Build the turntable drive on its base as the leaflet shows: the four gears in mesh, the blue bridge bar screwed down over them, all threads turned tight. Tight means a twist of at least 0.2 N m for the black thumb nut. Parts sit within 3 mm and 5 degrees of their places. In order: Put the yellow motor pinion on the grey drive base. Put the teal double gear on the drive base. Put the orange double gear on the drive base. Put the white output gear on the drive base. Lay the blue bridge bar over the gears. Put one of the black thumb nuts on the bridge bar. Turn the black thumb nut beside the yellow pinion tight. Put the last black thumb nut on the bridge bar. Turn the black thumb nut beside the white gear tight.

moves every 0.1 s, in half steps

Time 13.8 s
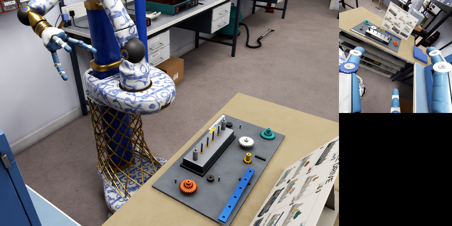C534 R418603493573546450441506420142t500418647i571541647m429541647e427549579

hold
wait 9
R500496500t500506500i495497500m505497500
R500494500t500512500i490494500m510494500
Rt500511500i490494500m510494500
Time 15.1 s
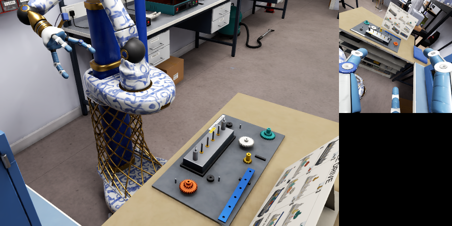C534 R418602493573546450441505420130t500427647i563536647m437536647e427549579

Rt500509499i491495499m509495499
Rt500506500i491495500m509495500
Rt500505500i490495500m510495500
Rt500506500i490494500m510494500
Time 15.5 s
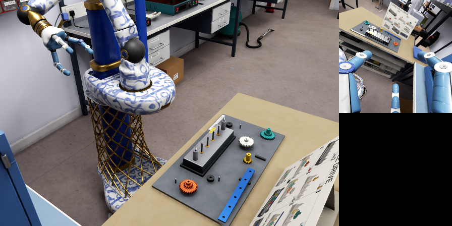C534 R418602493573546450441505420108t500435647i552530647m448530647e427549579

Rt500507500i490494500m510494500 B505495500
Rt500508500i490494500m510494500 B513486500
Rt500508500i490494499m510494499 B523477500
Rt500508500i490494495m510494495 B532468500
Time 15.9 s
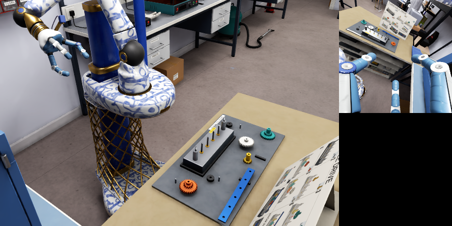C534 R417602483573546449441505420082t500445647i540523646m460523646e427549571

Rt500508500i490494491m510494491 B538462500
Rt500509500i489494487m511494487 B541459500
Rt500510496i490494490m510494490 B542457500
Rt500512492i491495495m509495495 B539460500
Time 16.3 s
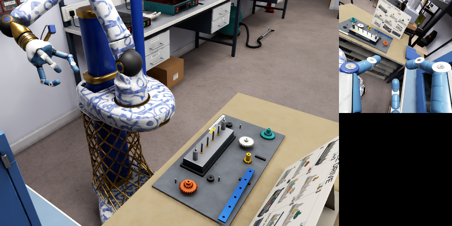C534 R417602457573546450441506420054t500457645i526515633m474515633e426549546

Rt500512488i491495498m509495498 B535465500
Rt500512490i495497500m505497500 B528471500
Rt500510494i495497500m505497500 B519480500
Rt500507497i496498500m504498500 B509491500
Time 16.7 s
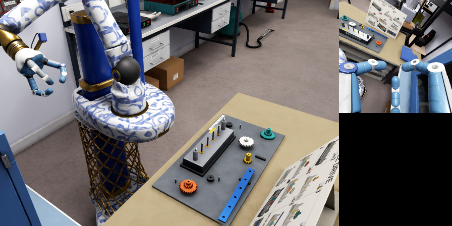C534 R416602442573546450441506419033t500472633i519511633m481511633e426549529

Rt500505499
Rt500505500
Rt500505500
Rt500502499i499499499m501499499
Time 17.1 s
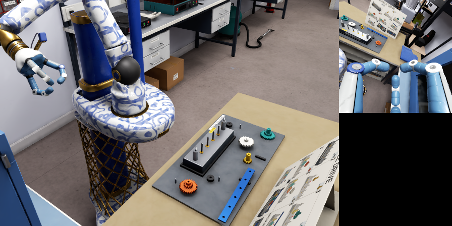C534 R416602442573546450441506420025t500478633i517510632m483510632e426549528

Rt500504498i495497497m505497497
Rt500502500i500500501m500500501
Rt500502500i497498499m503498499
Rt500501501i503501501m497501501
Ri502501501m498501501
E501500
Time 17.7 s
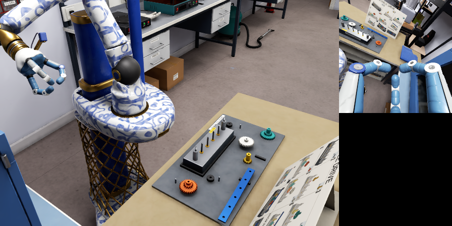C534 R416602442573546450441506420021t500481632i516509632m484509632e426549528

E514507
E541521
E573538
E596549
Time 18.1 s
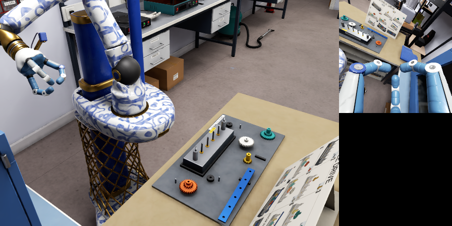C534 R416602442573546450441506420023t500481632i517509633m483509633e426549528

E599551
E581541
hold
hold
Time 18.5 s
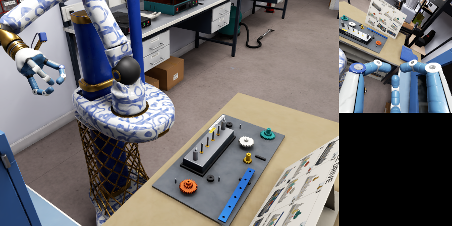C534 R416602442573546450441506420023t500481632i517509633m483509633e426549528

hold
hold
hold
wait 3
R503498497
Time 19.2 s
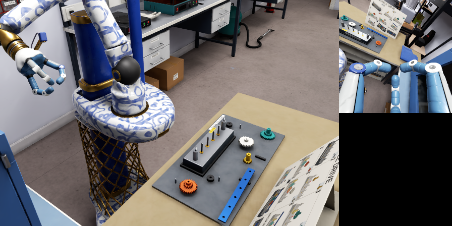C534 R416602442573546450441506420023t500481632i517509633m483509633e426549528

R508496489499500501500
R518492479499500504500
R527488470497498506500e511494494
R538486462497498506500e511496494
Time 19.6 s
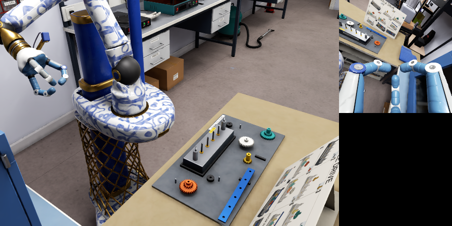C534 R420601438572548450441503419023t500481632i517509633m483509633e428548527

R548484454494498506500e518492490
R561482447496498507500e525490486
R570482443496498507500e527488484
R583482439494498509500e530488481
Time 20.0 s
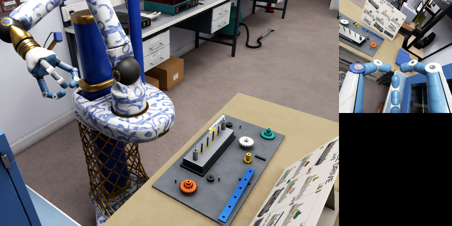C534 R433597426570550450443498418023t500481632i517509633m483509633e433545523

R597486436494498509500
R611492436496496507500
R626498441497496506500e538490476
R637506447499496504500e541492476
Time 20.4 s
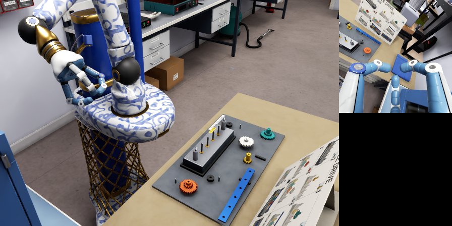C534 R457595413569553451446493416023t500481632i517509633m483509633e441543518

R652516454499496504500e544492473
R660528464501496504500e545494471
R668542478504496501500e547496470
R671554495507496501500e548498469
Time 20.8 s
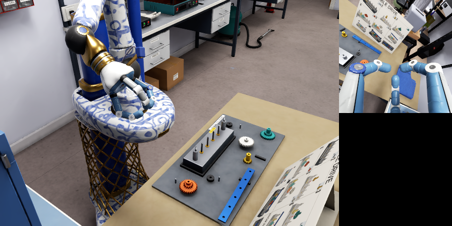C534 R491601405569556455449493414023t500481632i517509633m483509633e452541511

R674568512510498501500
R671578532513498501500
R666588551517498503500
R657598571518498504500e548508466
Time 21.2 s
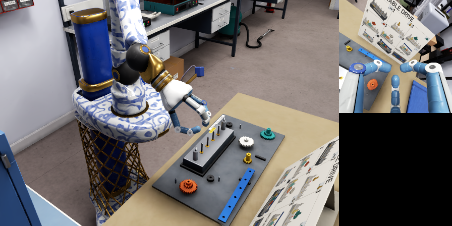C534 R529618411569562462451501413023t500481632i517510633m483509633e463542503

R642602587520500506500e541510464
R624604597520502508500e542512460
R604602589513506513500e544516456
R577598562503510517500e544522447
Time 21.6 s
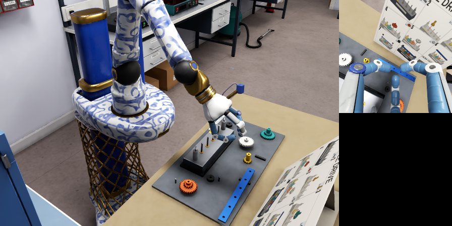C534 R556641429563571470449509415023t500481632i517510633m483509633e473545494

R552586529492514523500e539528438
R530566498483518526500e532532433
R515540476478520526500e524534431
R505524466476522524500e517538429
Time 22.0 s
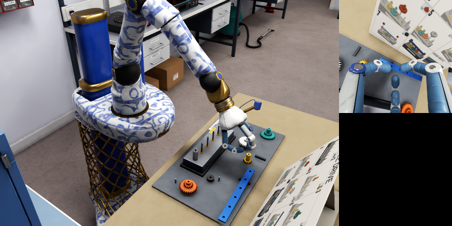C534 R563656430545578455438491422023t500481632i517510633m483509633e480552480

R498510465479524521500e510540431
R493498473485524518500e502542435
R491494486492526514500e498544434
R496492504503528508500e494548435
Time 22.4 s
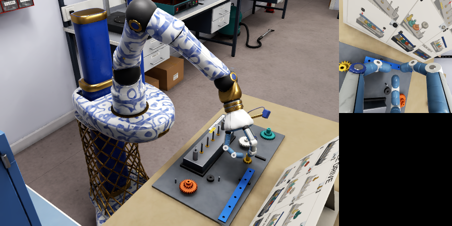C534 R561657425524577441428474436023t500481632i517510633m483509633e481561465

R504490524516526501500e490548439
R510488541527524496500e487546445
R516486552532520490500e487540453
R522484558535516487500e486536460
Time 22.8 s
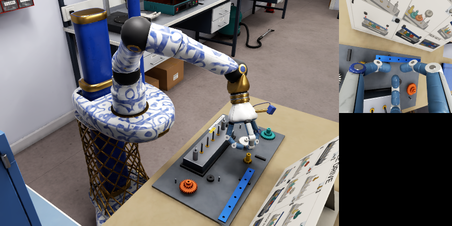C534 R563655433516586452417486446023t500481632i517510633m483509633e478570454

R524480558537514486500e484534468
R523476554534512486500e486530472
R519474547531508486500e486526477
R514474540527506487500e486522480
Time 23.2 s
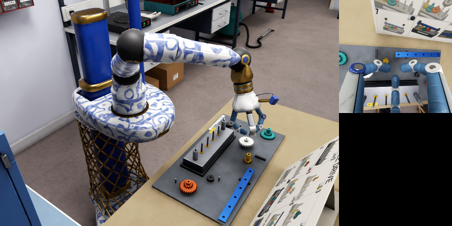C534 R568650445523594473412508453023t500481632i517510633m483509633e475576448

R513478530521506490500e490518484
R509484520516504493500
R504490513510502496500
R501496504504500499500
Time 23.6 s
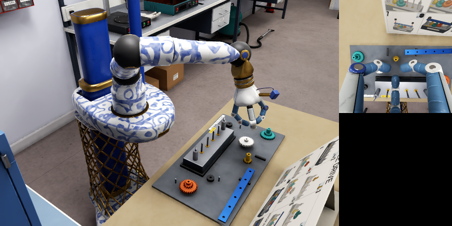C534 R570646451527595484411518457023t500481632i517510633m483509633e473579446

R501498501
hold
hold
R503508497507498513500
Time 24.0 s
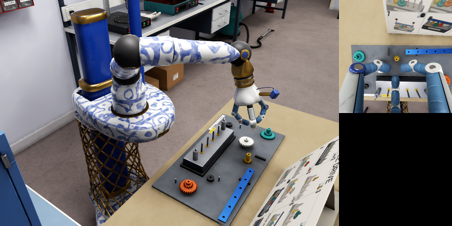C534 R570646451526595485411518457023t500481632i517510633m483509633e473579445

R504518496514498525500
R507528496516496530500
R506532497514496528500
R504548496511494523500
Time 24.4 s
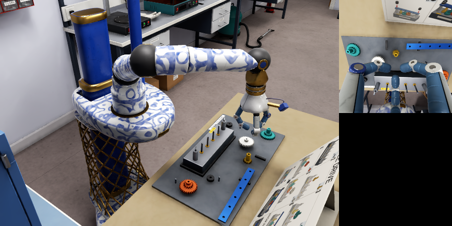C534 R571653450506600497410504456023t500481632i517510633m483509633e484585445

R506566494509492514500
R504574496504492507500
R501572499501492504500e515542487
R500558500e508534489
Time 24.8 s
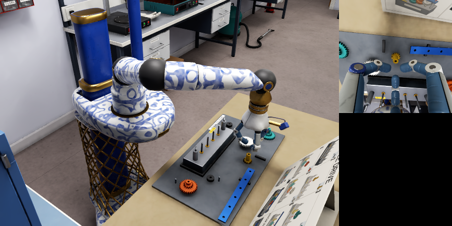C534 R571669450500600501413500450023t500481632i517510633m483509633e490595443

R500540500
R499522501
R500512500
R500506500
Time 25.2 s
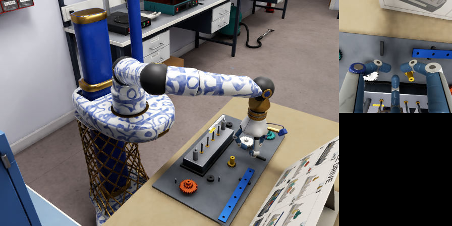C534 R571673450500600500413500450023t500481632i517510633m483509633e491598442

hold
hold
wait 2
R476488493500502500500
R450478488500504500500
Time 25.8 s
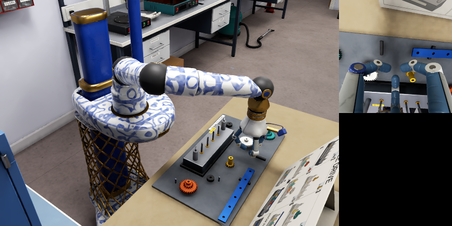C534 R569673449500600500413500451023t500481632i517510633m483509633e489597441

R442484485501504499500
R446496486501504499500
R452506486500504500500
R458512489
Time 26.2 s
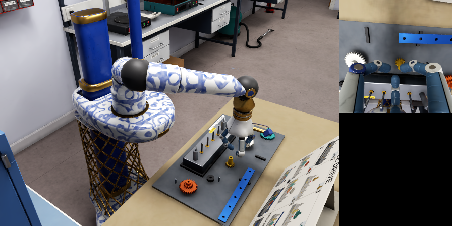C534 R558671446502600500411501454023t500481632i517510633m483509633e477593439

R474512492501502501500
R491510497
R500506500
hold
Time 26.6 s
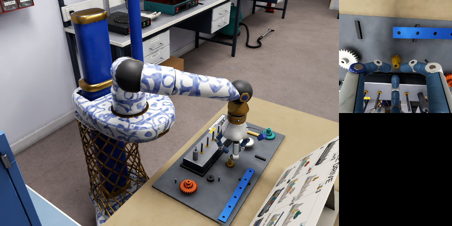C534 R554673445501600501411501455023t500481632i517510633m483509633e474593438

R500500500
hold
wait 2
R497514500499500501500e501510496
R497528500497502500500e503516494
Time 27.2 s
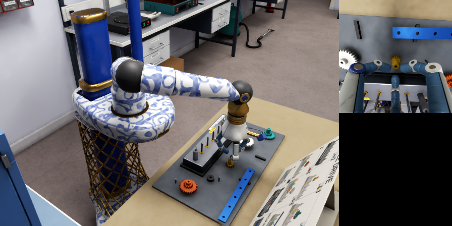C534 R554675445500600500411501455023t500481632i517510633m483509633e474594438

R500528500
R500524500
R499514501
hold
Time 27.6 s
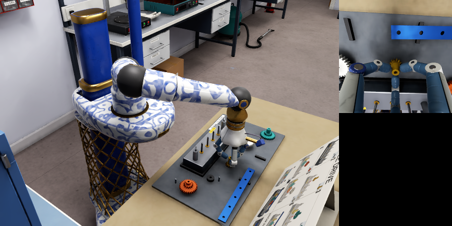C534 R554680445501600500411500455023t500481632i517510633m483509633e475596437

hold
Rt500503500i497499500m503499500
Rt500505500i495497500m505497500
Rt500505500
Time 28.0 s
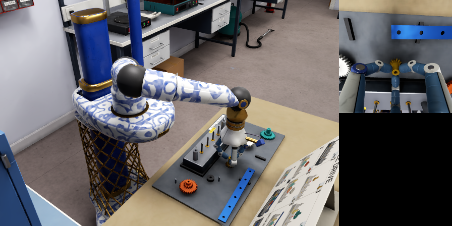C534 R554680445501600500411501455016t500484632i514508633m486508633e475596437

Rt500504500i495497500m505497500
Rt500501500i499500499m505497499
Rt500501499i497498498m503499498
Rt500502498i495497496m504498496
Ri495497497
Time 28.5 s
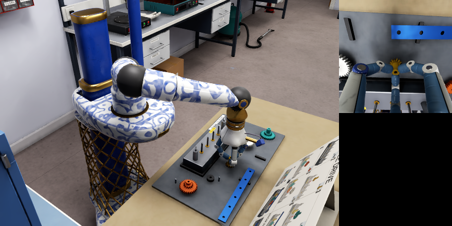C534 R554680445501600500411501455012t500486632i512507633m489507633e475596437

Rt500501499i497498498m502499498
hold
hold
R500476500t500502499
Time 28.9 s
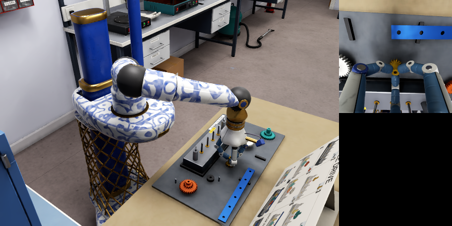C534 R554680445501600500411501455012t500485632i512506633m488507632e475596437

R500448500i496499498
R499426499
R500414500500502503500m503498498
R497412511500504503500i496497497e492462517
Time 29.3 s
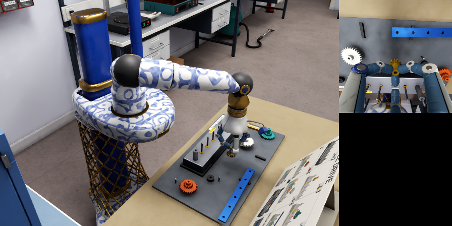C534 R554665445501600499410500456012t500486632i512507633m488507632e473589440

R494418528t500502498m504498497e489464517
R489444554500502500500
R483470579501502501500m504498498
R481488591501504501500
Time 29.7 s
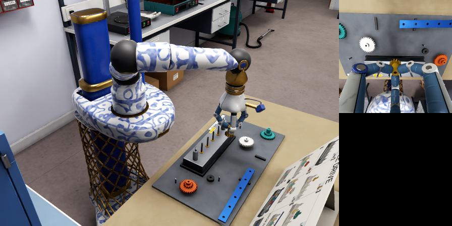C534 R552652457501600499410500457012t500486631i512506632m488506632e471581444

R479498592
R482502586
R483508574503502500500
R490516544e508502500
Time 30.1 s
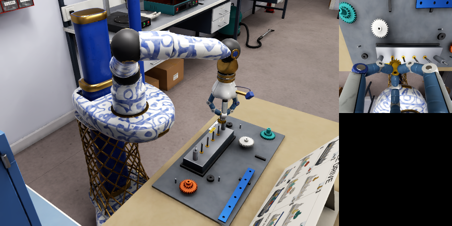C534 R548652475501600499409500459012t500486631i512506632m488506632e472575448

R496524518
R500522503
R500512500
R500504500
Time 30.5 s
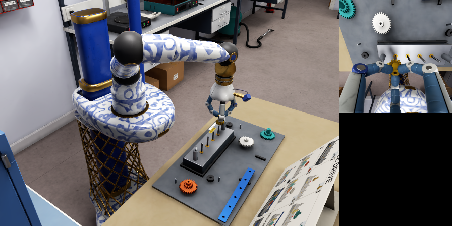C534 R547656477500600500409500460012t500486631i512506632m488506632e473577447

R500502500
hold
hold
hold
R500506500500498503500
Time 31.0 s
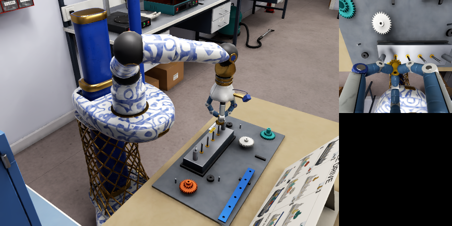C534 R547657477500600500409500459012t500486631i512506632m488506632e473577447

R497514500499496504500
R499516501497496503500
R499516501
R500526500
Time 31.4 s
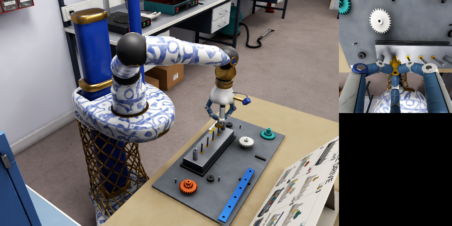C534 R547661477498600499410498457012t500486631i512506632m488506632e475578447

R500534500
R500532500
R500528500
R500524500
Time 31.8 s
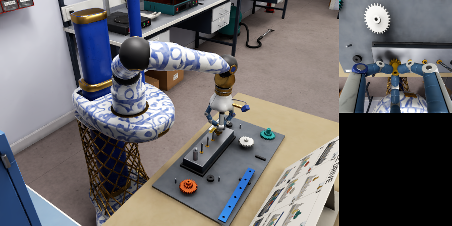C534 R547668477498600499410498457012t500486631i512506632m488506632e477580445

R500518500
R500510500
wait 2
Rt500501500i497498498m503499498
Ri499499500m501500500
Rt500499500i501500500m499500500
Ri501501500m499501500
R500500500t500498500i502501500m498501500
Rt500497500i502501500m498501500
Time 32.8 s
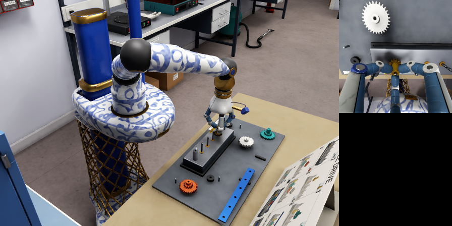C534 R547670477498600499410498457015t500484631i513507632m487507632e478581445

Rt500497500i503501500m497501500
Ri503502500m497502500
Rt500499501
Rt500499501
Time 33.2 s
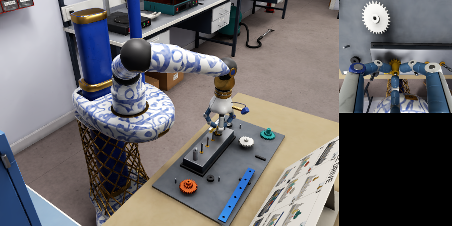C534 R547670477498600499410498457022t500481632i517509632m483509632e478581445

hold
hold
R500464500499500493500e475486503
R503430500497500483500e456470510
R523428506496502479500e469468514
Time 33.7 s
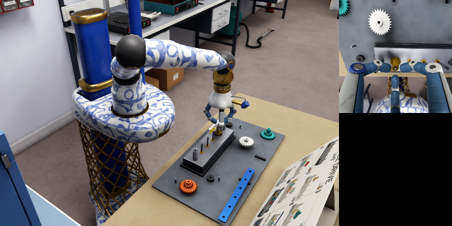C534 R547662477505600498410503457023t500481632i517509632m483509632e473578446

R552446512494502477500e501478516
R582466517496500476500
R596484519496500476500
R601496518497502483500
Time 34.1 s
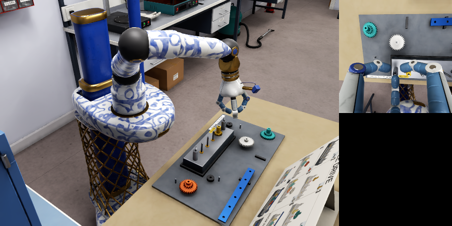C534 R564654480521597494411517458023t500481632i517509632m483509632e479575450

R602500519499502490500
R606504518501500501500
R605508519506500514500e613552531
R603518518507500521500e618566540
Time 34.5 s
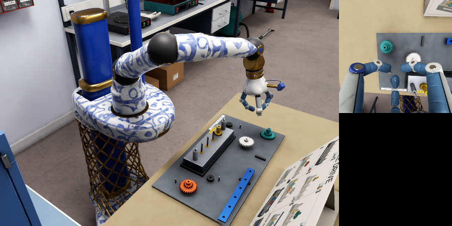C534 R586654484519598496410516459023t500481632i517509633m483509632e500582455

R593534516509502523500
R559556511507502521500
R525574506504500518500
R506566500501500510500
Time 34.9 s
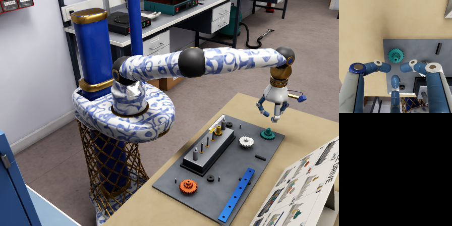C534 R599666487502600501408502460023t500481632i517509633m483509632e520597464

R501548501
R499528501
R499512501
R500504500
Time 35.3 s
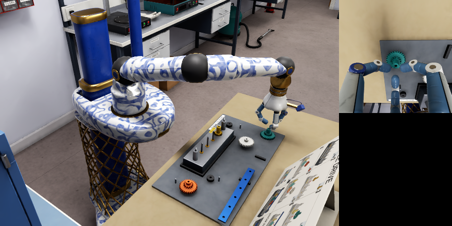C534 R600673487501600501408501460023t500481632i517509633m483509632e521600464

R500502500
hold
hold
hold
R499514499
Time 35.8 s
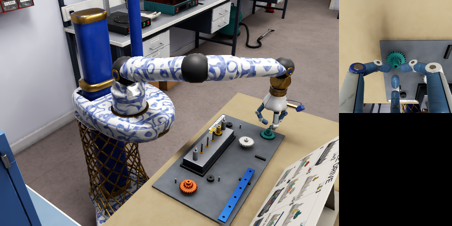C534 R600673487501600501408502460023t500481632i517509633m483509632e521600464

R497528497499502501500
R499530499
R499524501
R499512501
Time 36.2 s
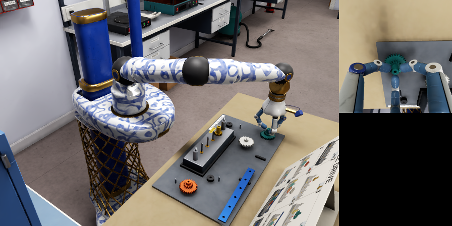C534 R599679487500600501408501461023t500481632i517509633m483509632e522603464

hold
R500500500
Rt500505500i496498500m504498500
hold
Rt500505500i496498500m504498500
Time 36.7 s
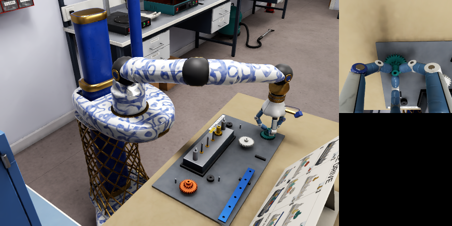C534 R599680487501600501408501461017t500484632i515508633m485508633e522603464

Rt500504500i496498500m505498500
Rt500502500i496498500m502499500
Rt500500499i499499499m501499499
Rt500502498i496498497m504498497
Rt500502498i497498497m503498497
hold
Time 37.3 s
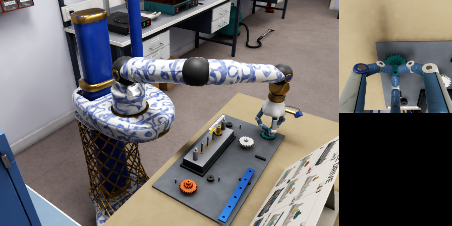C534 R599680487501600501408501461012t500486632i512507632m488507632e522603464

Ri498499498
hold
hold
R500472500
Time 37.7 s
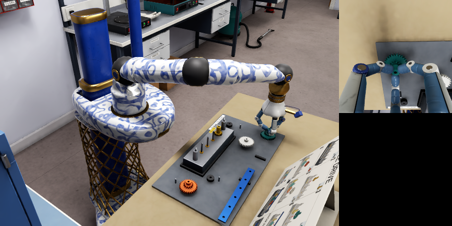C534 R599679487500600501408501461012t500486632i512507632m488507632e522603464

R499444499
R499420499
R497406500
R482408493499500501500
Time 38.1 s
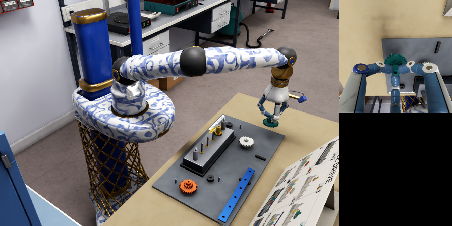C534 R599661486501600501408501461012t500486632i512507632m488507632e520595465

R460418486i497498498m503498498e465458485
R432448478i496498498
R412478472m504498498
R404494469501498501500
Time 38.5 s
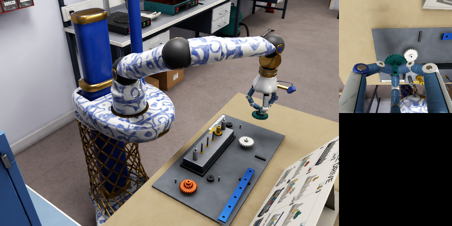C534 R583652481501600500408501460012t500486632i512507632m488507632e507586458

R401498469
R401500469
R401500469500500503500
R399500471e408484471
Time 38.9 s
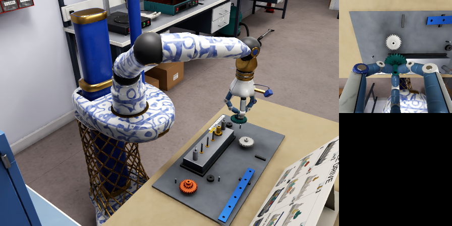C534 R562651475501600499408501460012t500486632i512507632m488507632e487579450

R399502471
R404504469
R414506474
R446516483
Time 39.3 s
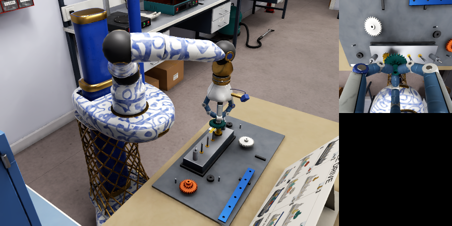C534 R542653469501600500408501460012t500486632i512507632m488507632e466576446

R479526493
R496522499i498498498m503498498
R499512499i498499499m502498499
hold
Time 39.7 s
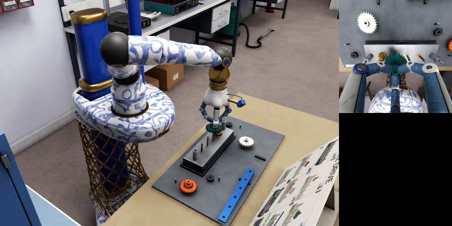C534 R541657468500600500408500460012t500486632i512507632m488507632e464577445

R500502500
hold
hold
hold
R500506500506498503500
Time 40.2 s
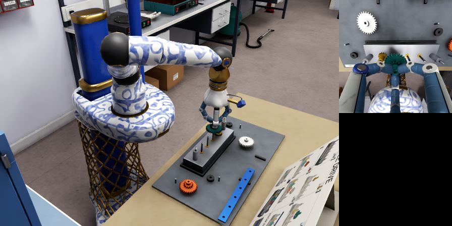C534 R541657469500600500408500460012t500486632i512507632m487507633e464577445

R500512500509498506500
R500514500506498503500
R501516501
R500526500
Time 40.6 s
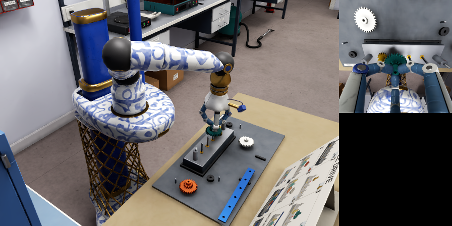C534 R541661469498600504409500458012t500486632i512507632m487507633e466580444

R500534500
R500532500e507518490
R499526501i498498499m503498498
R500524500
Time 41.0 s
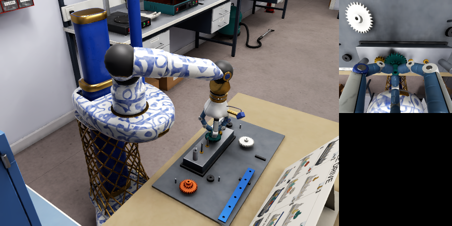C534 R541668469498600504409500459012t500486632i512507632m487507633e467583442

R500518500
R500508500
R500502500
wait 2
Rt500501499i499499499m501499499
Rt500501500i499500500m501500500
Rt500499500i501501500m499500500
Rt500498500i502501500m498501500
Rt500497500i503501500m498501500
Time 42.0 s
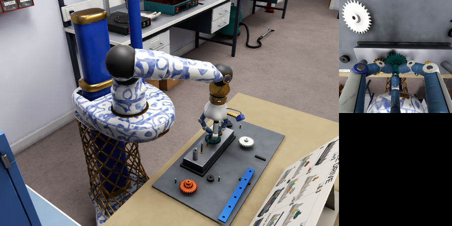C534 R541669469498600504409500458015t500485632i513507632m486507633e468584441

Rt500497500i503501500m497502500
Rt500497500i503501500
Ri502501500
Ri501501500
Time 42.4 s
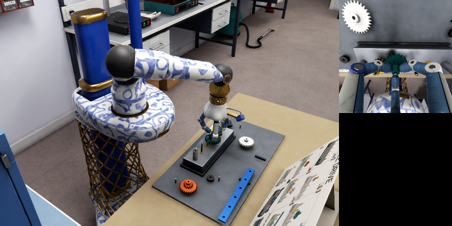C534 R541669469498600504409500458022t500481632i517509633m483509633e468584441

Rt500499500
Ri500501500
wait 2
R500462500494500494500
R496428496487498490500
R481428473483496486500
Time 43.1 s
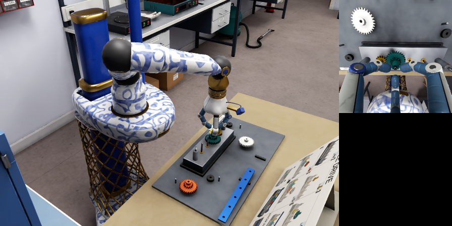C534 R541662468502600499409501458023t500481632i517510633m483509633e464579444

R470446445483496483500e419476516
R457470421483496483500e407494509
R451486410483498486500e405506508
R450496406486498489500e411516505
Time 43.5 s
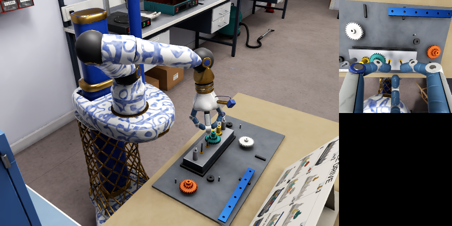C534 R532654452514598486411507455023t500481632i517510633m483509633e445576447

R450500406491496494500e425524502
R451504404500496503500e448530496
R454508404509498511500e474534489
R454516404513498518500e493536482
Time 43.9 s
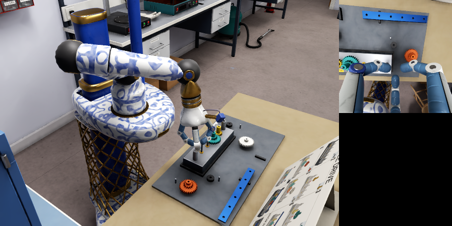C534 R522654431514598487412506453023t500481632i517510633m483509633e432583446

R457528410514496520500
R471552441514496517500
R490574473511498514500
R499568493504500510500
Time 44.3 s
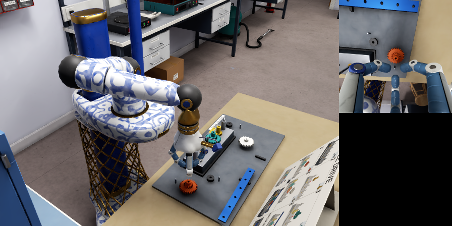C534 R515666418502600498413501451023t500481632i517510633m483509633e435592440

R501548499501500504500
R500528500
R500514500
hold
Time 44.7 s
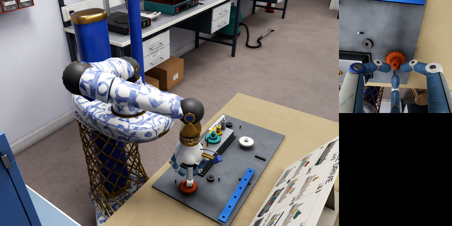C534 R515673417500600499413500451023t500481632i517510633m483509633e437595438

hold
R500500500
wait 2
R501514499
R503526497e501522490
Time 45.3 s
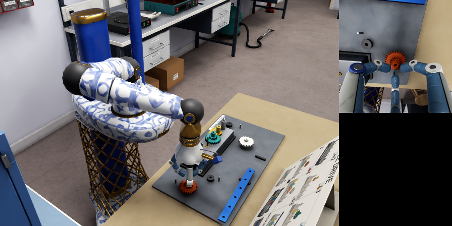C534 R515674417500600499413500451023t500481632i517510633m483509633e437595438

R503528497e501522490
R500522500
R501514501
hold
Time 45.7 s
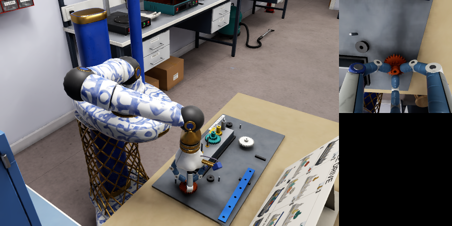C534 R515679417500600499413500451023t500481632i517510633m483509633e438599437

hold
Rt500503500i498499500m503499500
Rt500505500i496498500m505498500
Rm505497500
Rt500504501i496497500m505497500
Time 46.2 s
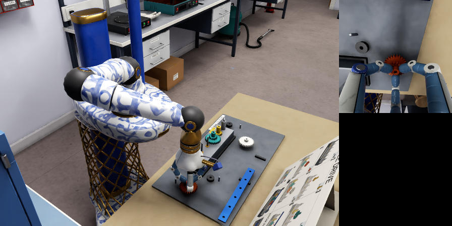C534 R515679417500600499413500451015t500485632i514508633m487508633e438599437

Rt500504500i496497500m505497499
Rt500499500i499500500m501499499
Rt500501498i497499497m504498497
Rt500502497i495498496m505497495
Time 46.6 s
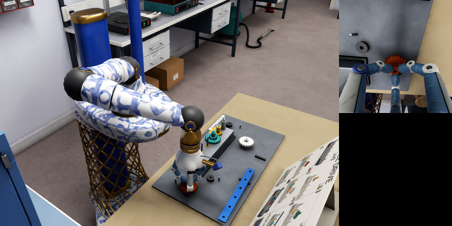C534 R515679417500600499413500451013t500485633i513507633m488507633e438598437

Ri496498497
Rm504497497
hold
hold
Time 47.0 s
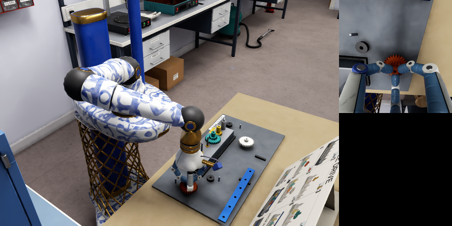C534 R515679417500600499413500451012t500486632i512507632m489506632e438599437

R500474500
R500444500
R497422500500502500500
R500410503500504500500
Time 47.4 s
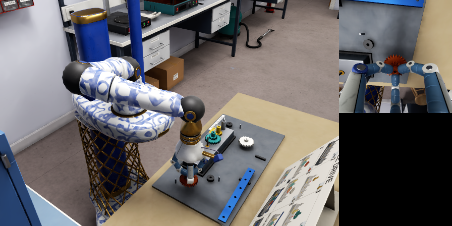C534 R515669417501600499413500451012t500486632i512507632m489506632e437593439

R507408516501504501500e504460518
R516416532501506501500e509464517
R527446558
R536478578501504501500
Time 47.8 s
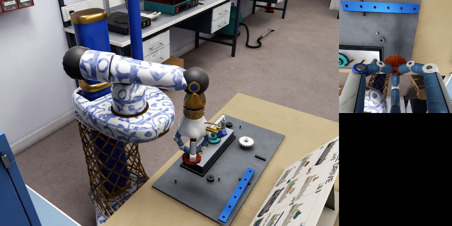C534 R519652425501600499411500454012t500486632i512507632m489506632e439584443

R540494587501506501500
R541498592501506499500
R540498590501504499500
R541500589503504500500e544484504
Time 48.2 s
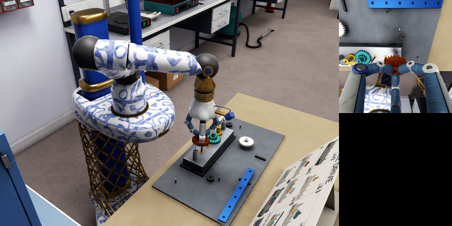C534 R527651444500600499409500458012t500486632i512507632m489506632e446578445

R540502585503504500500e545488503
R534506576501504499500e544488504
R521516547
R507524518
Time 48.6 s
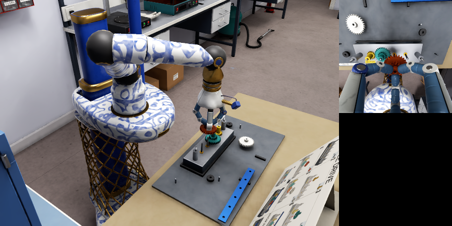C534 R535653460500600499408500460012t500486632i512507632m489506632e455576446

R500520503
R500512500
hold
hold
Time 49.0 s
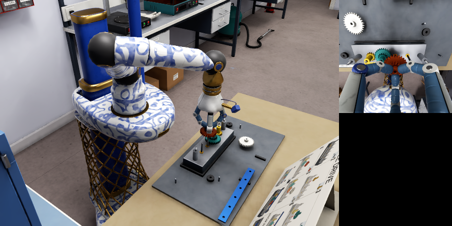C534 R535656460500600500408500460012t500486632i512507632m489506632e456577445

hold
R500500500
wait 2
R497506500499502496500
R497514500497504492500
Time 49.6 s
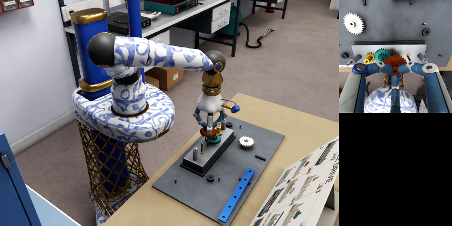C534 R535657460502600499408501461012t500486632i512507632m489506632e455577445

R497514500496502493500
R500516500
R501526501500500500500
R501534501
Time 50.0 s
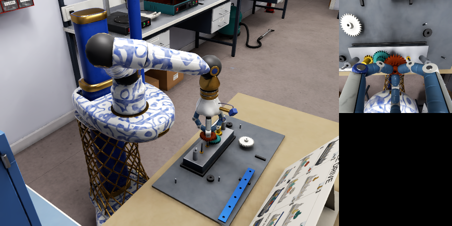C534 R535661460505600498408503462012t500486632i512507632m489506632e455578445

R500532500
R500526500
R500522500
R499518501
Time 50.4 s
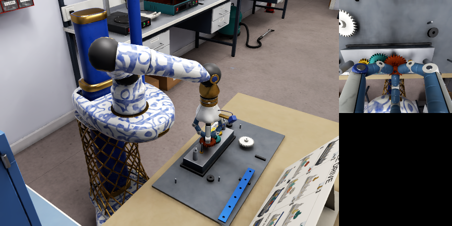C534 R535668460504600498408503462012t500486632i512507632m489506632e457580443

R500510500
R500502500i496497497m503498498
hold
hold
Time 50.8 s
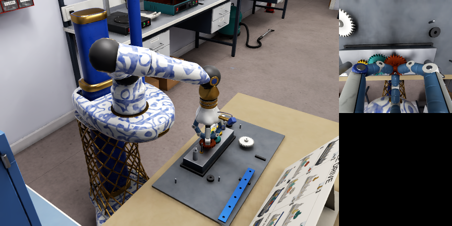C534 R535669460505600498408503462013t500485632i513507632m488506633e457580443

Rt500501500i498499499m502498499
Ri499500500m501499500
Rt500499500i500501500m499500500
Ri501501500m499501500
R500500500t500498500i502501500m498501500
Rt500497500i502501500m498501500
Rt500497500i503501500m497502500
Ri502501500m497502500
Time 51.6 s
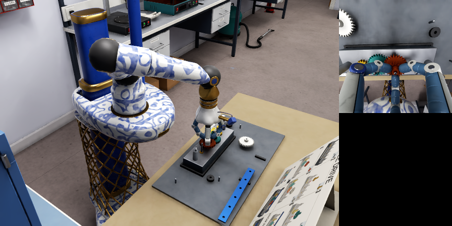C534 R535669460505600498408503462019t500482632i516508632m485508633e457580443

Rm497502500
hold
Rt500499501i501501501
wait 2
R500466500497500494500e477488509
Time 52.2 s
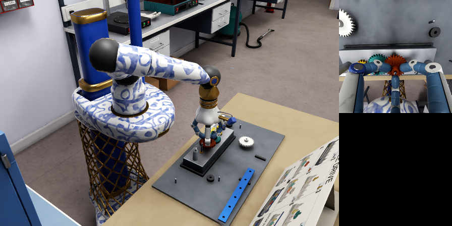C534 R535669460505600498408503462023t500481633i517509633m483510633e457580443

R503434503493500487500e462476519
R523430508491498483500e479472521
R552444515490498482500e510474518
R579466522490498482500
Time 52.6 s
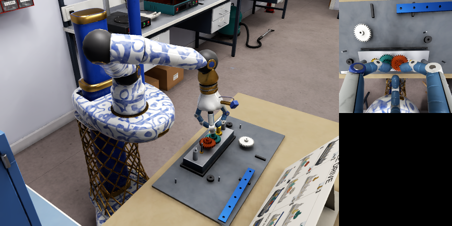C534 R540656462516598492409512460023t500480633i517509633m483510633e454575447

R592484529491498483500
R598498529499498496500
R598506526506498508500
R598520524510498518500e627544499
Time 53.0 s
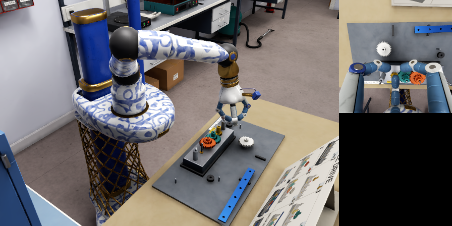C534 R561654468519598491410513459023t500480633i517509633m483510633e474575449

R588534522511500523500e626558504
R555558515511500523500
R521572507510498518500
R504564501506498511500
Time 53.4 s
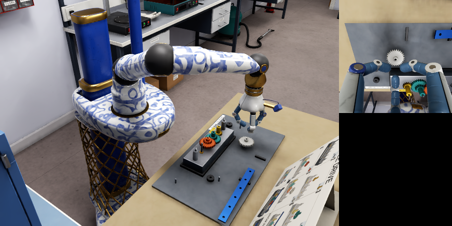C534 R574666471502600500409502459023t500480633i517509633m483510633e495588449

R500544500
R500526500
R499512499
R500506500
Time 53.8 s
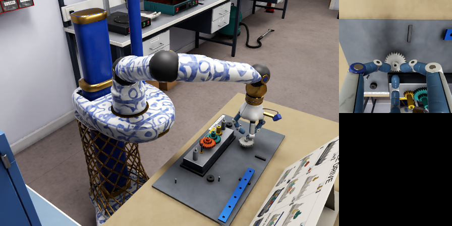C534 R574673471500600500409500459023t500480633i517509633m483510633e498591448

hold
hold
hold
hold
R497514500
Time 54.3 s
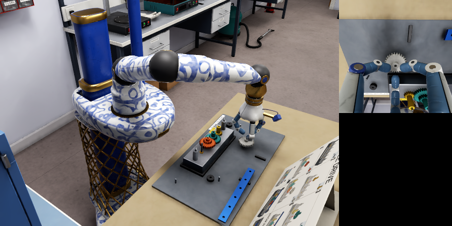C534 R574673471500600500409500459023t500480633i517509633m483510633e498591448

R496528501
R497528500
R500522500
R500512500
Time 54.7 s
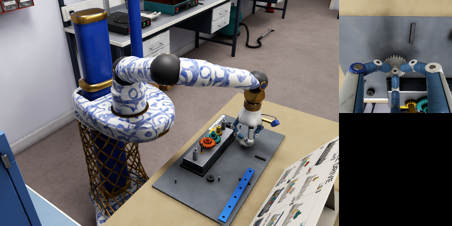C534 R573679471500600500409500459023t500480633i517509633m483510633e498593447

R500504500
hold
R500500500t500506500i495498500m505498500
hold
Ri495497500m505497500
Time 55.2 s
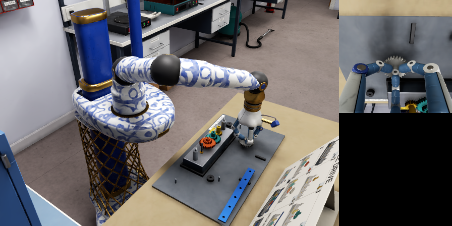C534 R573679471500600500409500459015t500485633i513508633m487508633e498594447

Rt500504500i495497500m504497500
Rt500500499i499499499m501499499
Rt500502498i497498497m503498497
Rt500503497i495497496m505497496
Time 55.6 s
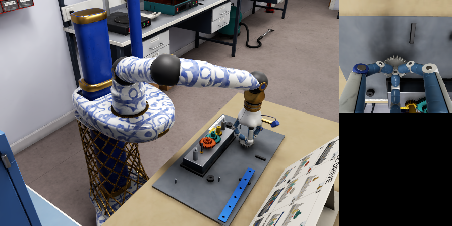C534 R573679471500600500409500459012t500486632i512507633m488507632e498594447

hold
Ri496498497
hold
hold
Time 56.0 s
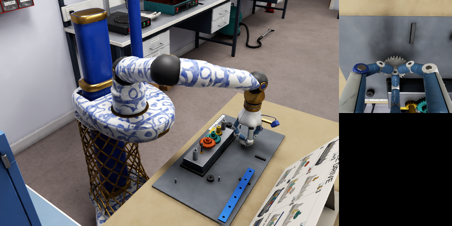C534 R573679471500600500409500459012t500486632i512507632m488507632e498594447

R500472500m504498498
R500444500500502500500
R499420499e484468507
R497408497e480466509
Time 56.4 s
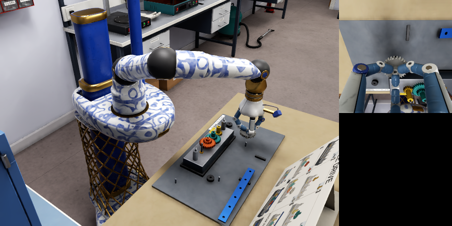C534 R573666471501600500409501460012t500486632i512507632m488507632e496589448

R483408492500500500500e470460507
R465418485
R438446472
R418478464
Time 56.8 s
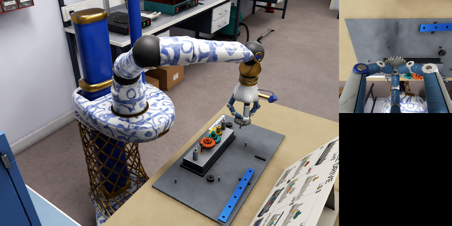C534 R563651467501600500409501460012t500486632i512507632m488507632e486580449

R406494458
R404498458e405488485
R404500458e405494488
R406502458e405496493
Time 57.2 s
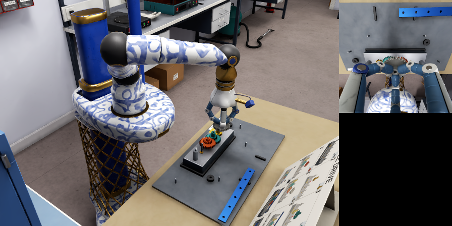C534 R543651458502600500409501459012t500486632i512507632m488507632e464577446

R412504461500500503500e414500499
R419506465e422502502
R449516478e453506499
R480526492e486510494
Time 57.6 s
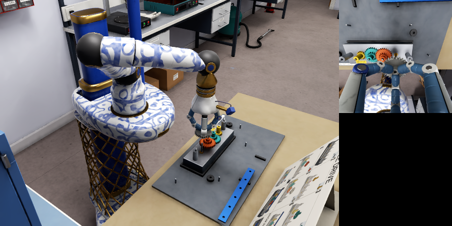C534 R529654451501600500409501459012t500486632i512507632m488507632e448577445

R497522497
R499512499
hold
R500502500
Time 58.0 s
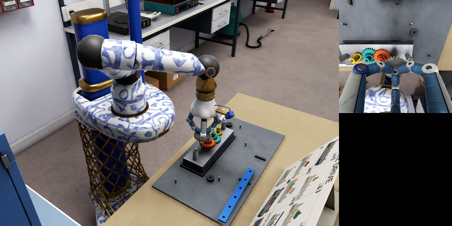C534 R529656451500600500409500460012t500486632i512507632m488507632e448578445

hold
hold
hold
R500506500504498501500i497497498m504497497
R499514501509496503500
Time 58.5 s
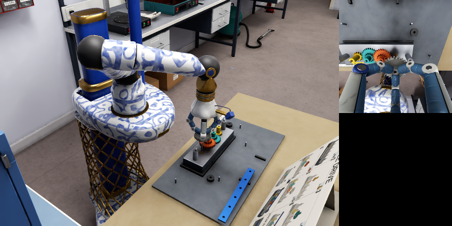C534 R529657451500600501409500459012t500486632i512507632m488507632e449579444

R500516500507498501500
R500516500
R501524501
R501534501
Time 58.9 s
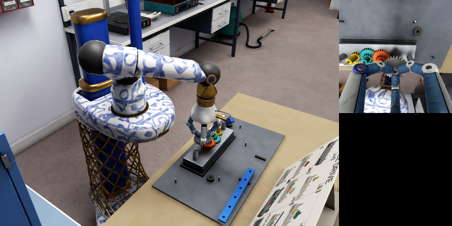C534 R529661451499600504409501458012t500486632i512506632m488507632e450582442

R500536500
R499530501
R499524501
R500518500
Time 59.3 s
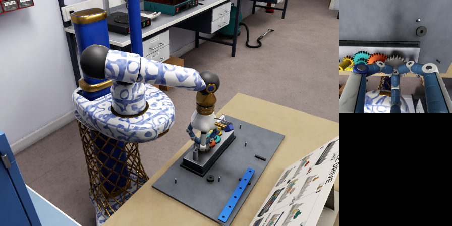C534 R528668451499600504409501458012t500486632i512506632m488507632e451584441

hold
R500502500
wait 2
Rt500502499i497498498m503498498
Rt500501500i499499500m501499500
Rt500499500i501500500m499500500
Rt500499500i501501500m499501500
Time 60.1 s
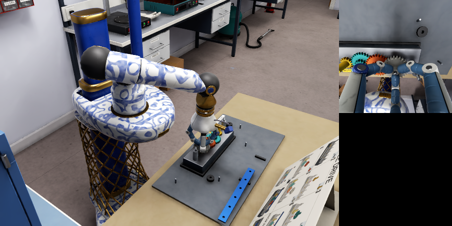C534 R529669451499600504409501458013t500485632i513507632m487507632e451584441

Rt500498500i502501500m498501500
Rt500497500i502501500m498501500
Rt500496500i503502500m497502500
hold
hold
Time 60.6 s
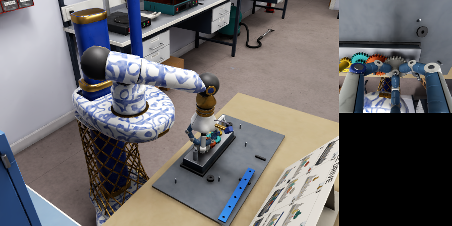C534 R529669451499600504409501458021t500481632i516509632m484509632e451585441

hold
R500494500
R500474500
R500452500e490486510
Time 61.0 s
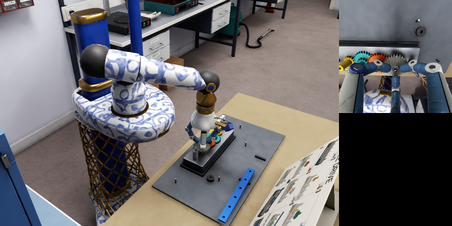C534 R529665451499600504409501458022t500481632i516509632m484509632e450583441

R500444500e490484510
R500450500
R500470500m499500500
hold
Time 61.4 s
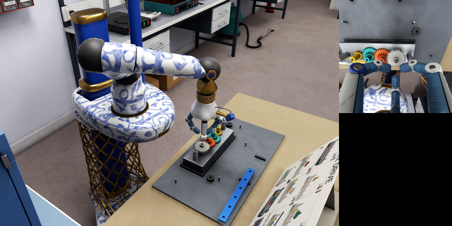C534 R529657452500600504409501458022t500481632i516509632m483509632e449580443

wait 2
Rt500500501i501501501
Rt500493506i507504506m494504506
Rt500475515i523514515m477514515
Rt500452515i539523515m461523516
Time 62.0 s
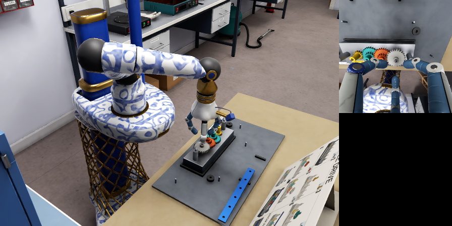C534 R529657452499600504409501458054t500465644i530517644m470517644e449580443

Rt500452508i545526507m455526507
Rt500464499i531518500m469518500
Rt500481497i518511497m482510497
hold
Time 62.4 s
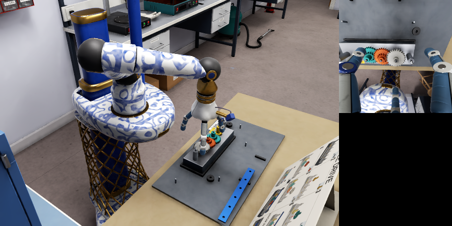C534 R529657452499600504409501458142t500419647i569540647m431540647e449580443

hold
R501480496496512493500t500504500i499499500m501499500
R504462490490524487500t500515500i493495500m507496500
R513468479489530486500i490494500m510495500
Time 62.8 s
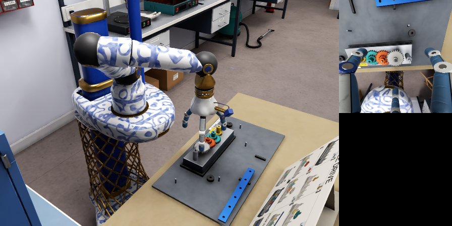C534 R529652450505600499405505469134t500428647i566538647m434538647e446577446

R522484463489530486500t500510499i491495499m509495499
R528492455489530483500t500505499i491495499m509495499
R527494453489530483500t500504500i490494500m509495500
R527496453487530485500t500504500i489494500m510494500
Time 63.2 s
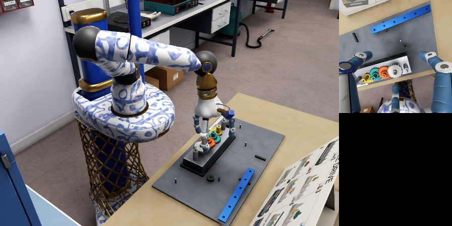C534 R536650440515598489401514491110t500436647i554531647m446531647e446574449

R529498453487530485500t500505500i489494500m511494500
R531500452493528487500t500507500i490494500m510494500e518502496
R532500448500528494500t500508500i490494500m510494500e531512489
R534504443507530501500t500508500i490494500m510494500e547518481
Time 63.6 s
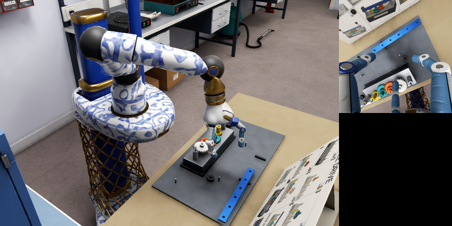C534 R542650428518597482403520512086t500444647i541524647m458524647e450574448

R535506442511530506500t500508500i490494500m510494500e558528476
R536506440516530507500t500508500i490494500m510494500
R535510442516530507500t500509500i490494500m510494500
R529520450516530507500t500512500i490494500m511494500
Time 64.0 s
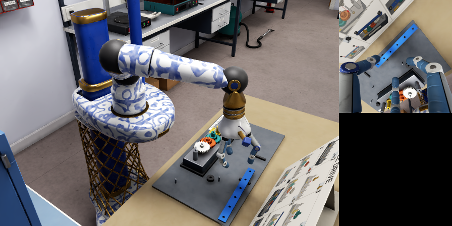C534 R550652416509599492408512536060t500455647i530517647m470517647e464581443

R522532463516530510500t500512500i496498500m505497500
R513546479514528508500t500512500i496498500m504498500
R506556491513526507500t500505500i499499500
R500550497507516504500t500502499i493496498m507496498
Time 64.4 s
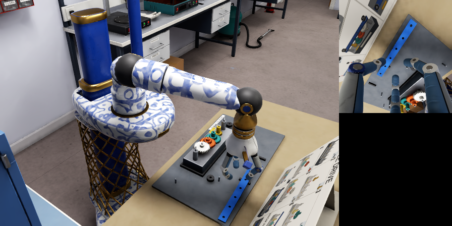C534 R552663412503600502416501555045t500467647i525514647m475515647e474590439

R501540501503506500500t500502500i499499500m501499500
R501524501t500502500i499499500m501499500
R500512500500500500500t500506499i495497498m505497498
R500506500t500503500i501501500m499501500
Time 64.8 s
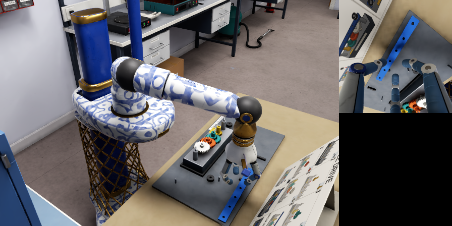C534 R552667412503600503417501556036t500471646i521512645m479512645e475593438

Ri498499499m502499499
Ri504502502m496502502
Ri503502501m497502501
Rt500501500
hold
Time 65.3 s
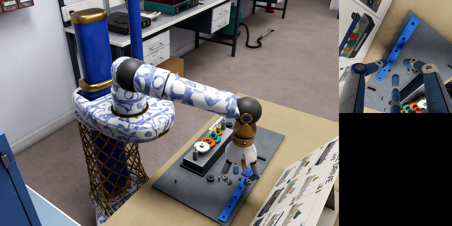C534 R552668412503600503417501556040t500472646i524514646m476514647e475593438

hold
R499522501
R497546503
R499550504
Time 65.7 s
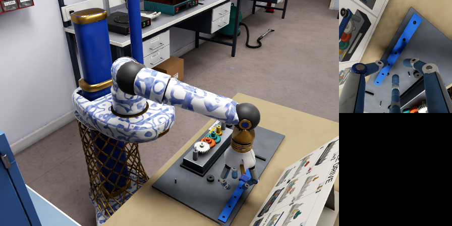C534 R552674412502600503417501556040t500472646i524514646m476514647e475595437

R500540503
R500532500
R500526500
R500514503
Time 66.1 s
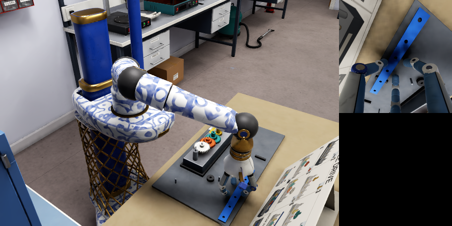C534 R552681413502600503417500556040t500472646i524514646m476514647e475598436

hold
hold
Rt500499500i498499500m502499500
Ri496498500m504497500
hold
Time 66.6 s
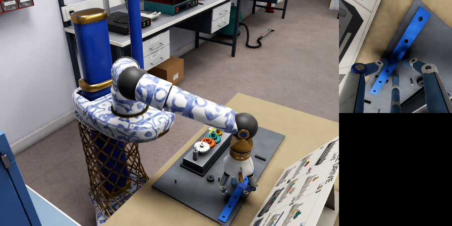C534 R552681413503600503417501556038t500472646i522513646m478513647e475598436

Ri496498500m504497500
Ri496498500m504498500
Ri496497500m504498500
Ri496497500m505498500
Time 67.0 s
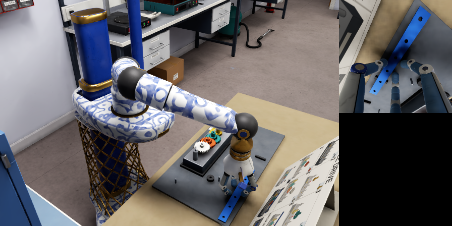C534 R552681413503600503417501556031t500471646i518510647m482510647e475598436

Ri496497500m505498500
Ri496498500m505497500
Ri496498500m504497500
Ri496498500m505497500
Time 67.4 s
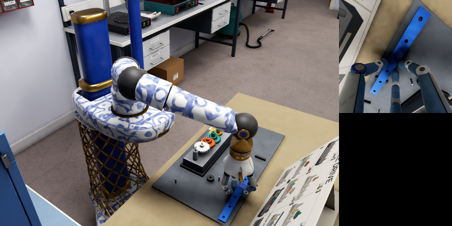C534 R552681413503600503417501556023t500471646i513508647m487507647e475598436

Ri496498500m505497500
Ri495497500m505497500
Ri495497500m505497500
Ri495497500m505497500
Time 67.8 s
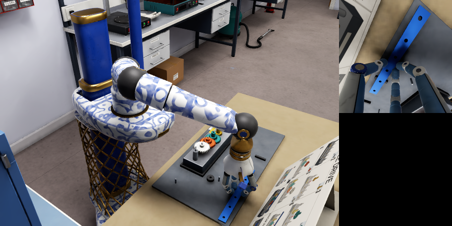C534 R552681413503600503417501556016t500471646i508505647m493504647e475598436

Ri495497499
Rt500502500i497498498m504497498
Rt500507498i491495494m510494493
Rt500508498i490495494m511494493
Rt500508498i489495494m511494493
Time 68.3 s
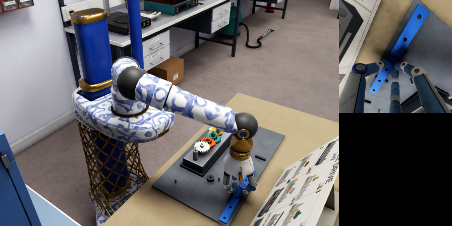C534 R552681413503600502417501556009t500475646i506502646m495502647e475598436

Rt500507498i488495494m512494493
Rt500508498i488494493m513493492
Rt500509497i487494492m514493491
Ri486493491
hold
R500500500
R500498500
R500492500
R500472500
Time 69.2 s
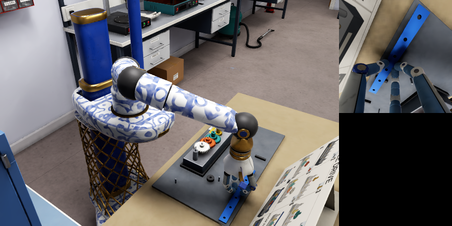C534 R552680413503600503417501556009t500475646i506502646m495502647e475598436

R500452500
R500444500e494482506
R500438500
R500426500
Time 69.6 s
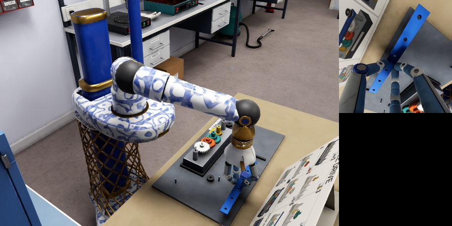C534 R552668413503600502417501556009t500475646i506502646m495502647e474593438

R497416509
R489430534497502500500
R481450562
R472474582
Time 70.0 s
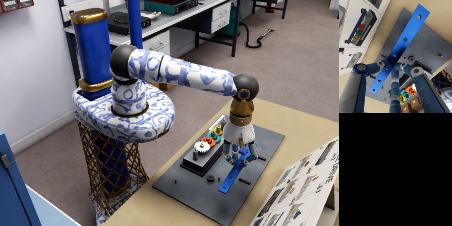C534 R550653420503600501418502557009t500475646i506502646m495502647e470583442

R471492589499502501500
R469498596
R469500596500502500500e468464524
R468500595e470468524
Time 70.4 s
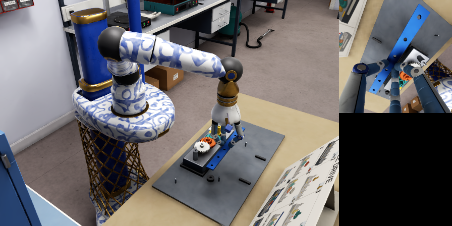C534 R543652440503600499418503558009t500475646i506502646m495502647e462573448

R469500594500500500500e476466527
R469500596e483466531
R471502592501502501500e486470531
R478508568501502501500e493480521
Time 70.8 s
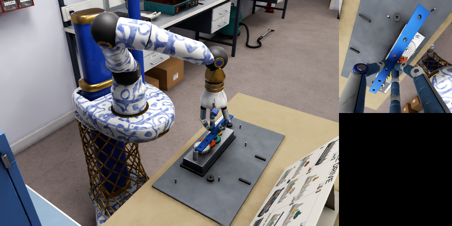C534 R537653460503600498419504558009t500475646i506502646m495502647e457565455

R488514544e500490508
R493514521e503498500
R497510506e503504497
R500506500e500504497
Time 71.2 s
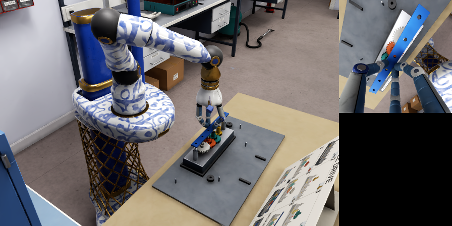C534 R535655466503600498419503558009t500475646i506502646m495502647e458564457

Re501502499
hold
hold
hold
R501504501
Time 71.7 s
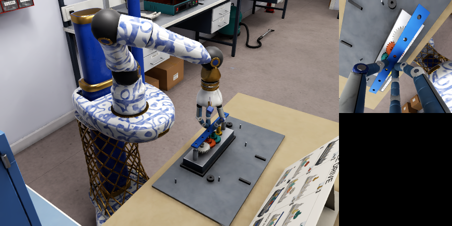C534 R535656466503600498419503558009t500475646i506502646m495502647e458564456

R501510501500502503500
R501512501
R501510501
R499508501
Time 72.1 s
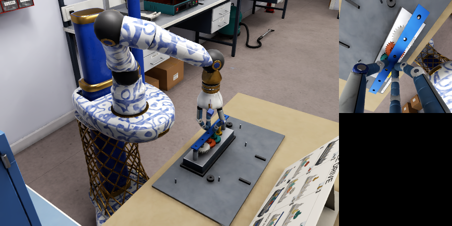C534 R535658467501600499419502559009t500475646i506502646m495502647e460565456

R499506501
R500504500
hold
hold
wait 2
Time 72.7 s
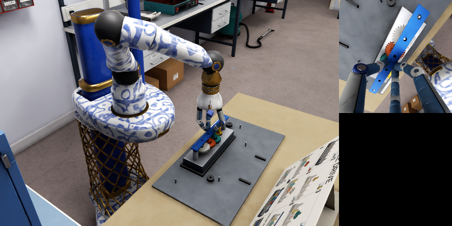C534 R535659467501600499419502559009t500475646i506502646m495502647e460565456

R500506500
R500512500
R500514500
R500512500501500501500
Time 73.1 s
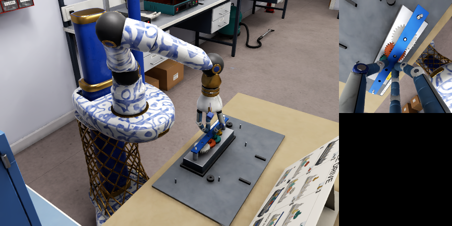C534 R535662467501600499419502559009t500475646i506502646m495502647e461565455

hold
hold
hold
Rt500508497i490495493m511494492
Rt500503499i501502498m499501497
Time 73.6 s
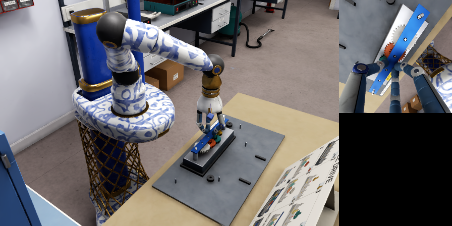C534 R535662467501600499419501559009t500475646i506502646m495502646e462566454

Rt500498500i514509500m485509500
Rt500496501i519512501m481512501
Rt500495501
Rt500495501
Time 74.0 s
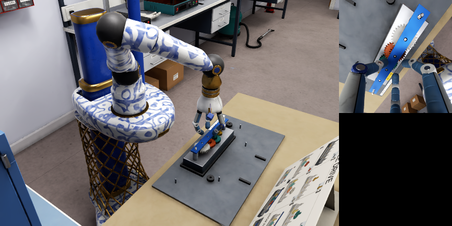C534 R535662467501600499419501559038t500472646i523513646m478513647e462566454

Rt500496501
hold
R500494500t500499500
R500484500t500501500
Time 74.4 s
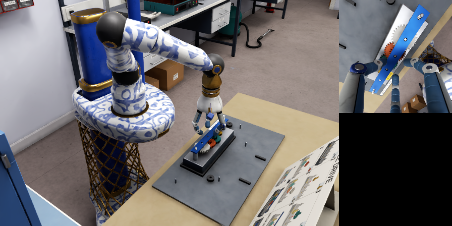C534 R535661467501600499419501559043t500469647i525514647m475514647e461566455

R499482501
hold
R500496500t500501500
hold
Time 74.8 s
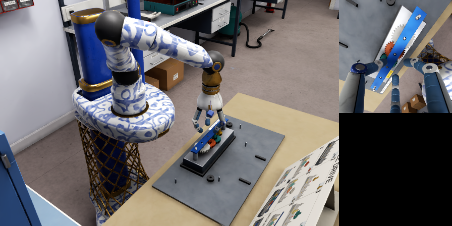C534 R535659467501600499419501559042t500471647i525514647m475514647e461565455

hold
R504482507496486493500t500505500i496498500m504498500
R511468517491472486500t500504499i496498499m505497498
R521474532490466484500t500502500i498499500m503498500e492494506
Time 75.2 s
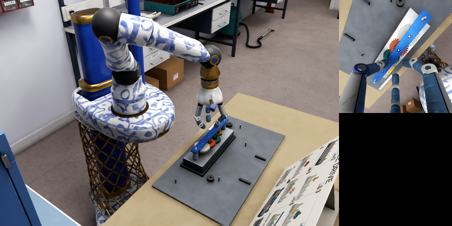C534 R537655469508600495412509547035t500475646i522513646m479512646e458563457

R533488544491466486500t500502499i499499499m502499499
R537494548491468486500t500505498i495497498m505497498
R537496551490468484500t500501500i499500500m501499500
R536498552491466483500t500502499i496498499m504498499
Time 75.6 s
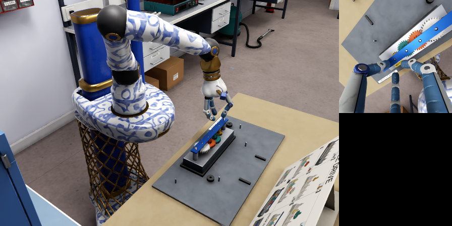C534 R545654480520598491405521523029t500477646i520512645m481511646e462562459

R537498551494466486500t500503499i496497498m505497498
R543500556497468500500t500499501i501500501m498501501
R551504562500468511500
R556510566501468516500i503502502m495503502
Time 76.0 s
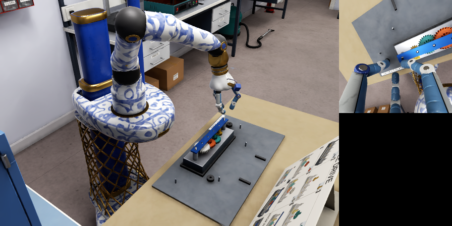C534 R556654493520598495402520498030t500477646i520511646m481511646e474563459

R550514563503468517500e598540498
R538530552502466518500e593550497
R530548535502468518500
R517562517503470517500
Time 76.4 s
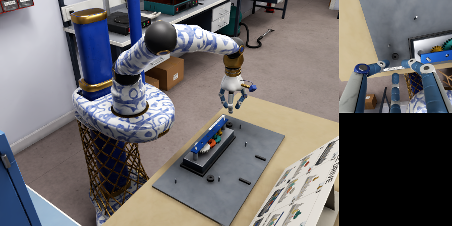C534 R563663503506600499403506474031t500476647i520512646m479512647e494573459

R506570506503472514500
R500562503500480508500
R500544500500492503500
R500526500
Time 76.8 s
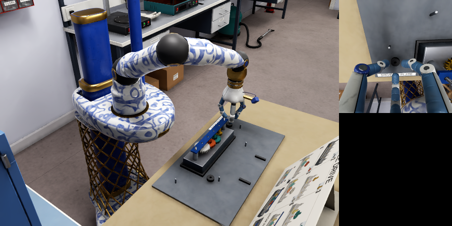C534 R563675503499600501407500463032t500476647i520512646m479512647e503582457

R499512499
R499504501
hold
R500500500
hold
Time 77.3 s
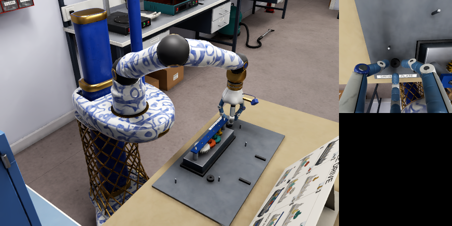C534 R563676504500600501407500463032t500476647i520512646m479512647e503583457

hold
R500512500
R500526503497498500500
R499528501
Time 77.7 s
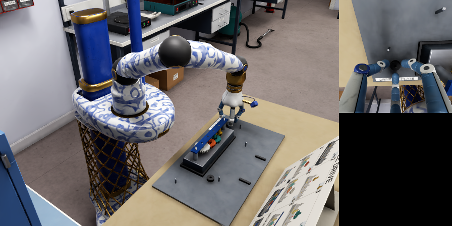C534 R563680504500600499407500462032t500476647i520512646m479512647e505584458

R499522501
R500514500
R500504500
hold
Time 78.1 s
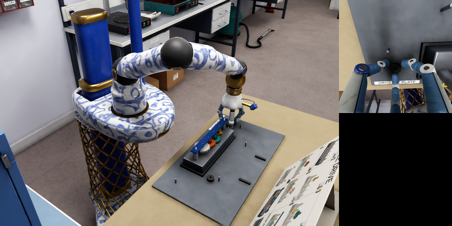C534 R563682504500600499407500462032t500476647i520512646m479512647e506585458

Rt500503500i498499500m502499500
Rt500505500i496498500m504498500
Rt500505500
Rt500505500i496498500m504497500
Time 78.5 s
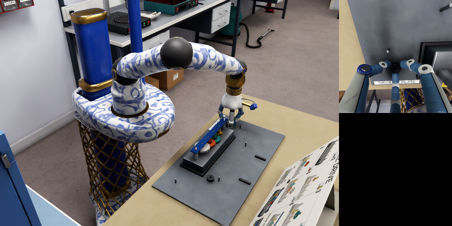C534 R563682504500600499407500462024t500481647i517510646m482510647e506585458

Rt500505500i496498500m504497500
Rt500501500i499500500m501499500
Rt500504498i495497498m505497497
Rt500506497i493496496m508496496
Rm507496496
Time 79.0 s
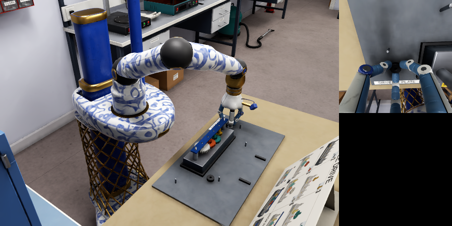C534 R563682504500600499407500462021t500482647i516509646m484510647e506585458

hold
Ri494496497
hold
hold
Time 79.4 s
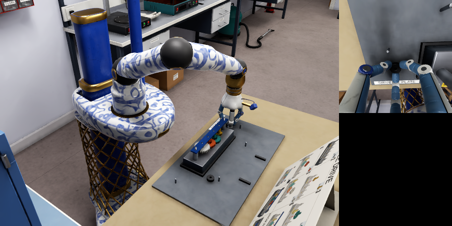C534 R563682504500600499407500462021t500482647i516509646m484510646e506585458

R500476500500498500500e491496494
R500452500500492500500
R500444500500480500500
R500446500500470500500
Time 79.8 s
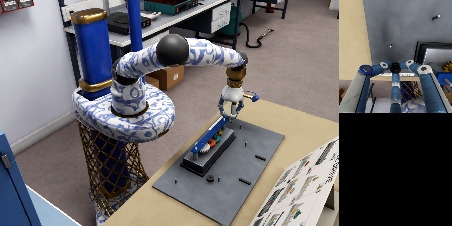C534 R563672504500600499412500453021t500482647i516509646m484510646e503583457

R501448499500466500500
R499448499501466501500
R499450499501466501500
R499454496500466500500
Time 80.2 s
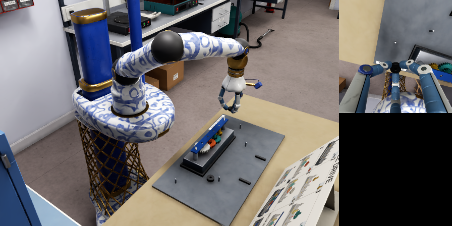C534 R563661504501600500427501431021t500482647i516509646m484510646e499580456

R496460490499466501500
R491466483499466501500
R487474476500466500500e480508480
R484480470501466501500
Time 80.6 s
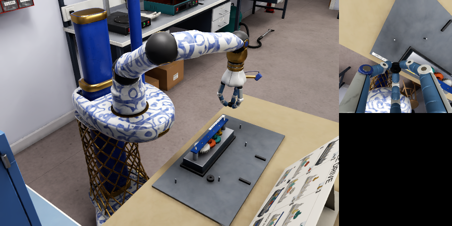C534 R561654499501600500448500415021t500482647i516509646m484510646e495580454

R481488465501466501500
R477494461499466501500
R474498458499466501500
R476502456500468500500
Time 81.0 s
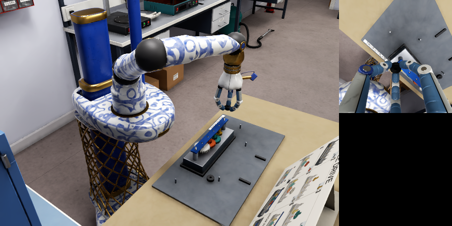C534 R556653491500600500472500404021t500482647i516509646m484510646e488582448

R480508463500474500500
R486516475500482500500
R494514489
R499510496499498501500t500506497m505496498
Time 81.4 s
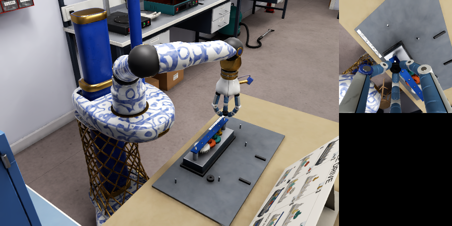C534 R553656486501600500482500402021t500482647i516509646m484510646e483585444

hold
hold
hold
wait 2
R500506503t500503498i497497498m504497498
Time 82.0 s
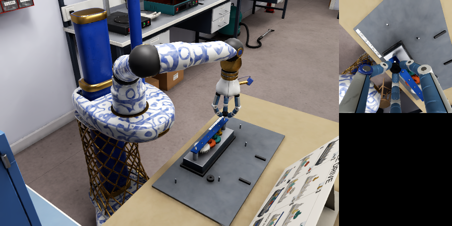C534 R553656486500600500483500402021t500483646i516510646m483510647e483585444

R499510504
R499512504
R499512501
R500512500
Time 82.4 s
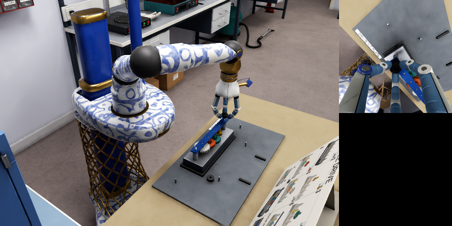C534 R553659487500600499483500402022t500482646i516509646m484510646e484586444

R500512500e501510496
R500510500t500505499i496497499e501510496
Re501504499
Ri495496498m506496498
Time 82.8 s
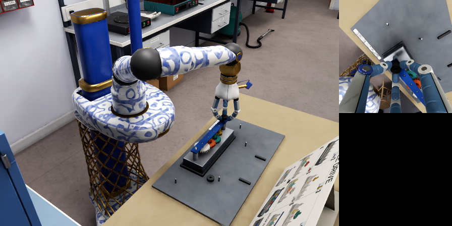C534 R553660486500600500483500402022t500483646i516510646m483510646e484587444

Rt500504498i494495497m506495497
R500500500500506500500
R500500500500538500500
R500500500500574500500t500505498i494496497
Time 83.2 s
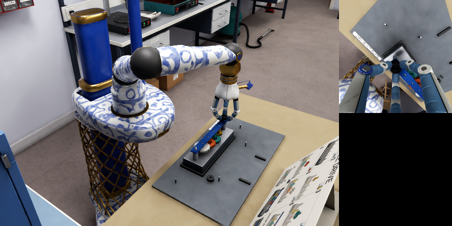C534 R553660486500600499470499404021t500483646i517509646m484510646e484586444

R500500500500590497500e494470517
R500500500500592497500
R501500499500594500500
R501500499501594501500
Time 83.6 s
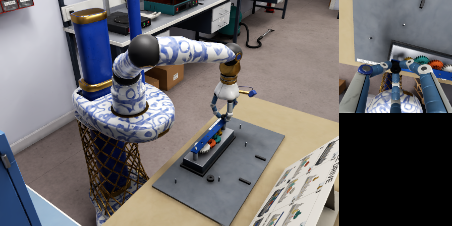C534 R553661486500600499416500446021t500483646i516509646m484510646e483578449

R500500497501592499500
R499500499500592500500e496470524
R500500500500594500500
R501500499500594500500
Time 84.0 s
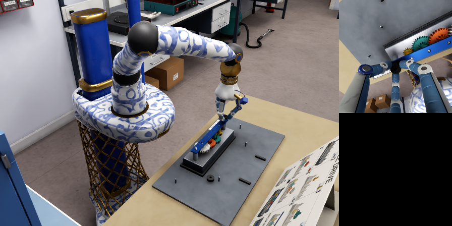C534 R553661486500600500401500513021t500483646i516509646m484510646e483571455

R499500499499592501500
R500500500499586501500
R500500500500554500500e501484516
hold
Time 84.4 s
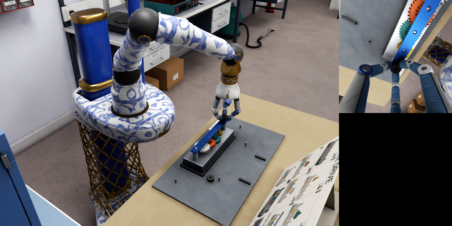C534 R553660486500600500424500565021t500482646i517509646m484510646e483565461

R499500499500502500500i493498498
hold
R499500499500506500500
R499502499500544500500
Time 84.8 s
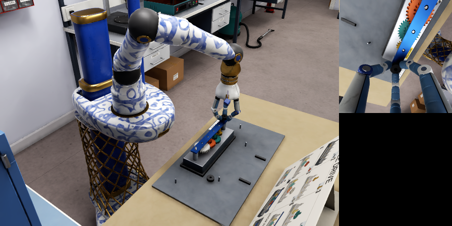C534 R553660486500600500426500567021t500483646i516510646m483510646e483565461

R500502500499584499500
R499500501499604499500
R497500500500606500500
R499500499500606500500e504478538
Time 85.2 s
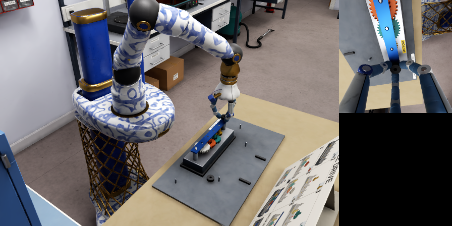C534 R553660486500600500488500599021t500483646i515510646m483510646e483558470

R500500500500606500500
R497502500500604500500
R497502500500604500500
R497500500500606500500
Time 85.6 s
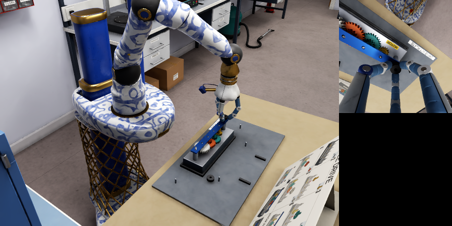C534 R553660486501600500563500578021t500483646i515510646m483510646e484554478

R499500499500602500500t500503499i496497498m505497498
R500502500500572500500t500501499i499499499m502499499
R500500500500542500500t500499500i500500499m499500500
R499500499500518500500t500499500i501501500
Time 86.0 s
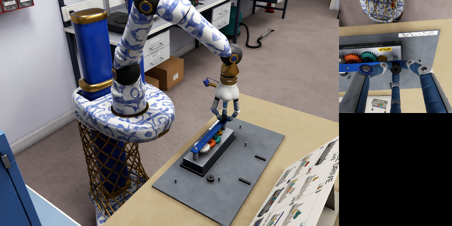C534 R553660486501600500595499532023t500482646i517510646m483511646e485552484

Rt500498500i501501500m498500500
Rt500497500i501501500m497501500
Ri501501500
R500500500500498500500i501501500m499500500
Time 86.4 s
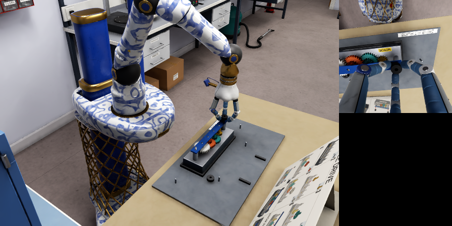C534 R553660486501600500595499530028t500479646i518511646m480511646e485552484

R501500501500492500500
R501500501500480500500t500499500i501500500e499504487
R500500500500446500500t500498500
R500498500500414500500
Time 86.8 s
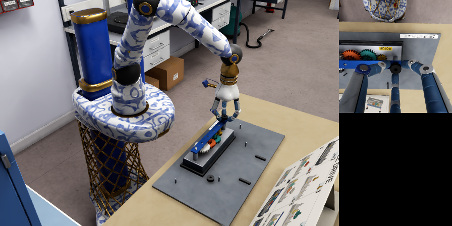C534 R553661486501600500587499550029t500478646i519512646m480511646e485553481

R500498500500400500500i501500500
R500500500500396500500
R500500500500398500500e494520460
R500500500500396500500
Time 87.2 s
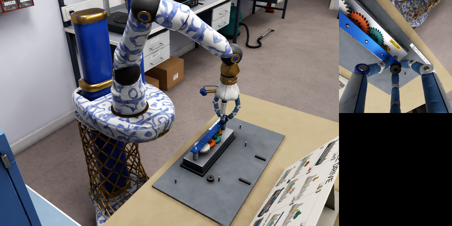C534 R553660486501600500528500596030t500477646i520512646m480511646e484556474

R500500500500396500500
R501500501500396500500
R500498500500398500500e496530456
R499498499500396500500
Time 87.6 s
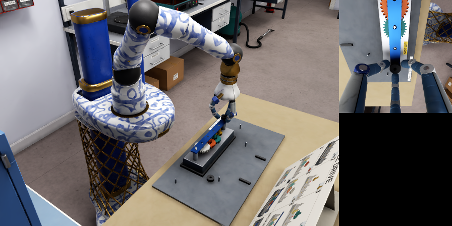C534 R553660486500600500452500588030t500477646i520512646m480511646e483562465

R500500500500396500500m500501500
R501502501500398500500
R500500500500396500500
R499500499500398500500e500540460
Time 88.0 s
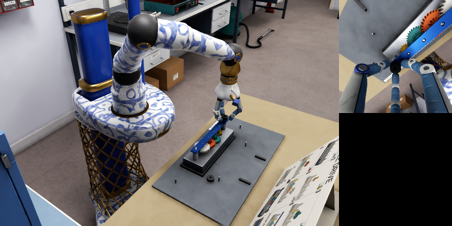C534 R553660486500600500404500527031t500477646i520512646m480512646e482569457

R500500500500396500500
R501500501500398500500
R501500501500396500500
R500500500500398500500e504544470
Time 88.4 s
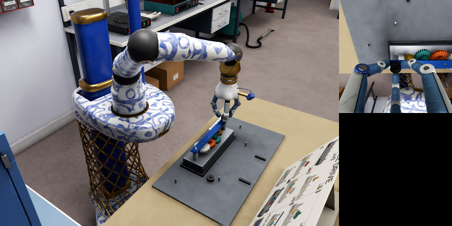C534 R553660486501600500413501451031t500477646i520512646m480512646e483577449

R500500500500396500500
R500500500500396500500
R501500501500396500500e506540477
R499500501500398500500
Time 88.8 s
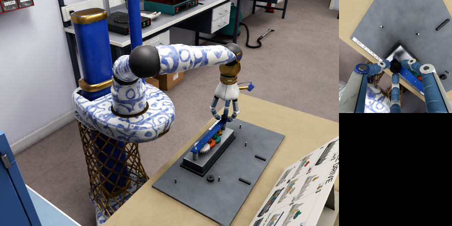C534 R553660486501600500473501404031t500477646i520512646m480512646e484587444

R499500501500396500500
R500500500500398500500e507540484
R501500501500396500500
R501500501500396500500
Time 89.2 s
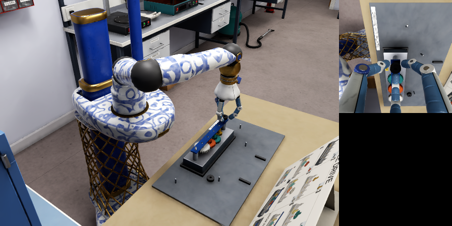C534 R553660486501600501550501413031t500477646i520512646m480512646e485595440

R499500501499396499500e507534490
R500500500499396499500t500502500i498499500m502499500
R500500500499396501500t500504500i496498500m504497500e510532493
R500500500499400501500
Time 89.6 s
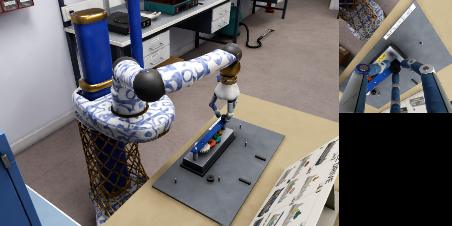C534 R553660486501600501597499474027t500479646i518511646m481511647e486602438

R500500500500428500500t500504500i496497500m504497500
R500500500499460499500t500502500i496497500m500501500
R501500501499482499500t500499500i496497500m500501500
Rt500502499i498499499m504499498
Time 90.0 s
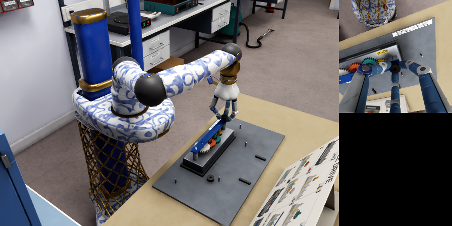C534 R553660487501600501599499511023t500480647i515509647m482510647e487604438

R500500500t500505498i497498498m508496497
Rm507496497
R500500500501508501500
R500500500501544501500m505496498e503496503
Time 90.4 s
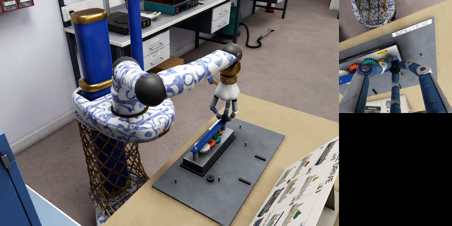C534 R553661486501600501600499505021t500481646i515508646m484510647e487604438

R500500500500584500500i496498498
R500500500500602500500m505494498
R500500500500604500500t500505498i494498497m506494497e493470507
R499500499501604501500m506493496
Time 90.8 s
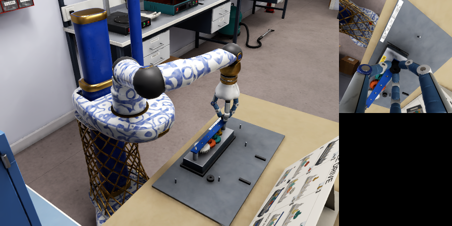C534 R553661486501600501576500435021t500481646i515508646m484510647e486599439

R499500499501606501500t500505498
R499500501500606500500m506493497e493468510
R499500501500606500500
R499500499500606500500
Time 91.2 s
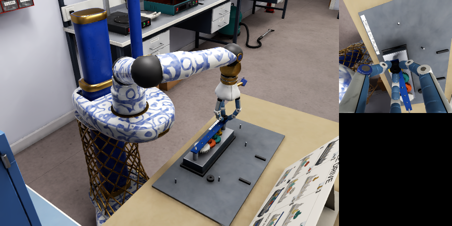C534 R553661486500600501506501400021t500482646i515509646m484510647e485591442

R499500499500604500500e492462517
R499498501500606500500
R499500501500606500500e493464518
R499500501499606499500
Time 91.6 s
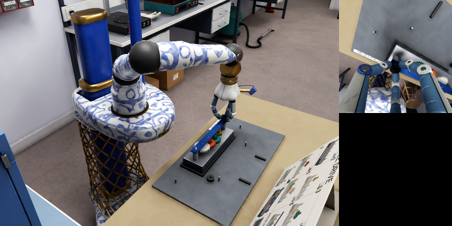C534 R553661486500600500433500426021t500481646i516508646m484510647e483583446

R499498501499604499500t500505498i493499498m505492497
R499500501500604500500e494462525
R500500500501604499500
R500500500500606500500
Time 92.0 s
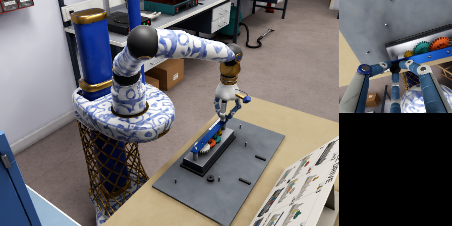C534 R553661486501600500400501497021t500481646i515509646m484509647e482574452

R499500501500604500500
R500500500499604499500e500464534
R500500500499606499500
R501500501500606500500
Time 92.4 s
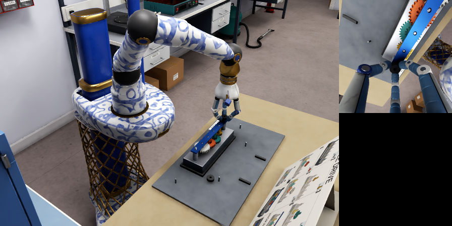C534 R553661486501600500428501569021t500481646i515509646m484509647e482566460

R500500500500604500500
R500500500500604500500
R501500501500604500500
R501500501500606500500e506478537
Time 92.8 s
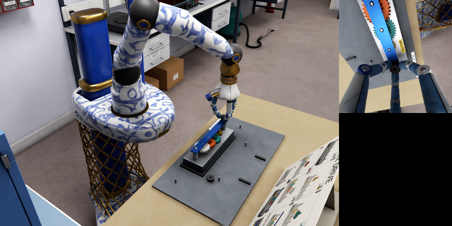C534 R553660486500600500499500600021t500481646i515509646m484509647e483558470

R500500500500604500500
R501502499500604500500
R501500499500604500500
R501500499500604500500
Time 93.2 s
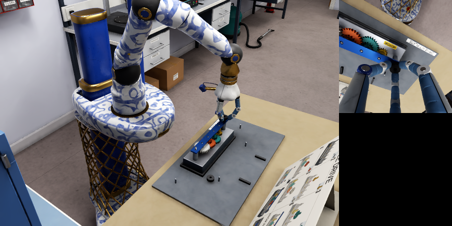C534 R553660486501600500571499570021t500481646i515509646m483509647e485554478

R500502500500598500500t500504498i495499498m504494497
R499500499500572500500t500501499i498500499m501498499
R499500499500540500500t500499500i501500500m499500500
R499500499500518500500t500499500i501501500m499501500
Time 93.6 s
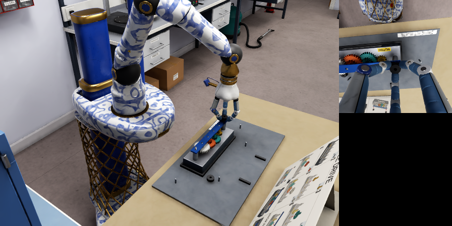C534 R553660486501600500595499531023t500480646i516509647m482509647e485552483

Rt500498500i501501500m498501500
Rt500497500i502502500m498501500
Rt500498500m498501500
hold
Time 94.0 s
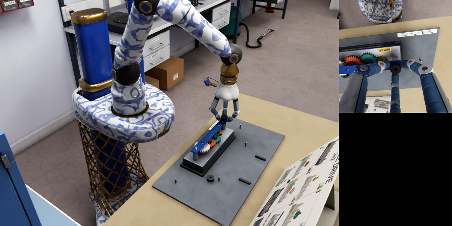C534 R553660486501600500595499531028t500478646i518511647m480511647e485552484

R500500500500492500500i502501500
R500500500500480500500
R500500500500446500500e498510476
R500500500500414500500t500499500
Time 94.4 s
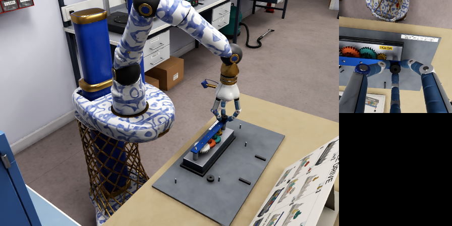C534 R553661486501600500582499557030t500478646i520511647m480511647e485553481

R500500497500400500500
R500500500500396500500
R500500500500396500500
R500500500500396500500e494524458
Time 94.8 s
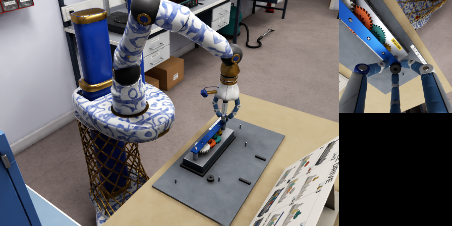C534 R553661486501600500518500598030t500477646i520511647m480511647e484556474

R500500500500396500500
R500500500500398500500
R500500500500396500500
R500500500500396500500
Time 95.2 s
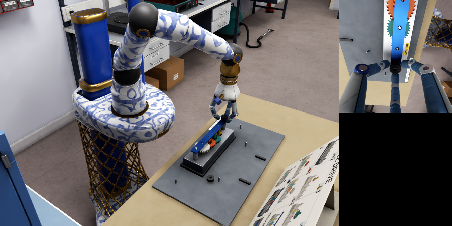C534 R553661486500600500443500582030t500477646i520511647m480511647e483562465

R500500500500398500500e497534458
R500500500500398500500
R500500500500396500500
R500500500500398500500e500540463
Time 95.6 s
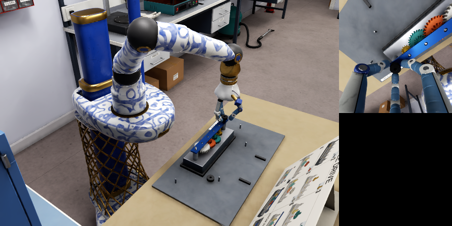C534 R553661486500600500402500518030t500477646i520511647m480511647e482570456

R500500500500398500500
R500500500500396500500
R499500501500396500500e503540469
R500500503500396500500
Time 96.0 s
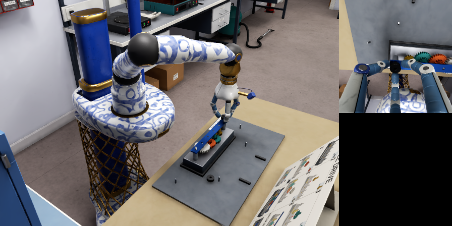C534 R553661486500600500418501443030t500477646i520511647m480511647e483579449

R500500500500396500500
R500500500500396500500e504542476
R500500500500396500500
R501500501500396500500
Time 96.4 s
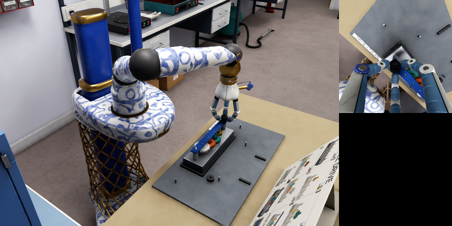C534 R553661486501600501483501401030t500477646i520511647m480511647e484587443

R501500501500396500500e508540483
R500500500500398500500
R500500500500398500500
R499500501500396500500e510536490
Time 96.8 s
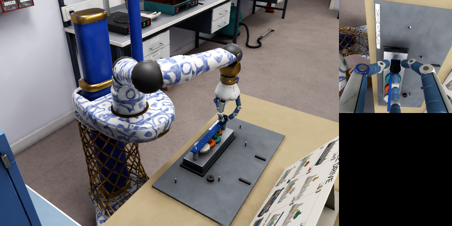C534 R553661486501600501558500418030t500477646i520511647m480511647e485595440

R500500500499398501500
R500500500499398501500t500502500i498499500m504499499e511534491
R501500501500398500500t500504500i496497500m506498499
R500500500500402500500
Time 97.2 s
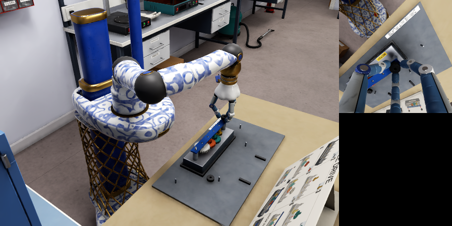C534 R553661486500600501598500482025t500479646i518510647m483510647e487603438

R500500500500428500500t500504500i496497500m500500501
R501500501500460500500t500504500i498499500m499501500e507518499
R501500501500494500500t500501500i498499499m503499499
R500500500499522501500t500504498i495497497m506496497
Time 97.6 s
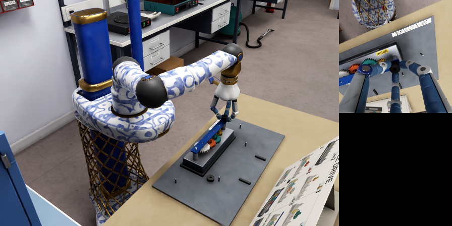C534 R553661486500600501600500504023t500480647i515509647m483510647e488606438

R500500500499558501500i495496497m507496497
R499500501500588500500t500505498m505496498
R499500501501602499500m505496498e490474504
R499500501500604500500t500505498i495496498m506495498
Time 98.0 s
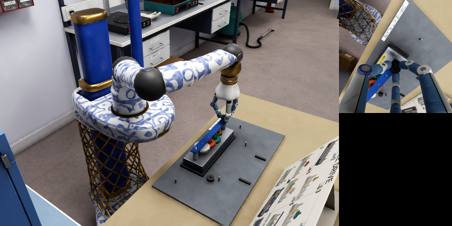C534 R553661486500600501582501442021t500481646i515509646m484510647e486600439

R500500500500604500500t500505498i494495498m507494497
R499500501500602500500i494495497e492470509
R499500501501602499500
R499500501500604500500t500505498
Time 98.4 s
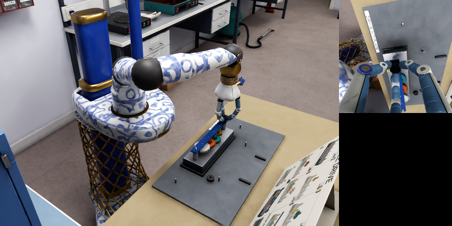C534 R553661486500600501518501402021t500482646i515509647m485510647e485593441

R499500501500604500500m506493497e494466514
R500500500500604500500
R500500500500602500500
R500500503499602499500e494464520
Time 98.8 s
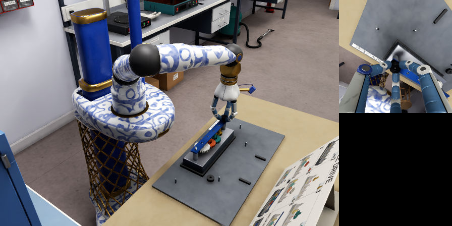C534 R553661486500600500443500418021t500481646i515509646m485510647e484585445

R500500503499602499500
R500500500501602499500
R500500500501604499500
R500500500500602500500e497462528
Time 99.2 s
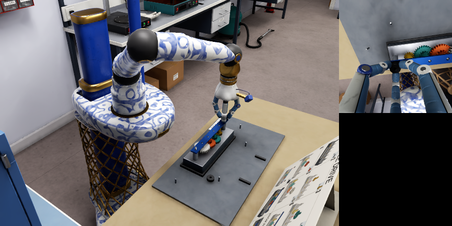C534 R553661486501600500402501482021t500481646i515509646m485510647e482576450

R501500501500602500500
R500500500500602500500
R500500500500602500500e500464534
R501500499500604500500m504493497
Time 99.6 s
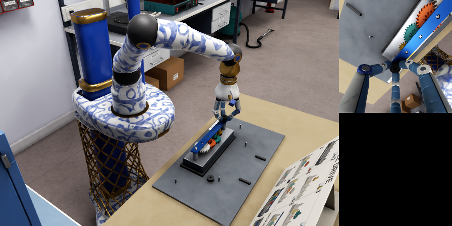C534 R553661486501600500417500556020t500481646i515508646m485510647e482568458

R501500499500604500500
R501500499500604500500
R500500500500602500500e504472538
R499500499499602501500
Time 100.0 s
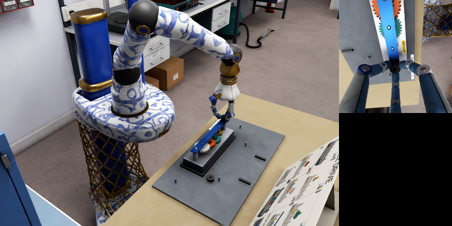C534 R553661486501600500482500598021t500481646i515509646m484509647e483561466

R501500499499602501500
R501500499500602500500
R499500499500604500500
R499500499500604500500e504484533
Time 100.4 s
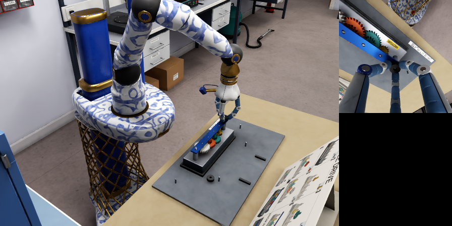C534 R554661486501600500556500583021t500481646i515509646m484509647e484555476

R499500499500602500500
R499500499500598500500t500505498i496497498m504495498
R499500499501572501500t500501499i499499499m501498499
R499500499501540501500t500499500i501500500m499500500
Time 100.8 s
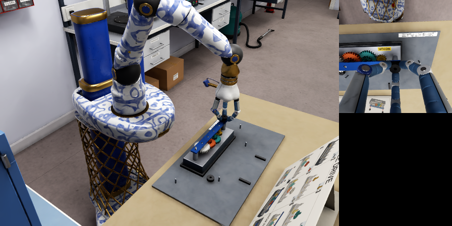C534 R554661486501600501594499535022t500481646i516509647m484510647e485553482

R499500499500518500500t500499500i501500500m499500500
Rt500498500i501501500m498500500
Rt500497500i502501500m497501500
Ri502501500
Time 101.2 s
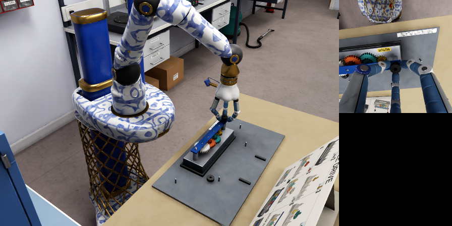C534 R554661486501600501595499530027t500478646i518510647m482511647e485552482

R500500500500498500500t500499500
R499500501500492500500i502501500
R500500500500478500500
R500500500500446500500
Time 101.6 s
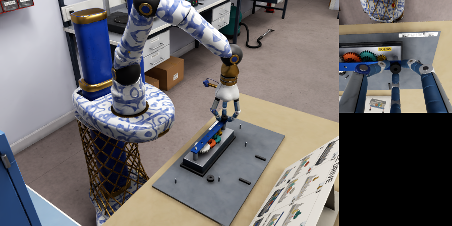C534 R553661486501600501590499543029t500477646i520511647m481511647e485553482

R500500500500414500500
R500500500500400500500e494516463
R500500500500398500500
R499500499500398500500
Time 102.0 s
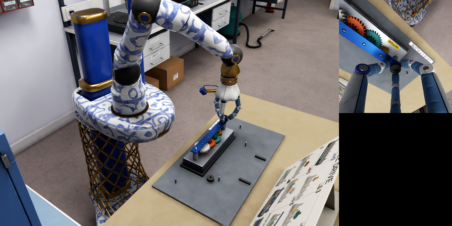C534 R553661486500600500537500593030t500477646i520511647m481511647e484556475

R500500500499398499500
R500500500499398499500e494526458
R500500500500398500500
R500500500500398500500
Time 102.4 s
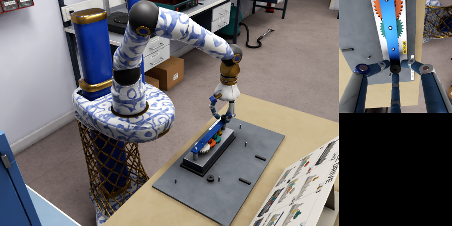C534 R553661486501600500461500592030t500477646i520511647m480511647e483561466

R500500500500398500500
R500500500499396501500
R500500500500396500500e500538458
R500500500500398500500
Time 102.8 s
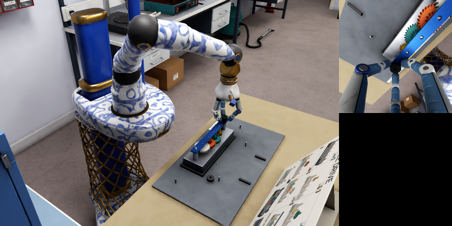C534 R553661486501600500407501538030t500477646i520511647m480511647e483568457

R500500500500398500500
R500500503500396500500
R500498500500396500500e501544467
R500500500500396500500
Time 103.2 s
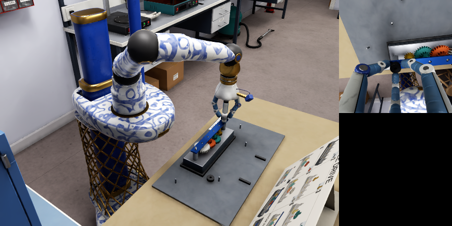C534 R553661486501600500408501461030t500477646i520511647m480511647e483577450

R500500500500398500500
R500500500500398500500e506540475
R500500500500398500500
R500500500500398500500
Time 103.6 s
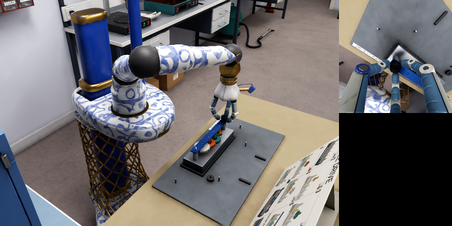C534 R553661486501600501462501407030t500477646i520511647m480511647e483586444

R500500503500396500500e508540483
R501500501500398500500
R500500500500398500500e508538486
R500500500499398501500
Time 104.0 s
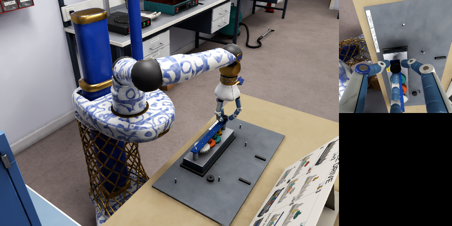C534 R553661486501600501539501408030t500477646i520511647m480511647e485594440

R500500500499398501500e510534490
R500500500500398500500
R500500500500396500500t500502500i497499500m503498500
R500500500500398500500t500505500i495498500m505497500e511534494
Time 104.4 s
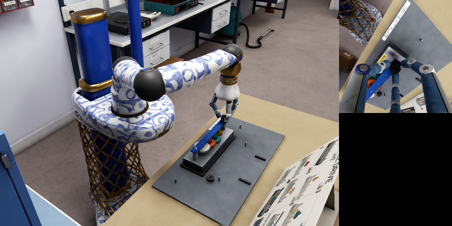C534 R553661486500600501593500462027t500479646i519511647m482511647e486601439

R501500501500404500500
R500502500500428500500t500505500i495497500m505497500
R500500500500462500500t500499500i495497500m501500499
R500500500499494501500t500503498i496497498m506497497
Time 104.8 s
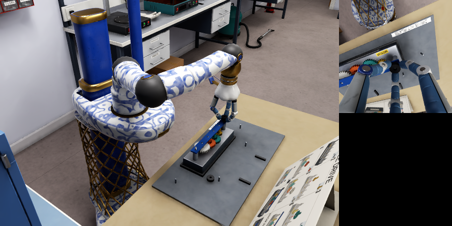C534 R553661486500600501600500505022t500480647i515509648m483509648e487605438

R500502500499522501500t500506497i493495496m509495495
R500500500500558500500t500505498i496497497m507497497e496488501
R500500500500588500500
R500500500500600500500i494498497m506495497e493476504
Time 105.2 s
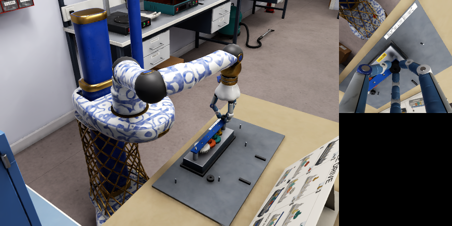C534 R553661486500600501590501457021t500481646i516508647m485510647e487602438

R499498501500602500500t500505498i493498497
R499498501500602500500m506494497
R499500501500602500500t500505498i492497496m507493496e492468509
R500500500500604500500
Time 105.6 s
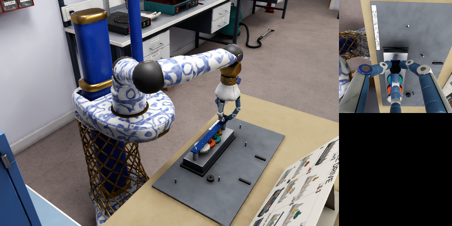C534 R553661486500600501534501406021t500482646i515509647m484510647e486595440

R499498499499602499500
R499498501499602499500i493497497e490466513
R499498501501602499500
R500498500501602499500
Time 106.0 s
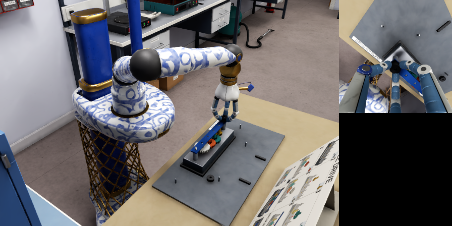C534 R553661486501600501458501409021t500482646i516509646m484509647e484588443

R499500501500602500500e493462518
R499498501500602500500
R500498500500602500500
R499500501500602500500e497464525
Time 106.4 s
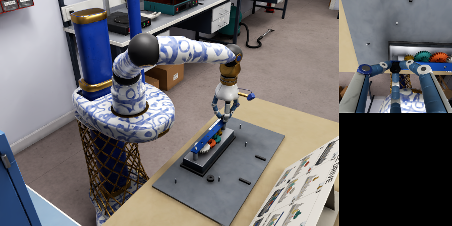C534 R553661486500600500406500465021t500482646i516509647m485509647e483579449

R500500500500602500500
R500498500499602499500
R500498500499602499500e499462533
R500500500500602500500
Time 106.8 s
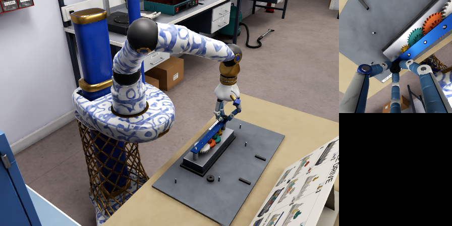C534 R553661486501600500409501541021t500482646i516509646m485509647e482570455

R500500500500602500500i491498496m506493496
R500498500500602500500
R500500500500602500500
R500500500500602500500e503472537
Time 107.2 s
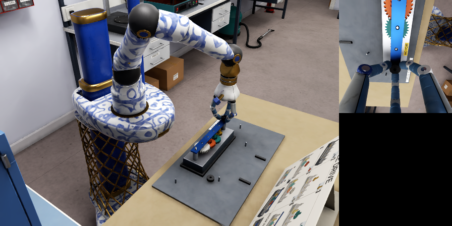C534 R553661486500600500463500593021t500482646i515510646m484509646e483563464

R500498500500602500500
R500500500500602500500
R500500500500602500500i493496497m507494497
R501498499500602500500
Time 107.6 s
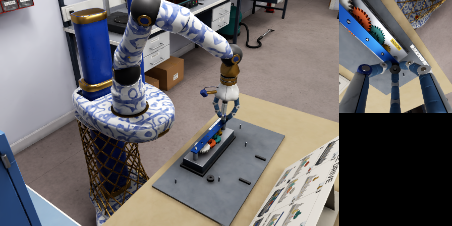C534 R553661486500600500539500592021t500482646i515510646m484509647e484557473

R501498499500602500500e504484533
R500500500500602500500
R500500500500596500500t500504499i494498498m505495498
R500500500500570500500t500501499i498499499m502498499
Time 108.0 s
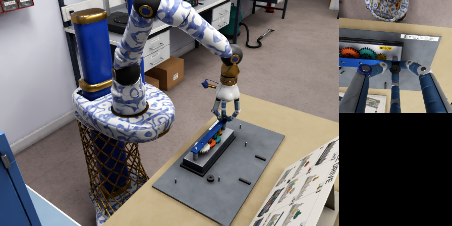C534 R554661486501600500591499542021t500481646i515509646m484509647e485553480

R499500499500540500500t500499500i501500500m499500500
R499500499501518501500t500499500i501501500m499501500
Rt500498500i501501500m498500500
Rt500497500i502502500m498501500
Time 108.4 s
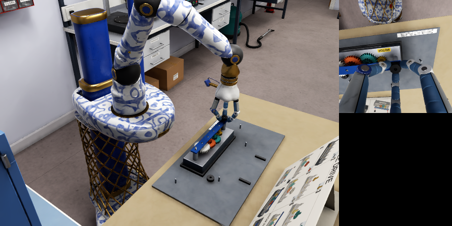C534 R553661486500600501595500530025t500479646i518510647m482510647e486553482

Rt500498500m498501500
R500500500500498500500m498501500
R500500500500492500500
R500500500499478499500t500499500i501500500
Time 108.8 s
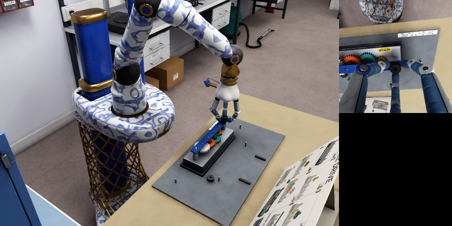C534 R553661486500600501594500535029t500478646i519512647m480511647e486553482

R500500500499446499500
R500498500500412500500e493512468
R499498499500398500500m500500499
R499500499500396500500
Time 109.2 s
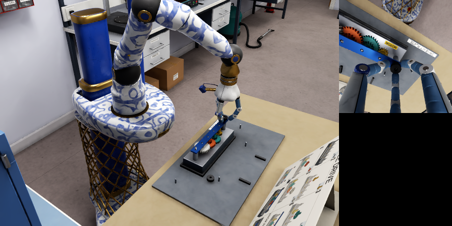C534 R553661486501600500554500584030t500477646i520511647m480511647e484555476

R500500500500394500500
R500500500500394500500e494526455
R500500500500396500500
R500500500500394500500
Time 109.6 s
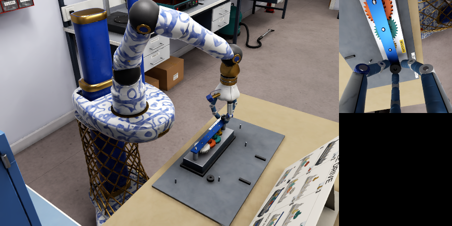C534 R553661486501600500476500597030t500477646i520511647m480511646e483560467

R500500500500396500500
R500500500500394500500
R500500500500394500500e498538456
R500500500500396500500
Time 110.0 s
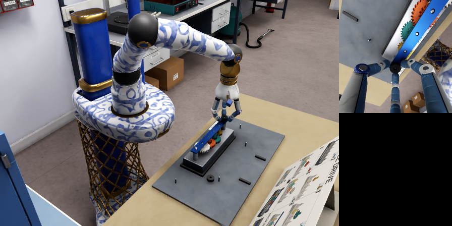C534 R553661486501600500413500550030t500477646i520511647m480511646e483568458

R500500500500396500500
R500500500500396500500
R500500500500394500500e503544466
R500500500500394500500
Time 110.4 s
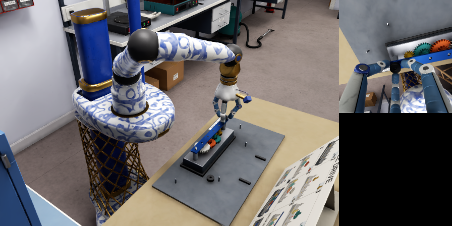C534 R553661486501600500404501473030t500477646i520511647m480511646e483576450

R500500500500396500500
R500500503500394500500e506542475
R501500501500392500500
R500500500500394500500
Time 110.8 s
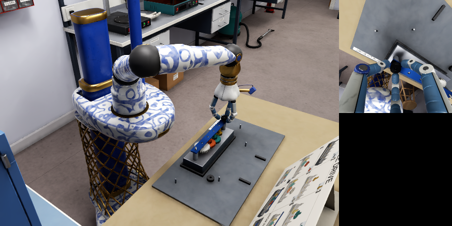C534 R553661486501600500453501412030t500477646i520511647m480511646e483585445

R500500500500396500500e506540480
R500500500500394500500
R500500500500394500500
R499500501500392500500e510538487
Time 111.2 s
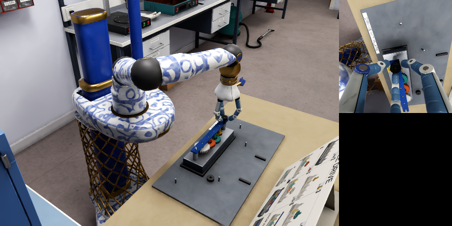C534 R553661486501600501532501405030t500477646i520511647m480511646e484593441

R501500501500396500500
R500502500500394500500e510538490
R500500500499396501500
R500500500499396501500t500502500i497498500m502499500
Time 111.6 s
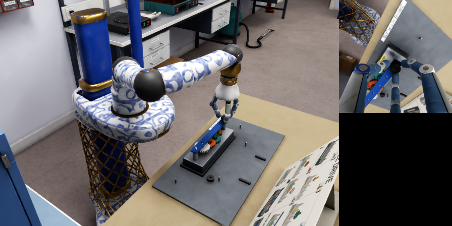C534 R553661486500600501590500456030t500477646i520511647m480511646e486601438

R501500501500394500500t500504500i495497500m504498500e508530494
R500500500500398500500t500504500
R500500500500428500500t500504500i495497499m504498500e508524497
R499500501500462500500t500501500i499499499m501500500
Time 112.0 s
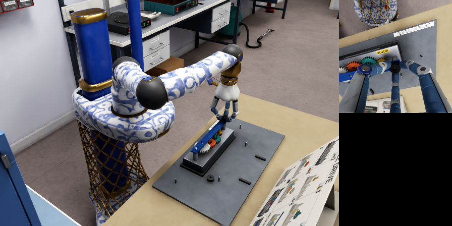C534 R553661486500600501598500518022t500480647i515510647m483510647e488607437

R500500500500494500500t500503499i495496498m504498498
R500500500500522500500t500505497i494494496m507496496
R500500500500556500500
R500500500500584500500t500506498i493495497e496478504
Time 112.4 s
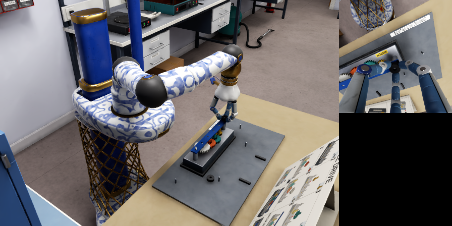C534 R553661486500600501600500491021t500481646i515508646m485510646e487605438

R499498501499598501500i493496497
R499498501500600500500m505495498
R499498501500598500500e492474506
R497498500500598500500
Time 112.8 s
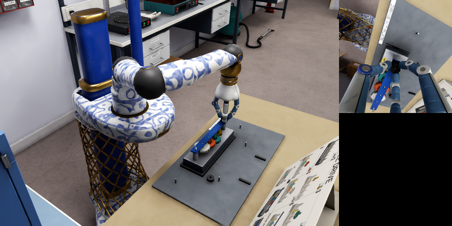C534 R553661486500600501566501425021t500482646i514509647m484510646e486599439

R500500500500602500500i494494497m507494497
R499500501500600500500e492470509
R499500501500600500500
R499498501499600499500
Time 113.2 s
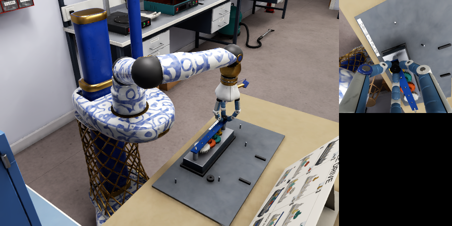C534 R553661486500600500496500400021t500482646i515509647m484511647e485592442

R499498501499600499500e493468513
R500500500501600499500
R500500500501598499500i492495496m505493497
R500498500500598500500
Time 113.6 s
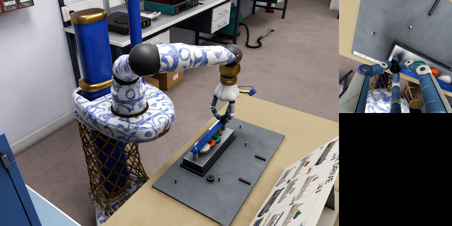C534 R553661486501600500429500430021t500481647i515509647m485510647e483584445

R500500500500600500500e497464523
R501500501500602500500
R501500501500600500500
R500500500499598499500e497464528
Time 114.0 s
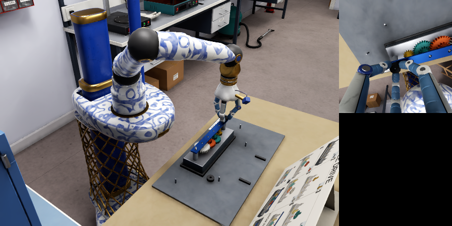C534 R553661486500600500400500499021t500481647i515509647m484510647e483576451

R500500500499600499500
R500500500500594500500
R500500500500568500500
R501500499500540500500
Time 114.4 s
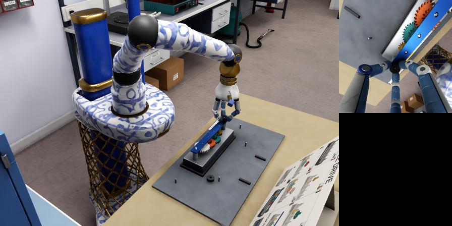C534 R553661486500600500416501555021t500481647i515509647m484510647e483569457

R501500499500518500500
hold
hold
R501500499500532500500t500507496i491494495m507491495
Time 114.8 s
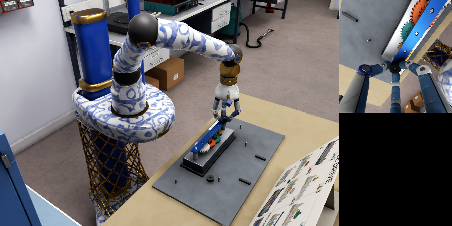C534 R553661486500600500421500561021t500481647i515508647m484510647e483568458

R501500499500562500500t500513494i483490491m514487491e500482520
R500500500499574499500t500518490i477487485m521483485
R500500500500574500500
R500500497500574500500t500519491
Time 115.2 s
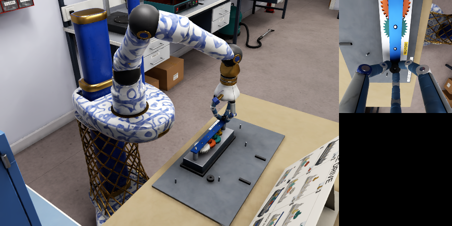C534 R553661486500600500465500594019t500482646i515507646m486510646e483563464

R500500497500574500500m519483486
R499500499500562500500i476488485m518482486e502484518
R499500499500550500500
R499500499500544500500t500519490i474491485
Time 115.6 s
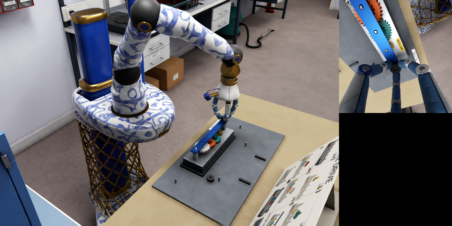C534 R554661486501600500509500600019t500482646i516505646m487510646e484559468

R497500500500540500500m517481486
R497500500500536500500
R500500500500532500500i474495486m516479486
R501500499500530500500
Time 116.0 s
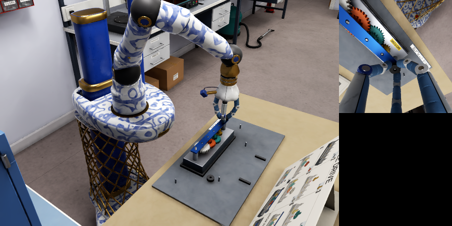C534 R553661486501600500534500594018t500482646i516502646m487512645e484557472

R501498499500528500500i473498486m515477486
R500498500500526500500i473500486m514476486
R500500500500526500500i472501486m514474486
R500500500500522500500
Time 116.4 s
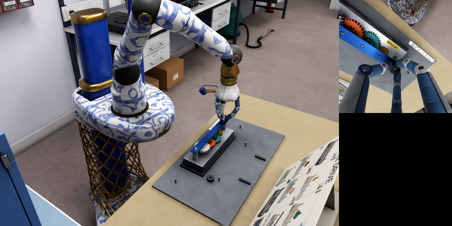C534 R553661486501600500551500586018t500482646i515502645m488512645e485556474

R501498499500518500500t501518491i472502487m513473486
R501498499500514500500
R500500500500510500500t501518491i472504487m513472485
hold
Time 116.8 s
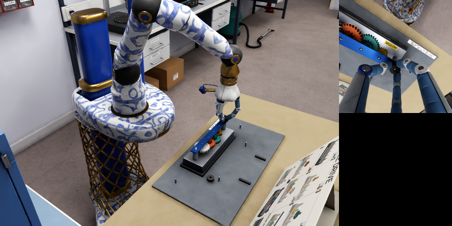C534 R553661486501600500558500581018t500483646i515502646m487512646e485555475

Rt501518491i471505487
hold
hold
R501500499500508500500
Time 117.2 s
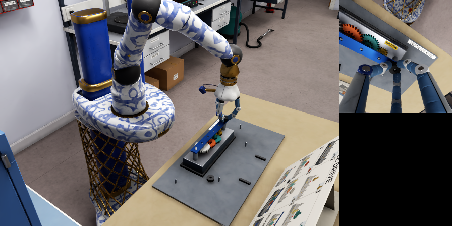C534 R553661486501600500558500581018t500483646i515503646m487512646e485555475

R501500499500514500500
R501500499500518500500
R501500499500520500500
R501500499500516500500
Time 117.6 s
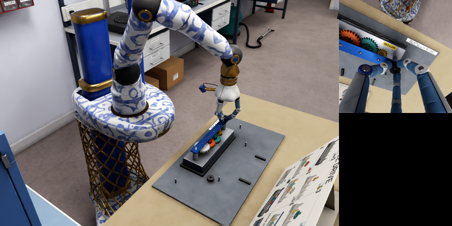C534 R553661486501600500567500574018t500483646i515503646m487512646e485555477

Rt501517491i471505486
Rt501517491
R501500499500504500500t501517491
Rt501517491i470504485
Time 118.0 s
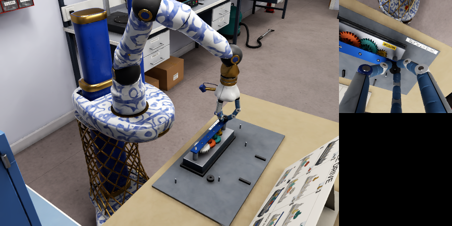C534 R553661486501600500569499573018t500483646i515503646m487512646e485555477

Rt501517491
Rt501513494i477501489m513480489
Rt500505498i493500497m505494497
R501498499t500499500i500501500m499500500
Rt500499500i500502500m498500500
Rt500498500i500502500m497500500
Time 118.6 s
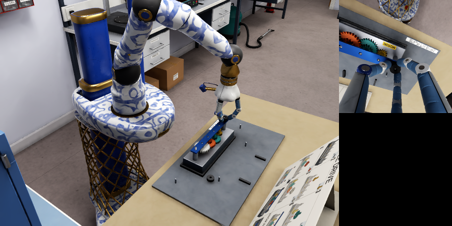C534 R553661486501600500569499572022t500481646i518502646m486514646e485555477

R500500500t500498500i501503500m497500500
Rt500494500i505506500m494501500
Ri507509500m494500500
Ri505509500
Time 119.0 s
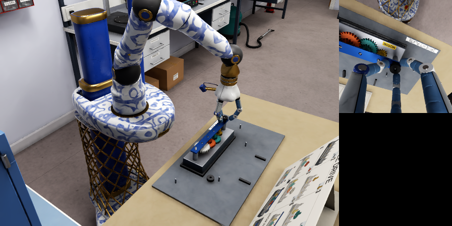C534 R554661486501600500569499572033t500475646i523509646m480514646e485555477

Ri501506500m497499500
hold
hold
R500498500500494500500
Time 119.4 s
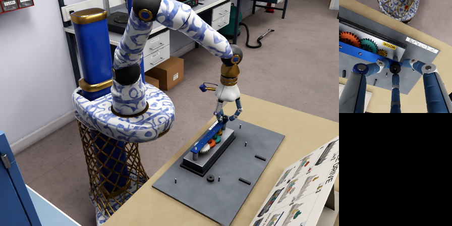C534 R554661486501600500569499572036t500475646i523513646m478513646e485555477

R500496500500458500500e494510477
R499496499500418500500
R499498499500402500500
R500498500500398500500
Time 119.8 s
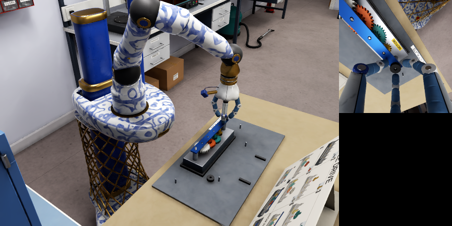C534 R553661486501600500516500599036t500475646i523513646m478513646e484558471

R500498500500398500500
R500498500500398500500
R500498500500400500500e496534456
R500496500500400500500
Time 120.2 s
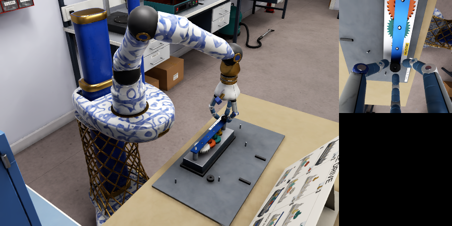C534 R553660486501600500443500582036t500475646i523513646m478513646e483564462

R500498500500398500500
R499498501500398500500
R500498500500398500500
R500498500500406500500e503538466
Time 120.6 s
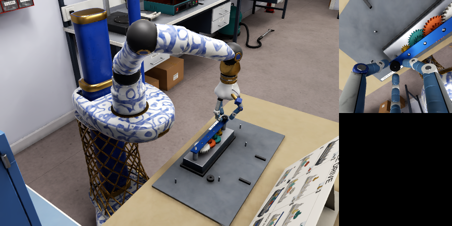C534 R553660486501600500402501519036t500475646i523513646m478513646e482571454

R500500500500444500500
R500500500500480500500
hold
hold
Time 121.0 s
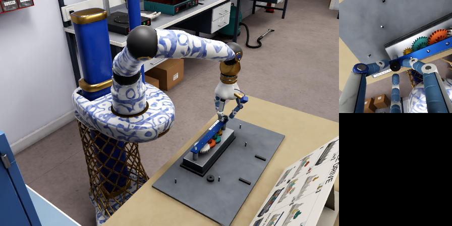C534 R553660486501600500400501501036t500475646i523513646m478513646e482574451

R497480492493488496500t500501500i498499500m501499500
R491462477489474492500t500502499i497498499m502498499
R484470459487468490500t500505499i494496498m506496498
R478488442487466490500t500500501i500499500m500500501
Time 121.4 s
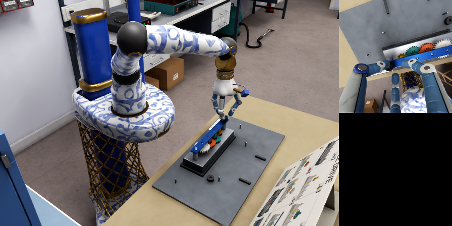C534 R551654479508599493402506482028t500478645i519511645m481511645e476572451

R477494432487466490500t500502499i497498499m503499499e435510478
R477496432487468490500t500498501i502501502m498501502
R477498432487468490500i501501501
R476498431487468490500m498501501
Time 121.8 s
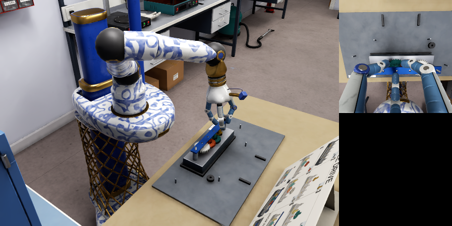C534 R546653464518597487410511457031t500476647i520511646m480512647e461574447

R476498428491468494500
R474500421494466500500
R474504415500466508500e457546475
R474506412503468514500e476548473
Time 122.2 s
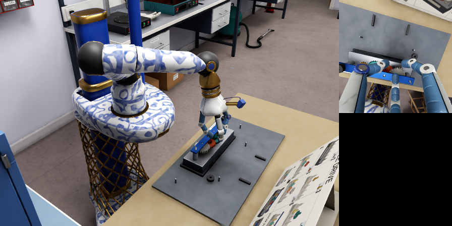C534 R540654446519598490424508436032t500476647i520512646m479512646e449582442

R474510412503468517500e489542477
R474514415503468517500
R480528429503466517500
R486546449503468517500
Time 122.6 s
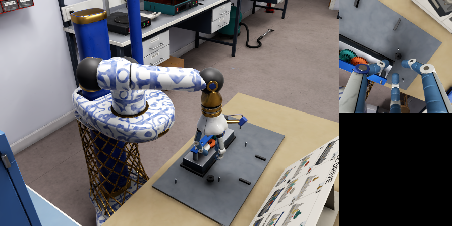C534 R535659429509600497442503419032t500476647i520512646m479512646e447591438

R494564475503470517500
R500574492503472514500
R501564499500482508500e523536486
R500546500500492503500
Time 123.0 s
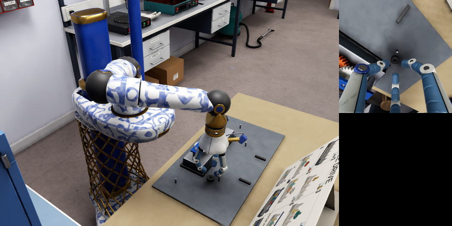C534 R534673427500600499456500410032t500476647i520512646m479512646e453599434

R500526503
R500512500
R500504500
hold
R500500500
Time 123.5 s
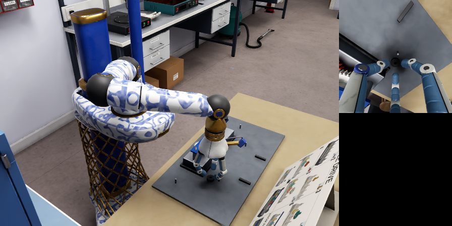C534 R534676427501600500457500410032t500476647i520512646m479512646e453601433

hold
hold
R500514500
R500528500
R501532501
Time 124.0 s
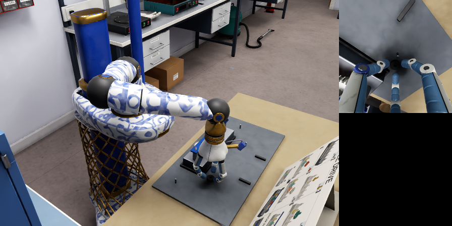C534 R534680427501600500457500410032t500476647i520512646m479512646e454603433

R500526503500502500500
R500512500
hold
hold
Rt500503500i498499500m502499500
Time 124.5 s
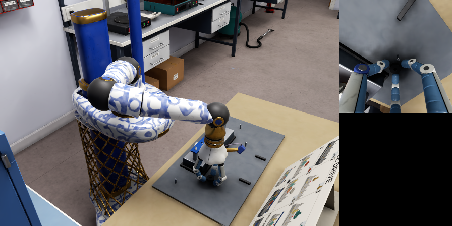C534 R534683427501600500456500410032t500476647i520512646m479512646e454604432

Rt500505500i496498500m504498500
Rt500505500
Rt500505500i496498500m504498500
Rt500505500i496498500m504498500
Rt500501500i499499500m501499500
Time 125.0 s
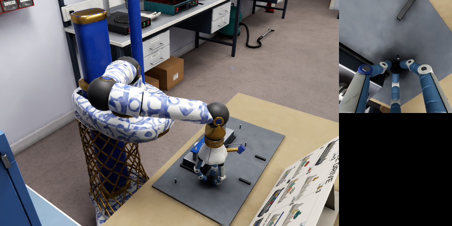C534 R534682427501600500456500410023t500482647i517510647m483510647e454604432

Rt500504497i495497497m505497497
Rt500506497i493496496m507495496
Rm507496496
Rt500505498
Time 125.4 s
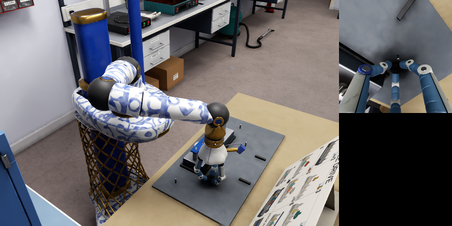C534 R534683427501600500456500410021t500482646i516509646m484509646e454604432

Rm506497497
hold
hold
R500472500500498500500
R500442500500496500500
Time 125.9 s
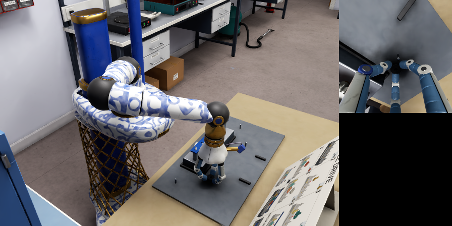C534 R534680427501600500457500410021t500482646i516509646m484510646e454603433

R500418500500490500500e493468510
R496404501500484500500e493464513
R486402514501480501500e485460516
R476414533501478501500
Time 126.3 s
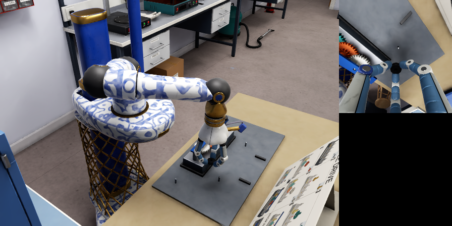C534 R533661428501600500466500406021t500482646i516509646m484510646e451595436

R458444554500478500500
R447478568500480503500
R456502555501486501500
R473516535501490501500
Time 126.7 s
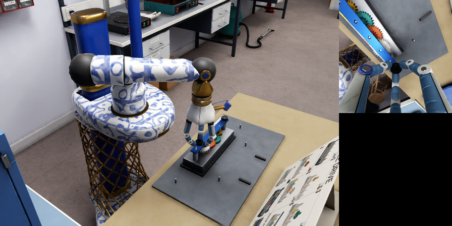C534 R524654441501600499480499402021t500482646i516509646m484510646e442589440

R487516516
R497510506
hold
R500502500
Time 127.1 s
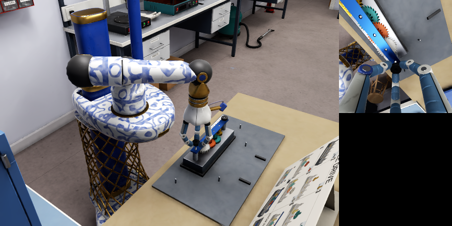C534 R522656443500600499482499402021t500482646i516509646m484510646e441590440

hold
hold
hold
R499506501501500499500e496510496
R499510504e494514494
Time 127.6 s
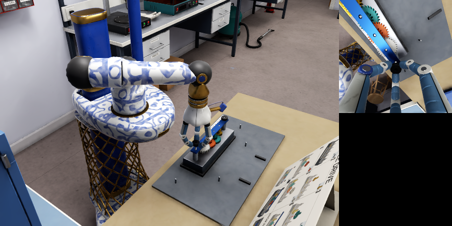C534 R522657443501600500482500402021t500482646i516509646m484510646e440591439

R500512503
R501512501499500499500
R500514500
R497512500
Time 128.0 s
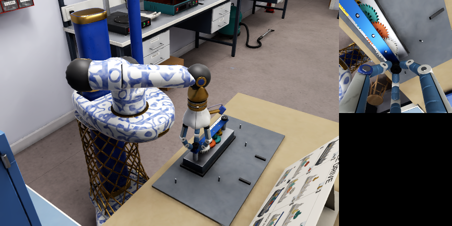C534 R522660443502600499482500402021t500482646i516509646m484510646e440592438

R500508500
hold
hold
R500500500500544500500
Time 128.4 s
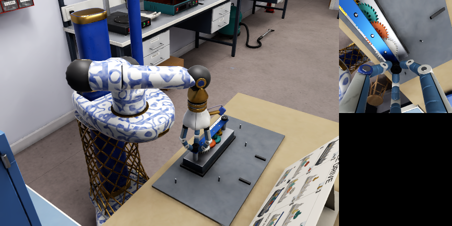C534 R522661443502600500478500402021t500483646i516509646m484510646e440593438

R500500500501586501500
R500500500501600501500e504466516
R500500500501602499500
R499498499501604499500
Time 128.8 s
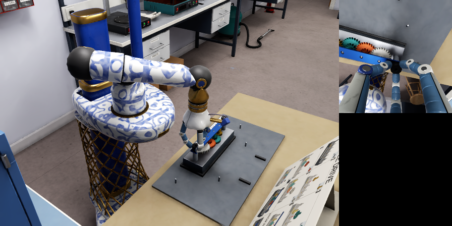C534 R523661443501600500417501444021t500483646i517509646m485510646e441585442

R499498499500602500500
R500500500500602500500e509462523
R500498500500602500500i492498497m504496498
R497498500500602500500
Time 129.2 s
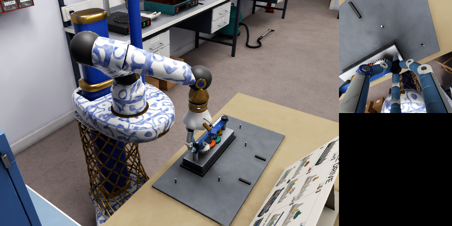C534 R523661443501600500402501518021t500482646i517508646m484510646e443576447

R499498501500602500500e514460528
R499498501500602500500
R499500501500602500500
R499500501500602500500
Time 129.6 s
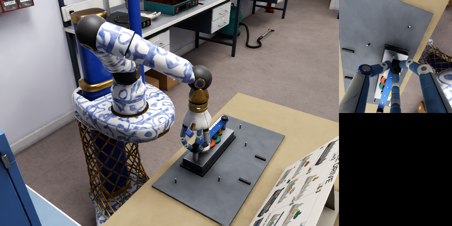C534 R522661442500600499443501582021t500482647i516508646m484509646e447567454

R499498501500600500500e520468531
R500498503500602500500
R500500503500600500500
R500500503500602500500
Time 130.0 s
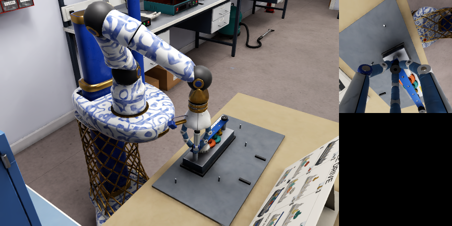C534 R522661442500600499516501599021t500481647i516508646m484509646e452560461

R500498503500602500500
R500498503500602500500e524478530
R500500503500602500500
R500500503500602500500
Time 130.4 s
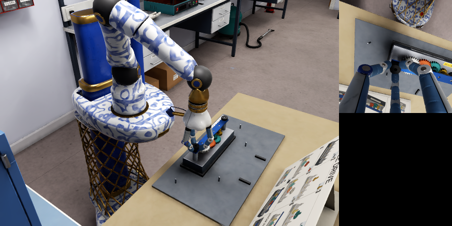C534 R522661442500600499581500559021t500481647i515508646m483509646e458554468

R500500503500600500500
R500500503500602500500
R500498503500596500500t500505498i496499498m505498498
R500498503501570501500t500501499i499500499m502499499
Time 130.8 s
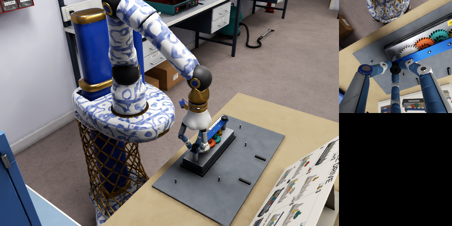C534 R522660443500600500600500490021t500482646i515509646m483510646e464551475

R501500501501540499500t500499500i501500500m500499500
R500500500500518500500t500498500i502501500m499499499
Rt500497500m499500499
R500500500500500500500t500497500i502502500m498500499
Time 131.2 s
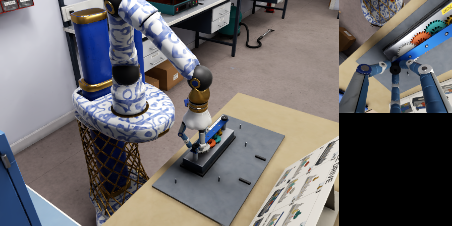C534 R523660443500600500598500478025t500479646i517509646m481511646e465551476

Rm498500500
R500500500500492500500
R500500500500456500500t500499500i502501500m500500501e486508486
R499498499500418500500
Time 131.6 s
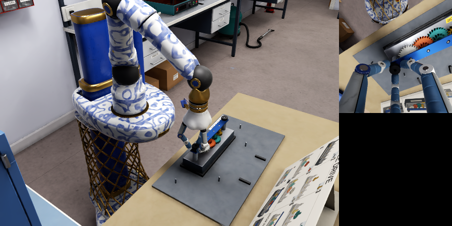C534 R523660443500600500600500501029t500478646i519511646m480511646e464551475

R499498499500402500500i502501501
R500500500500396500500
R501500499501396499500m500501500e473518468
R501498499501398499500
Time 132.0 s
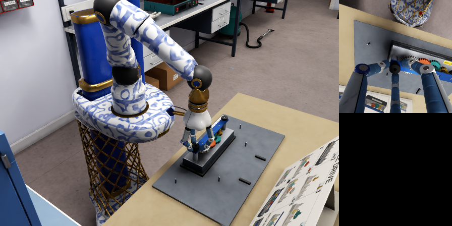C534 R522660443501600500570500571030t500477646i520511647m480511647e458554469

R500498500500398500500
R500500500499398501500e472524466
R500500500500396500500
R499500499500398500500
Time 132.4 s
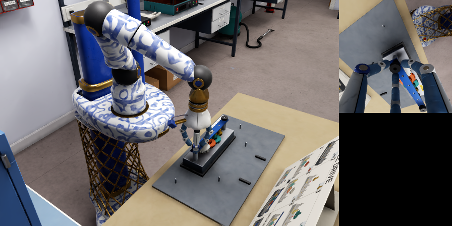C534 R522660442500600500499500600031t500477646i520511647m480512647e452560461

R500500500500398500500
R501500501500398500500e474536463
R501500499500398500500
R500500500500398500500
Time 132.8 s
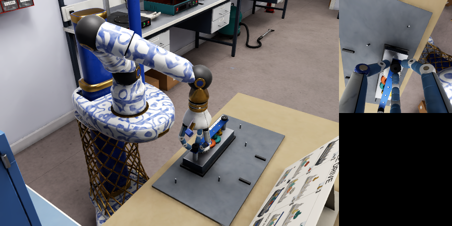C534 R522660443500600499429501571031t500477646i520511647m480512647e447567454

R500500500500396500500
R500500500500398500500e481544468
R500502500500396500500
R500502500500396500500
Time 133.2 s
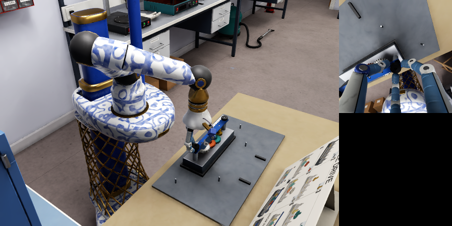C534 R522660443501600500400501500031t500477646i520511647m480512647e443576447

R500500500500396500500
R500500500500398500500e490544473
R500500500500398500500
R500500500500398500500
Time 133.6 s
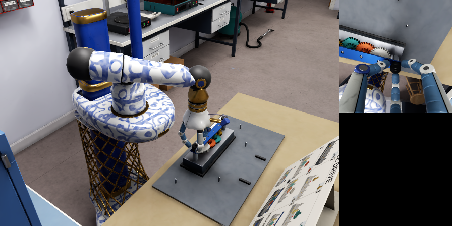C534 R522660443501600500429501429031t500477646i520511647m480512647e441586442

R500500500500398500500e496540482
R500500500500398500500
R500500500500398500500e498542482
R499502501499396501500
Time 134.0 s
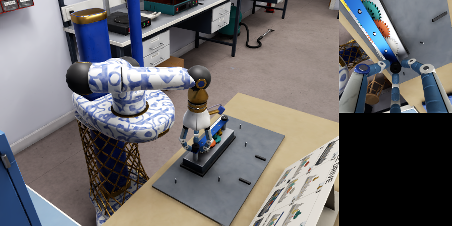C534 R522660443501600501499501400031t500477646i520511647m480512647e440594438

R500502500499396501500
R500500500500396500500t500502500i497499500m502498500e501534487
R501500501500398500500t500505500i496498500m504497500
R500500500500404500500i496498500m504497500e504532490
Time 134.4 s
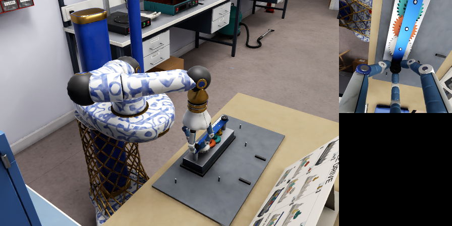C534 R522661443501600501570500428025t500480647i518510647m482510647e440601435

R499500501500428500500t500505500i496497500m505498500
R500500500500460500500t500499500i496497500m501500500
R501500501499494501500t500501499i497498498m504499498
R500500500499522501500t500505498i494496496m508497496
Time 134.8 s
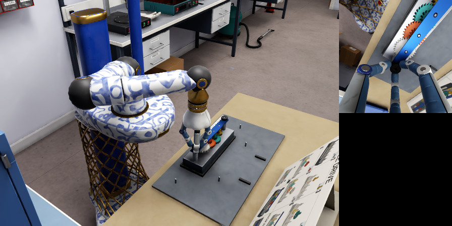C534 R522661443501600501583500445022t500481646i516509647m482509647e441604434

R500500500500560500500t500505498i495497497m507498497e499486504
R500500500501592499500t500504499
R500500500500606500500i494498498m505497498
R500498500500608500500t500504498i493498497m506496497e501464513
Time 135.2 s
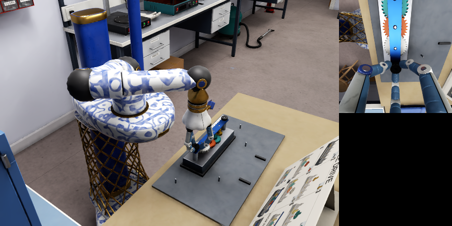C534 R522661443501600500530500404021t500482646i516509646m484509646e440599436

R500498500500608500500t500505498i492498497
R500500500501608499500i492497497m507495497
R500498500500610500500e501464516
R500498500500610500500i492497497
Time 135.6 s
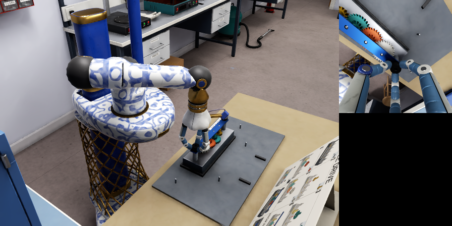C534 R522661443500600500450500414021t500482646i516509646m484508647e440591439

R500498500500608500500
R500498500499608499500e504460521
R500498500499608499500
R500498500500608500500
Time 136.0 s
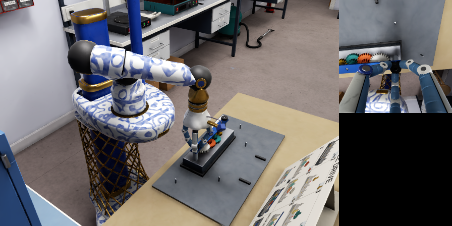C534 R522661443501600499402500478021t500482646i516509647m484508647e442582444

R500498500500608500500
R500498500500610500500e511460525
R500498500499608499500
R500498500499606499500
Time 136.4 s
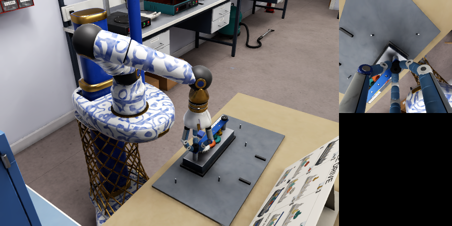C534 R522661442500600499418501557021t500482646i516509647m484508647e445572450

R499498501500606500500
R499498501501608499500
R499498501501610499500e520464534
R499498501500610500500i492499497m506497497
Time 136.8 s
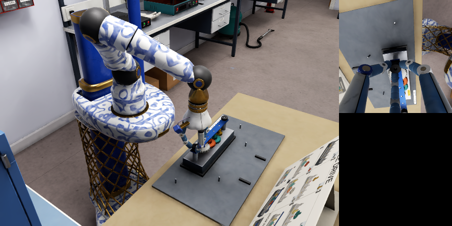C534 R522661442501600500486500599021t500481647i516509647m484508647e450563458

R500498500500610500500
R499498501500608500500
R499498501500608500500e526476534
R499498501500608500500
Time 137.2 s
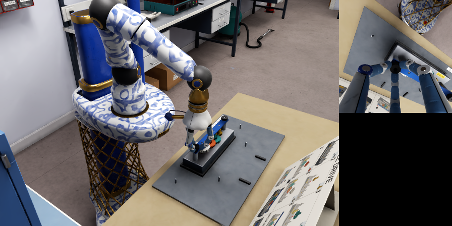C534 R522661442501600499563500578021t500482647i515509647m483508647e456556466

R500498503500608500500
R500498503500610500500
R499498501500608500500
R499500501501602499500t500504498i495498498m506498498
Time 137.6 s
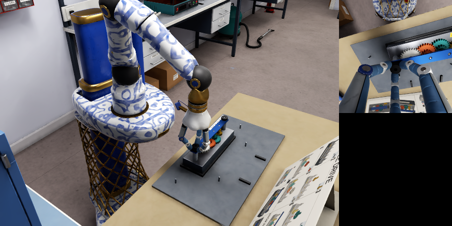C534 R522661442501600499600499507021t500482646i515510646m483508647e462552473

R500498500500574500500t500501499i498499499m502499499e511494511
R500498500500542500500t500499500i501500500m499500500
R500500500500518500500t500498500m499500500
Rt500498500i501501500m498501500
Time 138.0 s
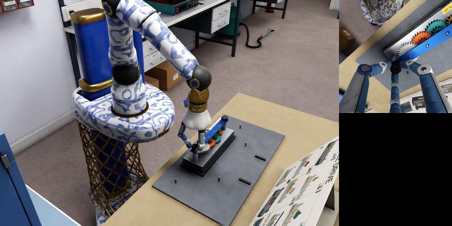C534 R522660443501600500598499478024t500480646i516510647m481509647e464551475

Rt500497500i502502500m498501500
Rm497501500
Rt500498500i502501500m499501500
R500500500500492500500i502501500
R500500500500480500500i502500500m501501500
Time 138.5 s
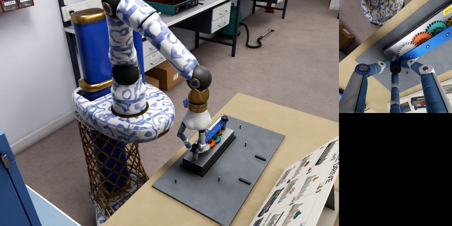C534 R522661442501600500598499483030t500477646i519512647m479510647e464551475

R500498500500448500500i501500500
R500498500500414500500
R500500500500400500500
R500500500500398500500e474518469
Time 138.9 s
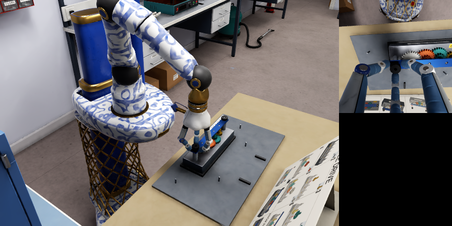C534 R522660443501600500590500544030t500477646i520512647m480511647e460553472

R500500500500398500500
R500500500500398500500
R501500501500398500500
R500500500500398500500e473528462
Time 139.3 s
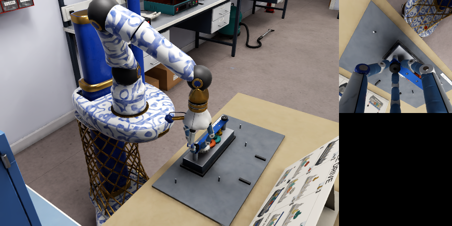C534 R522660443501600500533500594030t500477646i520512647m480511647e455557465

R500500500500398500500
R500500500500398500500
R500500500499400501500
R500500500499398501500e476540465
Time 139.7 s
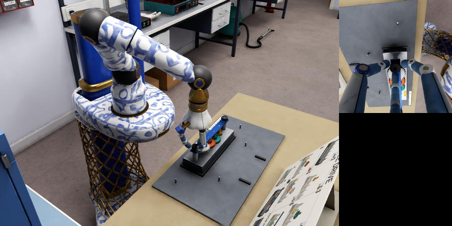C534 R522660443500600499457501590030t500477646i520512647m480511647e449564457

R500500500500398500500
R500500500500400500500
R500500500500400500500
R500502500500398500500
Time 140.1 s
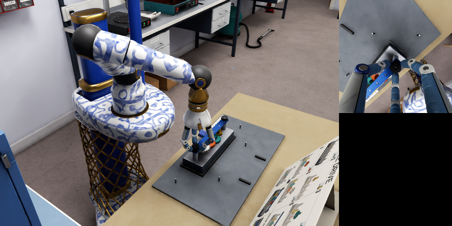C534 R522661443501600499406501535030t500477646i520512647m480511647e445573450

R500502500500398500500e486544469
R500500500500398500500
R500500500500398500500
R500500500500398500500e493542476
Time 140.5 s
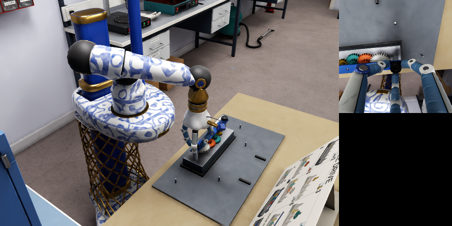C534 R522661443501600500409501460030t500477646i520512647m480511647e442582444

R500500500499398501500
R500500500499398501500e496542479
R499500501500398500500
R500502500500398500500
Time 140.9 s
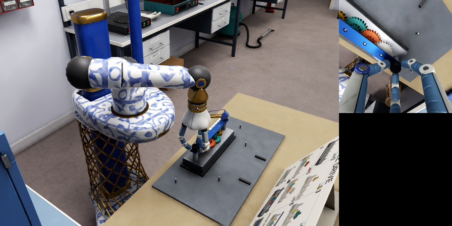C534 R522661443502600500463501407030t500477646i520512647m480511647e440591439

R500500500500398500500e500538483
R500500500500398500500
R500500500500398500500
R500500500499398501500t500502500i497498500m504498500e504534487
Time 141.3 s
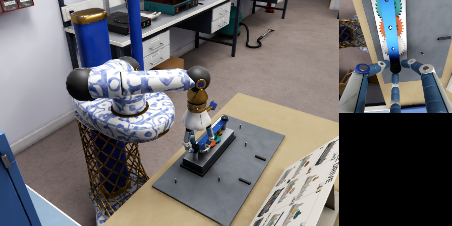C534 R522661443502600501539500408030t500477646i520512647m480511647e440598436

R500500500499398501500t500505500i495497500m506497500
R500502500499404501500
R500500503500430500500t500505500i495497500m506497499e504524493
R500500503500460500500t500501500i498498499m503499499
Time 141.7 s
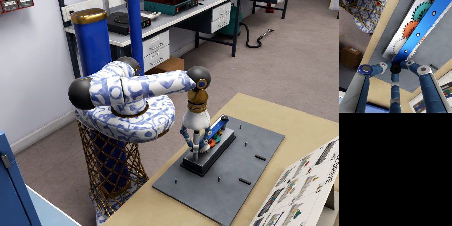C534 R522661443501600501585499447022t500482647i515511648m483509648e440605434

R500500500500494500500t500503498i495495497m508496496
R500500500501522501500t500505497i493493495m511495494
R500500500501560501500m510495495
R499500501500594500500i493495496e497472509
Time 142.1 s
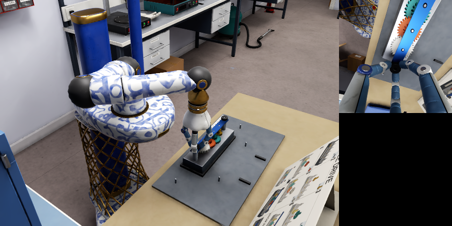C534 R522661443501600501566500425021t500482646i516509647m485509647e440603435

R500498503500608500500m508495496
R501498501500608500500m508494496
R501498501500610500500i492496497e499466513
R501498501500610500500
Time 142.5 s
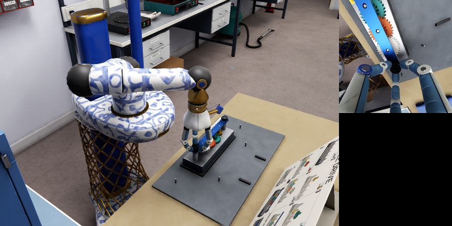C534 R522661443501600500490501401021t500482646i516509647m484509647e440596437

R500498500500610500500
R501498501499610499500e500462517
R501498501499608499500
R501498501501608499500
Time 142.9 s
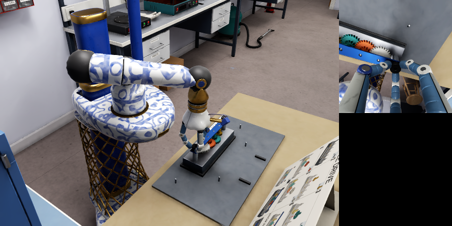C534 R522661443501600500420500440021t500482646i516509647m484509647e441587441

R501498501501610499500
R501498499500610500500i492496496m507493496e509460523
R501498499500608500500
R500498500499608499500
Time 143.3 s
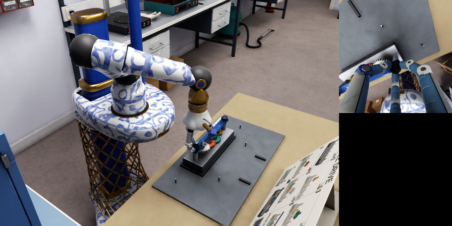C534 R522661443501600500402501519021t500482646i515510647m484509647e443578446

R500498500499608499500
R500498500500608500500e517460528
R500498500500608500500
R500498500500610500500
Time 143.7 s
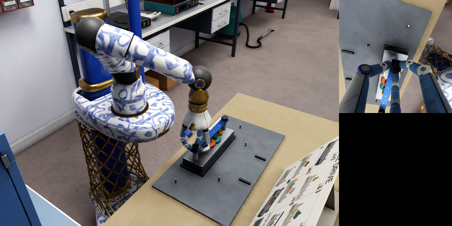C534 R522661443500600499447501585021t500482646i515509647m484508647e447568453

R500498500500610500500
R500498500500608500500
R500498500500608500500e521470535
R500498500500608500500
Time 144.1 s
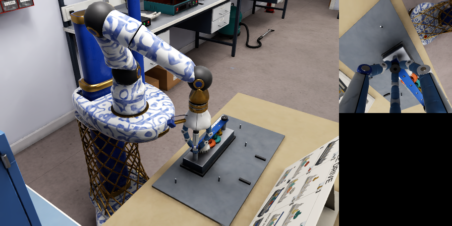C534 R523661443500600500526500596021t500481646i515509647m484508647e453560461

R499498501500608500500
R499498501500608500500
R497498500500608500500
R499498501500608500500e523482528
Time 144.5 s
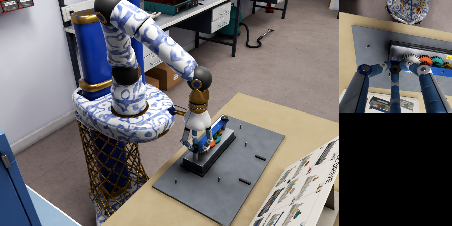C534 R523661442501600500589500545021t500481646i515509646m483508647e459554469

R499498501500608500500
R499498501501602499500t500504499i495498498m506496497
R499498501500574500500t500501499i498499499m502499499
R499498501501542501500t500499500i501500500m499500500
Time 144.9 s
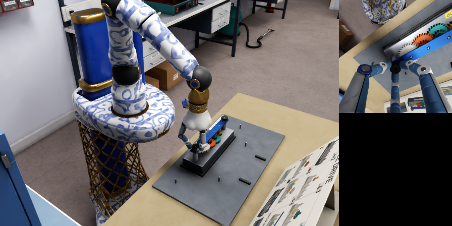C534 R523661442501600500599499483022t500481646i515510647m483509647e463551474

R499498501501518501500t500498500i501500500m499500500
R499500501500504500500t500498500i502501500m499500500
Rt500497500i502501500m498500500
Rt500498500i502501500m498500499
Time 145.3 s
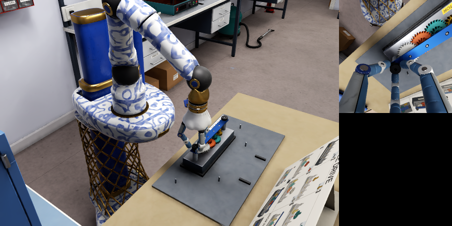C534 R522661443501600500598499478027t500478646i517511647m480510648e464551475

Rt500499500
R500498500500492500500
R500498500500480500500i502501500m499501500
R500500500500446500500i502500500m500501500
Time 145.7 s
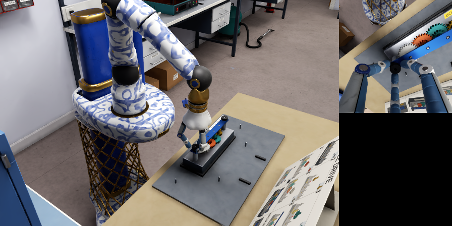C534 R522661443501600500600499491029t500478646i519512647m479510647e463551475

R500500500500414500500e477512475
R499500499500400500500m501501500
R499500499500398500500t500499500
R500500500500398500500
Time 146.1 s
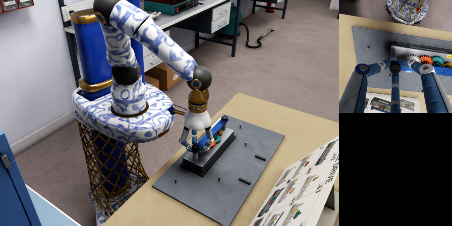C534 R522661443500600500579500561030t500477646i520511647m480511647e458554469

R501500501500398500500
R500500500500398500500e472526463
R501500499500396500500
R501500499500396500500
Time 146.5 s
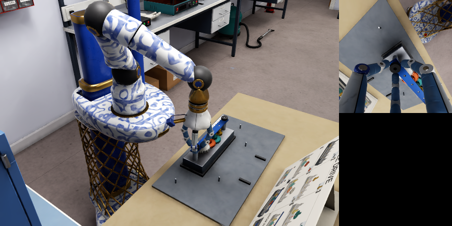C534 R522661442500600500512500599030t500477646i520511647m480512647e453560461

R500500500500398500500
R500500500500398500500e473536465
R500500500499398499500
R500500500500398500500
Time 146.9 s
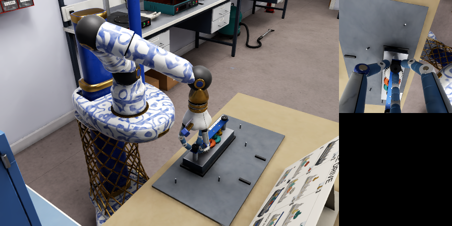C534 R523661443501600499439501579030t500477646i520511647m480512647e447567454

R500500500500398500500
R500500500500398500500e481544468
R500500500500398500500
R500502500500398500500
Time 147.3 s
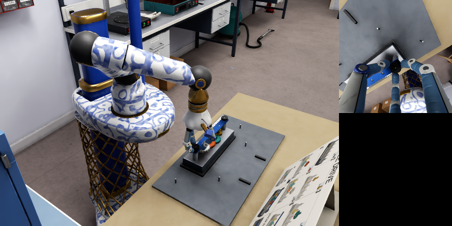C534 R522661443501600500401501513030t500477646i520511647m480512647e443576447

R500502500500398500500
R500500500500398500500e490542473
R500500500500398500500
R500500500500398500500e493542479
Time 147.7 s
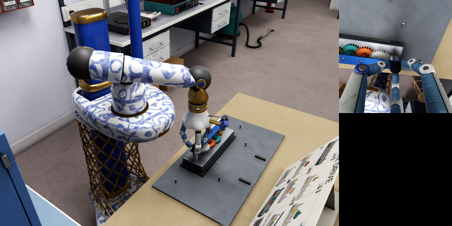C534 R522661443501600500420501440031t500477646i520511647m480512647e441585442

R499500501499398501500
R499500501500396500500
R500500500500398500500e497538483
R500500500500396500500
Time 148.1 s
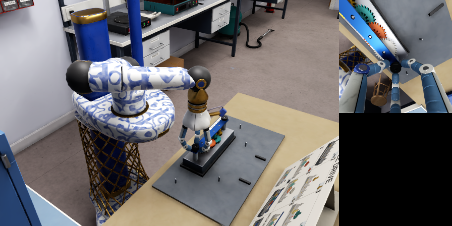C534 R522661443501600500486501401031t500477646i520511647m480512647e440594438

R500502500500398500500e501538484
R501502501500396500500
R500500500500396500500t500502500i497499500m503498500e506534489
R500500500499396501500t500504500i495497500m505497500
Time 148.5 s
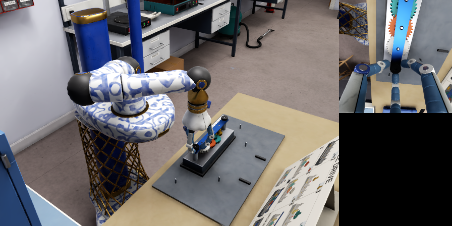C534 R522661443501600501560500420028t500478646i519511647m481511647e440601435

R500500500499404501500e504530490
R501500501500430500500t500504501i495497500m505497500
R500500500500460500500t500504500i500500499m501500499
R499500501500492500500t500502499i496498498m505498498
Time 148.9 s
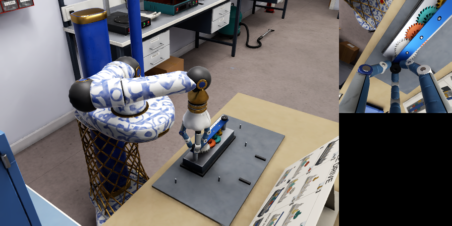C534 R522661443501600501589500454023t500481647i516510647m483509647e441606434

R500500500500522500500t500505497i492495496m509496496
R500500500500558500500
R500500500500588500500e499476507
R500498500500602500500t500503498i493498497m507496496
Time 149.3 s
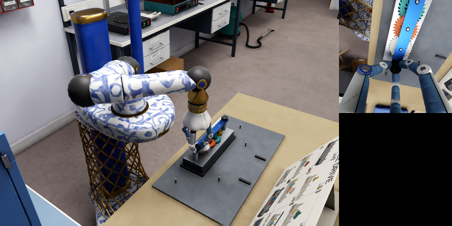C534 R522661443501600501556500417021t500482646i516508647m484509647e440602435

R500498500500604500500t500504498i492497496m508495496e499470510
R500500500500602500500
R500498500501602499500i491498497
R500498500501602499500m507495496e497466514
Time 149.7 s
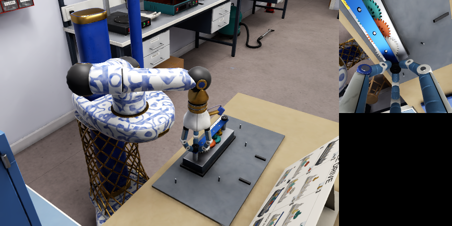C534 R522661443501600500482501402021t500481646i516508647m484509647e440595437

R500498500500602500500
R500498500500604500500e503464517
R500498500500602500500
R500498500500604500500
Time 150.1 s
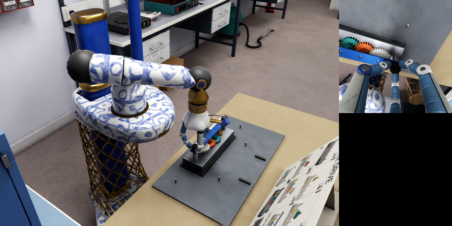C534 R522661442501600500418501443021t500481646i516508647m484509647e441587441

R501498501500602500500e506462520
R500498500499602499500
R500498500499600499500
R500498503500600500500e510462524
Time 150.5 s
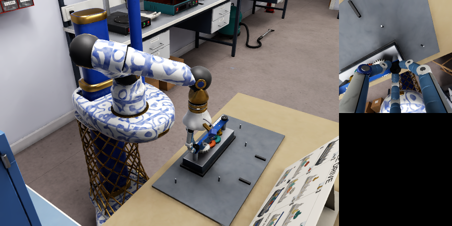C534 R522661442501600499401501516021t500482646i516509647m484509647e443578446

R501498501501602499500
R501498501501604499500
R501498501500602500500
R501498501500602500500e519462530
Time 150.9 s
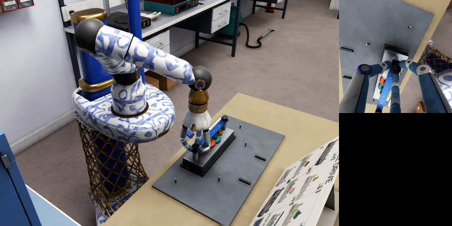C534 R522661442500600499441501581021t500481646i516508647m484509646e447569452

R500498500500602500500i490499496m507494497
R500498500500604500500
R501498501500602500500
R501498501499604499500e520470534
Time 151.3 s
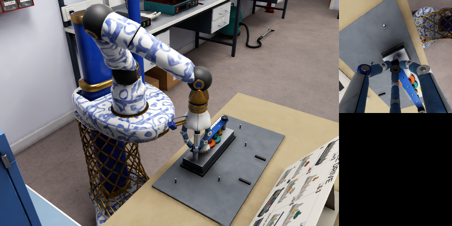C534 R522661442500600500515500599021t500481646i515509647m484508647e452561460

R501498501500602500500
R499498501501602499500
R501498501501602499500
R500498500500602500500
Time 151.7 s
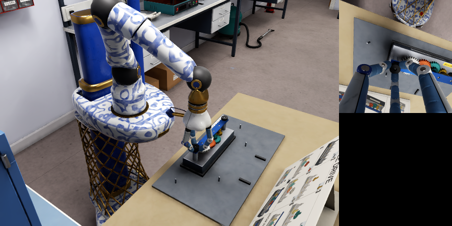C534 R522661443501600500581499559021t500481646i515509647m483508647e457556467

R500498500500602500500
R499498501500602500500i492498497m508496496e521484524
R499498501501598501500t500504499i494499498m506497497
R499498501501570501500t500501499i498500499m502499499
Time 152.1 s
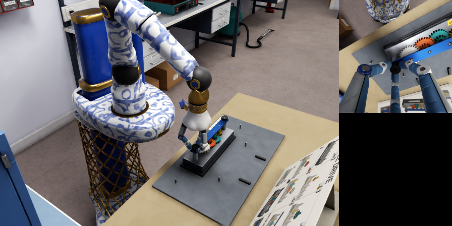C534 R522661443501600500600499490021t500481646i515509647m483509647e462552473

R500498500500540500500t500499500i501500500m500499500
R500498500500518500500t500498500m499500500
Rt500497500i502501499
Rt500497500m498500499
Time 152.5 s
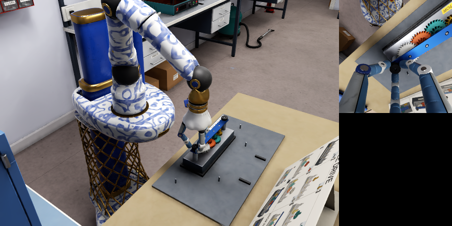C534 R523661443501600500598499478025t500479646i517509646m481510648e463551474

Ri502502500
Rt500501500
R500500500500492500500t500501500i502502500m498501500
R500500500500478500500t500500501i502501500m499502500
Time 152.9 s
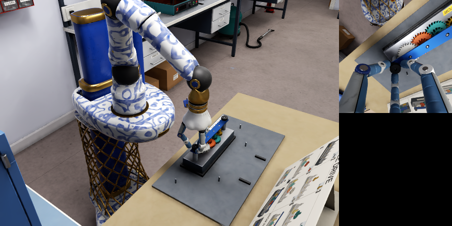C534 R523661443501600500598499483028t500479646i519511646m480510647e463551474

R500500500500446500500
R500500500499414499500t500499500
R499500499499400499500e473516473
R500500500500398500500m501500500
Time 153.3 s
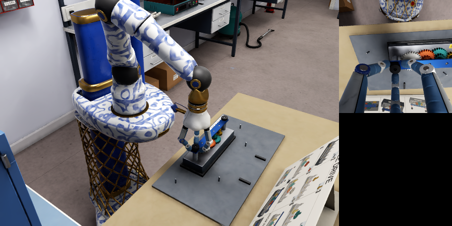C534 R522661443501600500589499545030t500477646i520512647m479511647e459553470

R500500500500396500500
R500500500500396500500
R500500500500398500500e473528465
R500500500499398501500
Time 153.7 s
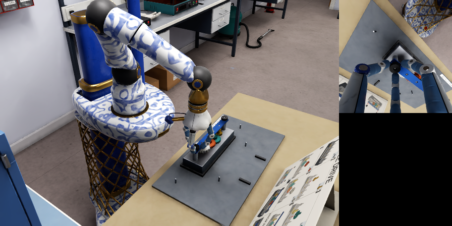C534 R522661443501600500531500595030t500477646i520512647m480511647e454559463

R500500500499396501500
R500500500500398500500e473536462
R500500500500396500500
R500500500500396500500
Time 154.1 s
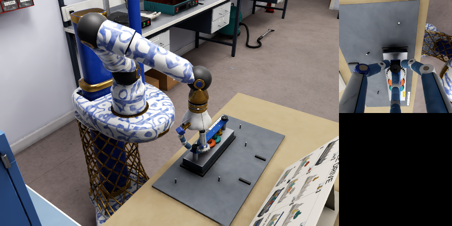C534 R522661443500600499454501589030t500477646i520512647m480511647e448566455

R501500501500396500500
R501500499500398500500e480542466
R499500499500398500500
R500500500500398500500
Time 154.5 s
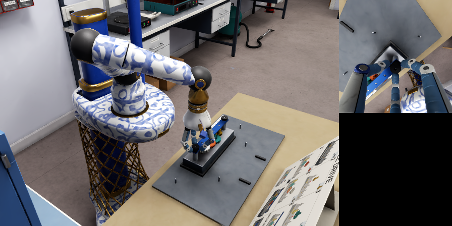C534 R522661443501600500405501530030t500477646i520512647m480511647e444575448

R501500501499396501500e489542472
R500500500499398501500
R500502500500396500500
R500502500500396500500e491544477
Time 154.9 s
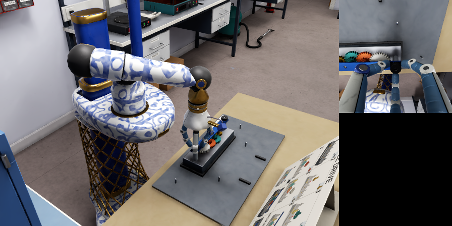C534 R522661443501600500412501453030t500477646i520512647m480511647e441584443

R500500500500396500500
R500500500500398500500
R500500500500396500500e496540482
R499500501500396500500
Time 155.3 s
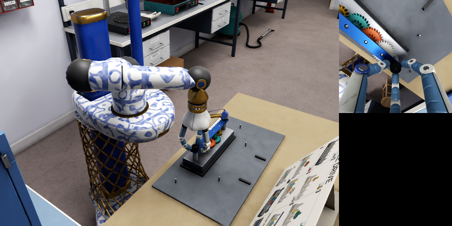C534 R522661443502600500470501405030t500477646i520512647m480511647e440593438

R500500500500396500500
R500500500499396501500e503536486
R500500500499396501500
R500500500500396500500t500502500i498499500m503498500
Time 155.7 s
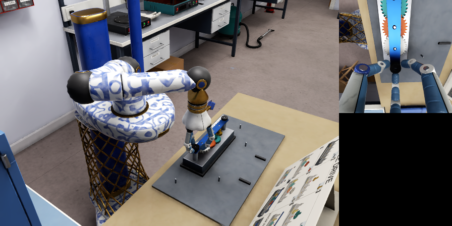C534 R522661443501600501547500412030t500477646i520512647m480511647e440600435

R499500501500398500500t500504500i496497500m505497500e504534490
R499500501499402501500
R500502500499428501500t500504500i496497500m502499500
R501502501500462500500t500504501i499500500m501501500
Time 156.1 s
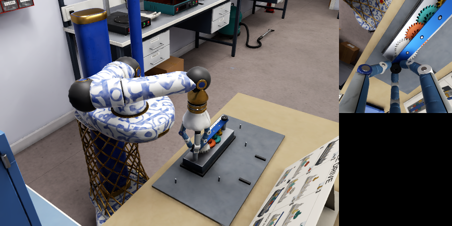C534 R522661443501600501590499455022t500482646i517510647m482508647e440606434

R501500501500494500500t500500501i499499499m503500499
R500500500500522500500t500502498i495497497m508498497e503498500
R500500500501560501500t500504497i492495496m511496495
R500500500501592501500t500505497m510496496
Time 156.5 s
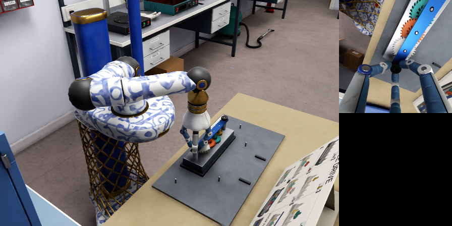C534 R522662443500600501573500432021t500482646i517509646m484509647e440605434

R501500501500604500500m508496497e497472509
R501498501499606499500i492497497
R500498500500608500500
R501498501500608500500i492498497m507495496e497468511
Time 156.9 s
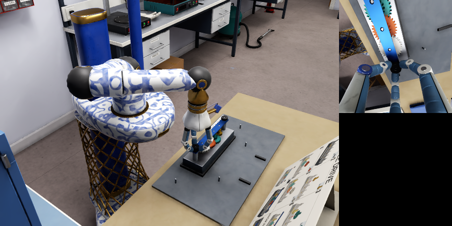C534 R522661443500600500500500400021t500482646i516509646m484508647e440597437

R503498500501608499500
R501498499501606499500
R500498500500608500500e502460518
R500498500500608500500
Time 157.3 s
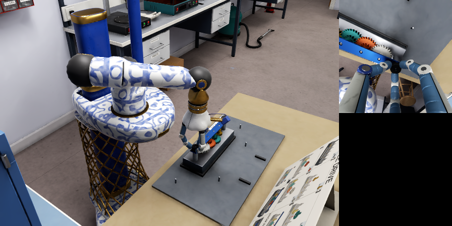C534 R522662443501600500428501431021t500482646i516509646m484508647e441589440

R500498500499608499500e506460520
R500498500499608499500
R500498500500608500500
R500498500500608500500e511460525
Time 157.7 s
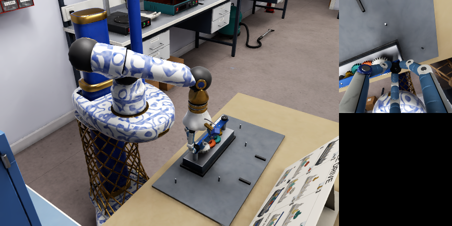C534 R522661443500600499400500506021t500482646i516509646m484508646e442580445

R500498500500608500500
R500498500500608500500
R500498500499608499500
R500498500499604499500e513462530
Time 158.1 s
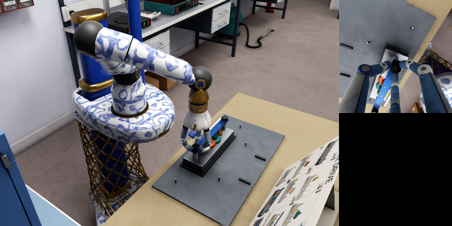C534 R522661443500600499436501577021t500482646i516509646m484508646e446571451

R500498500501574499500
R500498500501542499500
R499498501500518500500i494498498m505496498
Rt500503498i495499498m504497498
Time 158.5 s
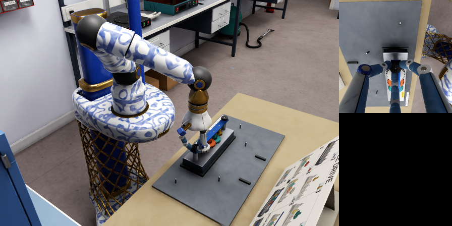C534 R522661443501600499461501592021t500482646i516509646m484508647e447567454

hold
Rt500504498i494499498m505496498
R500498500t500505498m506496497
Rt500506498i493498497
hold
R500496500i492498497
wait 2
R499496501500534500500t500507497i490497496m509494496
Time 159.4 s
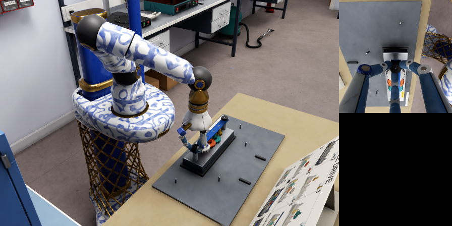C534 R522661442501600500460501592021t500482646i516509646m484508647e448567454

R499496501500568500500t500513494i483492491m516490491
R499498501500578500500t500518491i477489486m522486486
R499498501500580500500t500519490i477489486
R499496501500580500500e517476525
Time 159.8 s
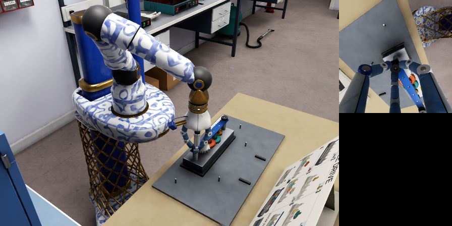C534 R523661442501600499514500599019t500483646i516508646m485507646e452561460

R499496501500578500500
R499498501500566500500i476490486
R497496503500552500500
R497496503500542500500i474493486m519484486
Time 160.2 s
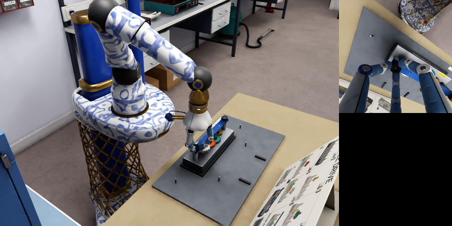C534 R522661442501600499560500580019t500483646i517505646m486510646e455557465

R499498501500538500500i474495486m519482485
R499498501501536501500m518480486
R500498503503534500500i474498487m517479485
R500498503500530500500
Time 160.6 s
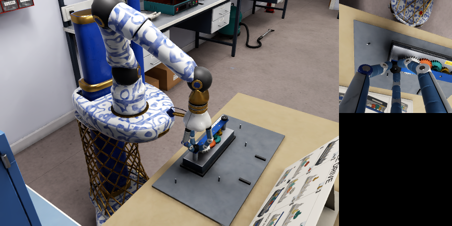C534 R522661442500600500579500561018t500483646i517503646m487511646e457556467

R499498501500528500500i473500487m517477485
R501498501500526500500
R500498500500526500500i473501487m516475485
R499498501500522500500
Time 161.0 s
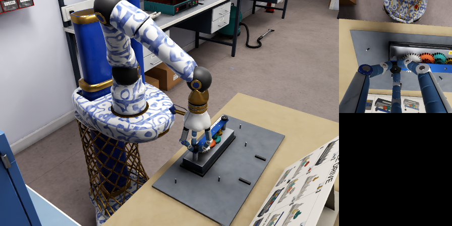C534 R522661442501600500590499544018t500483645i516503646m486511646e459554469

R501498501500520500500t501517491i472502487m516474484e500498503
R500498500500514500500
R500498500500508500500t501517491i472504487m515473484
hold
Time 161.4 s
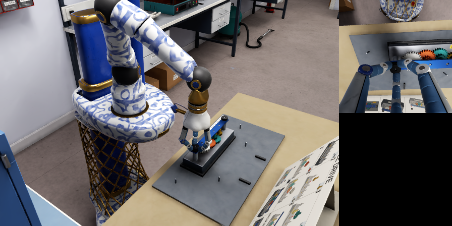C534 R522661442501600500593499536018t500483645i516504646m486511647e459554469

Rt501517491i472505487
hold
hold
Rt501509496i485502495m510486493
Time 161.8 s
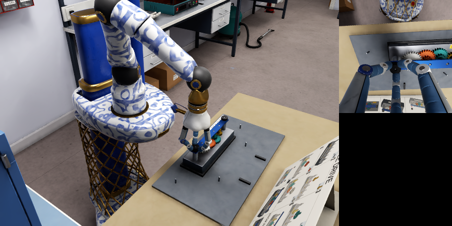C534 R522661443501600500593499536018t500483645i516504646m486511647e459554469

Rt500499500i500499500m501500500
Ri501500500m499500500
Rt500499500i501502500m498500500
Rt500499500i501503500m497500500
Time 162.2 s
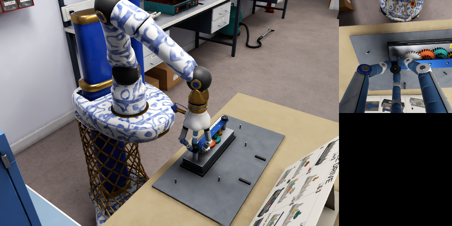C534 R522661442501600500594499535023t500481646i518504646m484513647e459554469

R500498500500502500500t500498500
Rt500493500i505507500m493502500
Ri504507500m494501499
Rt500496500
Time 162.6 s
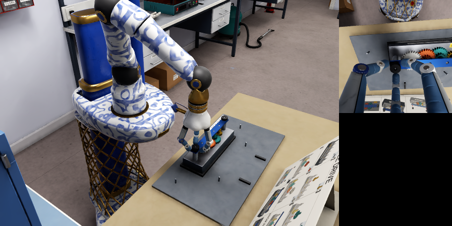C534 R522661442501600500594499534034t500475646i522511646m479513647e459554470

Ri501503500
hold
hold
R499484501t500495500i504503500m496502500
R499458501
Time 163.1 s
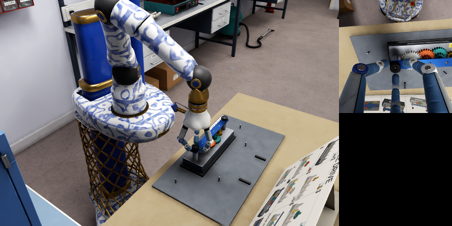C534 R522660442501600500594499534038t500473646i523513646m477514646e459553471

R493438501496496499500t500494500i505503500m495502500e476480535
R482430502490486496500t500491500i508505500m492504500e458478545
R469426503487478493500e438478554
R462426504484476493500e418490546
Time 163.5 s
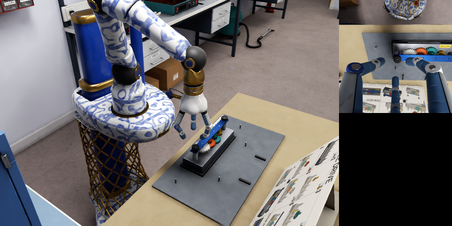C534 R519645443504600493590499543056t500464646i531518646m469518646e450548481

R459426504482474493500e397510522
R459424502480472492500e391522513
R462430502483476492500
R469442503486480494500
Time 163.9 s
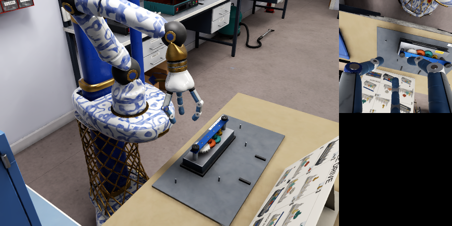C534 R510629444513597481581501559060t500462646i533519646m467519646e428552486

R480462500490486496500
R492484500496494499500
hold
hold
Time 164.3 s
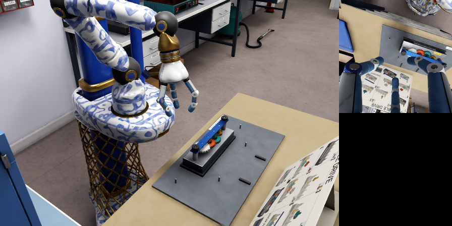C534 R508624444516596477577502564060t500462646i533519646m467519646e422554487

hold
hold
hold
hold
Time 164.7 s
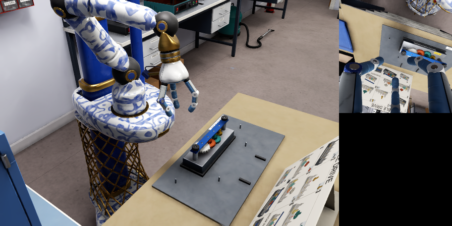C534 R508624444516596478577502564060t500462646i533519646m467519646e422554487

hold
hold
hold
hold
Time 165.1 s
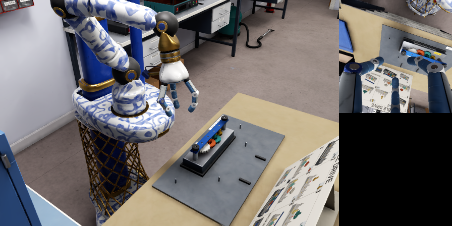C534 R508624444516596478577502564060t500462646i533519646m467519646e422554487

done
